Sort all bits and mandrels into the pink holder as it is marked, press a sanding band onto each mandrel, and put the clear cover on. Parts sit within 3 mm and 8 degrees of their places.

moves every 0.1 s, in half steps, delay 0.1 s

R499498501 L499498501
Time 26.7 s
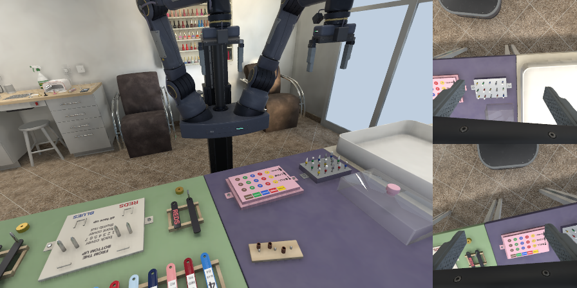C528 R501530425500600500599500514110e441472476 L589533429500600500599500514110e581474507

B504498500
B513491500
B525483500
B536476500
R494502494 B543471500
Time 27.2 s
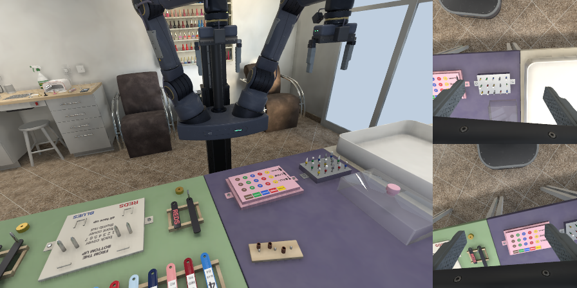C528 R496529415500600500599500514110e436472465 L584533418500600500599500514110e576474496

B548467500
B548467500
B545470500
B538475500
B529481500
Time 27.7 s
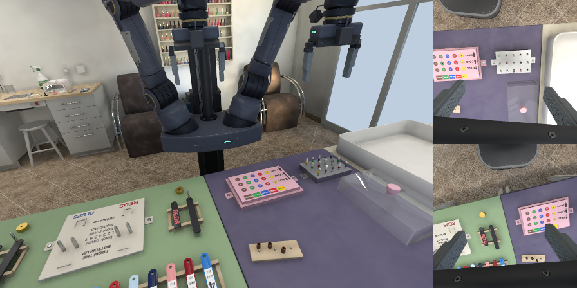C528 R484530390500600500599500514110e425472443 L572533393500600500599500514110e566474474

B516489500
hold
hold
hold
hold
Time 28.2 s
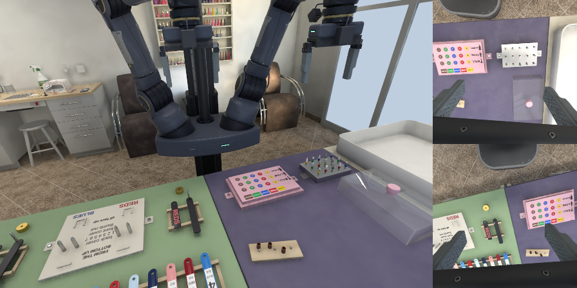C528 R481529385500600500599500514110e421472435 L569533388500600500599500514110e562474466

hold
hold
hold
R480498506 L499518504500498500460
R456500511 L499540507500496500460
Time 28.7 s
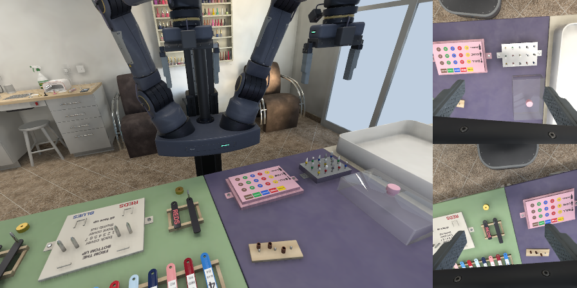C528 R480529385500600500599500514110e420472435 L569535388500600500599500515110e562474466

R428500515 L496566510500494500460
R409498521 L496586513500492500460
R402498522 L498596514499490499460
R402498522 L498596514499490499460
R404498519 L497594511500490500460
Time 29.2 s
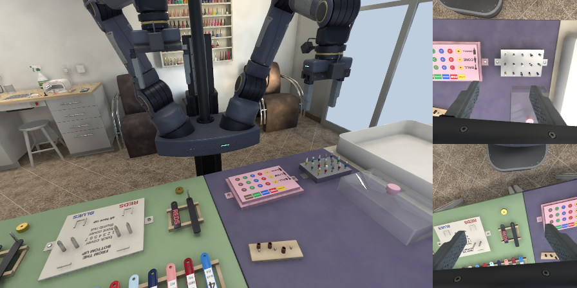C528 R460530389500600500599500514110e409472446 L569555390500600500598500521063e562474465

R410498519 L497596511500490500460
R434500514 L499594510500492500473
R458500510 L499594510
R480500506 L500594508497498500500
L499586507
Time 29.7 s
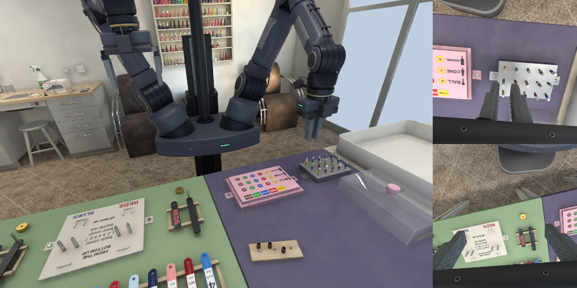C528 R442530392500600500599500514110e400475459 L568584393500600500596500528015e564477454

L499560504
L500538503500500500500
L500516503
hold
L499498501
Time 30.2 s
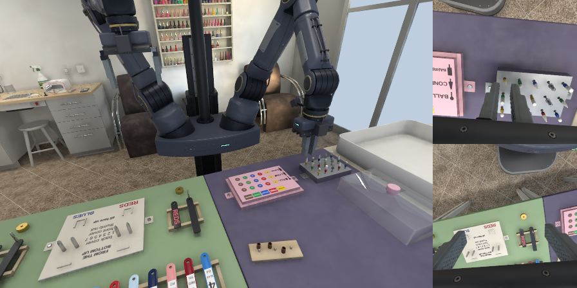C528 R442530392500600500599500514110e400475459 L568593393500600500596500528015e566479448

hold
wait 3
R499498504 L497496503
hold
L500498503
R499498501
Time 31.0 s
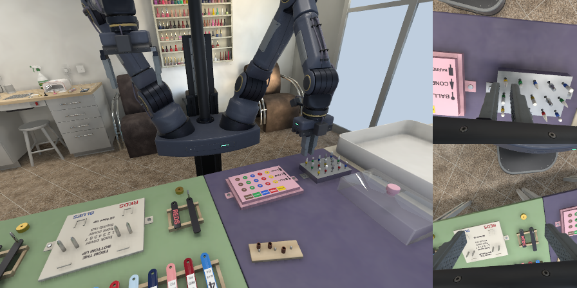C528 R442529393500600500599500514110e400475459 L568593393500600500596500528015e566479448

hold
L500510500
L501528501
L501538501
L501536501
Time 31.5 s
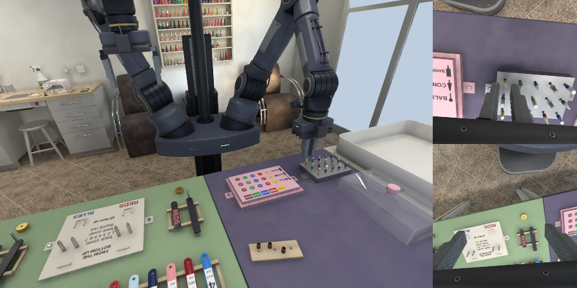C528 R442529393500600500599500514110e400475459 L568596393500600500596500528015e566480446

L500526503
hold
L499500501
hold
L500498500500500500485
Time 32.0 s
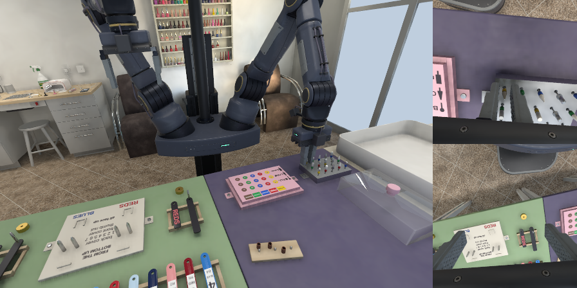C528 R442529393500600500599500514110e400475459 L568602393500600500596500528015e567482442

hold
hold
hold
hold
hold
L500500503
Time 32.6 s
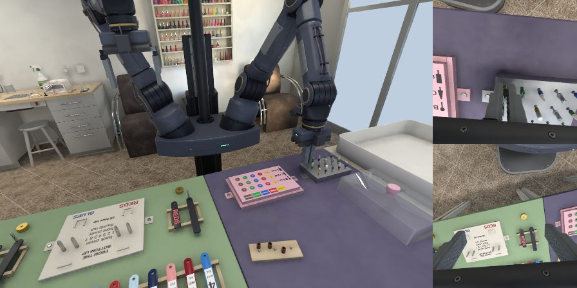C528 R442529393500600500599500514110e400475459 L569602393500600500596500528005e567482442

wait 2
L500476503
L497452500
L481432493
L461426485
L436448472
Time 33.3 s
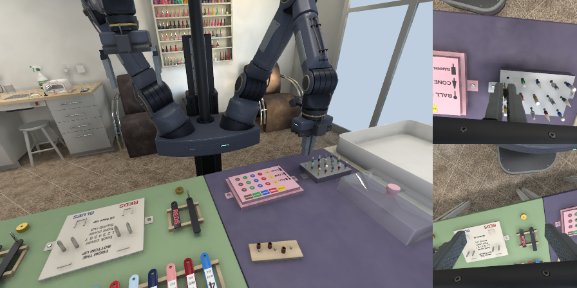C528 R442529393500600500599500514110e400475459 L566591392500600500596500528005e565479448

L413474461
L400494457
L403502460
L416520464
L429536471
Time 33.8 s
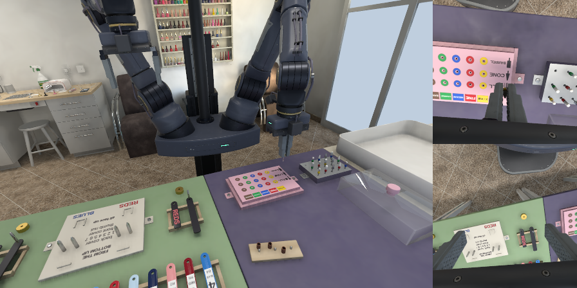C528 R442529392500600500599500514110e400475459 L543587381500600500596500528005e559478442

L461540485
L487536496
L501522501
hold
hold
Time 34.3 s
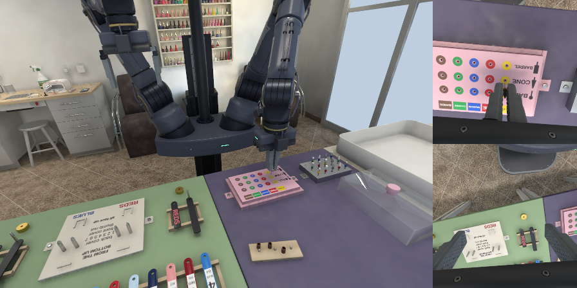C528 R442529393500600500599500514110e400475459 L535595378500600500596500528005e555482431

hold
L500502503
L503508503
L503518503
L500522503
L500520503
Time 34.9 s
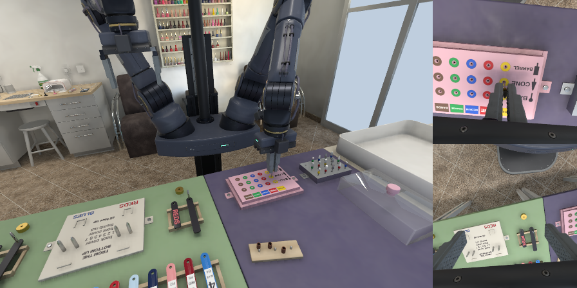C528 R442529393500600500599500514110e400475459 L536599379500600500596500528005e555483429

L500516503500500500510
L500508503
hold
hold
hold
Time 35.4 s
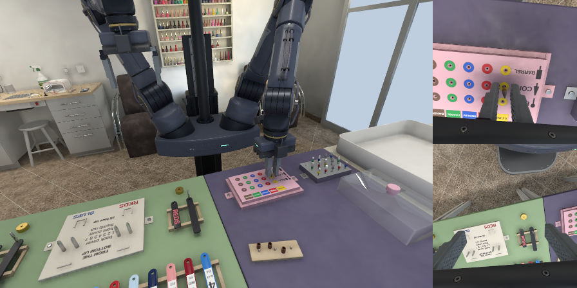C528 R442529393500600500599500514110e400475459 L536601379500600500596500528015e555484428

hold
L500472500
L504448501
L521446507
L543460513
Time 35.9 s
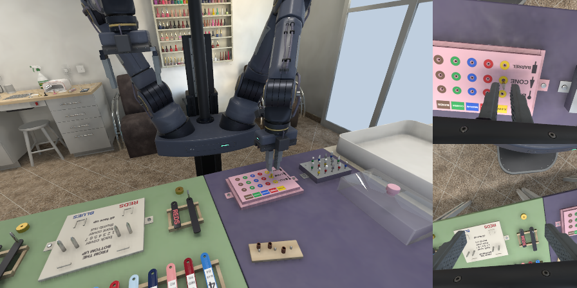C528 R442529393500600500599500514110e400475459 L537594379500600500596500528015e555482431

L567476517
L584490519
L590498519
L587500519
L584506519
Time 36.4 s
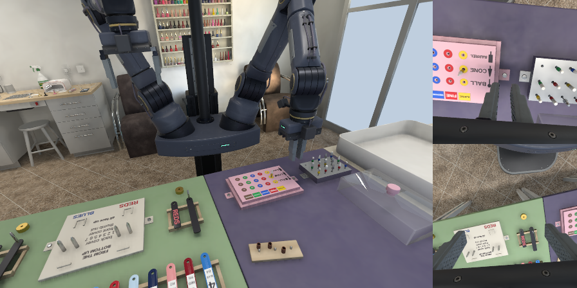C528 R442529393500600500599500514110e400475459 L557590383499600500596500528015e562480441

L574512518
L551518513
L526518508
L507512504
hold
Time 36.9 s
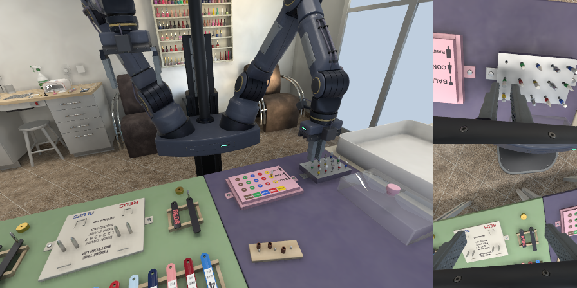C528 R442529393500600500599500514110e400475459 L571594386500600500596500528015e567481442

hold
hold
L499516501
L497532500
L499536501
L499528501
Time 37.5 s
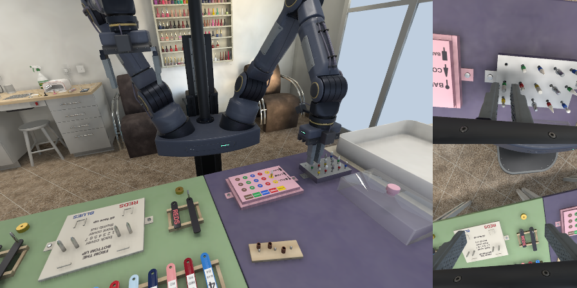C528 R442529393500600500599500514110e400475459 L570598386500600500596500528015e567483440

L499516501
hold
hold
L500498503499500499485
hold
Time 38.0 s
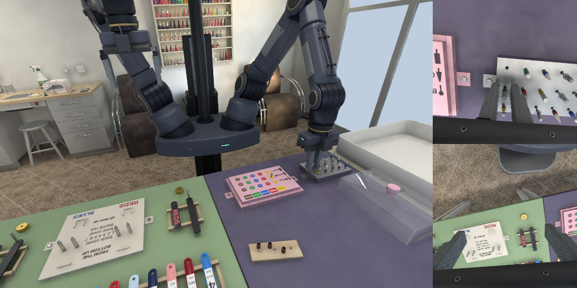C528 R442529393500600500599500514110e400475459 L570602386500600500596500528015e568484437

L499498501500500500500
hold
hold
hold
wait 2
L499478501
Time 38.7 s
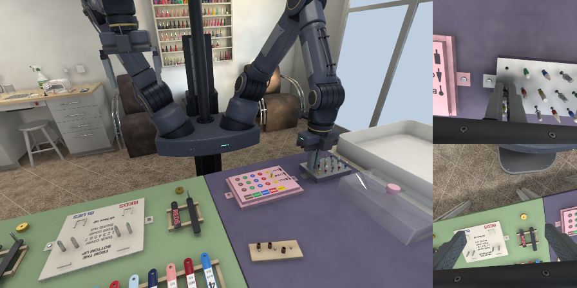C528 R442529393500600500599500514110e400475459 L570602386500600500596500528005e568484437

L497454500
L484432499
L466426498
L436446495
L412472491
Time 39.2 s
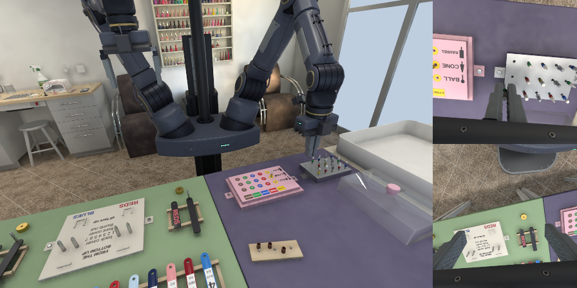C528 R442529393500600500599500514110e400475459 L565587385500600500596500528005e565479445

L399490490
L396498490
L396500490
L398498488e475504468
L395500489
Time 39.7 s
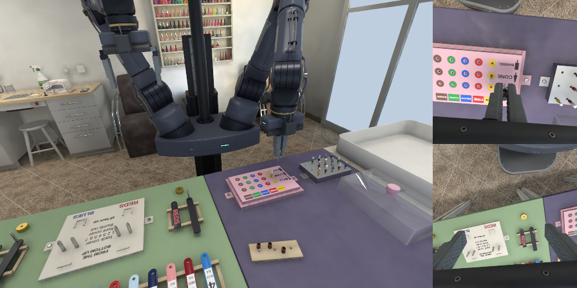C528 R442529393500600500599500514110e400475459 L538586382500600500596499528005e558478441

L402506490
L412522491
L432536493
L463540498
L487534502
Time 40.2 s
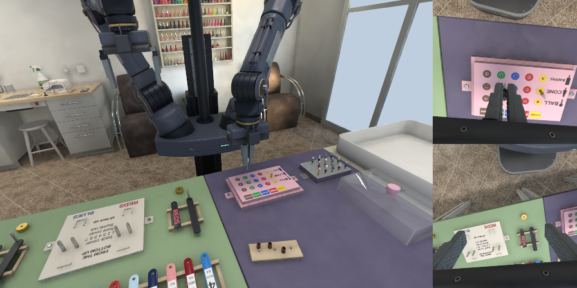C528 R442529392500600500599500514110e400475459 L515591379500600500596499528005e548481430

L501520501
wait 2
L500498503
hold
L500504503
L500510503
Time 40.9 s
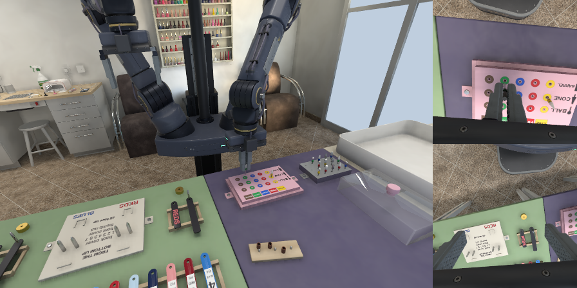C528 R442529393500600500599500514110e400475459 L515595379500600500596500528005e546482426

L500518503
L500520503
L501520501
L501518501500500500510
hold
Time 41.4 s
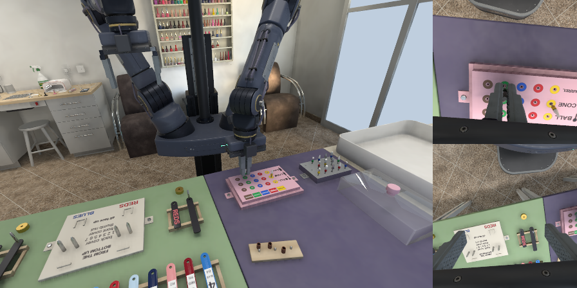C528 R442529393500600500599500514110e400475459 L515600379500600500596500528005e545484424

hold
hold
hold
hold
hold
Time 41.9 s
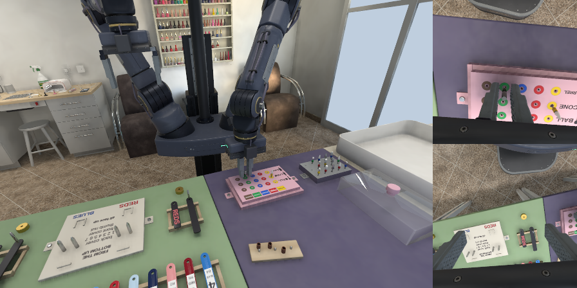C528 R442529393500600500599500514110e400475459 L515601380500600500596500528015e545484423

hold
L499472501
L504448501
L531446502
L559458501
L588476501
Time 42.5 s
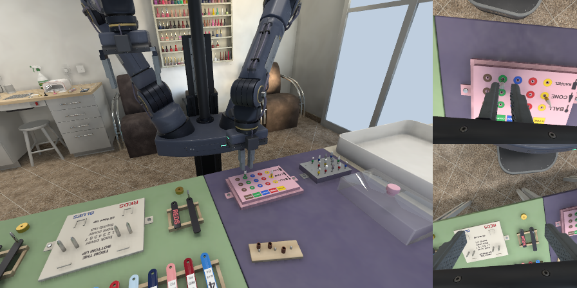C528 R441529393500600500599500514110e400475459 L517593380500600500596500528015e548481429

L605492500
L610498500
L609498501
L612498501
L609500501
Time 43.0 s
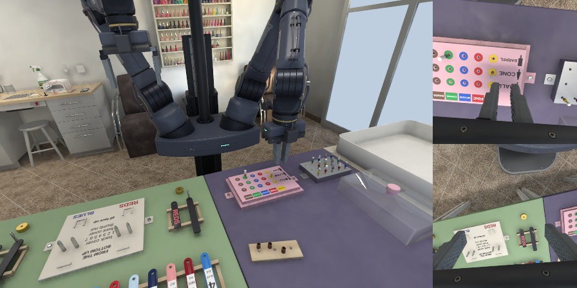C528 R442529393500600500599500514110e400475459 L545590379500600500596500528015e559480437

L608504500
L596510500
L569518502
L537522502
L513514501
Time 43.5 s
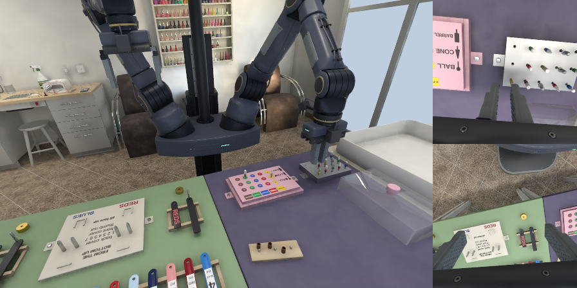C528 R442529393500600500599500514110e400475459 L571592379500600500596500528015e567483439

L503502500
hold
hold
L500516500
L500532500
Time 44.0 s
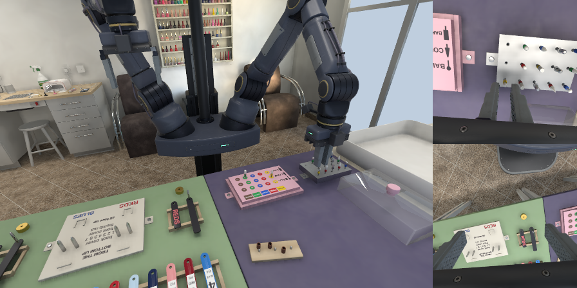C528 R442529393500600500599500514110e400475459 L573594379500600500596500528015e568484438

L500534503
L500528503
L499516501
hold
hold
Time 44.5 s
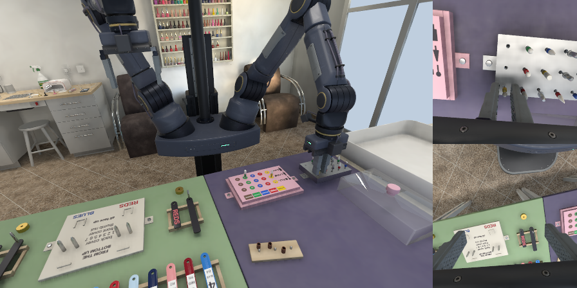C528 R442529393500600500599500514110e400475459 L573602379500600500596500528015e569487433

L499498501500500500485
hold
hold
hold
hold
L500498503
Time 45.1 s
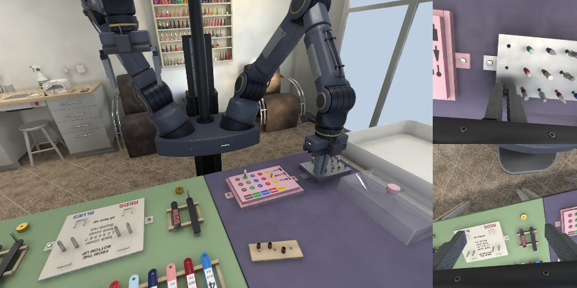C528 R442529393500600500599500514110e400475459 L573602379500600500596500528005e569487433

hold
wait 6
L500476503
L497450503
L482430499
L460426495
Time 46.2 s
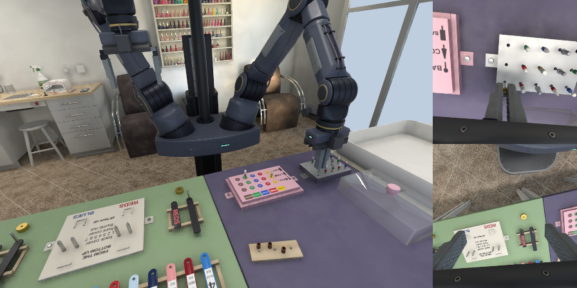C528 R442529393500600500599500514110e400475459 L571593379500600500596500528005e567483438

L432448488
L408474484
L395494483
L395502483
L406520485e476510461
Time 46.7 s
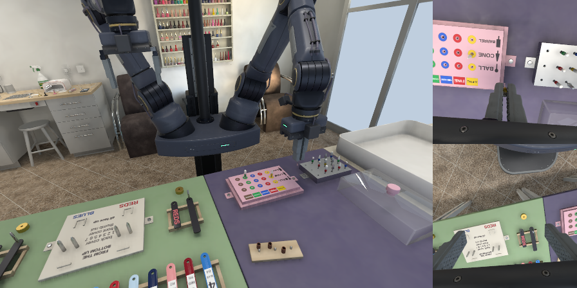C528 R442529392500600500599500514110e400475459 L550586375500600500596499528005e561481438

L428538489
L459544494499500501500
L487536499
L500520503
hold
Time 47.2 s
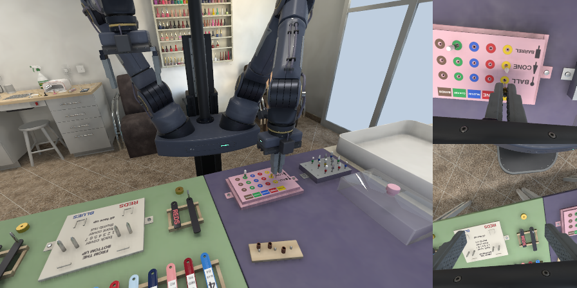C528 R442529392500600500599500514110e400475459 L537595373500600500596500528005e556484428

hold
hold
L500504500
L500510500
L500518500
L500522503
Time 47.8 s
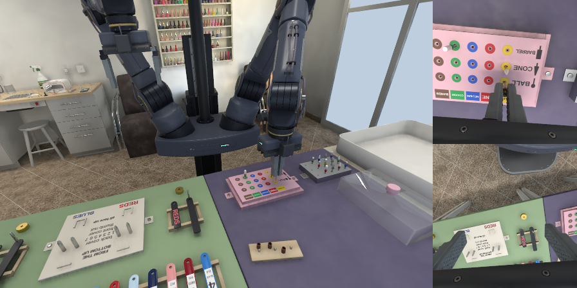C528 R442529393500600500599500514110e400475459 L537597372500600500596500528005e556485427

L500520503
L500516503500500500510
hold
hold
hold
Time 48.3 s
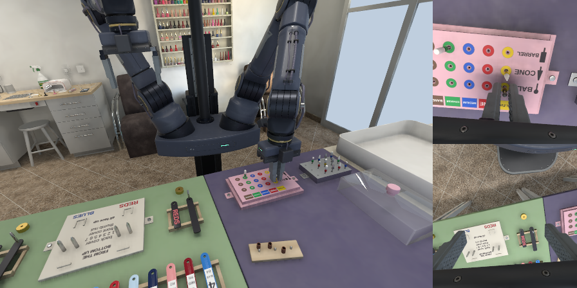C528 R442529392500600500599500514110e400475459 L537601373500600500596500528015e556486424

L500498500
hold
hold
hold
L500472503
L504446504
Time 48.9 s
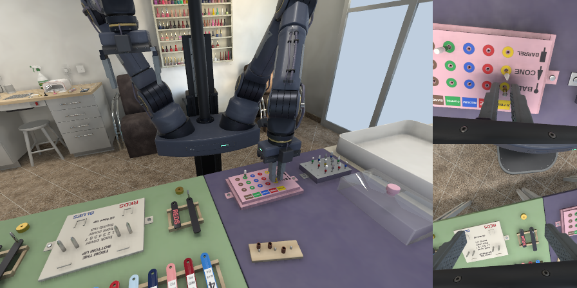C528 R442529393500600500599500514110e400475459 L537601372500600500596500528015e556487424

L523442516
L547458531
L570478545
L585490553
L591496556
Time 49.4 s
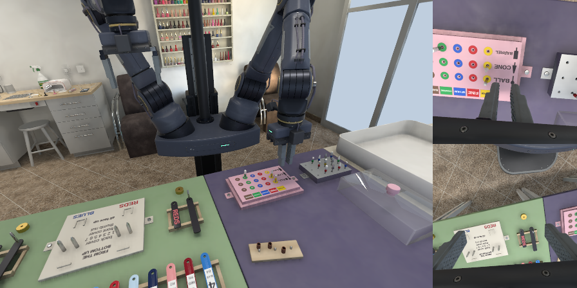C528 R442529393500600500599500514110e400475459 L549590380500600500596500528015e562480440

L591500556
L588506556
L582510553
L556516537
L529520519
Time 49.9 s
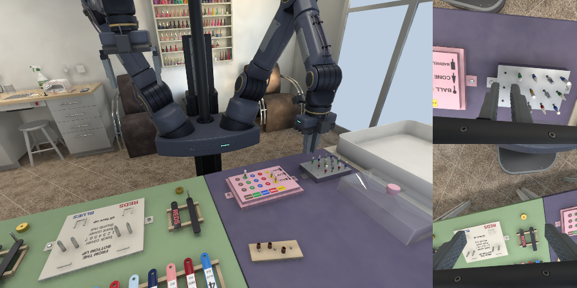C528 R442529393500600500599500514110e400475459 L571591393500600500596500528015e567479450

L512514508
hold
hold
hold
hold
L499516501
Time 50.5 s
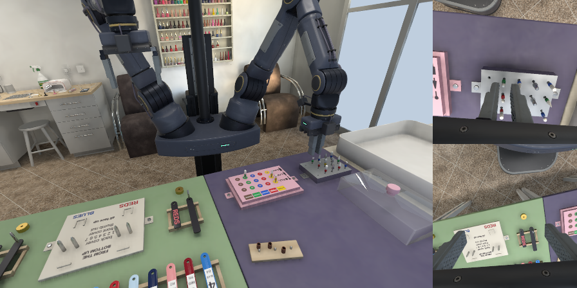C528 R442529393500600500599500514110e400475459 L575594395500600500596500528015e568479450

L497534500
L499538501
L499530501
L499514501
L499504501
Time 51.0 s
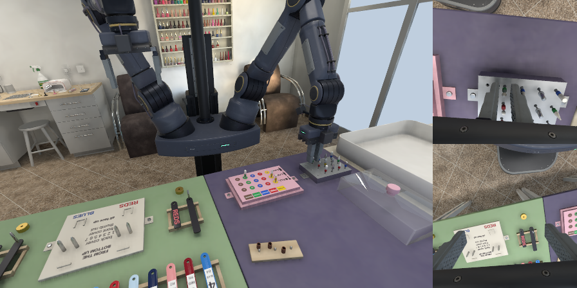C528 R442529393500600500599500514110e400475459 L574601395500600500596500528015e569482444

hold
L500498503500500500485
hold
hold
hold
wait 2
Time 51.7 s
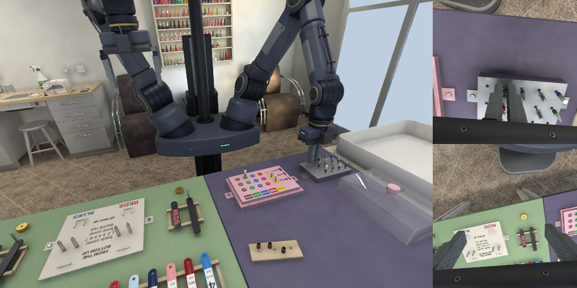C528 R442529393500600500599500514110e400475459 L575602395500600500596500528005e569482444

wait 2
L499474501
L496448499
L480430492
L460428481
L433450469
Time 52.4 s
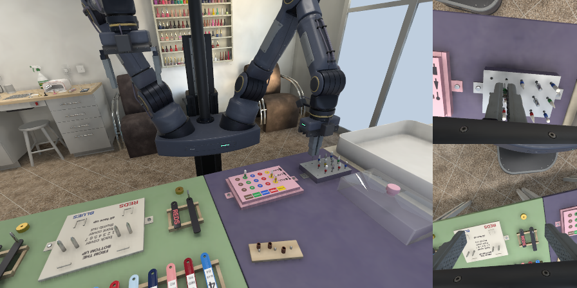C528 R442529393500600500599500514110e400475459 L573592394500600500596500528005e567479450

L411478457
L403494452
L400498452
L398498453
L398498453
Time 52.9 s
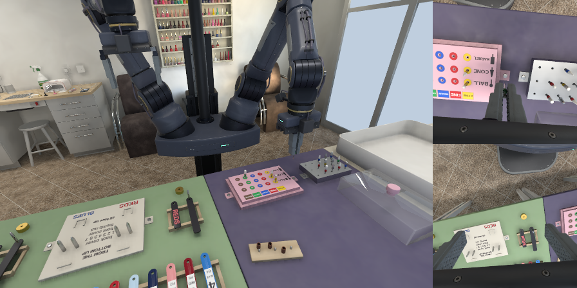C528 R442529392500600500599500514110e400475459 L550586383500600501596499528005e561479443

L403500452
L403504452
L414518460e465524441
L427534466
L458542480
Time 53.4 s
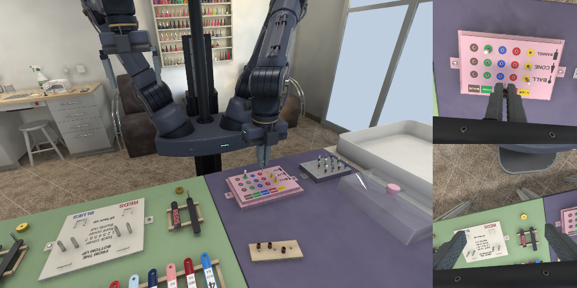C528 R442529393500600500599500514110e400475459 L524587370500600501596499528005e551483427

L486538495
L501522501
hold
hold
hold
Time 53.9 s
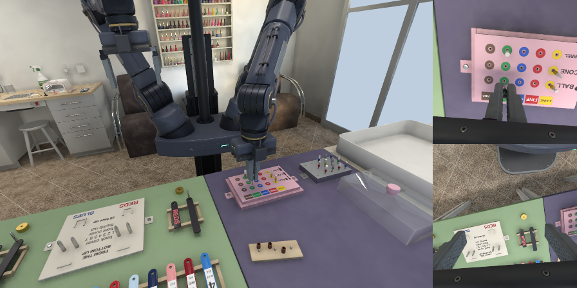C528 R442529393500600500599500514110e400475459 L519595367500600500596500528005e547487421

L499504501
L499510501
L499518501
L501522501
L501520501
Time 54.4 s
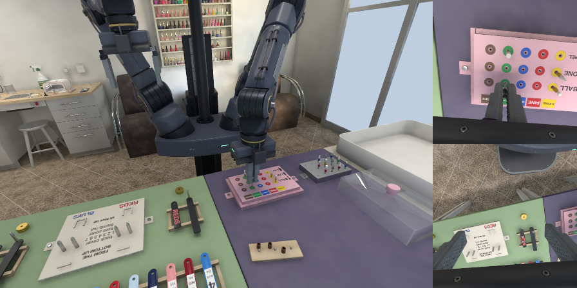C528 R442529393500600500599500514110e400475459 L518598367500600500596500528005e547488419

L500516503500500500510
L500508503
hold
hold
hold
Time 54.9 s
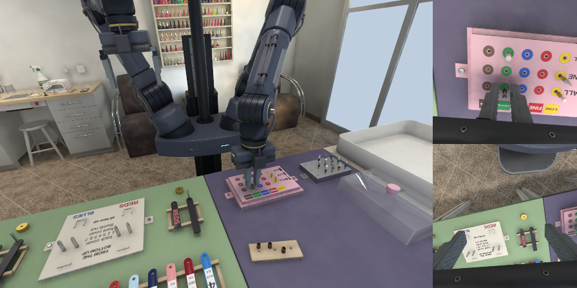C528 R442529393500600500599500514110e400475459 L519601367500600501596500528015e546489417

hold
L500472500
L504448501
L524446512
L550458520
L573476528
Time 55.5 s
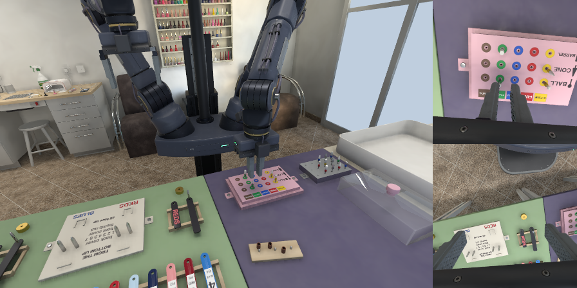C528 R442529393500600500599500514110e400475459 L524591369500600500596500528015e550484425

L590490533
L596496536
L594498534
L594500534
L591500534
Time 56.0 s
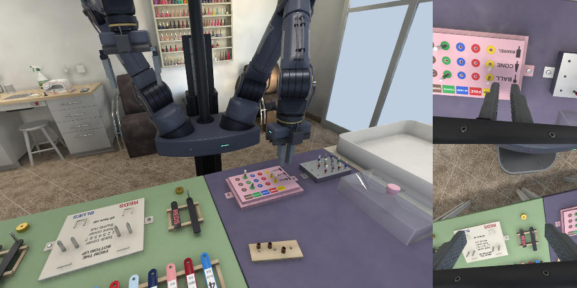C528 R442529393500600500599500514110e400475459 L546590377500600500596500528015e559482435

L593498536
L591500534
L589504535
L581510530
L556518520
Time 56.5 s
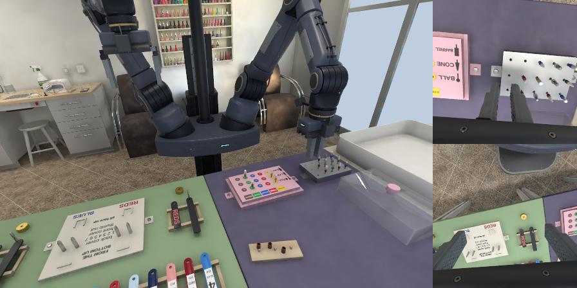C528 R442529393500600500599500514110e400475459 L573591386500600500596500528015e568481445

L529520511499500499500
L510512507
L502502504
hold
hold
hold
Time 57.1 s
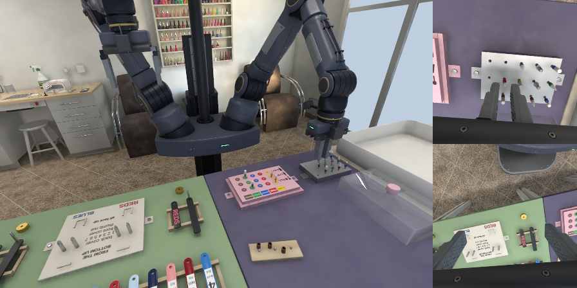C528 R442529393500600500599500514110e400475459 L577594388500600500596500528015e569482445

hold
hold
L499500499
hold
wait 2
L499514504
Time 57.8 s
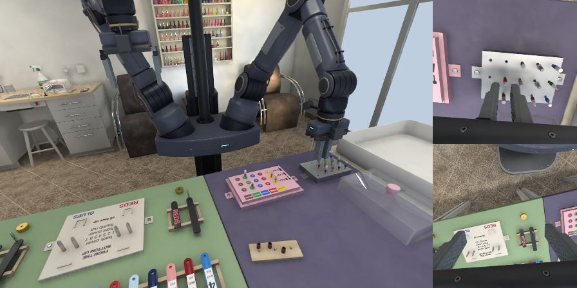C528 R442529393500600500599500514110e400475459 L577594387500600500596500528015e569482444

L499532504
L500536503
L500528503
L499516504
hold
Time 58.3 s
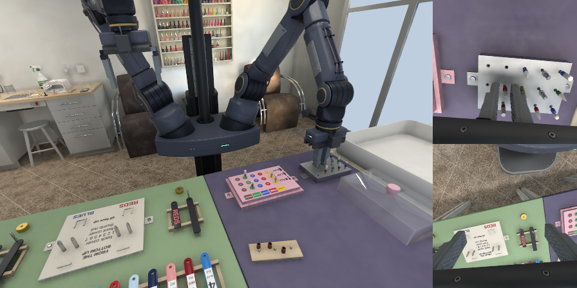C528 R442529393500600500599500514110e400475459 L577601388500600500596500528015e570484440

hold
L500498500500500500485
hold
hold
hold
hold
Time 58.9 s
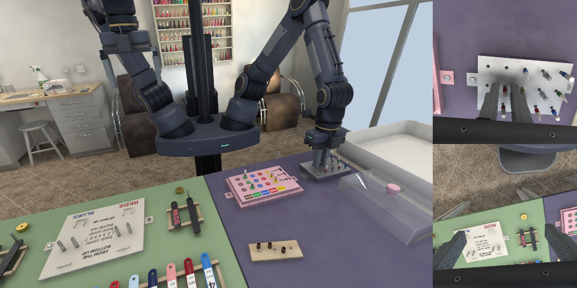C528 R442529393500600500599500514110e400475459 L577601388500600500596500528015e570484440

hold
hold
hold
L500476503
L496450502
L480430495
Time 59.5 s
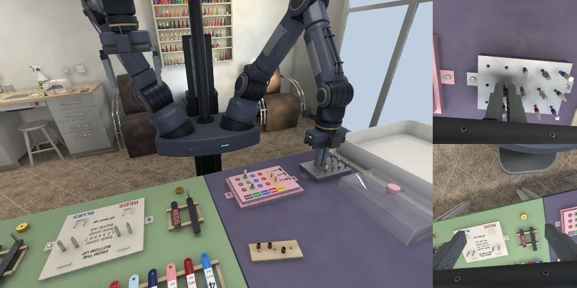C528 R442529392500600500599500514110e400475459 L577600388500600500596500528005e570484441

L460426487
L433448475
L410476467
L397492463
L397498463e481508459
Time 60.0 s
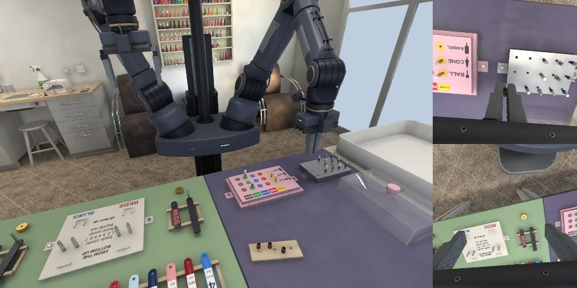C528 R442529393500600500599500514110e400475459 L560586382501600500596499528005e563480443

L397500463
L403504466
L413518470
L429536474
L457542484
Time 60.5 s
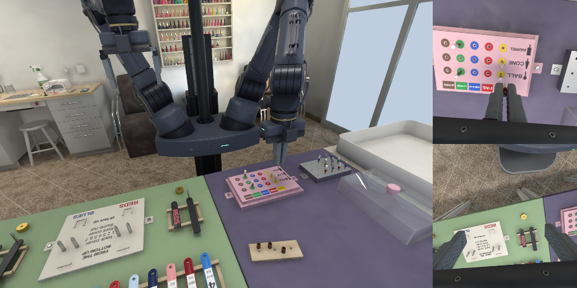C528 R442529393500600500599500514110e400475459 L537587373501600500596499528005e557482432

L487536496
L500522503
hold
hold
hold
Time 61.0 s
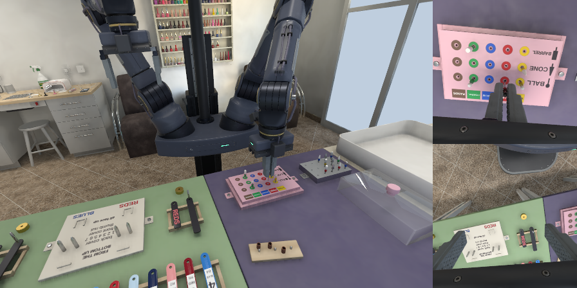C528 R442529393500600500599500514110e400475459 L531595371500600500596500528005e554485425

hold
hold
L501498501
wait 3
L499504501
L499510501
L500518503
L500522503
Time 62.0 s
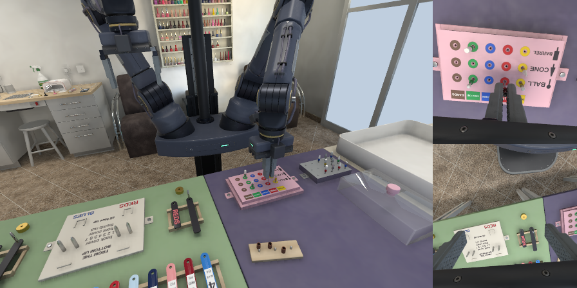C528 R442529393500600500599500514110e400475459 L531597371500600500596500528005e554486425

L500522503
L501516501500500500510
L501508501
hold
hold
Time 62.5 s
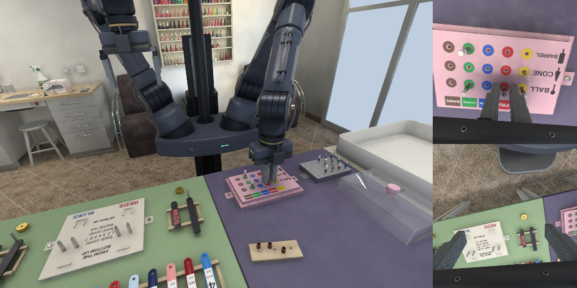C528 R442529393500600500599500514110e400475459 L531601371500600500596500528015e554488422

hold
hold
L499472501
L503446503
L523444508
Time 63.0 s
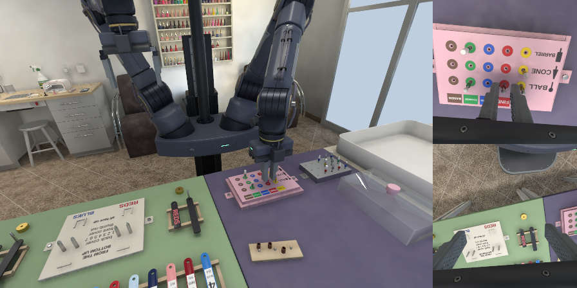C528 R442529392500600500599500514110e400475459 L531597371500600500596500528015e554487423

L547460512
L573478517
L588490520
L595496522
L594498520
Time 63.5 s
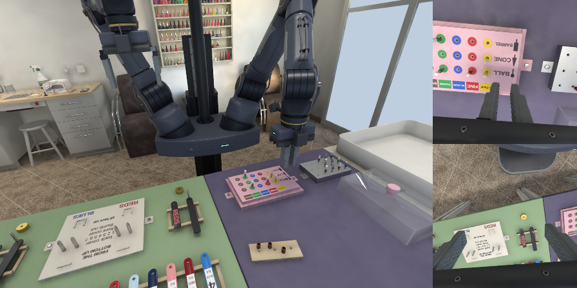C528 R442529393500600500599500514110e400475459 L548590374500600500596500528015e560483434

L595500522
L593500522
L588504520
L581512519
L554518513
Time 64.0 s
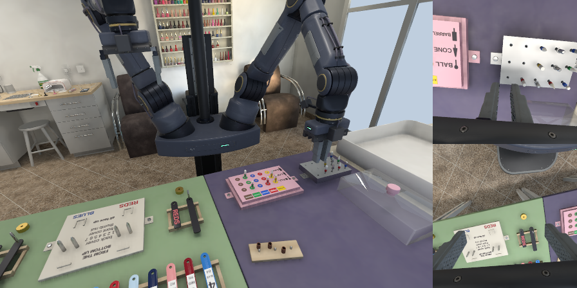C528 R442529393500600500599500514110e400475459 L573591379500600500596500528015e568483440

L527520506
L510512504
hold
hold
hold
hold
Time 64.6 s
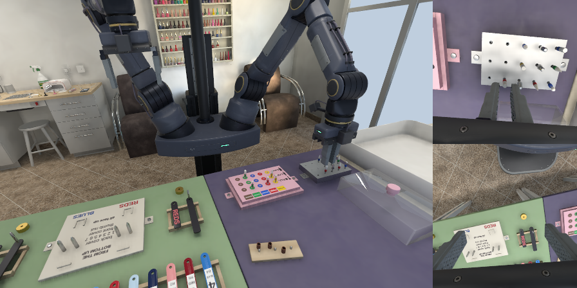C528 R442529393500600500599500514110e400475459 L579594381500600500596500528015e571485440

hold
L497498500
hold
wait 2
L499516501
L500534503
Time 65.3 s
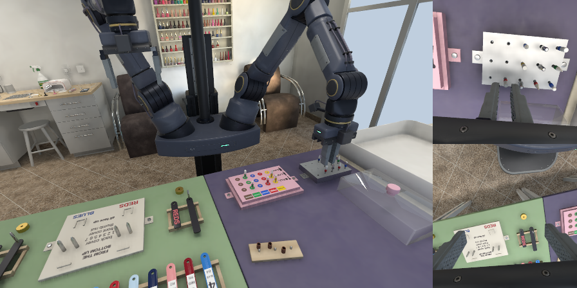C528 R442529393500600500599500514110e400475459 L579595380500600500596500528015e571485439

L500536503
L499528501
L499516501
hold
hold
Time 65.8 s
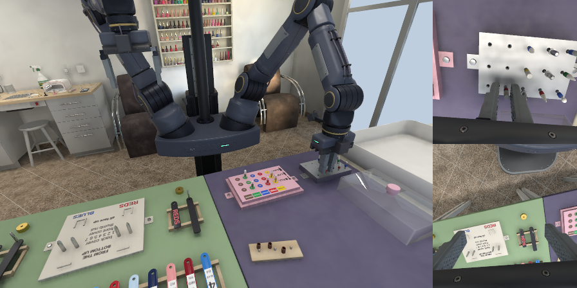C528 R442529393500600500599500514110e400475459 L579602380500600500596500528015e572487435

L500498503500500500485
hold
hold
hold
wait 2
L499474501
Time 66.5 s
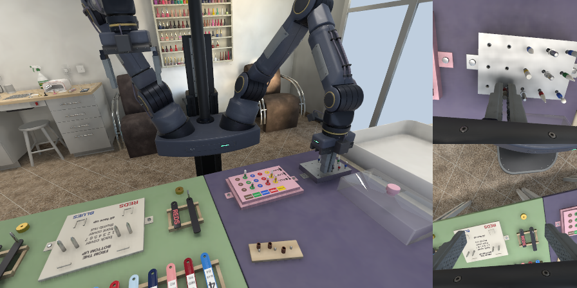C528 R442529393500600500599500514110e400475459 L579602381500600500596500528005e572487435

L496448502
L477428501
L453426503
L421448505
L400478507
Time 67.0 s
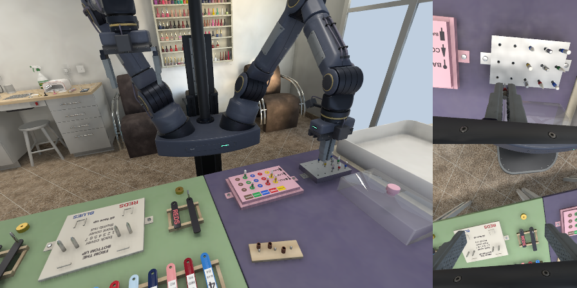C528 R442529393500600500599500514110e400475459 L574588381500600500596500528005e568482443

L388494507
L386498507
L387500509e478496485
L387504509
L403518507
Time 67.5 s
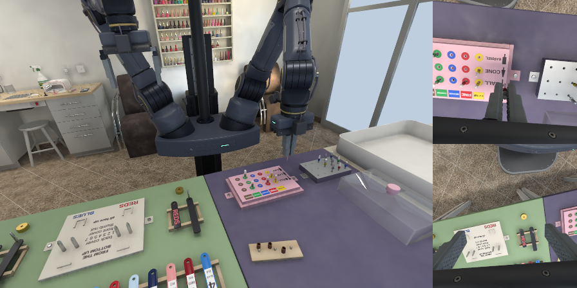C528 R442529393500600500599500514110e400475459 L545586382501600500596499528005e561479442

L417534504
L451540503
L483538503
L500522503
L503506503
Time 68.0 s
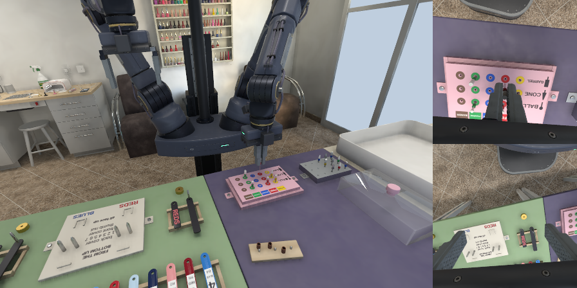C528 R442529392500600500599500514110e400475459 L527594383500600500596499528005e554481432

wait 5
L501498501
hold
hold
hold
L499504501
L499512501
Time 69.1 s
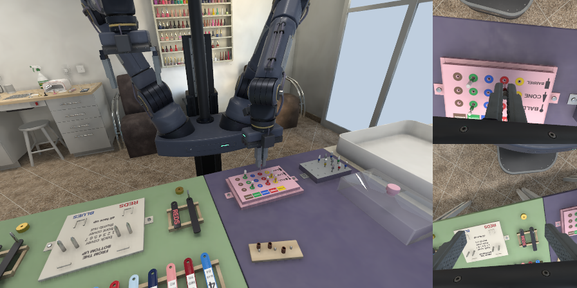C528 R442529393500600500599500514110e400475459 L528595383500600500596500528005e555481432

L500518503
L500522503
L500522503
L501518501500500500510
hold
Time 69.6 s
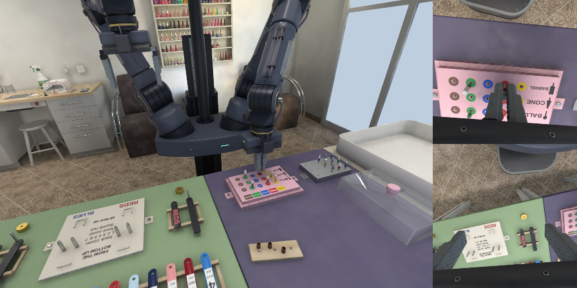C528 R442529393500600500599500514110e400475459 L527600383500600500596500528005e554483428

hold
hold
hold
hold
hold
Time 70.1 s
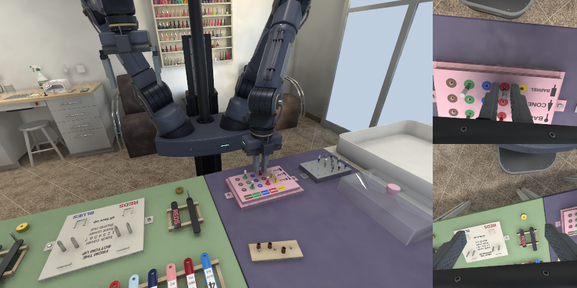C528 R442529393500600500599500514110e400475459 L528601383500600500596500528015e554484428

hold
hold
hold
L499472501
L503446503
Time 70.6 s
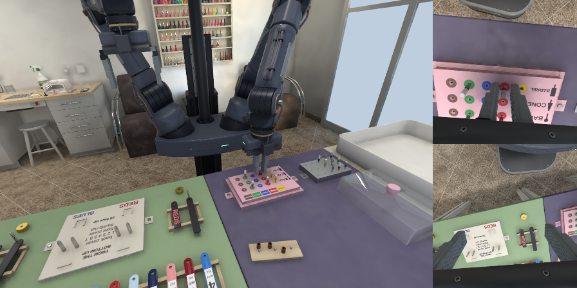C528 R442529392500600500599500514110e400475459 L528601383500600501596500528015e554484428

L527444509
L556458517
L581476522
L597490526
L603498529
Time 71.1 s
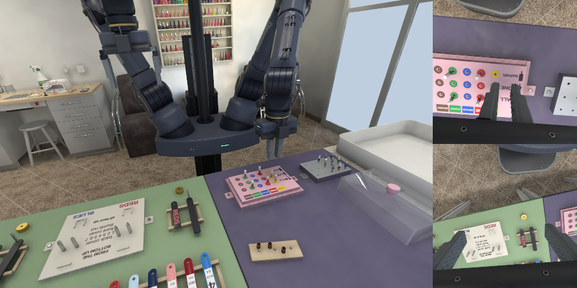C528 R442529393500600500599500514110e400475459 L543590387500600500596500528015e561479443

L604498530
L603498529
L600500529
L600504526
L593510525
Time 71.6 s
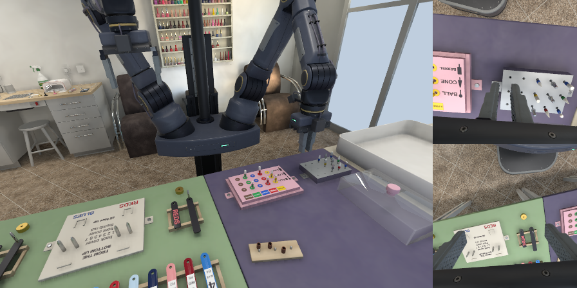C528 R442529393500600500599500514110e400475459 L569590394500600500596500528015e566478451

L563518518
L536522512
L511514505
hold
L499498501
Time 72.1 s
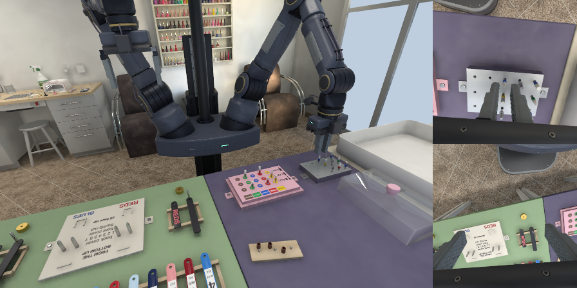C528 R442529392500600500599500514110e400475459 L581594397500600500596500528015e570480451

hold
L499500501
L499516501
L500530503
L500534503
L500528503
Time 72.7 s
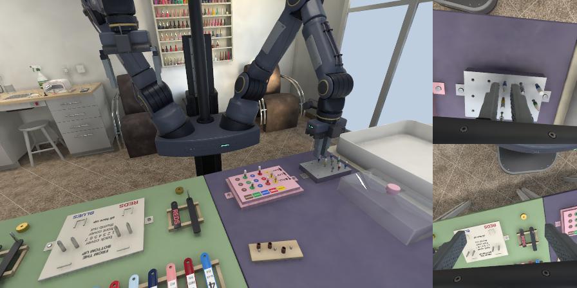C528 R442529393500600500599500514110e400475459 L581598397500600501596500528015e570481449

L499516501
hold
hold
L500498503500500500485
hold
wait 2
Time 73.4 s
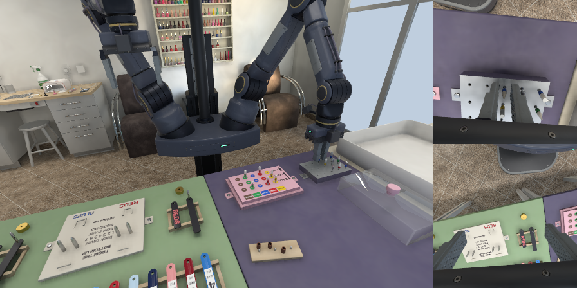C528 R442529393500600500599500514110e400475459 L581601397500600501596500528015e571483446

hold
hold
hold
hold
L499476501
L496450499
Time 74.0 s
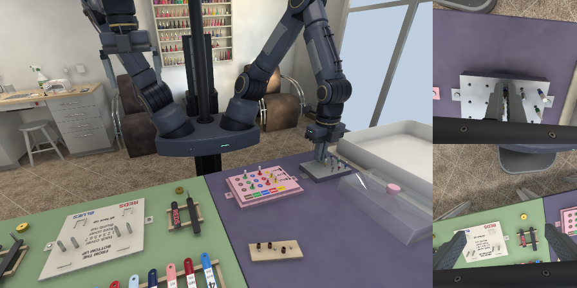C528 R442529393500600500599500514110e400475459 L581601397500600501596500528005e571483446

L479430493
L459428485
L430448475
L407474467
L396494464
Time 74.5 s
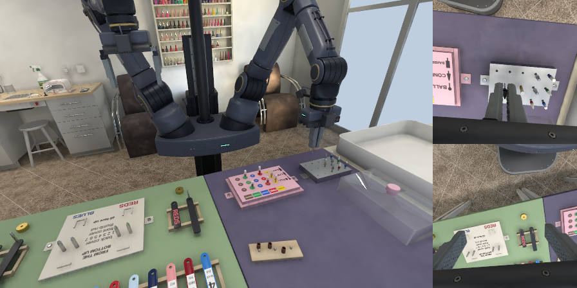C528 R442529393500600500599500514110e400475459 L567586392500600501596499528005e565478452

L396498462
L396498462
L396498462
L397500463e477510448
L400504463
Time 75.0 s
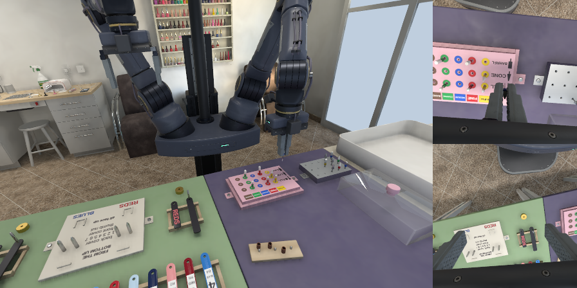C528 R442529392500600500599500514110e400475459 L541585382501600501596499528005e560479442

L413520467
L427536475
L459542485
L487536496
L500522503
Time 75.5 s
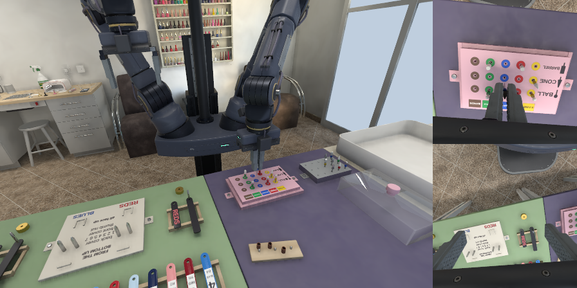C528 R442529392500600500599500514110e400475459 L523594375500600501596499528005e552484426

hold
L501498501
hold
L501500501
L500504503
L500510503
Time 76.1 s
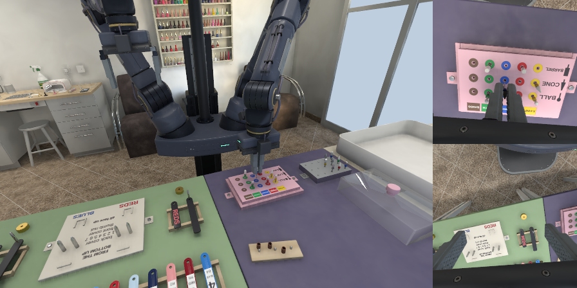C528 R442529393500600500599500514110e400475459 L523595375500600501596500528005e552484426

L501516501
L501520501
L500520503
L500518503499500499510
hold
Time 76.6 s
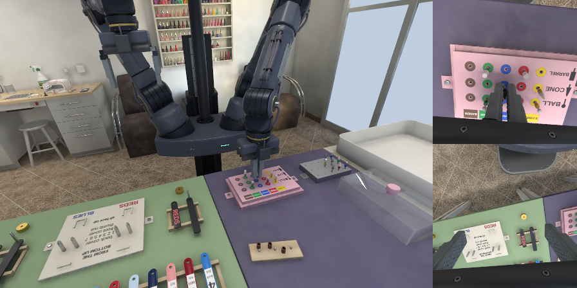C528 R442529393500600500599500514110e400475459 L523600375500600500596500528005e551486423

hold
hold
hold
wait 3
L500472500
L504448501
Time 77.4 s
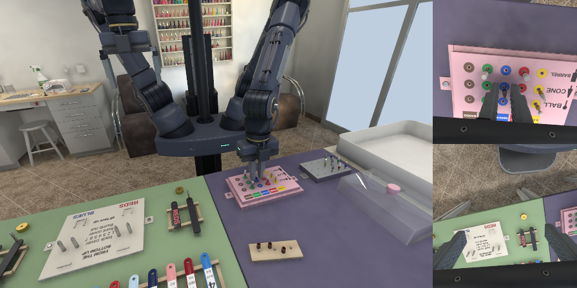C528 R442529393500600500599500514110e400475459 L523601375501600500596499528015e551486422

L526444508
L551460516
L574478521
L590490525
L595498524
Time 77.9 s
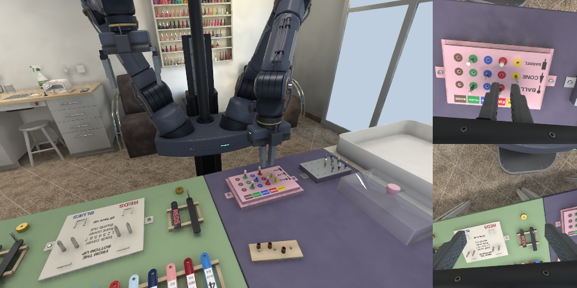C528 R442529393500600500599500514110e400475459 L533590377501600500596499528015e557481433

L597500526
L597498526500500500500
L595498524
L595498524
L597500526
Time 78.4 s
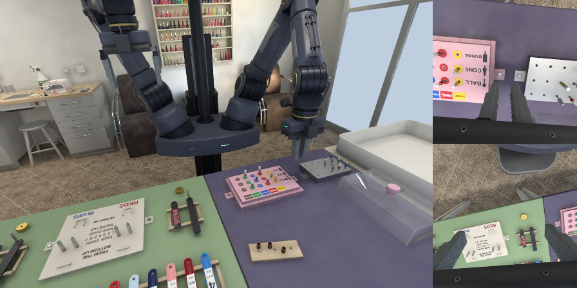C528 R442529393500600500599500514110e400475459 L562590384500600500596500528015e567480445

L591504523
L584512522
L557518516
L531520511
L510512504
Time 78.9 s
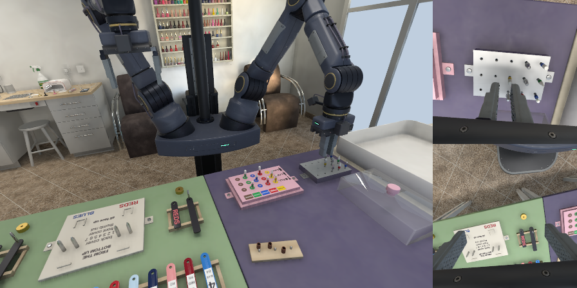C528 R442529393500600500599500514110e400475459 L582592389500600500596500528015e571482447

hold
L499498501
hold
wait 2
L499516501
L497534503
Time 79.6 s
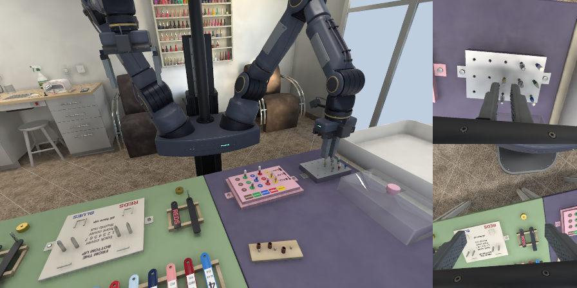C528 R442529393500600500599500514110e400475459 L583594389500600500596500528015e571482446

L497538503
L499530501
L500516503
hold
hold
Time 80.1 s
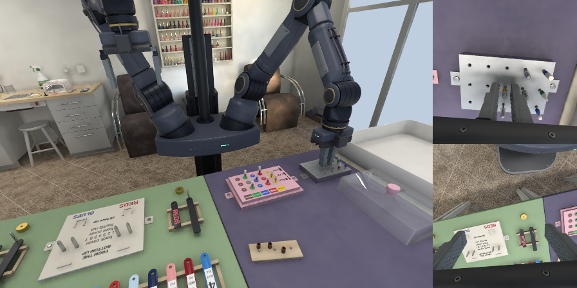C528 R442529393500600500599500514110e400475459 L583602390500600500596500528015e573485441

L500498500500500500485
hold
hold
hold
hold
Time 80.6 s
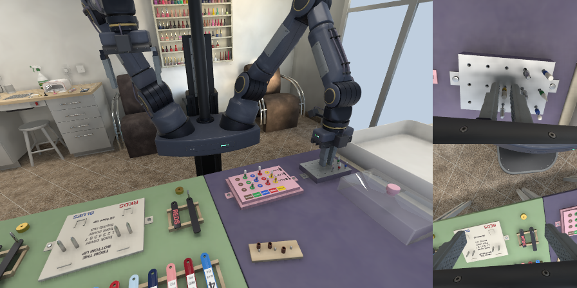C528 R442529393500600500599500514110e400475459 L583602389500600500596500528006e573485441

hold
hold
hold
L499474501
L496448502
L480430501
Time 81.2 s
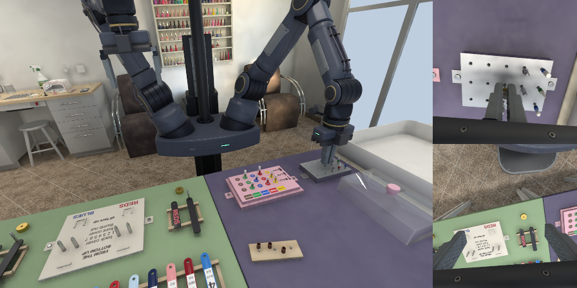C528 R442529392500600500599500514110e400475459 L583598389500600500596500528005e573484443

L456426497
L425448495
L402478493
L391492490
L388498490e485500483
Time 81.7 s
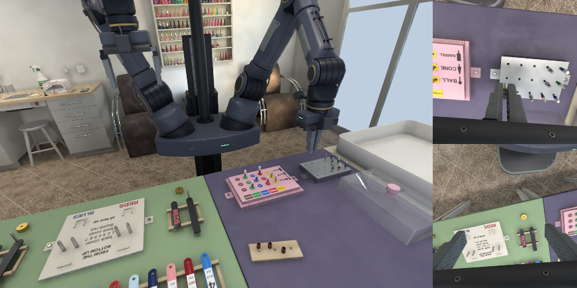C528 R442529393500600500599500514110e400475459 L565586388501600500596499528005e566479449

L392500491e484502476
L392504491
L404518491
L421534494
L455540498
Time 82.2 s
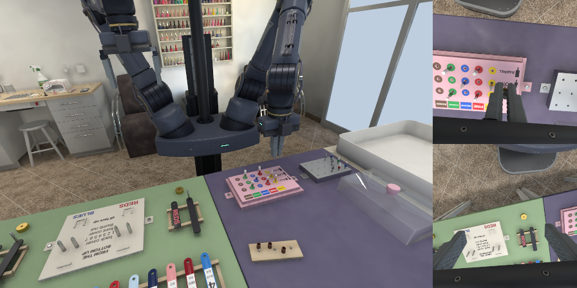C528 R442529393500600500599500514110e400475459 L537589385501600500596499528005e560479442

L484538502
L499522501
L501506501
hold
hold
L500504503
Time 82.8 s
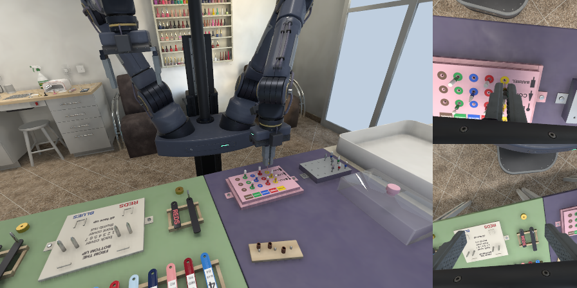C528 R442529393500600500599500514110e400475459 L534595385500600500596500528005e558481435

L500510503
L500518503
L500522503
L501522501
L500518503500500500510
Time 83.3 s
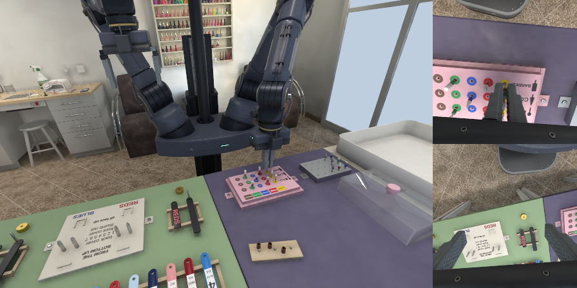C528 R442529393500600500599500514110e400475459 L534599385500600500596500528005e558483431

hold
hold
hold
hold
hold
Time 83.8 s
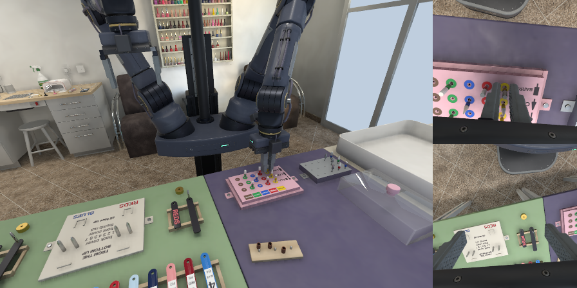C528 R442529393500600500599500514110e400475459 L534601385500600500596500528015e557483430

L500500500
hold
hold
hold
L500472503
L504446501
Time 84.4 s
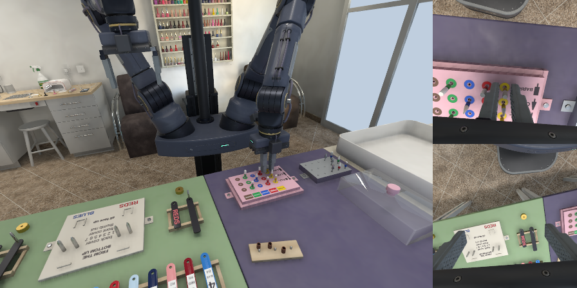C528 R442529393500600500599500514110e400475459 L534601385500600500596500528015e558483432

L525442499
L554456499
L576476498
L593490498
L602498497
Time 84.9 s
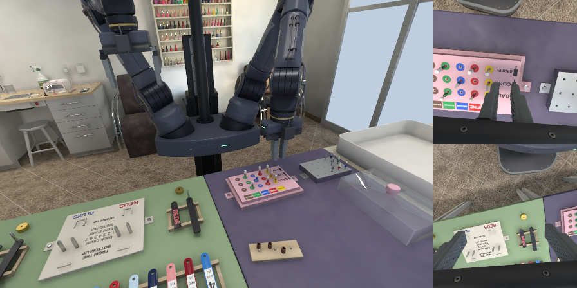C528 R442529393500600500599500514110e400475459 L544590384500600500596500528015e562480441

L602498497
L600498496
L602500497
L596506498
L588512498
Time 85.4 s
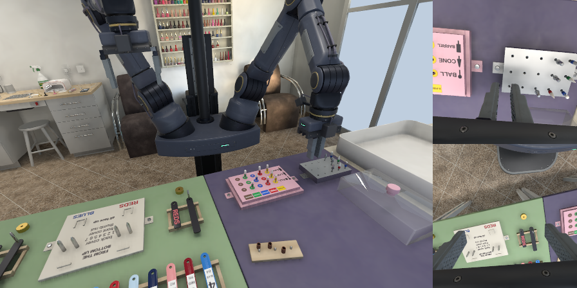C528 R442529393500600500599500514110e400475459 L571590383500600500596500528015e569482444

L559516498
L533520501
L510512501
L501502501
hold
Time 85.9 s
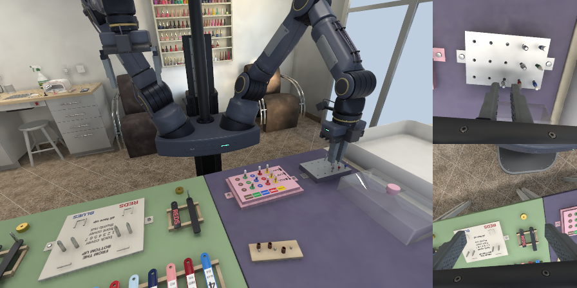C528 R442529393500600500599500514110e400475459 L585594382500600500596500528015e573485442

hold
hold
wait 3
L497512500
L497524500
L499526501
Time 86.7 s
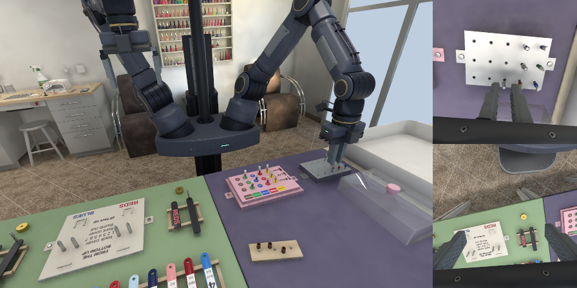C528 R442529393500600500599500514110e400475459 L585596382500600500596500528015e573486441

L499520501
L499512501
hold
hold
L500498503500500500485
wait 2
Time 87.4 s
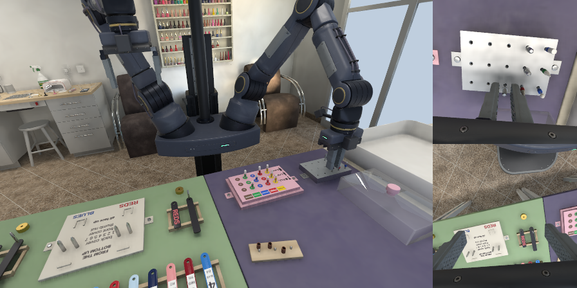C528 R442529393500600500599500514110e400475459 L585600382500600500596500528015e574487438

hold
hold
hold
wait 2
L500474500
L496448499
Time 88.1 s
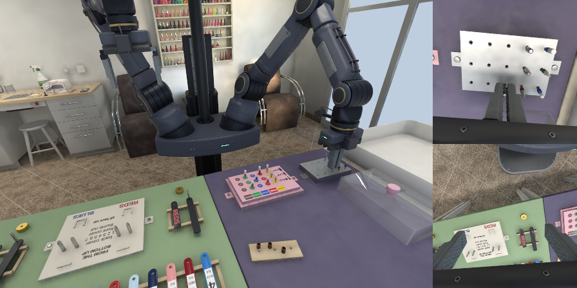C528 R442529393500600500599500514110e400475459 L585600382500600500596500528005e574487438

L479428496
L456426491
L425446484
L402476478e481492493
L392494477
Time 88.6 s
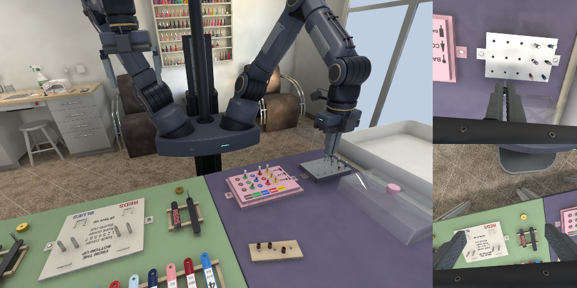C528 R442529393500600500599500514110e400475459 L576584380500600500596500528005e569482445

L393498476
L390498476
L390500476
L390500476
L390498476
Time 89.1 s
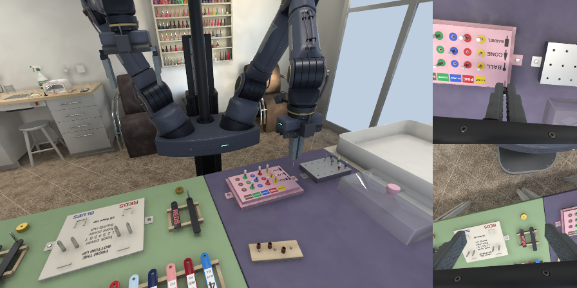C528 R442529393500600500599500514110e400475459 L544584372501600500596499528005e560482434

L393498476
L393502476
L406518480
L422534484
L456540491
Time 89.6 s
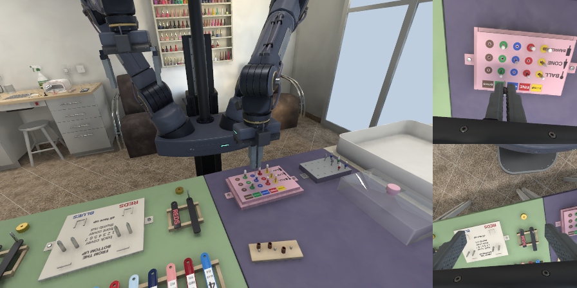C528 R442529393500600500599500514110e400475459 L518585367501600501596499528005e550485424

L483538498
L500522500
hold
hold
hold
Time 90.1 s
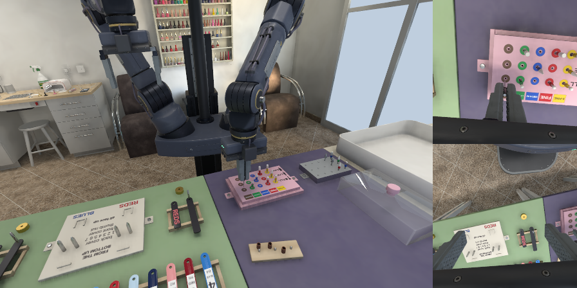C528 R442529393500600500599500514110e400475459 L512593365500600500596500528005e546488419

hold
hold
L503498503
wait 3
L501504501
L501512501
L500520503
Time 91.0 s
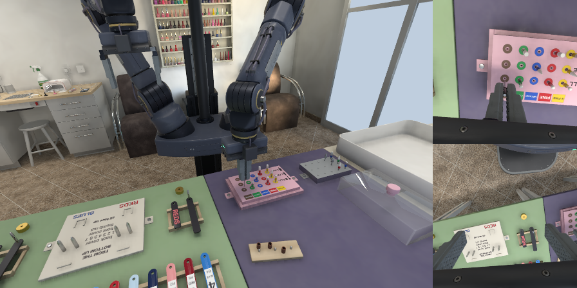C528 R442529393500600500599500514110e400475459 L512593365500600500596500528005e546488419

L500524503
L501522501
L501516501500500500510
L501508501
hold
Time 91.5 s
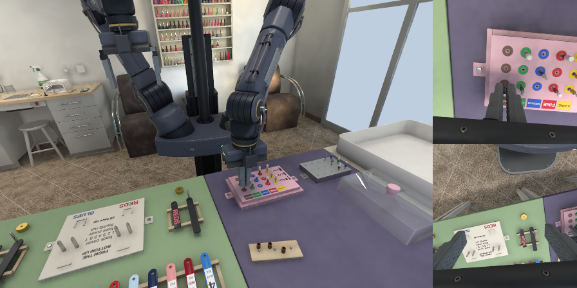C528 R442529393500600500599500514110e400475459 L512599365500600500596500528005e545490416

hold
hold
hold
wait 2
L500472503
L504446504
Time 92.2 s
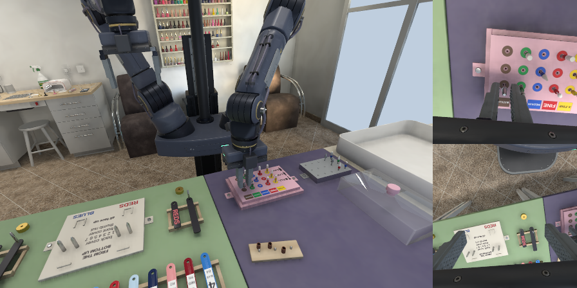C528 R442529393500600500599500514110e400475459 L513599365500600500596500528015e545490416

L527448515e531478537
L556468528
L583484538
L596492544
L599498547
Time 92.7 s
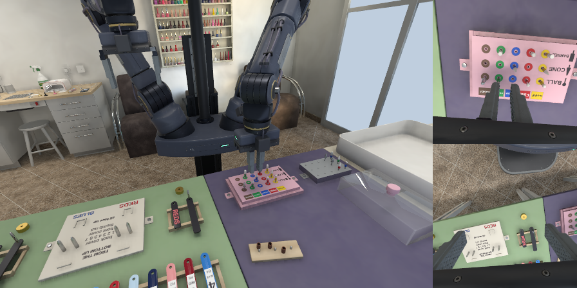C528 R442529393500600500599500514110e400475459 L526589371500600500596500528015e556484429

L600498548
L603498548
L602500547500500500500
L599500547
L599498547
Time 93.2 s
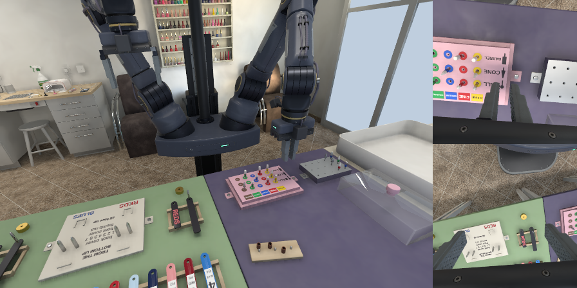C528 R442529393500600500599500514110e400475459 L551589382500600500596500528015e564481441

L602498547
L597500546
L596506547
L587510542
L564518531
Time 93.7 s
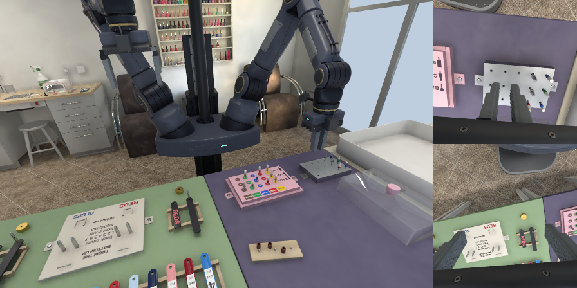C528 R442529393500600500599500514110e400475459 L578590394500600500596500528015e569479453

L533524515
L513518507
hold
hold
hold
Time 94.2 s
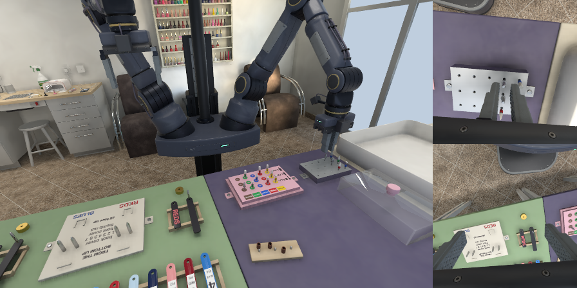C528 R442529392500600500599500514110e400475459 L587594399500600500596500528015e572481453

hold
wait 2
L496498502
hold
L499498501
hold
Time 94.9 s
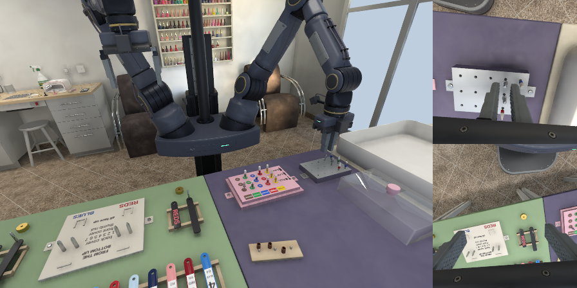C528 R442529393500600500599500514110e400475459 L587594398500600500596500528015e572481453

L501500501
L501510501
L501522501
L500526503
L500520503
L500510503
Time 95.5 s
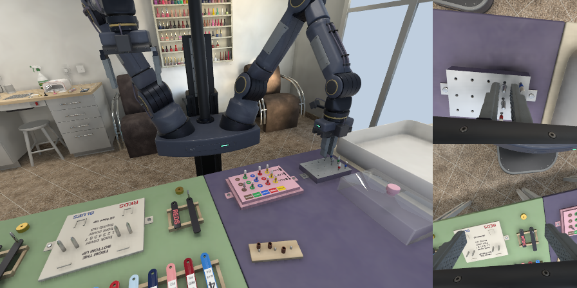C528 R442529393500600500599500514110e400475459 L587598398500600500596500528015e573482450

hold
hold
L499498501500500500485
hold
hold
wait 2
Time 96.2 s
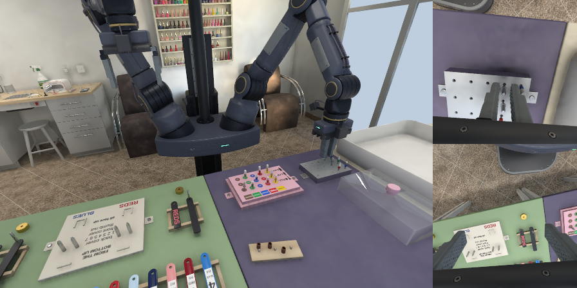C528 R442529393500600500599500514110e400475459 L587599399500600500596500528005e573483449

hold
hold
hold
L500478500
L497452500
L483430495
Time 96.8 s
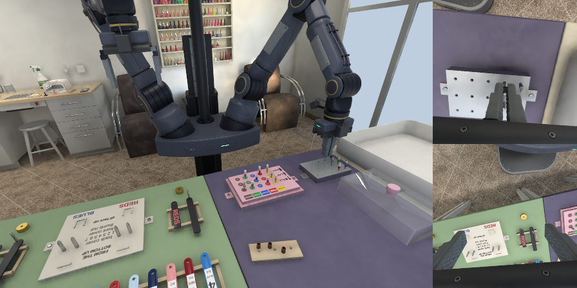C528 R442529392500600500599500514110e400475459 L587596398500600500596500528005e573482450

L463428490
L436448480
L412474471500500500500
L400492466
L400498466
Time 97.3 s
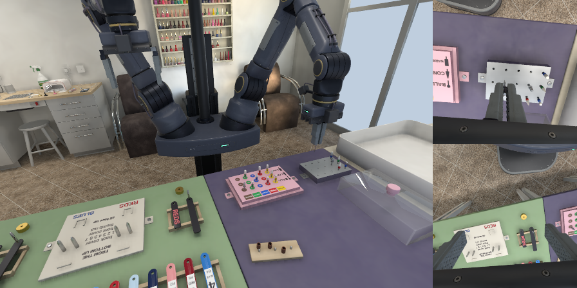C528 R442529393500600500599500514110e400475459 L569583392500600500596500528005e566478454

L400498466
L397498466
L400498466
L399500464e482510450
L400500466e479510447
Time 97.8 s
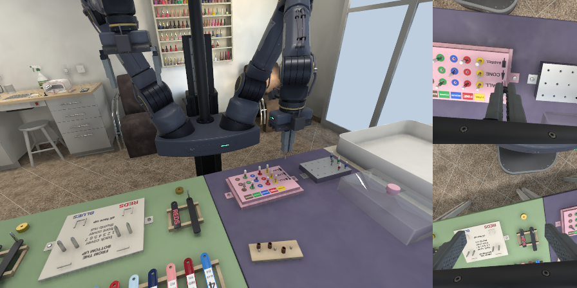C528 R442529392500600500599500514110e400475459 L544583383500600500596499528005e563479445

L400498466
L399498467
L402504467
L414520471
L431536476
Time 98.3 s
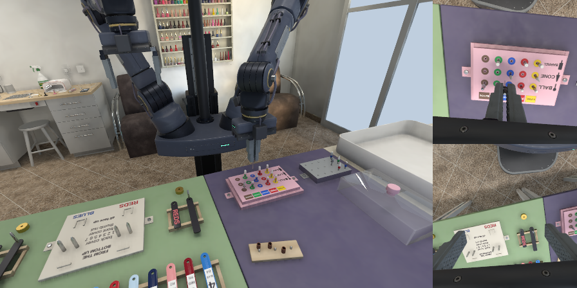C528 R442529393500600500599500514110e400475459 L518584374500600500596499528005e553482430

L462542488
L489536497
L501520501
hold
hold
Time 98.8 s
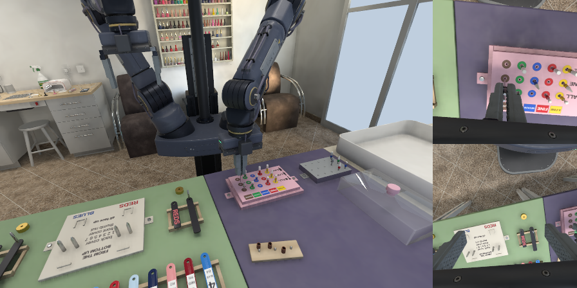C528 R442529393500600500599500514110e400475459 L510593371500600500596500528005e547486421

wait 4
L501500501
hold
hold
hold
L500504503
L500510503
L501516501
L501520501
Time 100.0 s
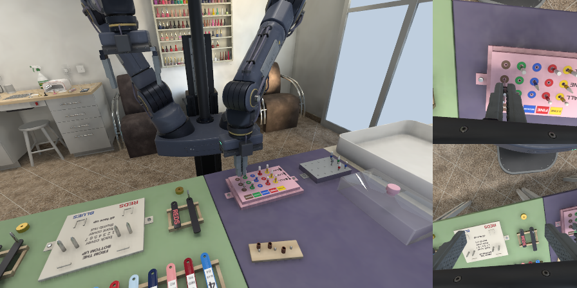C528 R442529393500600500599500514110e400475459 L511594371500600500596500528005e547487421

L500520503
L500518503500500500510
hold
L501502501
hold
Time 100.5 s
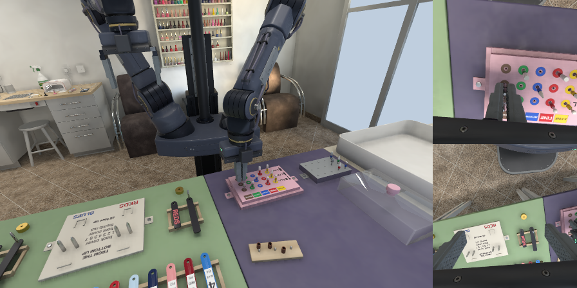C528 R442529393500600500599500514110e400475459 L511599371500600500596500528005e546488418

hold
hold
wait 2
L500470503
L506446503
L530448509
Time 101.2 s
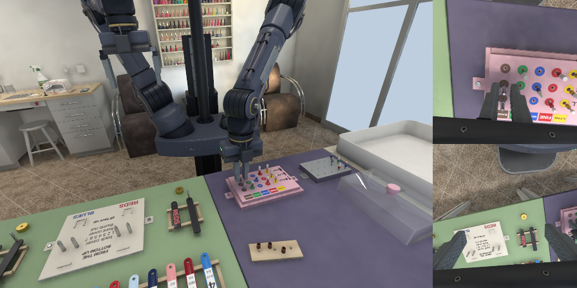C528 R442529392500600500599500514110e400475459 L511597371500600500596500528015e547488419

L560466518
L585484523
L600494526
L605498528
L607498530
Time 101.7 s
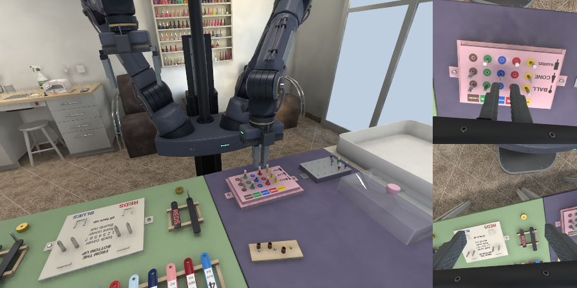C528 R442529393500600500599500514110e400475459 L528589376500600500596500528015e556482431

L608500531
L610500530e539498546
L605498528
L605498528
L605498528
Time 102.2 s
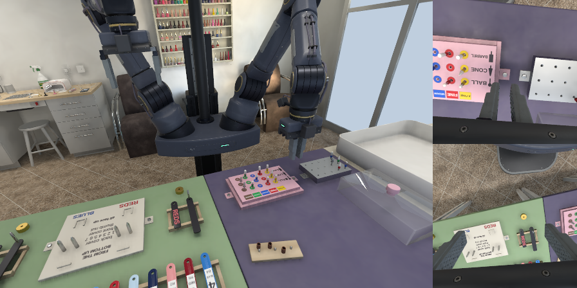C528 R442529393500600500599500514110e400475459 L557589383500600500596500528015e567481443

L603500529
L603506529
L597512526
L566520518
L536524512
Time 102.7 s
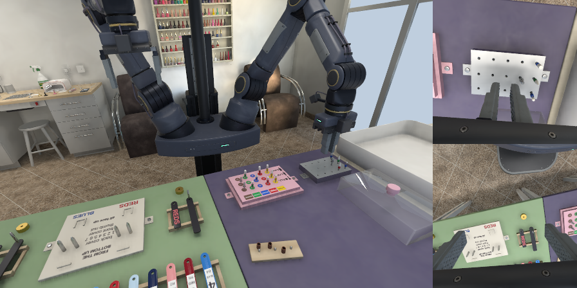C528 R442529393500600500599500514110e400475459 L587591391500600500596500528015e573483449

L511516505
hold
L499498501
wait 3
L497498500
hold
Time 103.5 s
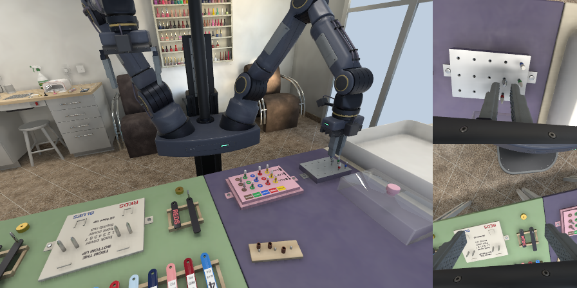C528 R442529393500600500599500514110e400475459 L589594391500600500596500528015e574483448

hold
L499500501
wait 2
L499510504
L499524504
L500528503
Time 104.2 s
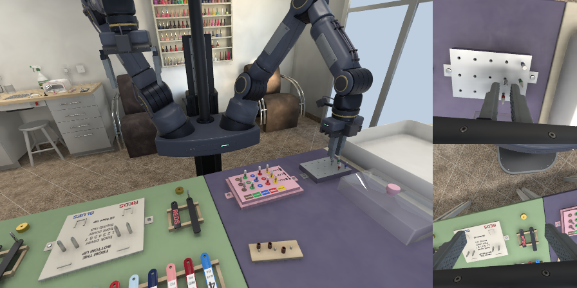C528 R442529393500600500599500514110e400475459 L589595391500600500596500528015e575484447

L499522501
L499512501
hold
hold
L499498501500500500485
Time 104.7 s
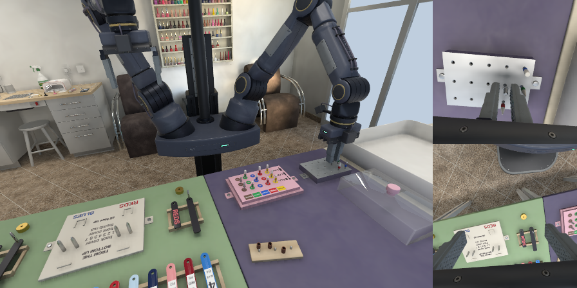C528 R442529393500600500599500514110e400475459 L589600391500600500596500528015e576486445

hold
hold
hold
hold
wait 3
L499476501
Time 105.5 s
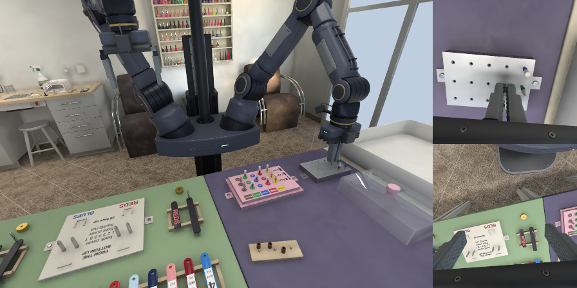C528 R442529393500600500599500514110e400475459 L589600391500600500596500528005e576486445

L496452502
L483430498
L463428495
L432448490
L408474487500500500500
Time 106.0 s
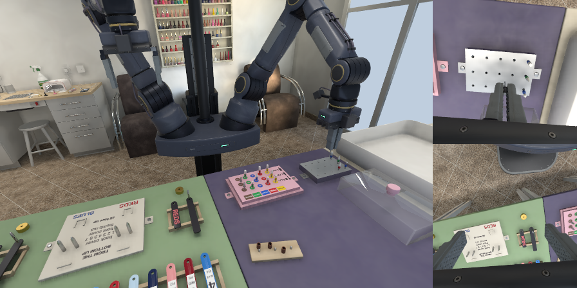C528 R442529393500600500599500514110e400475459 L584585390500600500596500528005e571481452

L395490483
L392496483
L394500484
L395500483
L395498483
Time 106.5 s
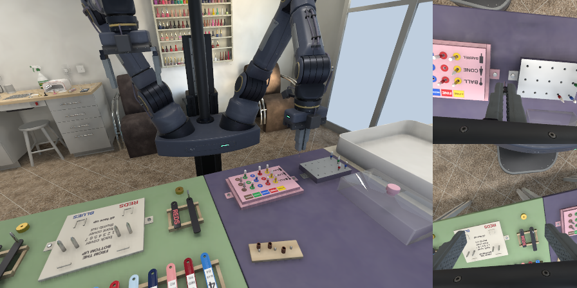C528 R442529392500600500599500514110e400475459 L556584386500600500596500528005e566479449

L395498483e482504461
L396498484e479506458
L395500483
L395500483
L398504483
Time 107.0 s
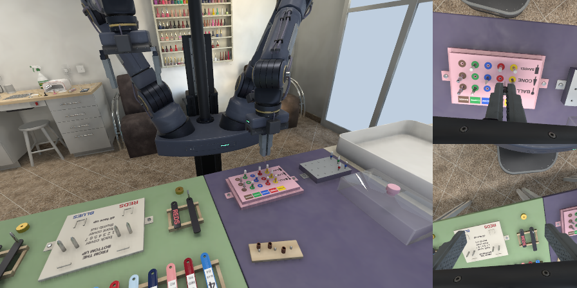C528 R442529393500600500599500514110e400475459 L527584381500600500596499528005e559480438

L411518487
L425534489
L459540494
L487534499
L501520501
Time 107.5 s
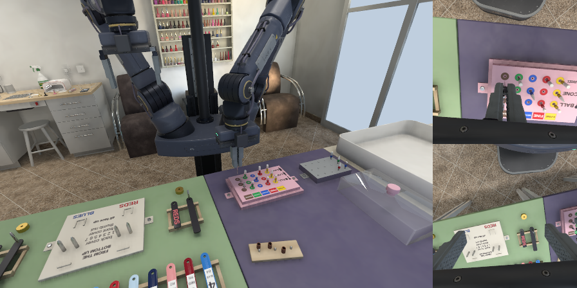C528 R441529392500600500599500514110e400475459 L508591378500600500596500528005e548484425

hold
hold
L500498503
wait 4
L503500503
hold
L501498501
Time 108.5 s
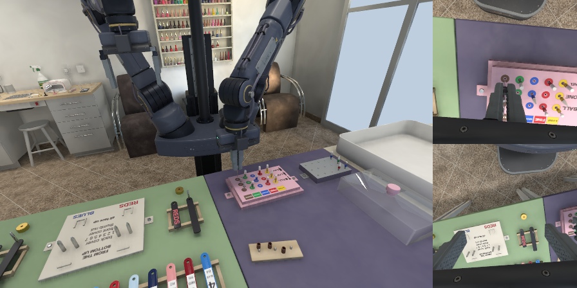C528 R442529393500600500599500514110e400475459 L509593378500600500596500528005e548485424

hold
L499502501
L500508503
L500514503
L500520503
L500522503
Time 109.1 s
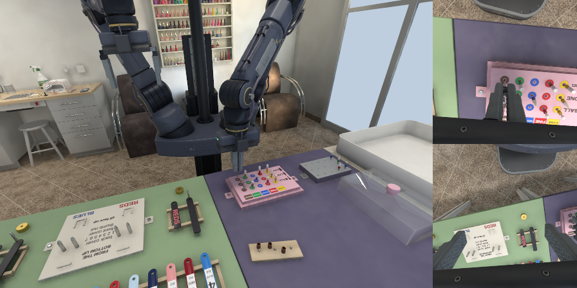C528 R442529393500600500599500514110e400475459 L509594378500600500596500528005e548485423

L500520503
L501514501500500500510
hold
hold
hold
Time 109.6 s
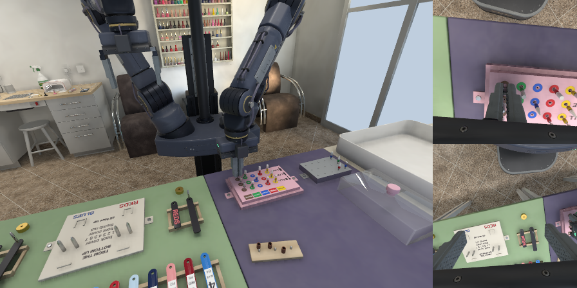C528 R442529393500600500599500514110e400475459 L509599378500600500596500528005e547487420

hold
hold
hold
hold
L500472503
L506448503
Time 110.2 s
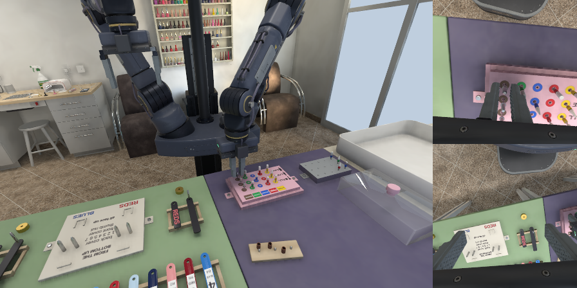C528 R442529393500600500599500514110e400475459 L509599378500600500596500528015e547487420

L531448505
L562466507
L591482509
L606492510
L611498511e551498540
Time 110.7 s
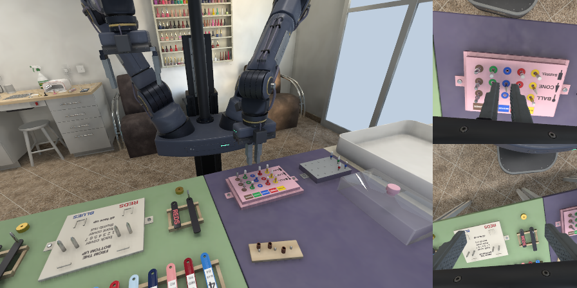C528 R442529393500600500599500514110e400475459 L524589379500600500596500528015e555482431

L613500511
L612500510
L612498510
L613498511
L613498511
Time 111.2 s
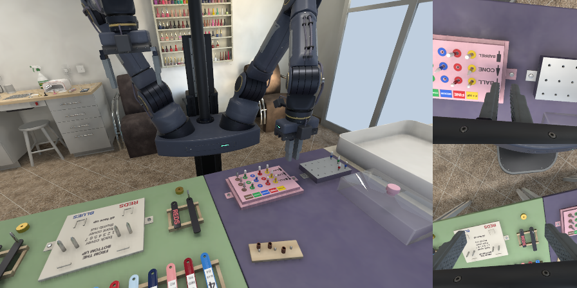C528 R442529393500600500599500514110e400475459 L554589381500600500596500528015e566482441

L611500511
L612500510
L605504509
L598512510
L570522508
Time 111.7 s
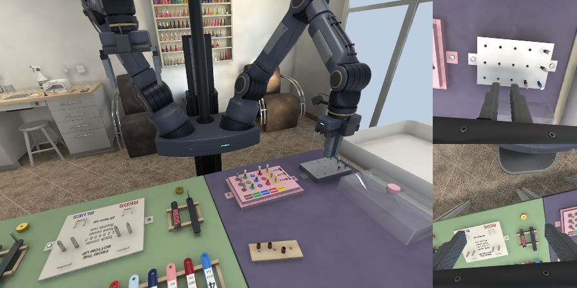C528 R442529393500600500599500514110e400475459 L584590384500600500596500528015e573484445

L537526505
L513516501
hold
L499498501
hold
hold
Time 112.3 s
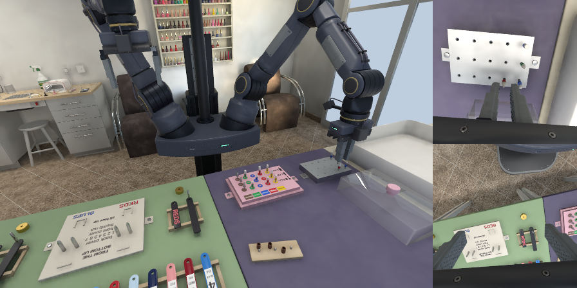C528 R442529393500600500599500514110e400475459 L591594384500600500596500528015e577487444

hold
hold
L497498500
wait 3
L500516503
L500532503
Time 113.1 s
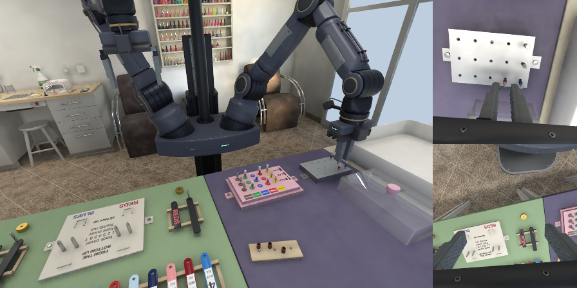C528 R442529393500600500599500514110e400475459 L591594384500600500596500528015e577486444

L500536503
L499528501
L499516501
hold
hold
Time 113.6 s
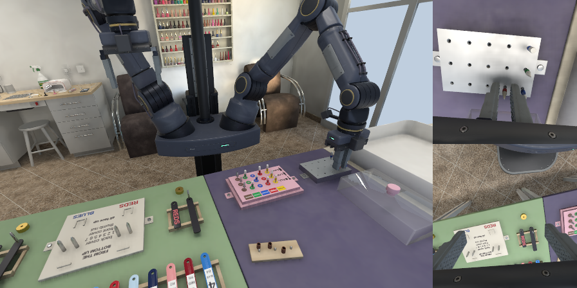C528 R442529393500600500599500514110e400475459 L591602384500600500596500528015e578489440

L499498501500500500485
hold
hold
hold
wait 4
L500474503
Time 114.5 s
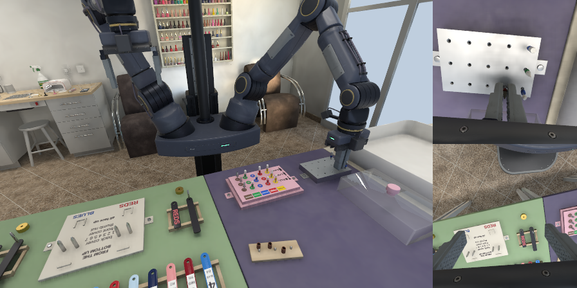C528 R442529393500600500599500514110e400475459 L591602384500600500596500528005e578489440

L496448502
L477430498
L455426495
L425448492
L402478490500500500500e480488503
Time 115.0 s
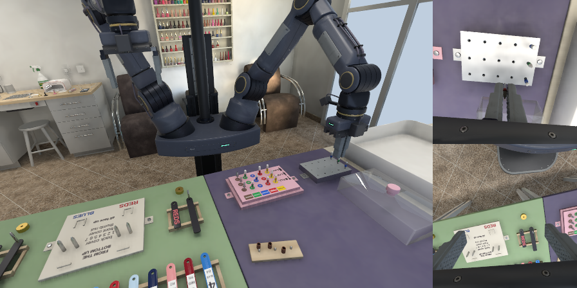C528 R442529393500600500599500514110e400475459 L586588383500600500596500528005e574484446

L391494487
L391498490
L387498489
L388498487
L388500487
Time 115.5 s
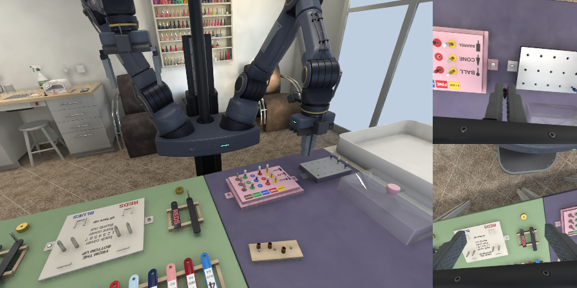C528 R442529393500600500599500514110e400475459 L558586380500600500596500528005e567481443

L392504489
L404520491
L419534492
L453542497
L486538500
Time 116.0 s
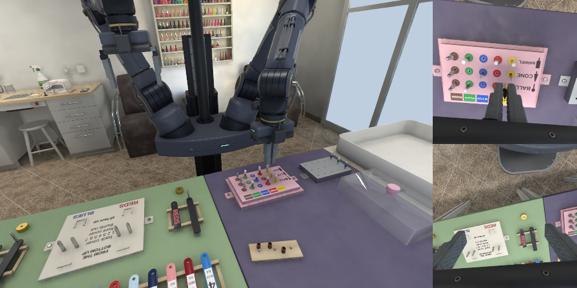C528 R442529393500600500599500514110e400475459 L531590377501600500596499528005e559483432

L500522503
hold
L501498501
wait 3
L501500501
hold
hold
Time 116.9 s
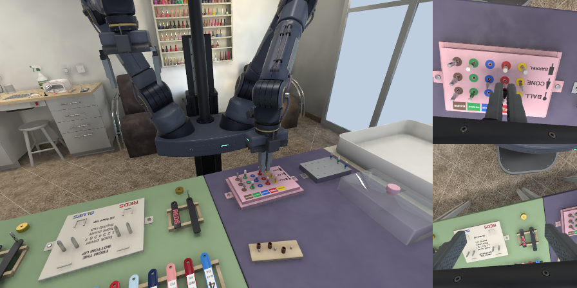C528 R442529393500600500599500514110e400475459 L529595377500600500596500528005e558485428

hold
L500504503
L500510503
L500518503
L500522503
L499520501
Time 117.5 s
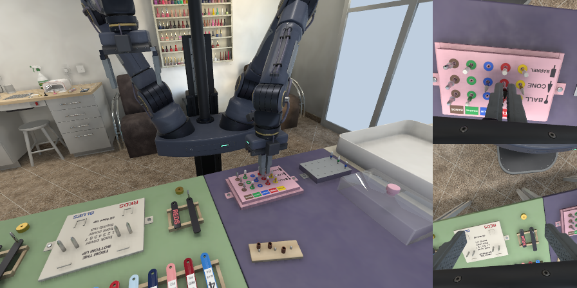C528 R442529393500600500599500514110e400475459 L529598377500600500596500528005e558486427

L500516503500500500510
L501508501
L501502501
hold
hold
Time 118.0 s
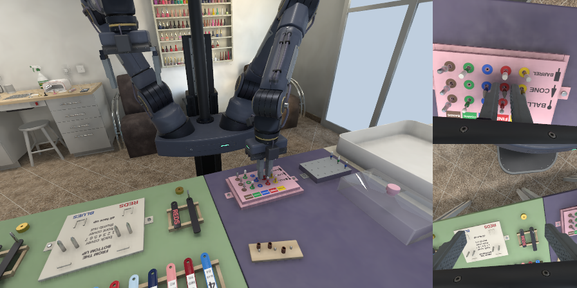C528 R442529393500600500599500514110e400475459 L529601377500600500596500528015e558487425

hold
hold
hold
L500472503
L504446504
L526442511
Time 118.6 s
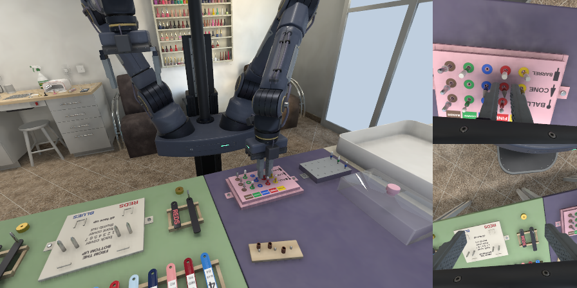C528 R442529392500600500599500514110e400475459 L530597377500600500596500528015e558485429

L554456521
L580476532
L594490537
L600498540
L599500539
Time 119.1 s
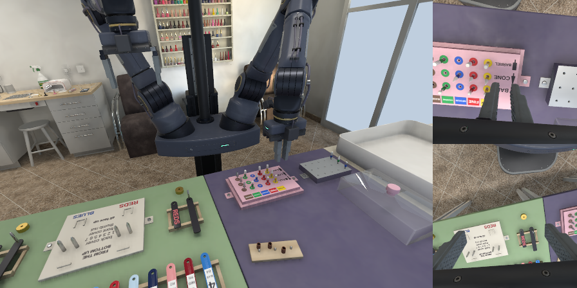C528 R442529393500600500599500514110e400475459 L546590383500600500596500528015e564481441

L603500540
L601498538
L603498540
L601500538
L599504539
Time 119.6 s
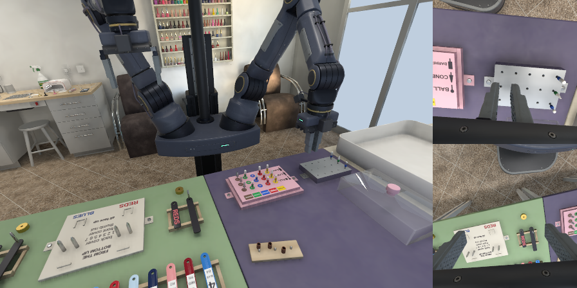C528 R442529393500600500599500514110e400475459 L573590393500600500596500528015e570480452

L589508535
L566516527
L533522515e520510497
L513516507
hold
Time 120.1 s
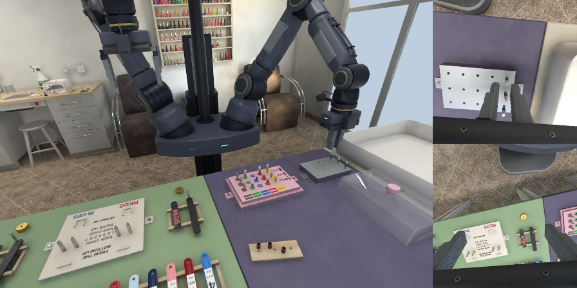C528 R442529393500600500599500514110e400475459 L593593400500600500596500528015e574481455

L499498501
hold
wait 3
L497498503
hold
L499498501
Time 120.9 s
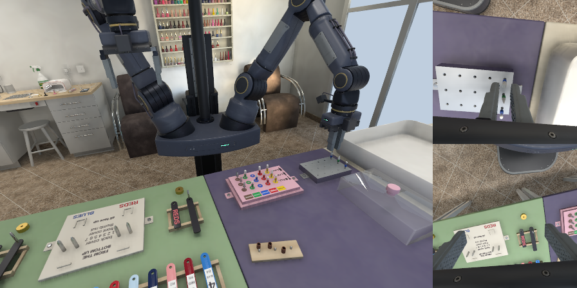C528 R442529393500600500599500514110e400475459 L593594400500600500596500528015e575482454

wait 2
L500516500
L500532500
L501536501
L500530503
L499516501
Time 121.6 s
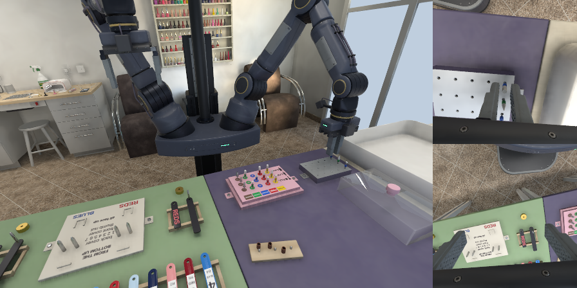C528 R442529393500600500599500514110e400475459 L593599400500600500596500528015e577484451

hold
hold
L499498501500500500485
hold
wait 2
L500498503
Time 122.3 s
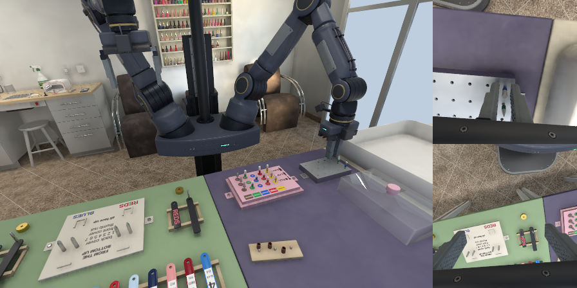C528 R442529393500600500599500514110e400475459 L593602400500600500596500528010e577485450

hold
hold
hold
L499474501
L496448502
L479428496
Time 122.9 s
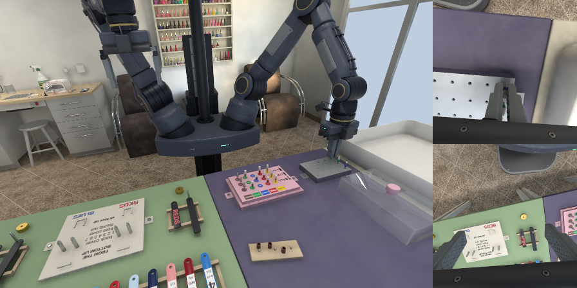C528 R442529392500600500599500514110e400475459 L593598400500600500596500528005e575482453

L454428490
L425450481
L402476476500500500500
L393492473
L393498473
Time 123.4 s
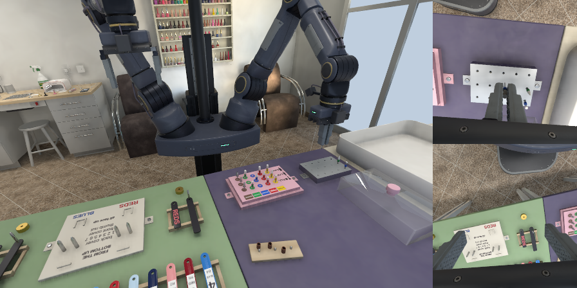C528 R442529393500600500599500514110e400475459 L578586396500600500596500528005e569478457

L392500472
L390500473
L390500473
L392498474
L390498473
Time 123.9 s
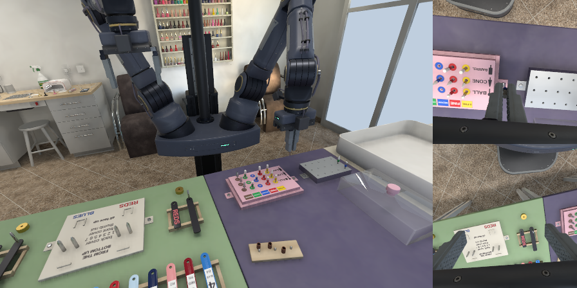C528 R442529393500600500599500514110e400475459 L549586389501600500596499528005e565479448

L395502474
L409520477e474518440
L422536481
L454542490
L486536498
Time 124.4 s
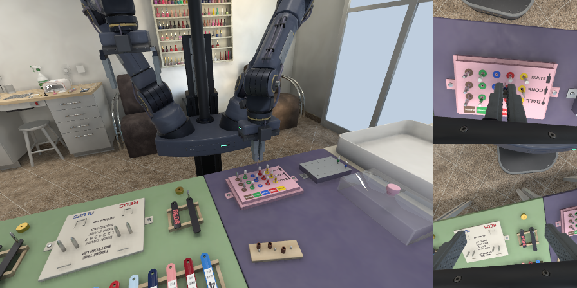C528 R442529393500600500599500514110e400475459 L523590382500600501596499528005e557482432

L500522503
hold
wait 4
L501498501
hold
L501500501
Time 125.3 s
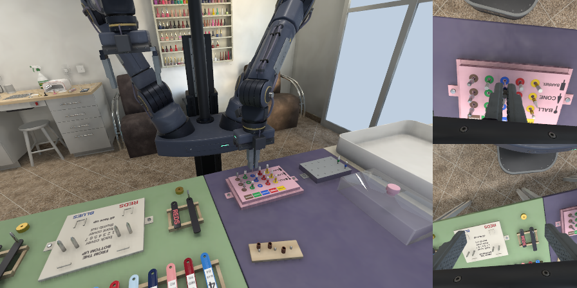C528 R442529393500600500599500514110e400475459 L521595381500600500596500528005e556484428

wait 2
L500504500
L500510500
L500516500
L500522503
L500520503
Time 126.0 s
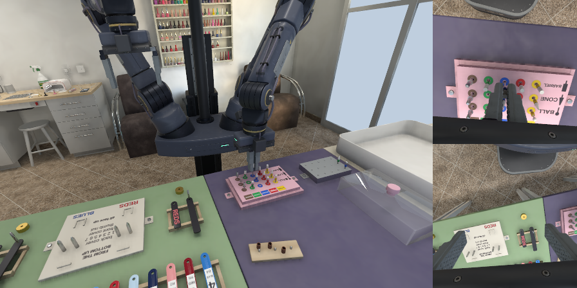C528 R442529393500600500599500514110e400475459 L521597381500600500596500528005e556485426

L500516503500500500510
L501508501
hold
hold
hold
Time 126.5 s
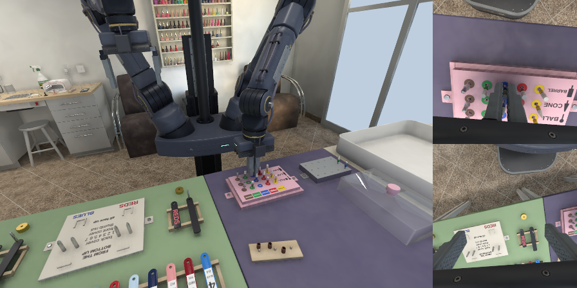C528 R442529393500600500599500514110e400475459 L521601381500600500596500528012e555487424

L499500501
hold
hold
hold
L500470503
L506446503
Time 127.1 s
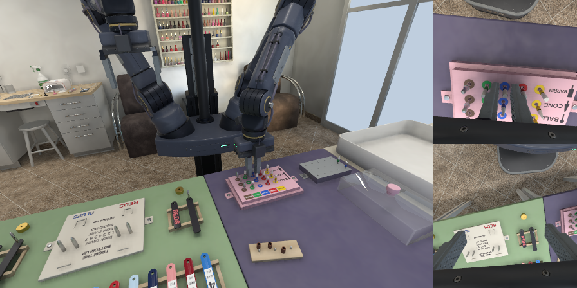C528 R442529393500600500599500514110e400475459 L521601381500600500596500528015e555487424

L527444506
L554456510
L580474515
L594490517
L601498519
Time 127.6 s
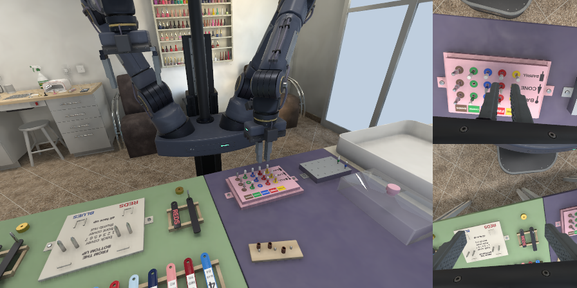C528 R442529393500600500599500514110e400475459 L532590383500600500596500528015e561482436

L601498519
L604498519
L602498517
L601500519
L601500519
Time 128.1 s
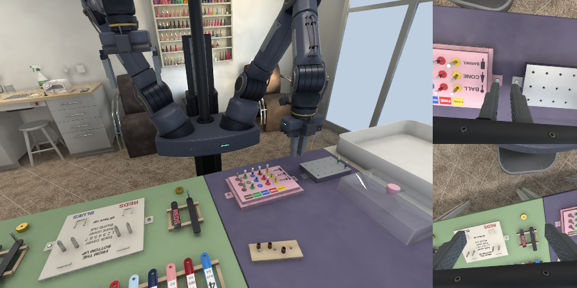C528 R442529393500600500599500514110e400475459 L559589387500600500596500528015e568481447

L601498519
L598500519
L598504519
L590510516e528514505
L563518513
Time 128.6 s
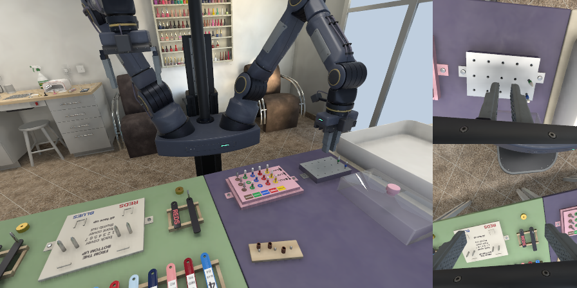C528 R442529393500600500599500514110e400475459 L586590392500600500596500528015e573482451

L531520508
L509512503
L501502501
hold
L499498501
hold
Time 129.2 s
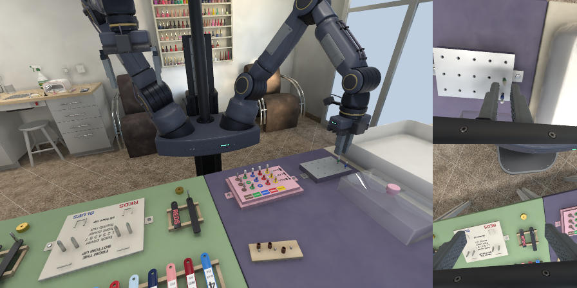C528 R442529393500600500599500514110e400475459 L596594393500600500596500528015e578485450

hold
hold
L497498500
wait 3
L499516504
L499534504
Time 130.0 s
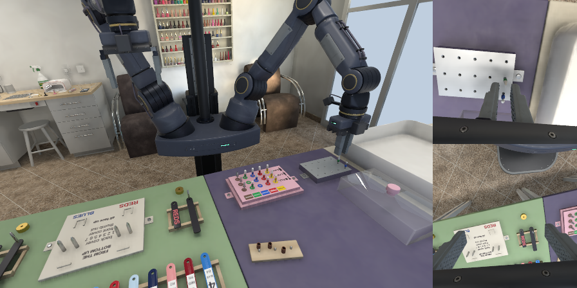C528 R442529393500600500599500514110e400475459 L595595393500600500596500528015e578485450

L499538501
L499530501
L499518501
hold
hold
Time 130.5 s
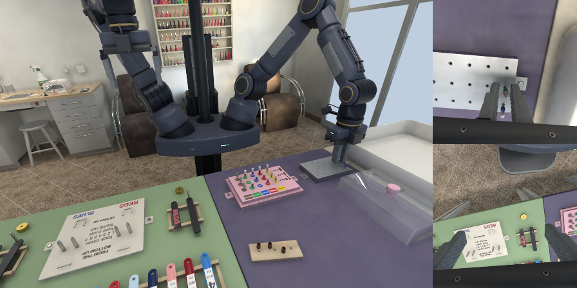C528 R442529393500600500599500514110e400475459 L595602393500600500596500528015e580488446

L499498501500500500485
hold
hold
hold
hold
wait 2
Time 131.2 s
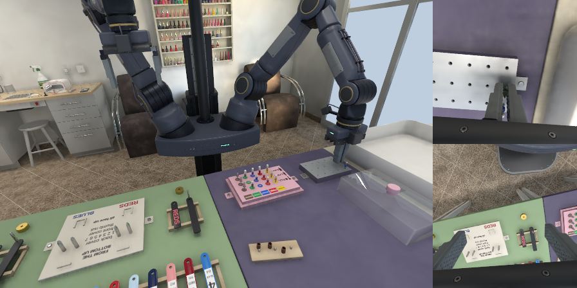C528 R442529393500600500599500514110e400475459 L595602393500600500596500528005e580488446

hold
L500476503
L496452502
L483432498
L463426492
L435446485
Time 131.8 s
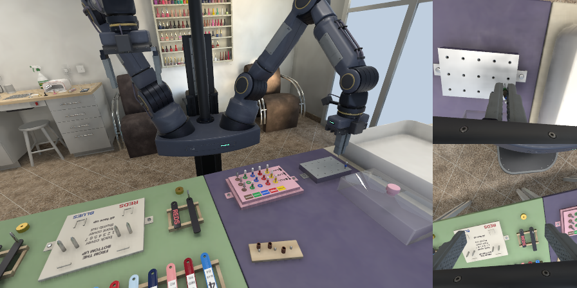C528 R442529393500600500599500514110e400475459 L593591393500600500596500528005e577484450

L407472478
L397490474
L396496476
L396500476
L395500474
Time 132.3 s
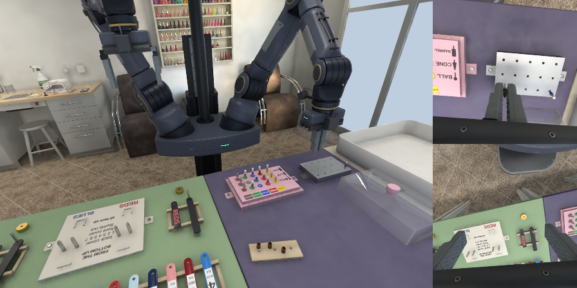C528 R442529392500600500599500514110e400475459 L568586386500600501596500528005e570480450

L396498476
L399498476
L396498476
L395500474e476510453
L397500474
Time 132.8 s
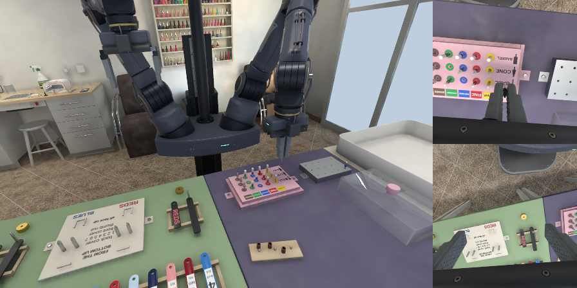C528 R442529393500600500599500514110e400475459 L540586379500600501596499528005e564481439

L400504474
L412520480
L430536483
L462540491
L487534499
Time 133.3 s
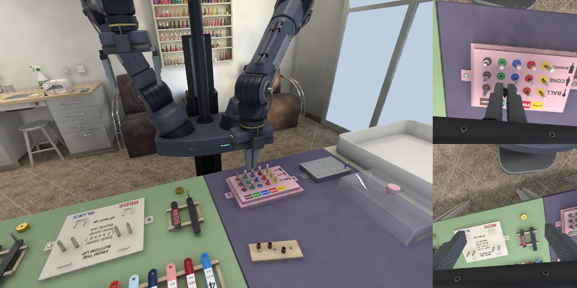C528 R442529392500600500599500514110e400475459 L517592373500600501596499528005e554486423

L500520503
L501506501
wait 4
L501498501
L503498503
hold
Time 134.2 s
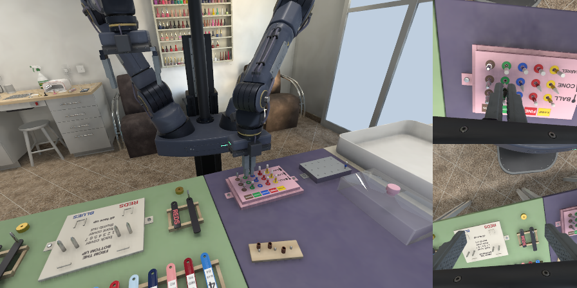C528 R442529393500600500599500514110e400475459 L517595373500600500596500528005e553487422

hold
hold
L499504501
L499510501
L500518503
L500522503
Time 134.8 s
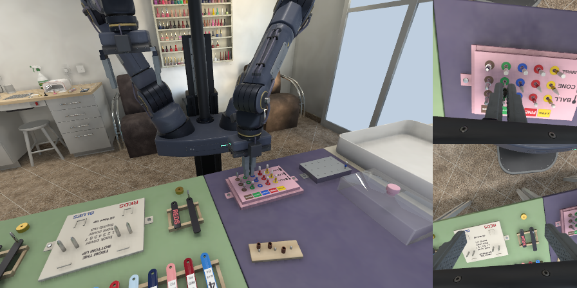C528 R442529393500600500599500514110e400475459 L517596373500600501596500528005e553488421

L500522503
L500518503499500499510
L500510503
hold
hold
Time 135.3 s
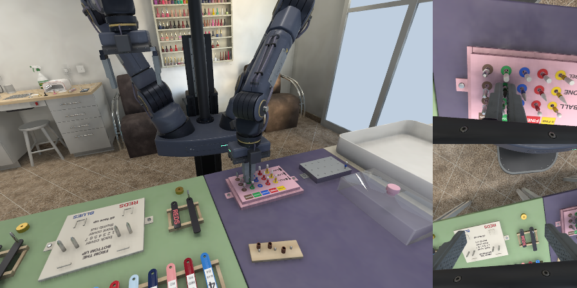C528 R442529393500600500599500514110e400475459 L517601373501600500596499528005e552489419

hold
hold
hold
hold
L500470500
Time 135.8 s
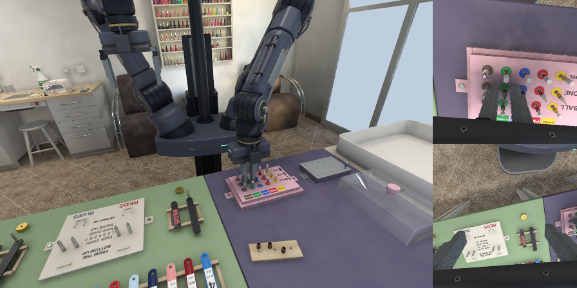C528 R442529393500600500599500514110e400475459 L517601373501600500596499528015e552489419

L504446501
L530444506
L561456511
L587474516
L601490519e551494545
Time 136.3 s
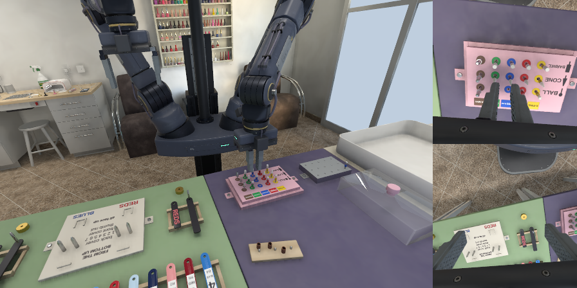C528 R442529393500600500599500514110e400475459 L523591374501600500596500528015e557485427

L611496520
L611498520
L611500520500500500500
L609500518
L611498517
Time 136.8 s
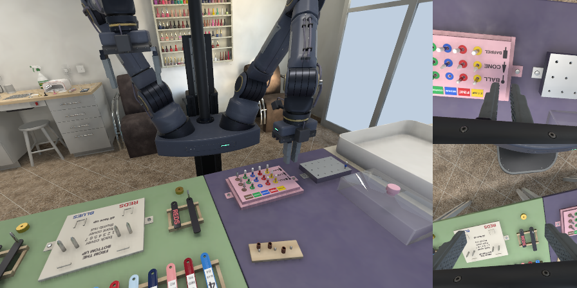C528 R442529393500600500599500514110e400475459 L552589379500600500596500528015e568483439

L607498519
L608500520
L608500520
L605502517
L598508516
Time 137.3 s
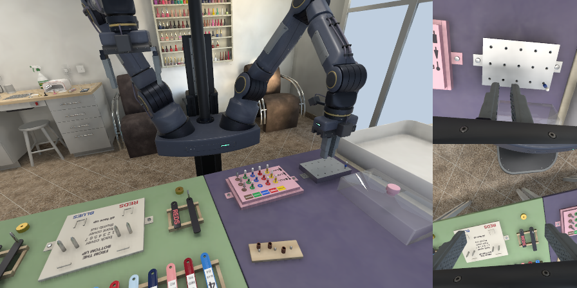C528 R442529393500600500599500514110e400475459 L582590383500600500596500528015e575484446

L570518514
L537522508
L516514504
hold
hold
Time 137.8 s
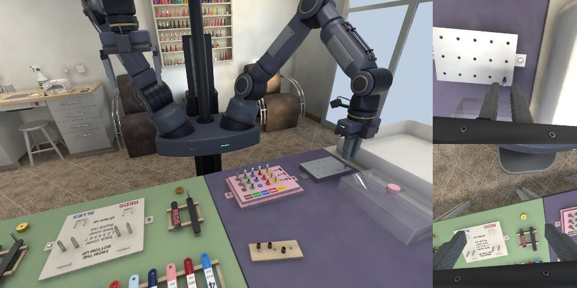C528 R442529393500600500599500514110e400475459 L598594386500600500596500528015e579488446

hold
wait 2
L497500500
L496500502
hold
L499498501
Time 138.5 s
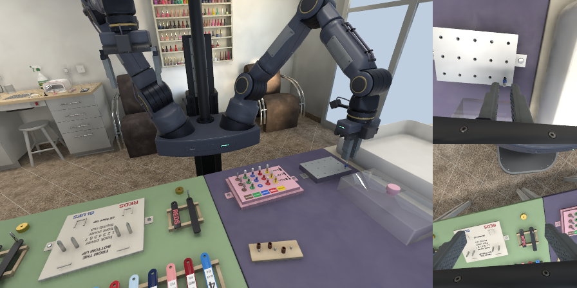C528 R442529393500600500599500514110e400475459 L597594386500600500596500528015e579488446

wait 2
L500514503
L500532503
L500536503
L500530500
L499516501
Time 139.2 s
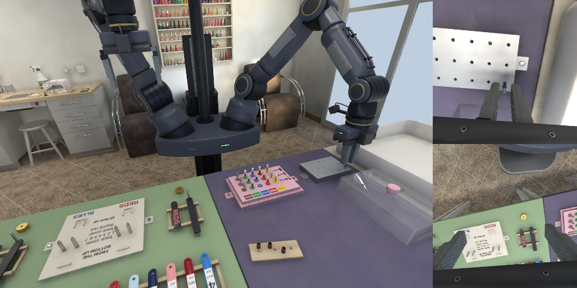C528 R442529393500600500599500514110e400475459 L598599386500600500596500528015e581490443

hold
hold
L500498503500500500485
hold
hold
hold
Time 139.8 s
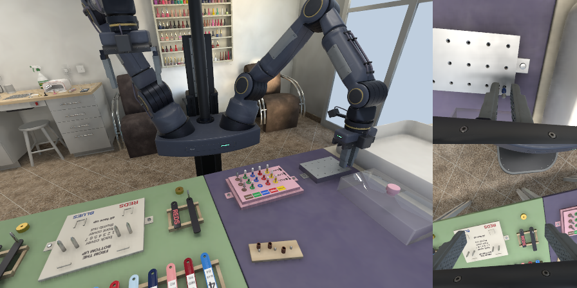C528 R442529393500600500599500514110e400475459 L598602386500600500596500528010e581491442

hold
hold
hold
hold
L500474500
L496448499
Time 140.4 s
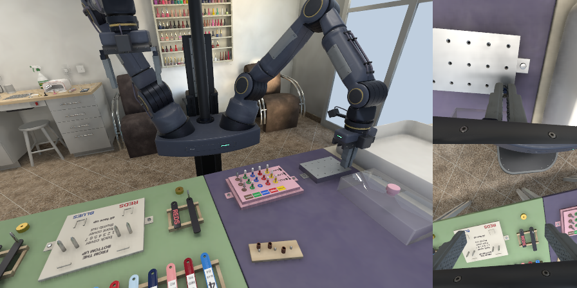C528 R442529393500600500599500514110e400475459 L598601386500600500596500528005e581491442

L479428496
L453424491
L425448484
L402478478e482490496
L393494476
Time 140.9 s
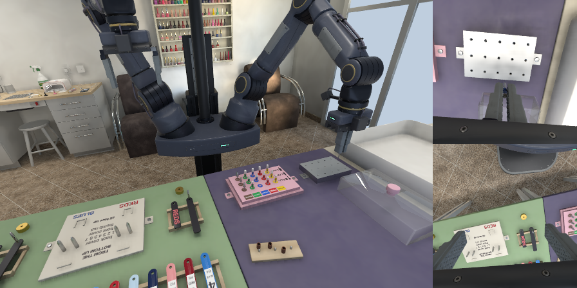C528 R442529393500600500599500514110e400475459 L586586383500600500596500528005e575484448

L393498476
L389500475
L388500476
L390498476
L392498477
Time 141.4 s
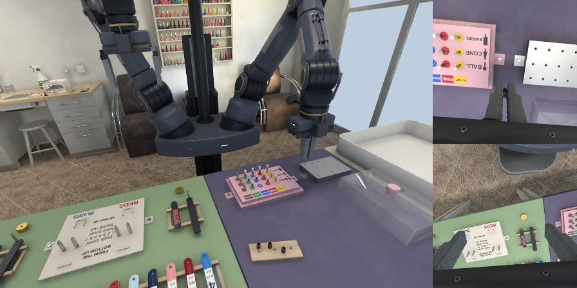C528 R442529393500600500599500514110e400475459 L556585376501600500596499528005e569483441

L390500476
L390504476
L405518478
L422534484
L456542491
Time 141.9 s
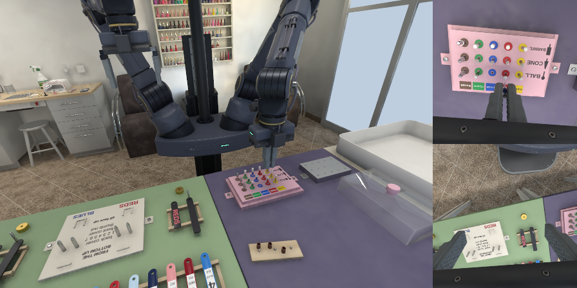C528 R442529393500600500599500514110e400475459 L529588370501600500596499528005e560485428

L483538498
L499522501
hold
hold
hold
hold
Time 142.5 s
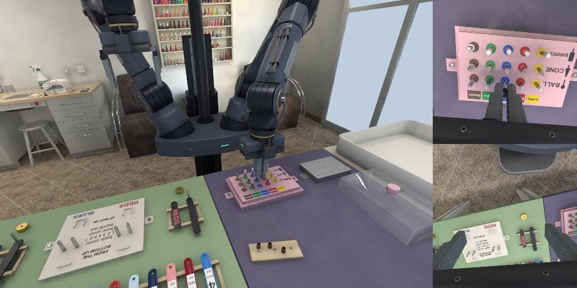C528 R442529393500600500599500514110e400475459 L525595369500600500596500528005e557488422

hold
L503500503
hold
L501498501
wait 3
L500504500
L500508500e505508491
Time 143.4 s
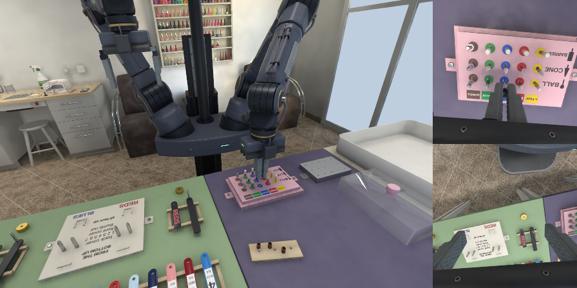C528 R442529393500600500599500514110e400475459 L525595369500600500596500528005e557488422

L500510500
L499512501
L500512503
L500510503
L501510501
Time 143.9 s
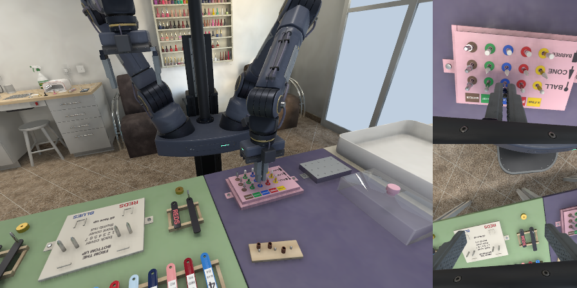C528 R442529393500600500599500514110e400475459 L525598369500600500596500528005e557490420

L500510500
L499510501
L499508501
L501504501
hold
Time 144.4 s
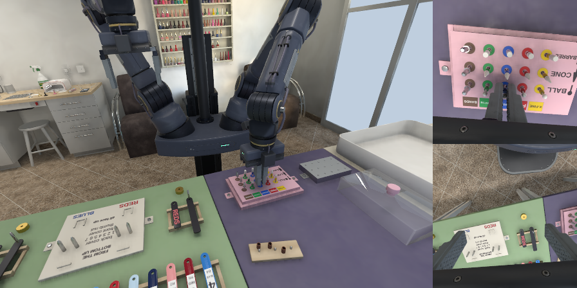C528 R442529393500600500599500514110e400475459 L525601369500600500596500528005e557491419

hold
hold
L500498500500500500510
hold
hold
hold
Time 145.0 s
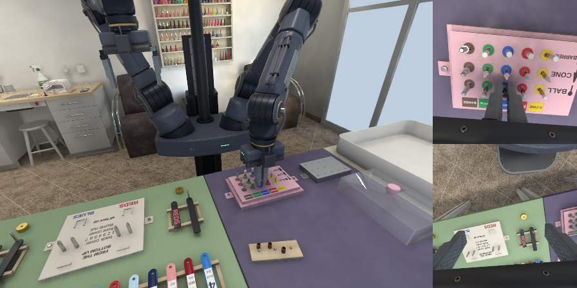C528 R442529393500600500599500514110e400475459 L525601368500600501596500528013e557491419

hold
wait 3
L500472503
L500448497
L501448473
L504466443
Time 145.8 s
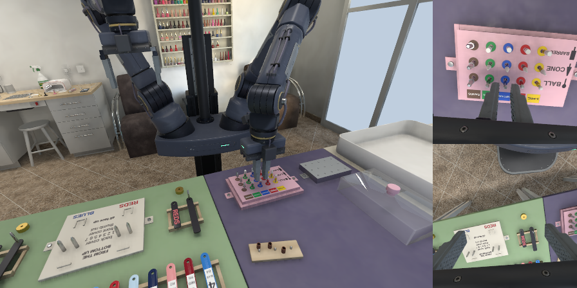C528 R442529393500600500599500514110e400475459 L525593366500600500596500528015e557489421

L506484418500500500500
L507494402
L507498397
L506500395
L507500394
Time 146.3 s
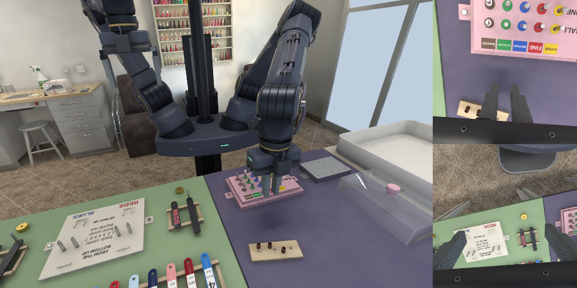C528 R442529392500600500599500514110e400475459 L526591343500600501596500528015e554498411

L509504398
L506520409
L505538425
L502542458
L502536486
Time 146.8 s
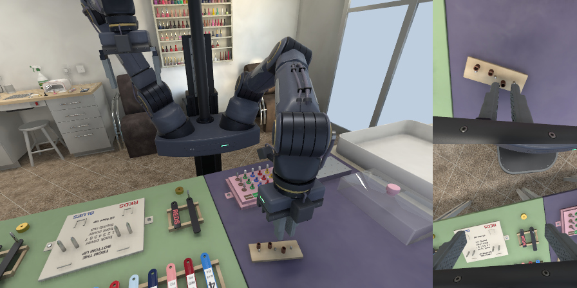C528 R442529392500600500599500514110e400475459 L528597319500600501596500528015e545519395

L501518499
L501506501
hold
hold
L500508503
L500516503
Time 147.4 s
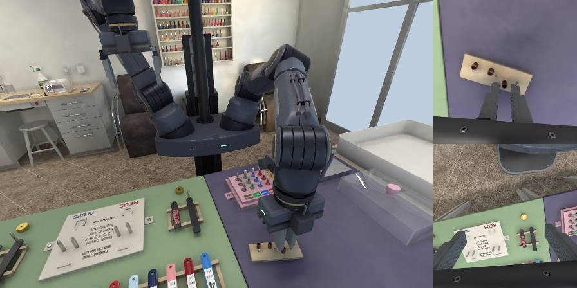C528 R442529393500600500599500514110e400475459 L528601318500600500596500528015e544523393

L500518503
L500514503e507514496
L500510503
hold
hold
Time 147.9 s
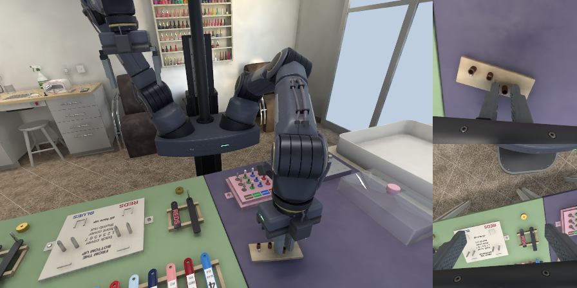C528 R442529393500600500599500514110e400475459 L528605319500600500596500528015e545525392

L499496501500500500485
hold
hold
hold
hold
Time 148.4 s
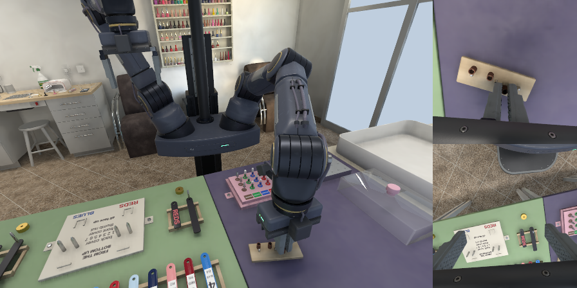C528 R442529393500600500599500514110e400475459 L528605318500600500596500528008e545525392

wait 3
L501478501
L502452504
L496426516
L488418533
L480434561
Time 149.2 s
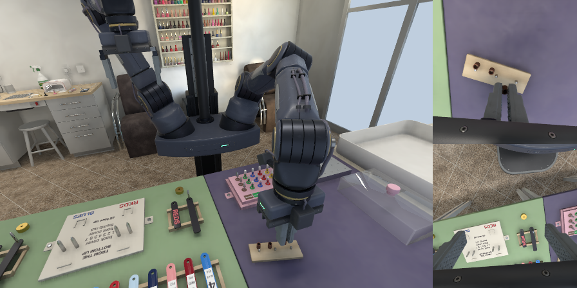C528 R442529392500600500599500514110e400475459 L527596320500600500596500528007e545520394

L472460587
L469484600
L467494601
L469500600
L469500600
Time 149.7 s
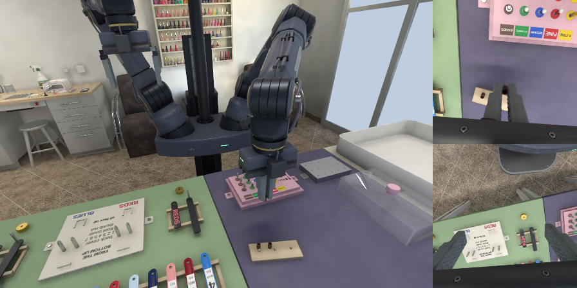C528 R442529393500600500599500514110e400475459 L520586341501600500596500528007e550499408

L469502597e510460545
L471508588
L483516558
L492522531
L499514510
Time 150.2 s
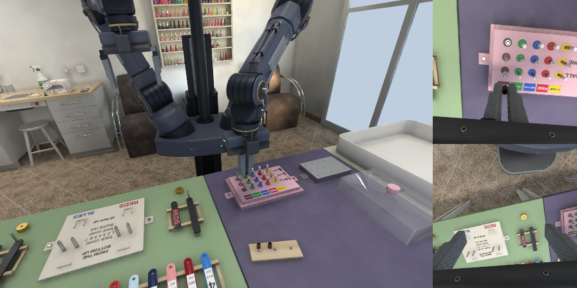C528 R442529393500600500599500514110e400475459 L513588364500600500596500528007e551489419

L500506503
hold
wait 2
L500500500
L500506500
L500510500
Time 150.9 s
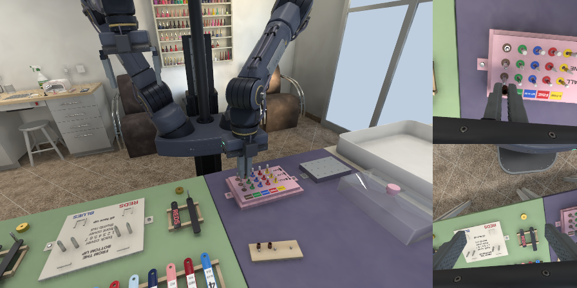C528 R442529393500600500599500514110e400475459 L513591365500600500596500528007e551489418

L500510503
L500510503
L500510503
L500510503
L500510503
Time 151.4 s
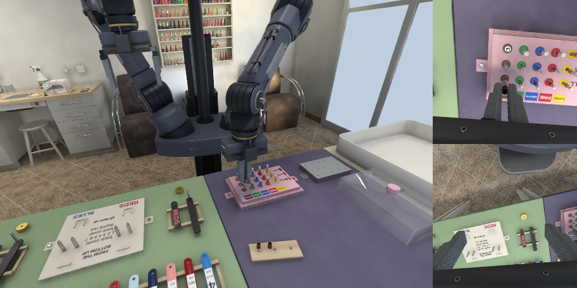C528 R442529393500600500599500514110e400475459 L512594365500600500596500528007e551491417

L500510503
L500510503
L500510503
L501510501
L501510501
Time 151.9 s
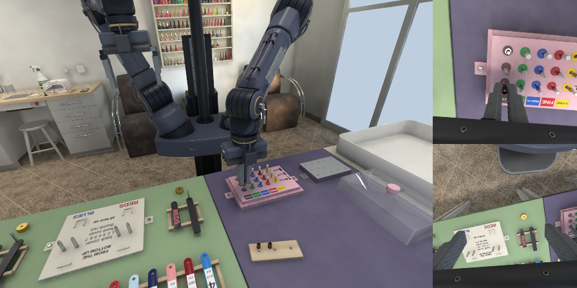C528 R442529393500600500599500514110e400475459 L512597365500600500596500528007e550492415

L501510501
L500516503
L500520503
L501498501500500500500
hold
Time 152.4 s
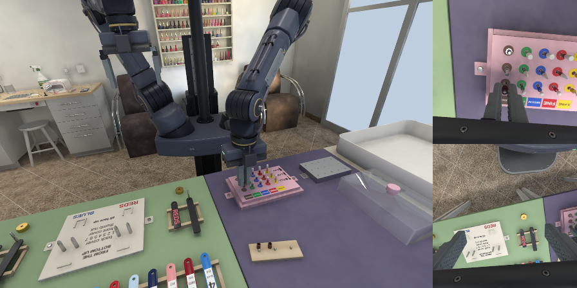C528 R442529393500600500599500514110e400475459 L512598365500600500596500528008e550492415

hold
L500498503
hold
hold
L500498503500500500510
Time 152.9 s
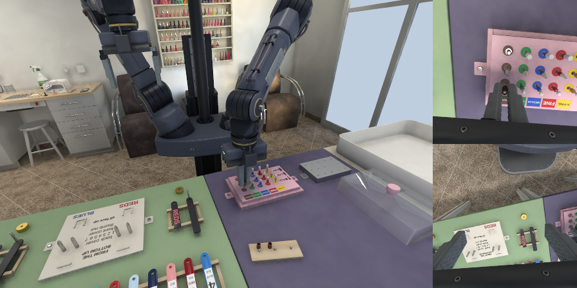C528 R442529393500600500599500514110e400475459 L512597365500600500596500528007e550492415

L500498503500500500508
hold
hold
hold
hold
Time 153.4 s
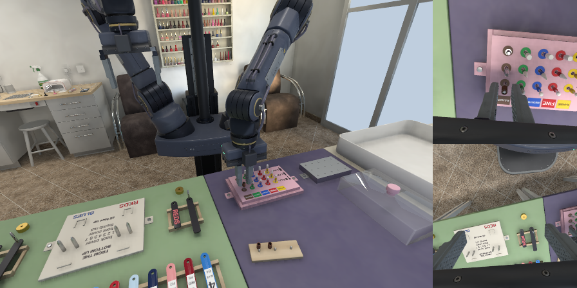C528 R442529393500600500599500514110e400475459 L512597365500600500596500528015e550492416

hold
hold
L501476501
L503456497500498500500
L506456476500494500500
L510470449500488500500
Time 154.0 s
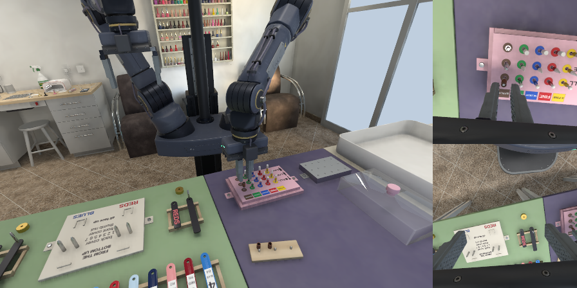C528 R442529393500600500599500514110e400475459 L513592364500600500596500529015e550490418

L515484423500480500500
L519494408500472500500
L522498402500470500500
L522500402500470500500
L523504400499470499500
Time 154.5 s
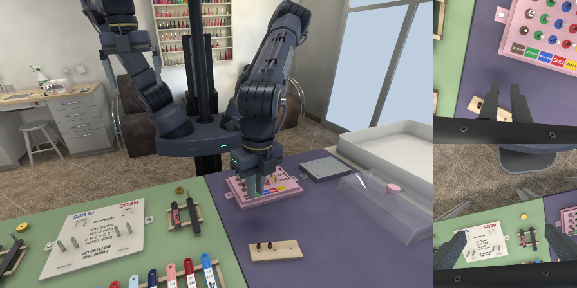C528 R442529392500600500599500514110e400475459 L517589341500600501587500550015e547498409

L520512406497470500500
L515532426497474500500
L512552453499480499500
L505552477499488499500
L503536494
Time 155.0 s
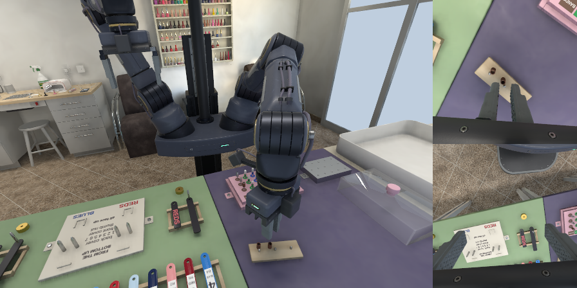C528 R442529392500600500599500514110e400475459 L521597322501600501573499568015e540516395

L501518501
L500506503499500501500
hold
hold
L499506501
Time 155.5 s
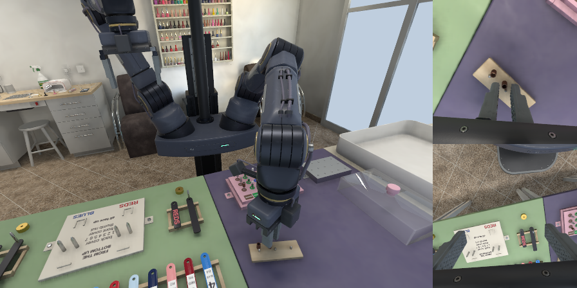C528 R442529393500600500599500514110e400475459 L521601321500600500573500569015e540519394

L499514501
L500518503
L500514503
hold
hold
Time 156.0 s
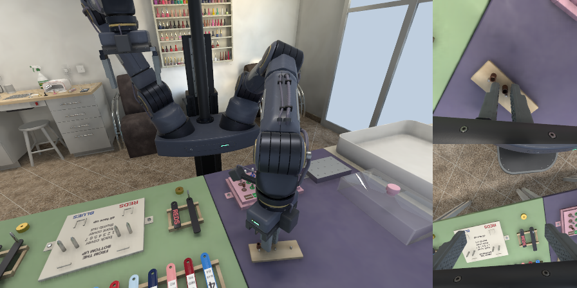C528 R442529393500600500599500514110e400475459 L521605321500600500573500569015e540520393

L501498501500500500485
hold
hold
hold
hold
hold
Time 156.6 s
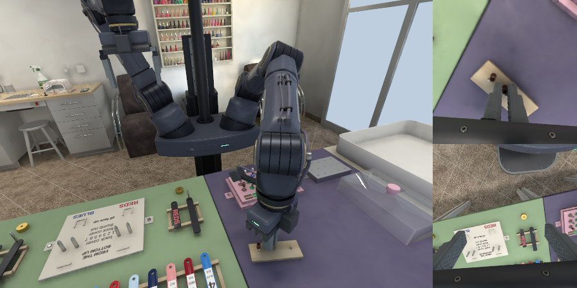C528 R442529393500600500599500514110e400475459 L521605321500600500573500569008e539521393

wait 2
L500476503
L499450504500502500500e506482508
L496426518500510500500
L495416537500520500500
L486434567500526500500
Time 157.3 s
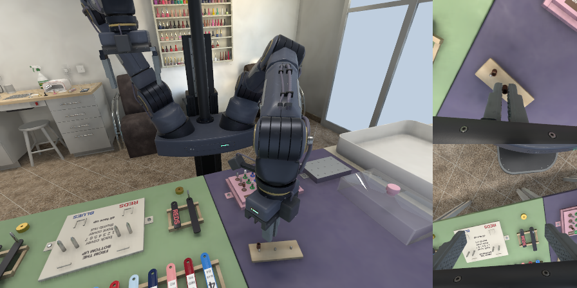C528 R442529392500600500599500514110e400475459 L521596323500600500575500567007e541516396

L483466591500528500500
L479486604500530500500
L477494608501530501500
L479498607503530500500
L479500609501530499500e523458552
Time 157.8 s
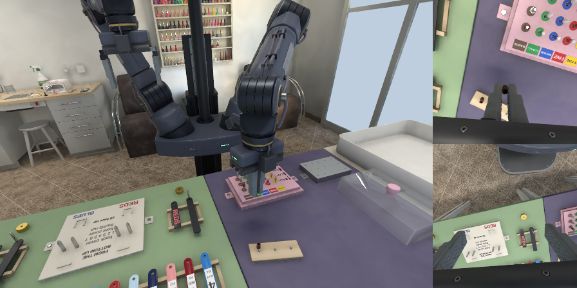C528 R442529393500600500599500514110e400475459 L516586345500600499589500545007e547496410

L480504602500522500500
L483508594501514501500
L487516563
L492522534
L499516513
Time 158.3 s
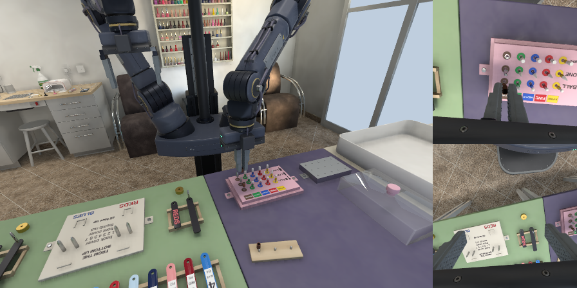C528 R442529393500600500599500514110e400475459 L511588370500600500596500528007e551487422

hold
hold
hold
hold
L500504500
L500508500
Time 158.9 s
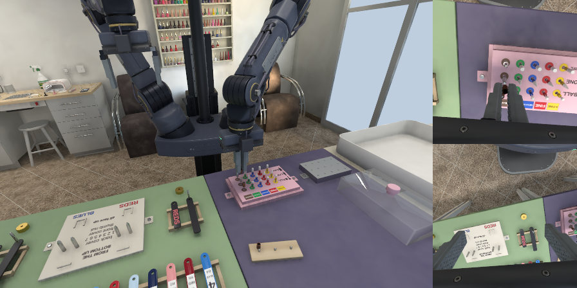C528 R442529393500600500599500514110e400475459 L511590371500600500596500528007e551487422

L500510500
L501510501
L500510503
L500510503
L500510503
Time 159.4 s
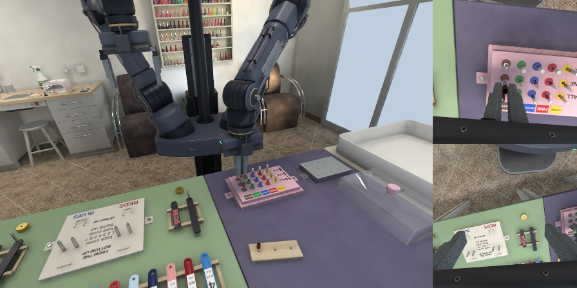C528 R442529393500600500599500514110e400475459 L511593371500600500596500528007e550488420

L500510503
L500510503
L500510503
L500512503
L500512503
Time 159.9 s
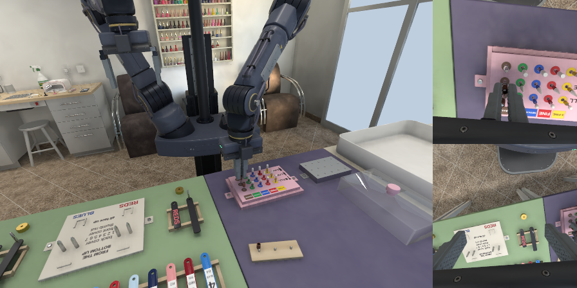C528 R442529393500600500599500514110e400475459 L511597371500600500596500529007e550489419

L499510501
L501512501
L501518501
L501498501
hold
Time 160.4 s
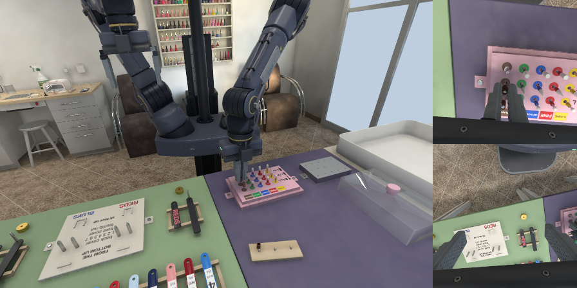C528 R442529393500600500599500514110e400475459 L511598371500600500596500529008e549489418

hold
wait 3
L500498503500500500510
L500498503500500500508
hold
hold
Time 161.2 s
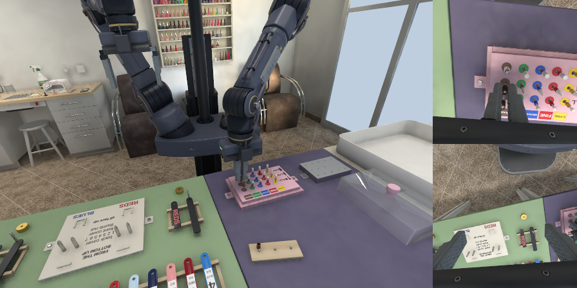C528 R442529393500600500599500514110e400475459 L511597371500600500596500529011e549489418

hold
hold
hold
hold
L501478501
L501456496
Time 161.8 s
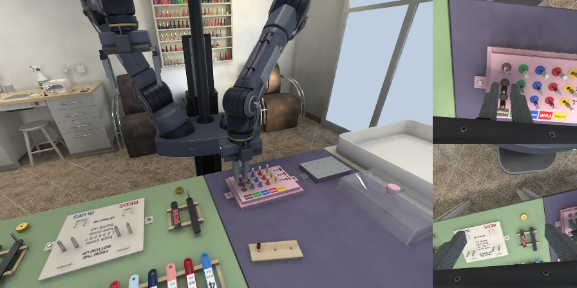C528 R442529392500600500599500514110e400475459 L511596371500600500596500528016e549489419

L502456472
L506470442
L508484414
L510494396
L510498391
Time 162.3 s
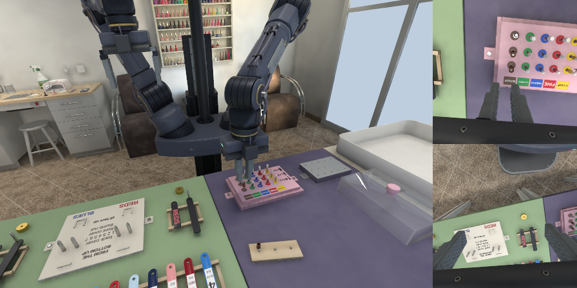C528 R442529393500600500599500514110e400475459 L512589356500600500596500529016e549491416

L510500391
L510502394
L510508396
L508530416
L504552440
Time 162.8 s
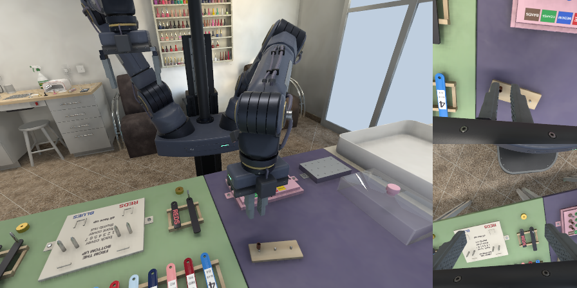C528 R442529392500600500599500514110e400475459 L514590327500600501596500529016e542509399

L503554467
L501540490
L501520501
hold
hold
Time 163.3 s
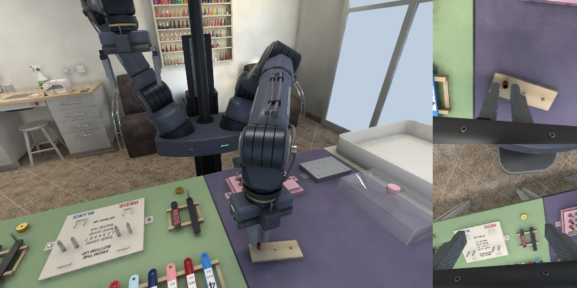C528 R442529393500600500599500514110e400475459 L515601321500600500596500528016e538521393

hold
L500508503
L500516503
L503520503
L503514503
L501508501
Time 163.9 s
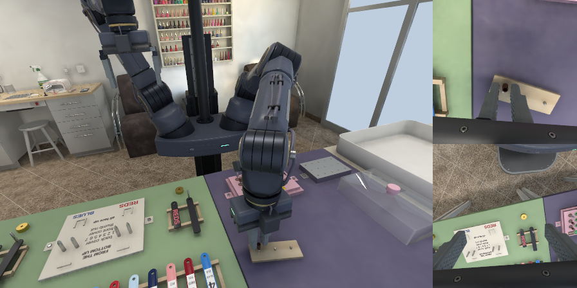C528 R442529393500600500599500514110e400475459 L515604321500600500596500529016e538522393

hold
hold
L500498503500500500484
hold
hold
hold
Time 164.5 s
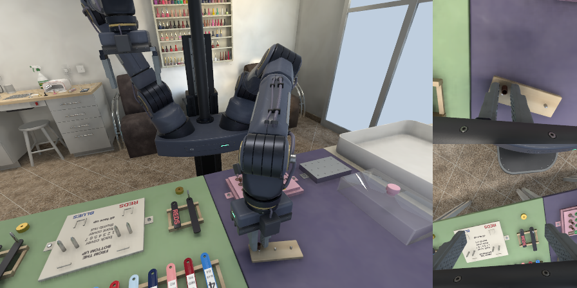C528 R442529393500600500599500514110e400475459 L515605321500600500596500529013e538522392

hold
hold
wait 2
L501478501
L500456503e507486507
L498428514
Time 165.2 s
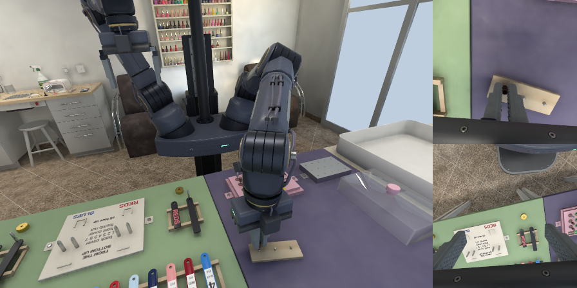C528 R442529392500600500599500514110e400475459 L515602321500600500596500528008e538522393

L499418530
L494432558
L491458582
L490480598
L490494601
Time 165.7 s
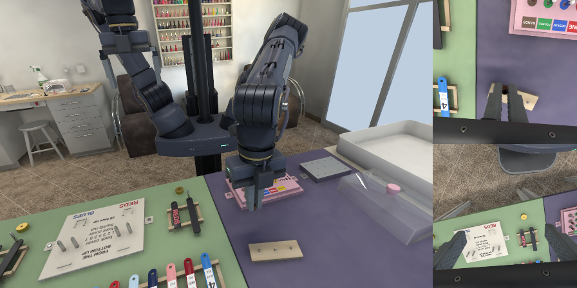C528 R442529393500600500599500514110e400475459 L513587335500600500596500529008e543506402

L490500601
L488498602
L488498602
L490500601e515462551
L490504598e514468546
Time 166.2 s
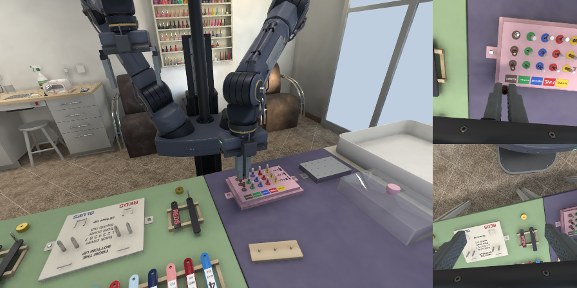C528 R442529393500600500599500514110e400475459 L510587365500600500596500529008e549488420

L491508588e509474539
L493516560
L496520527
L500514508
hold
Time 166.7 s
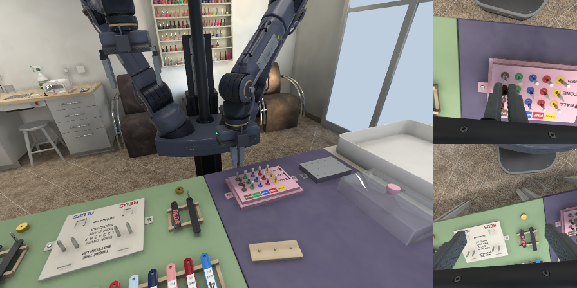C528 R442529392500600500599500514110e400475459 L509590378500600500596500529008e550484425

hold
hold
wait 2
L500504503
L499508504
L499510504
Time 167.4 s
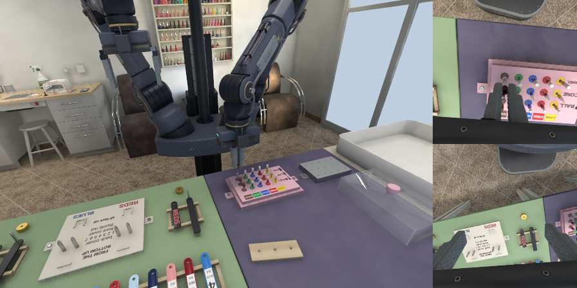C528 R442529393500600500599500514110e400475459 L509591378500600500596500529008e550485424

L499510504
L500510503
L500510503
L501510501
L501510499
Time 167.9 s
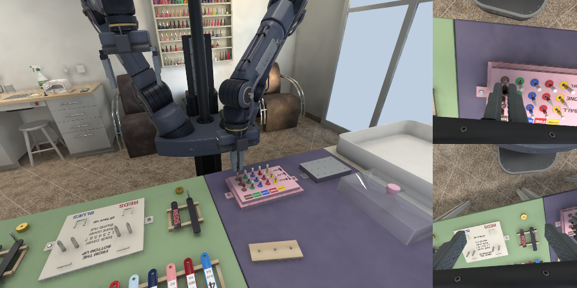C528 R442529393500600500599500514110e400475459 L508594378500600500596500528008e549486423

L501510499
L501510501
L500510503
L500510503
L499510501
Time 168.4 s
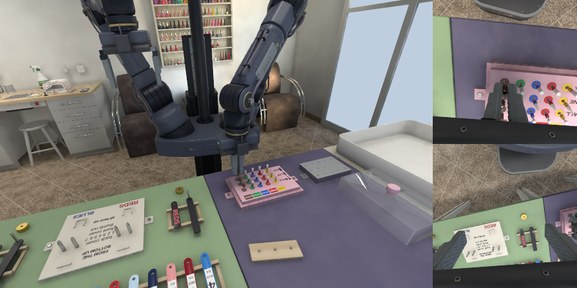C528 R442529393500600500599500514110e400475459 L509597378500600500596500529008e549487421

L500510503
L501516501
L501500501500500500500
hold
hold
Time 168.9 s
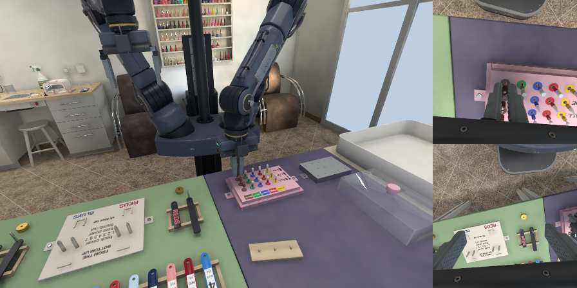C528 R442529393500600500599500514110e400475459 L509598377500600500596500529008e548487420

hold
hold
hold
L500498503500500500510
L500498503500500500508
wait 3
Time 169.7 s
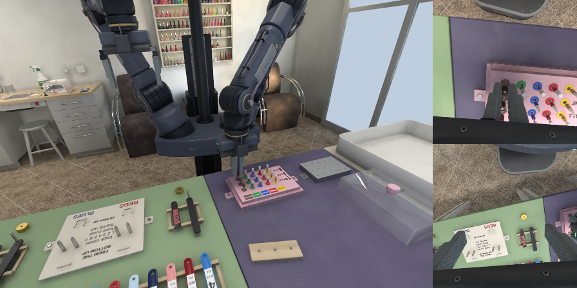C528 R442529393500600500599500514110e400475459 L509598378500600500596500529015e548487421

hold
hold
hold
L501476501
L506452500
L525436494
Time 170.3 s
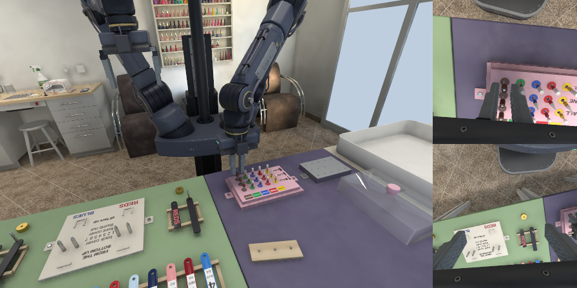C528 R442529392500600500599500514110e400475459 L509594377500600500596500529016e549486422

L552434486
L577452477
L593476472500502500532
L600494471
L603498471
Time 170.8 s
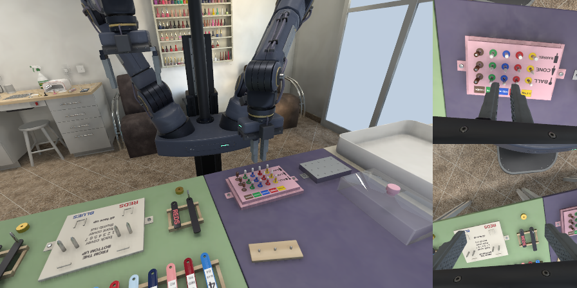C528 R442529393500600500599500514110e400475459 L527583372500600500596500528016e557483431

L601500472
L603498471
L603500471
L601500469
L600500471
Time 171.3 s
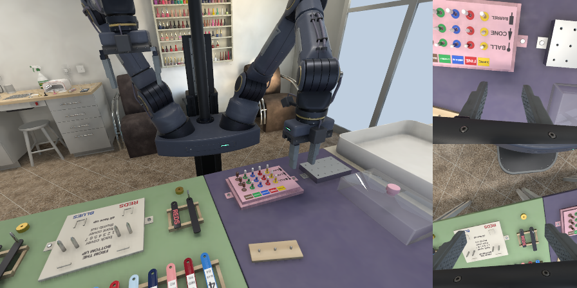C528 R442529393500600500599500514110e400475459 L554583363500600500596500528048e565486431

L597498471e534528488
L601498469
L601500469
L600500471
L600500471
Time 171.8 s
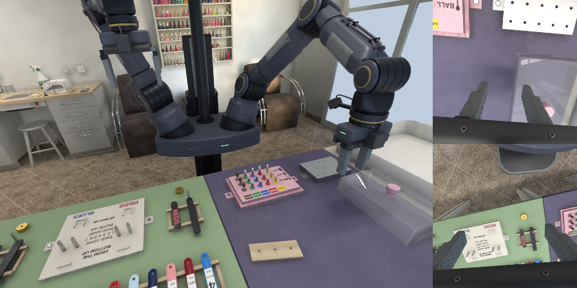C528 R442529393500600500599500514110e400475459 L581583355500600500596500528048e574494427

L595504472
L586510474
L559518482
L531522491
L510514498
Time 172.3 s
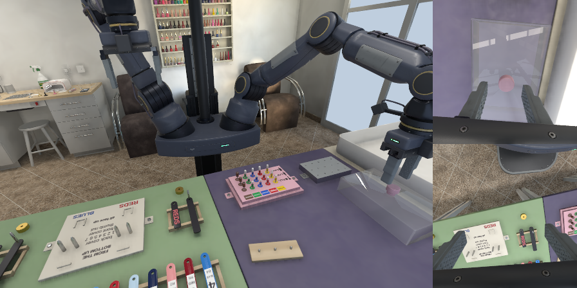C528 R442529393500600500599500514110e400475459 L603586348500600500596500528048e580506420

hold
hold
L499498501
L499500501
L496514502
L493528502
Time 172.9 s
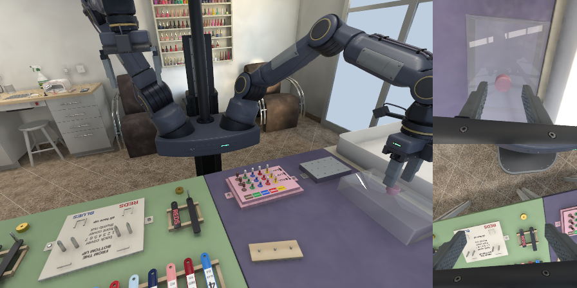C528 R442529393500600500599500514110e400475459 L604588347500600500596500528048e581507420

L496532502
L499528501
L500516503
hold
hold
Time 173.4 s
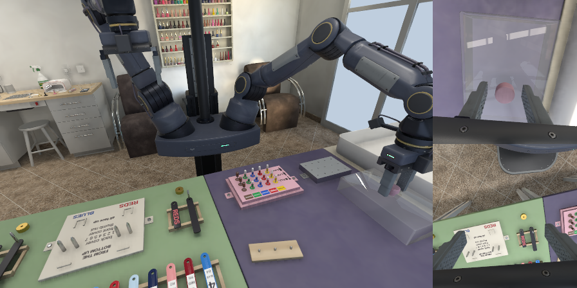C528 R442529393500600500599500514110e400475459 L603595347500600500596500528048e582509418

L499498501500500500470
hold
hold
hold
hold
hold
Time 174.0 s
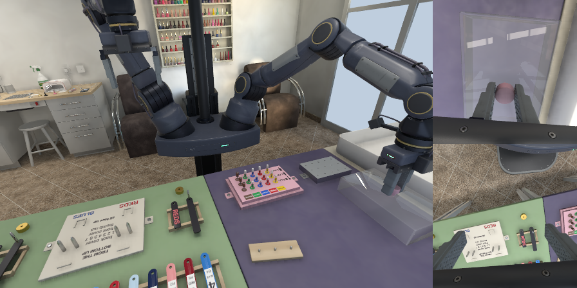C528 R442529393500600500599500514110e400475459 L603595347500600500596500528025e582510418

hold
L499498501500500500492
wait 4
L496496502
hold
hold
hold
L499480501
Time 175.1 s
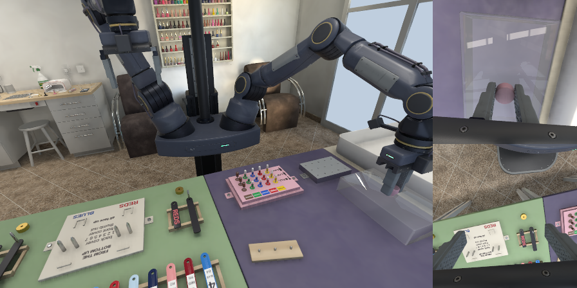C528 R442529393500600500599500514110e400475459 L603595347500600500596500528025e581509418

L499460501
L499430501
L493412504
L471418511500502500500
L450444518500508500500
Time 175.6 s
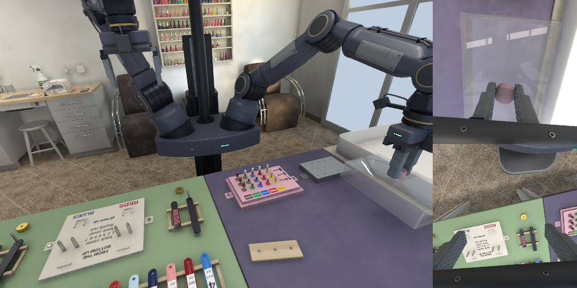C528 R442529393500600500599500514110e400475459 L602580348500600500596500528025e580505421

L444468521500520500500
L445486520500532500500
L450496518500536500500
L451496517500536500500e500486517
L452498518500536500500
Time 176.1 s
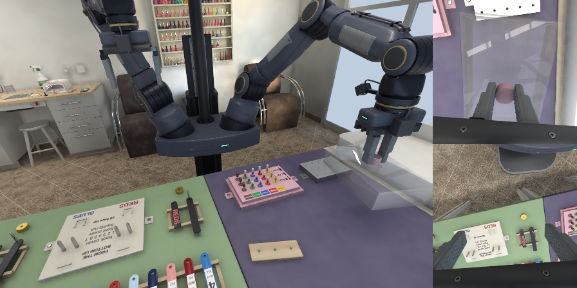C528 R442529393500600500599500514110e400475459 L586574353500600500600500500025e576495428

L452498518500536500500
L452498518500538500500
L451496517500536500500
L450496518501536501500
L452496518501536501500
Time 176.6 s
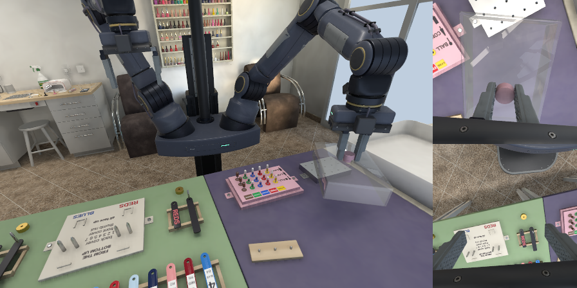C528 R442529393500600500599500514110e400475459 L574574357500600500595500470025e575492431

L452498518500536500500
L452498518500536500500
L452496518500536500500
L452498518500536500500
L451498517499536501500
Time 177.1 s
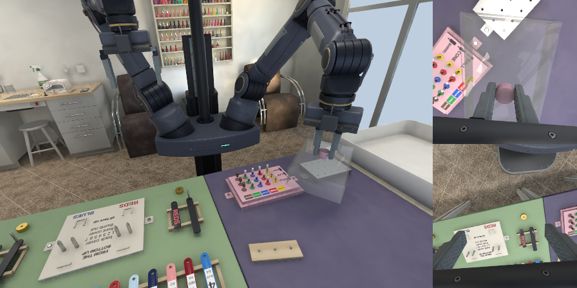C528 R442529393500600500599500514110e400475459 L562574362500600500579500439025e573489434

L454498517499536501500
L452496518500536500500
L452496518500536500500
L451498517500538500500
L451498517500538500500
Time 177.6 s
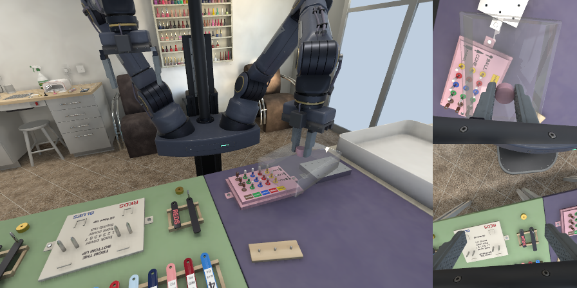C528 R442529393500600500599500514110e400475459 L548574366500600500551500414025e571487435

L447498518500536500500
L443498523500532500500
L433506524500522500500
L427518527
L445538520501502501500
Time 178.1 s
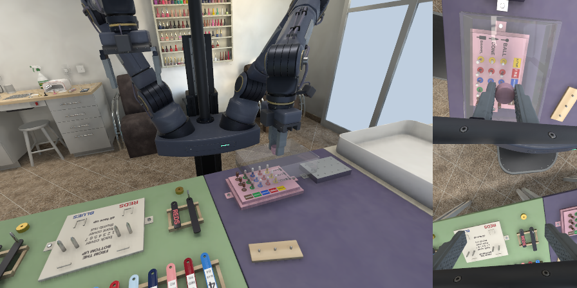C528 R442529393500600500599500514110e400475459 L533576371500600500529500404025e568486435

L472552512
L493548504
L500532503
L500514503
hold
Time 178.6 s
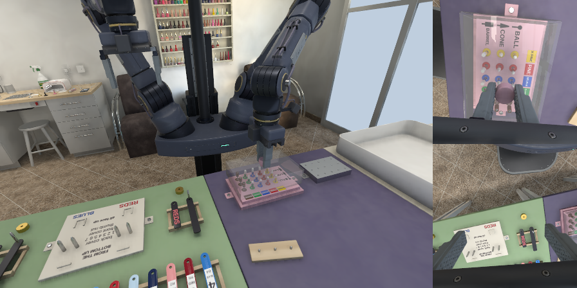C528 R442529393500600500599500514110e400475459 L527587373500600500529501404025e567489428

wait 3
L501498501
hold
L501498501
Le507504498
hold
L500498500499502499500
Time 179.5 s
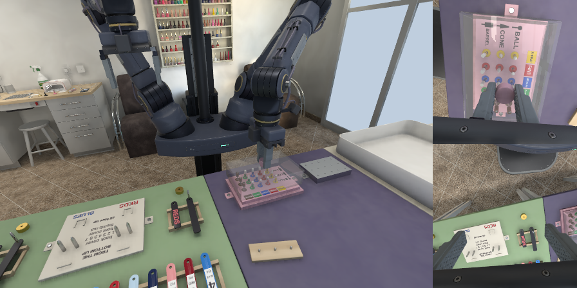C528 R442529393500600500599500514110e400475459 L528587373500600500529500404025e567489428

L501500501
L502504504500502500500
L503508503
L501510501500502500500
L501510501
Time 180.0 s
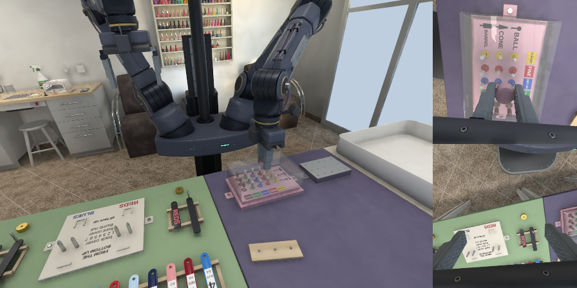C528 R442529393500600500599500514110e400475459 L528589373500600500527500404025e568490427

L500508503
L499508501
L499508501
L499508501
L500508503
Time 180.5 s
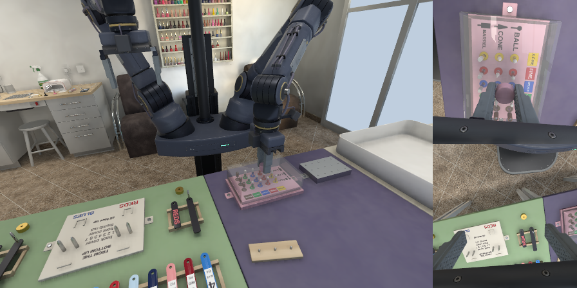C528 R442529393500600500599500514110e400475459 L528592373500600500527500404025e568491426

L501506501
L500498503
hold
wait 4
L501498501500500500523
hold
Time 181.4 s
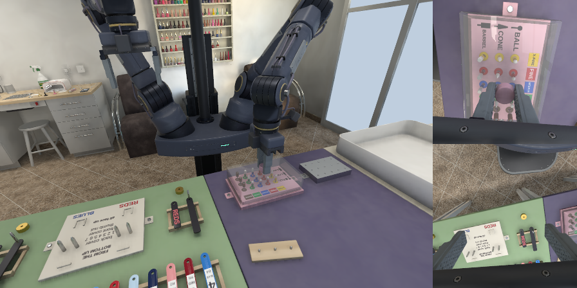C528 R442529393500600500599500514110e400475459 L528592373500600500527500404025e568491426

hold
hold
hold
hold
L499494501
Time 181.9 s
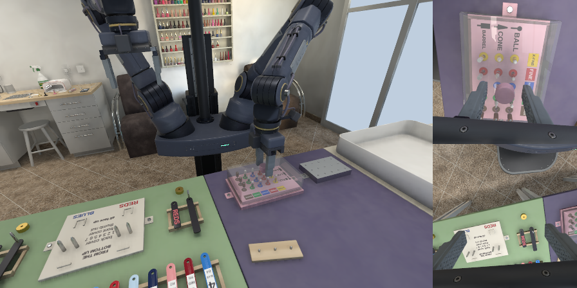C528 R442529393500600500599500514110e400475459 L528592373500600500527500404048e568491426

L499480501
L500460503500500500540
L503434503499500501540
L507416507500500500540
L517412514500500500540
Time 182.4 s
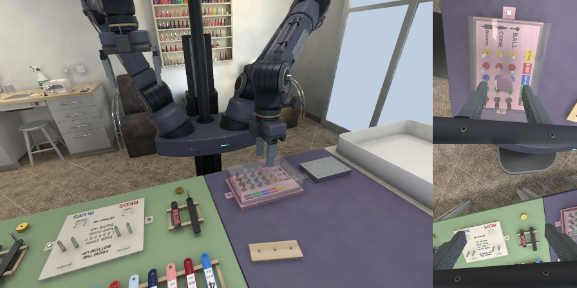C528 R442529393500600500599500514110e400475459 L528581373500600500527500404048e568488430

L526418519500500500540
L535428525500500500540
L533438526500500500530
L525456521
L514474511
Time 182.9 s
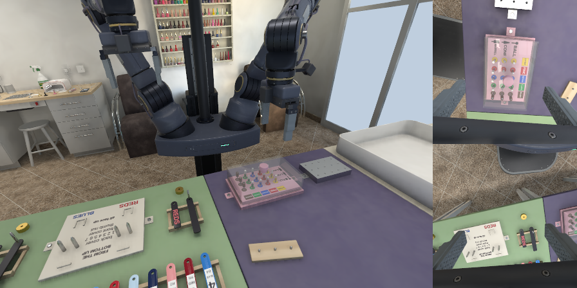C528 R442529393500600500599500514110e400475459 L536562379500600499527500404110e568481446

L507490504
hold
hold
hold
hold
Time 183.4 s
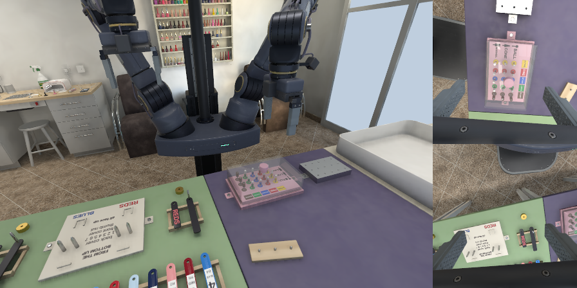C528 R442529393500600500599500514110e400475459 L537560379500600500527500404110e568480448

hold
hold
L500498503
hold
hold
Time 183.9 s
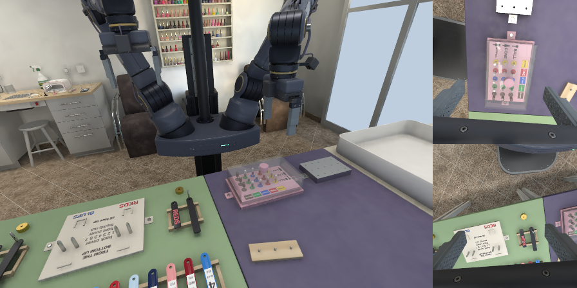C528 R442529393500600500599500514110e400475459 L537560379500600500527500404110e568480448

done
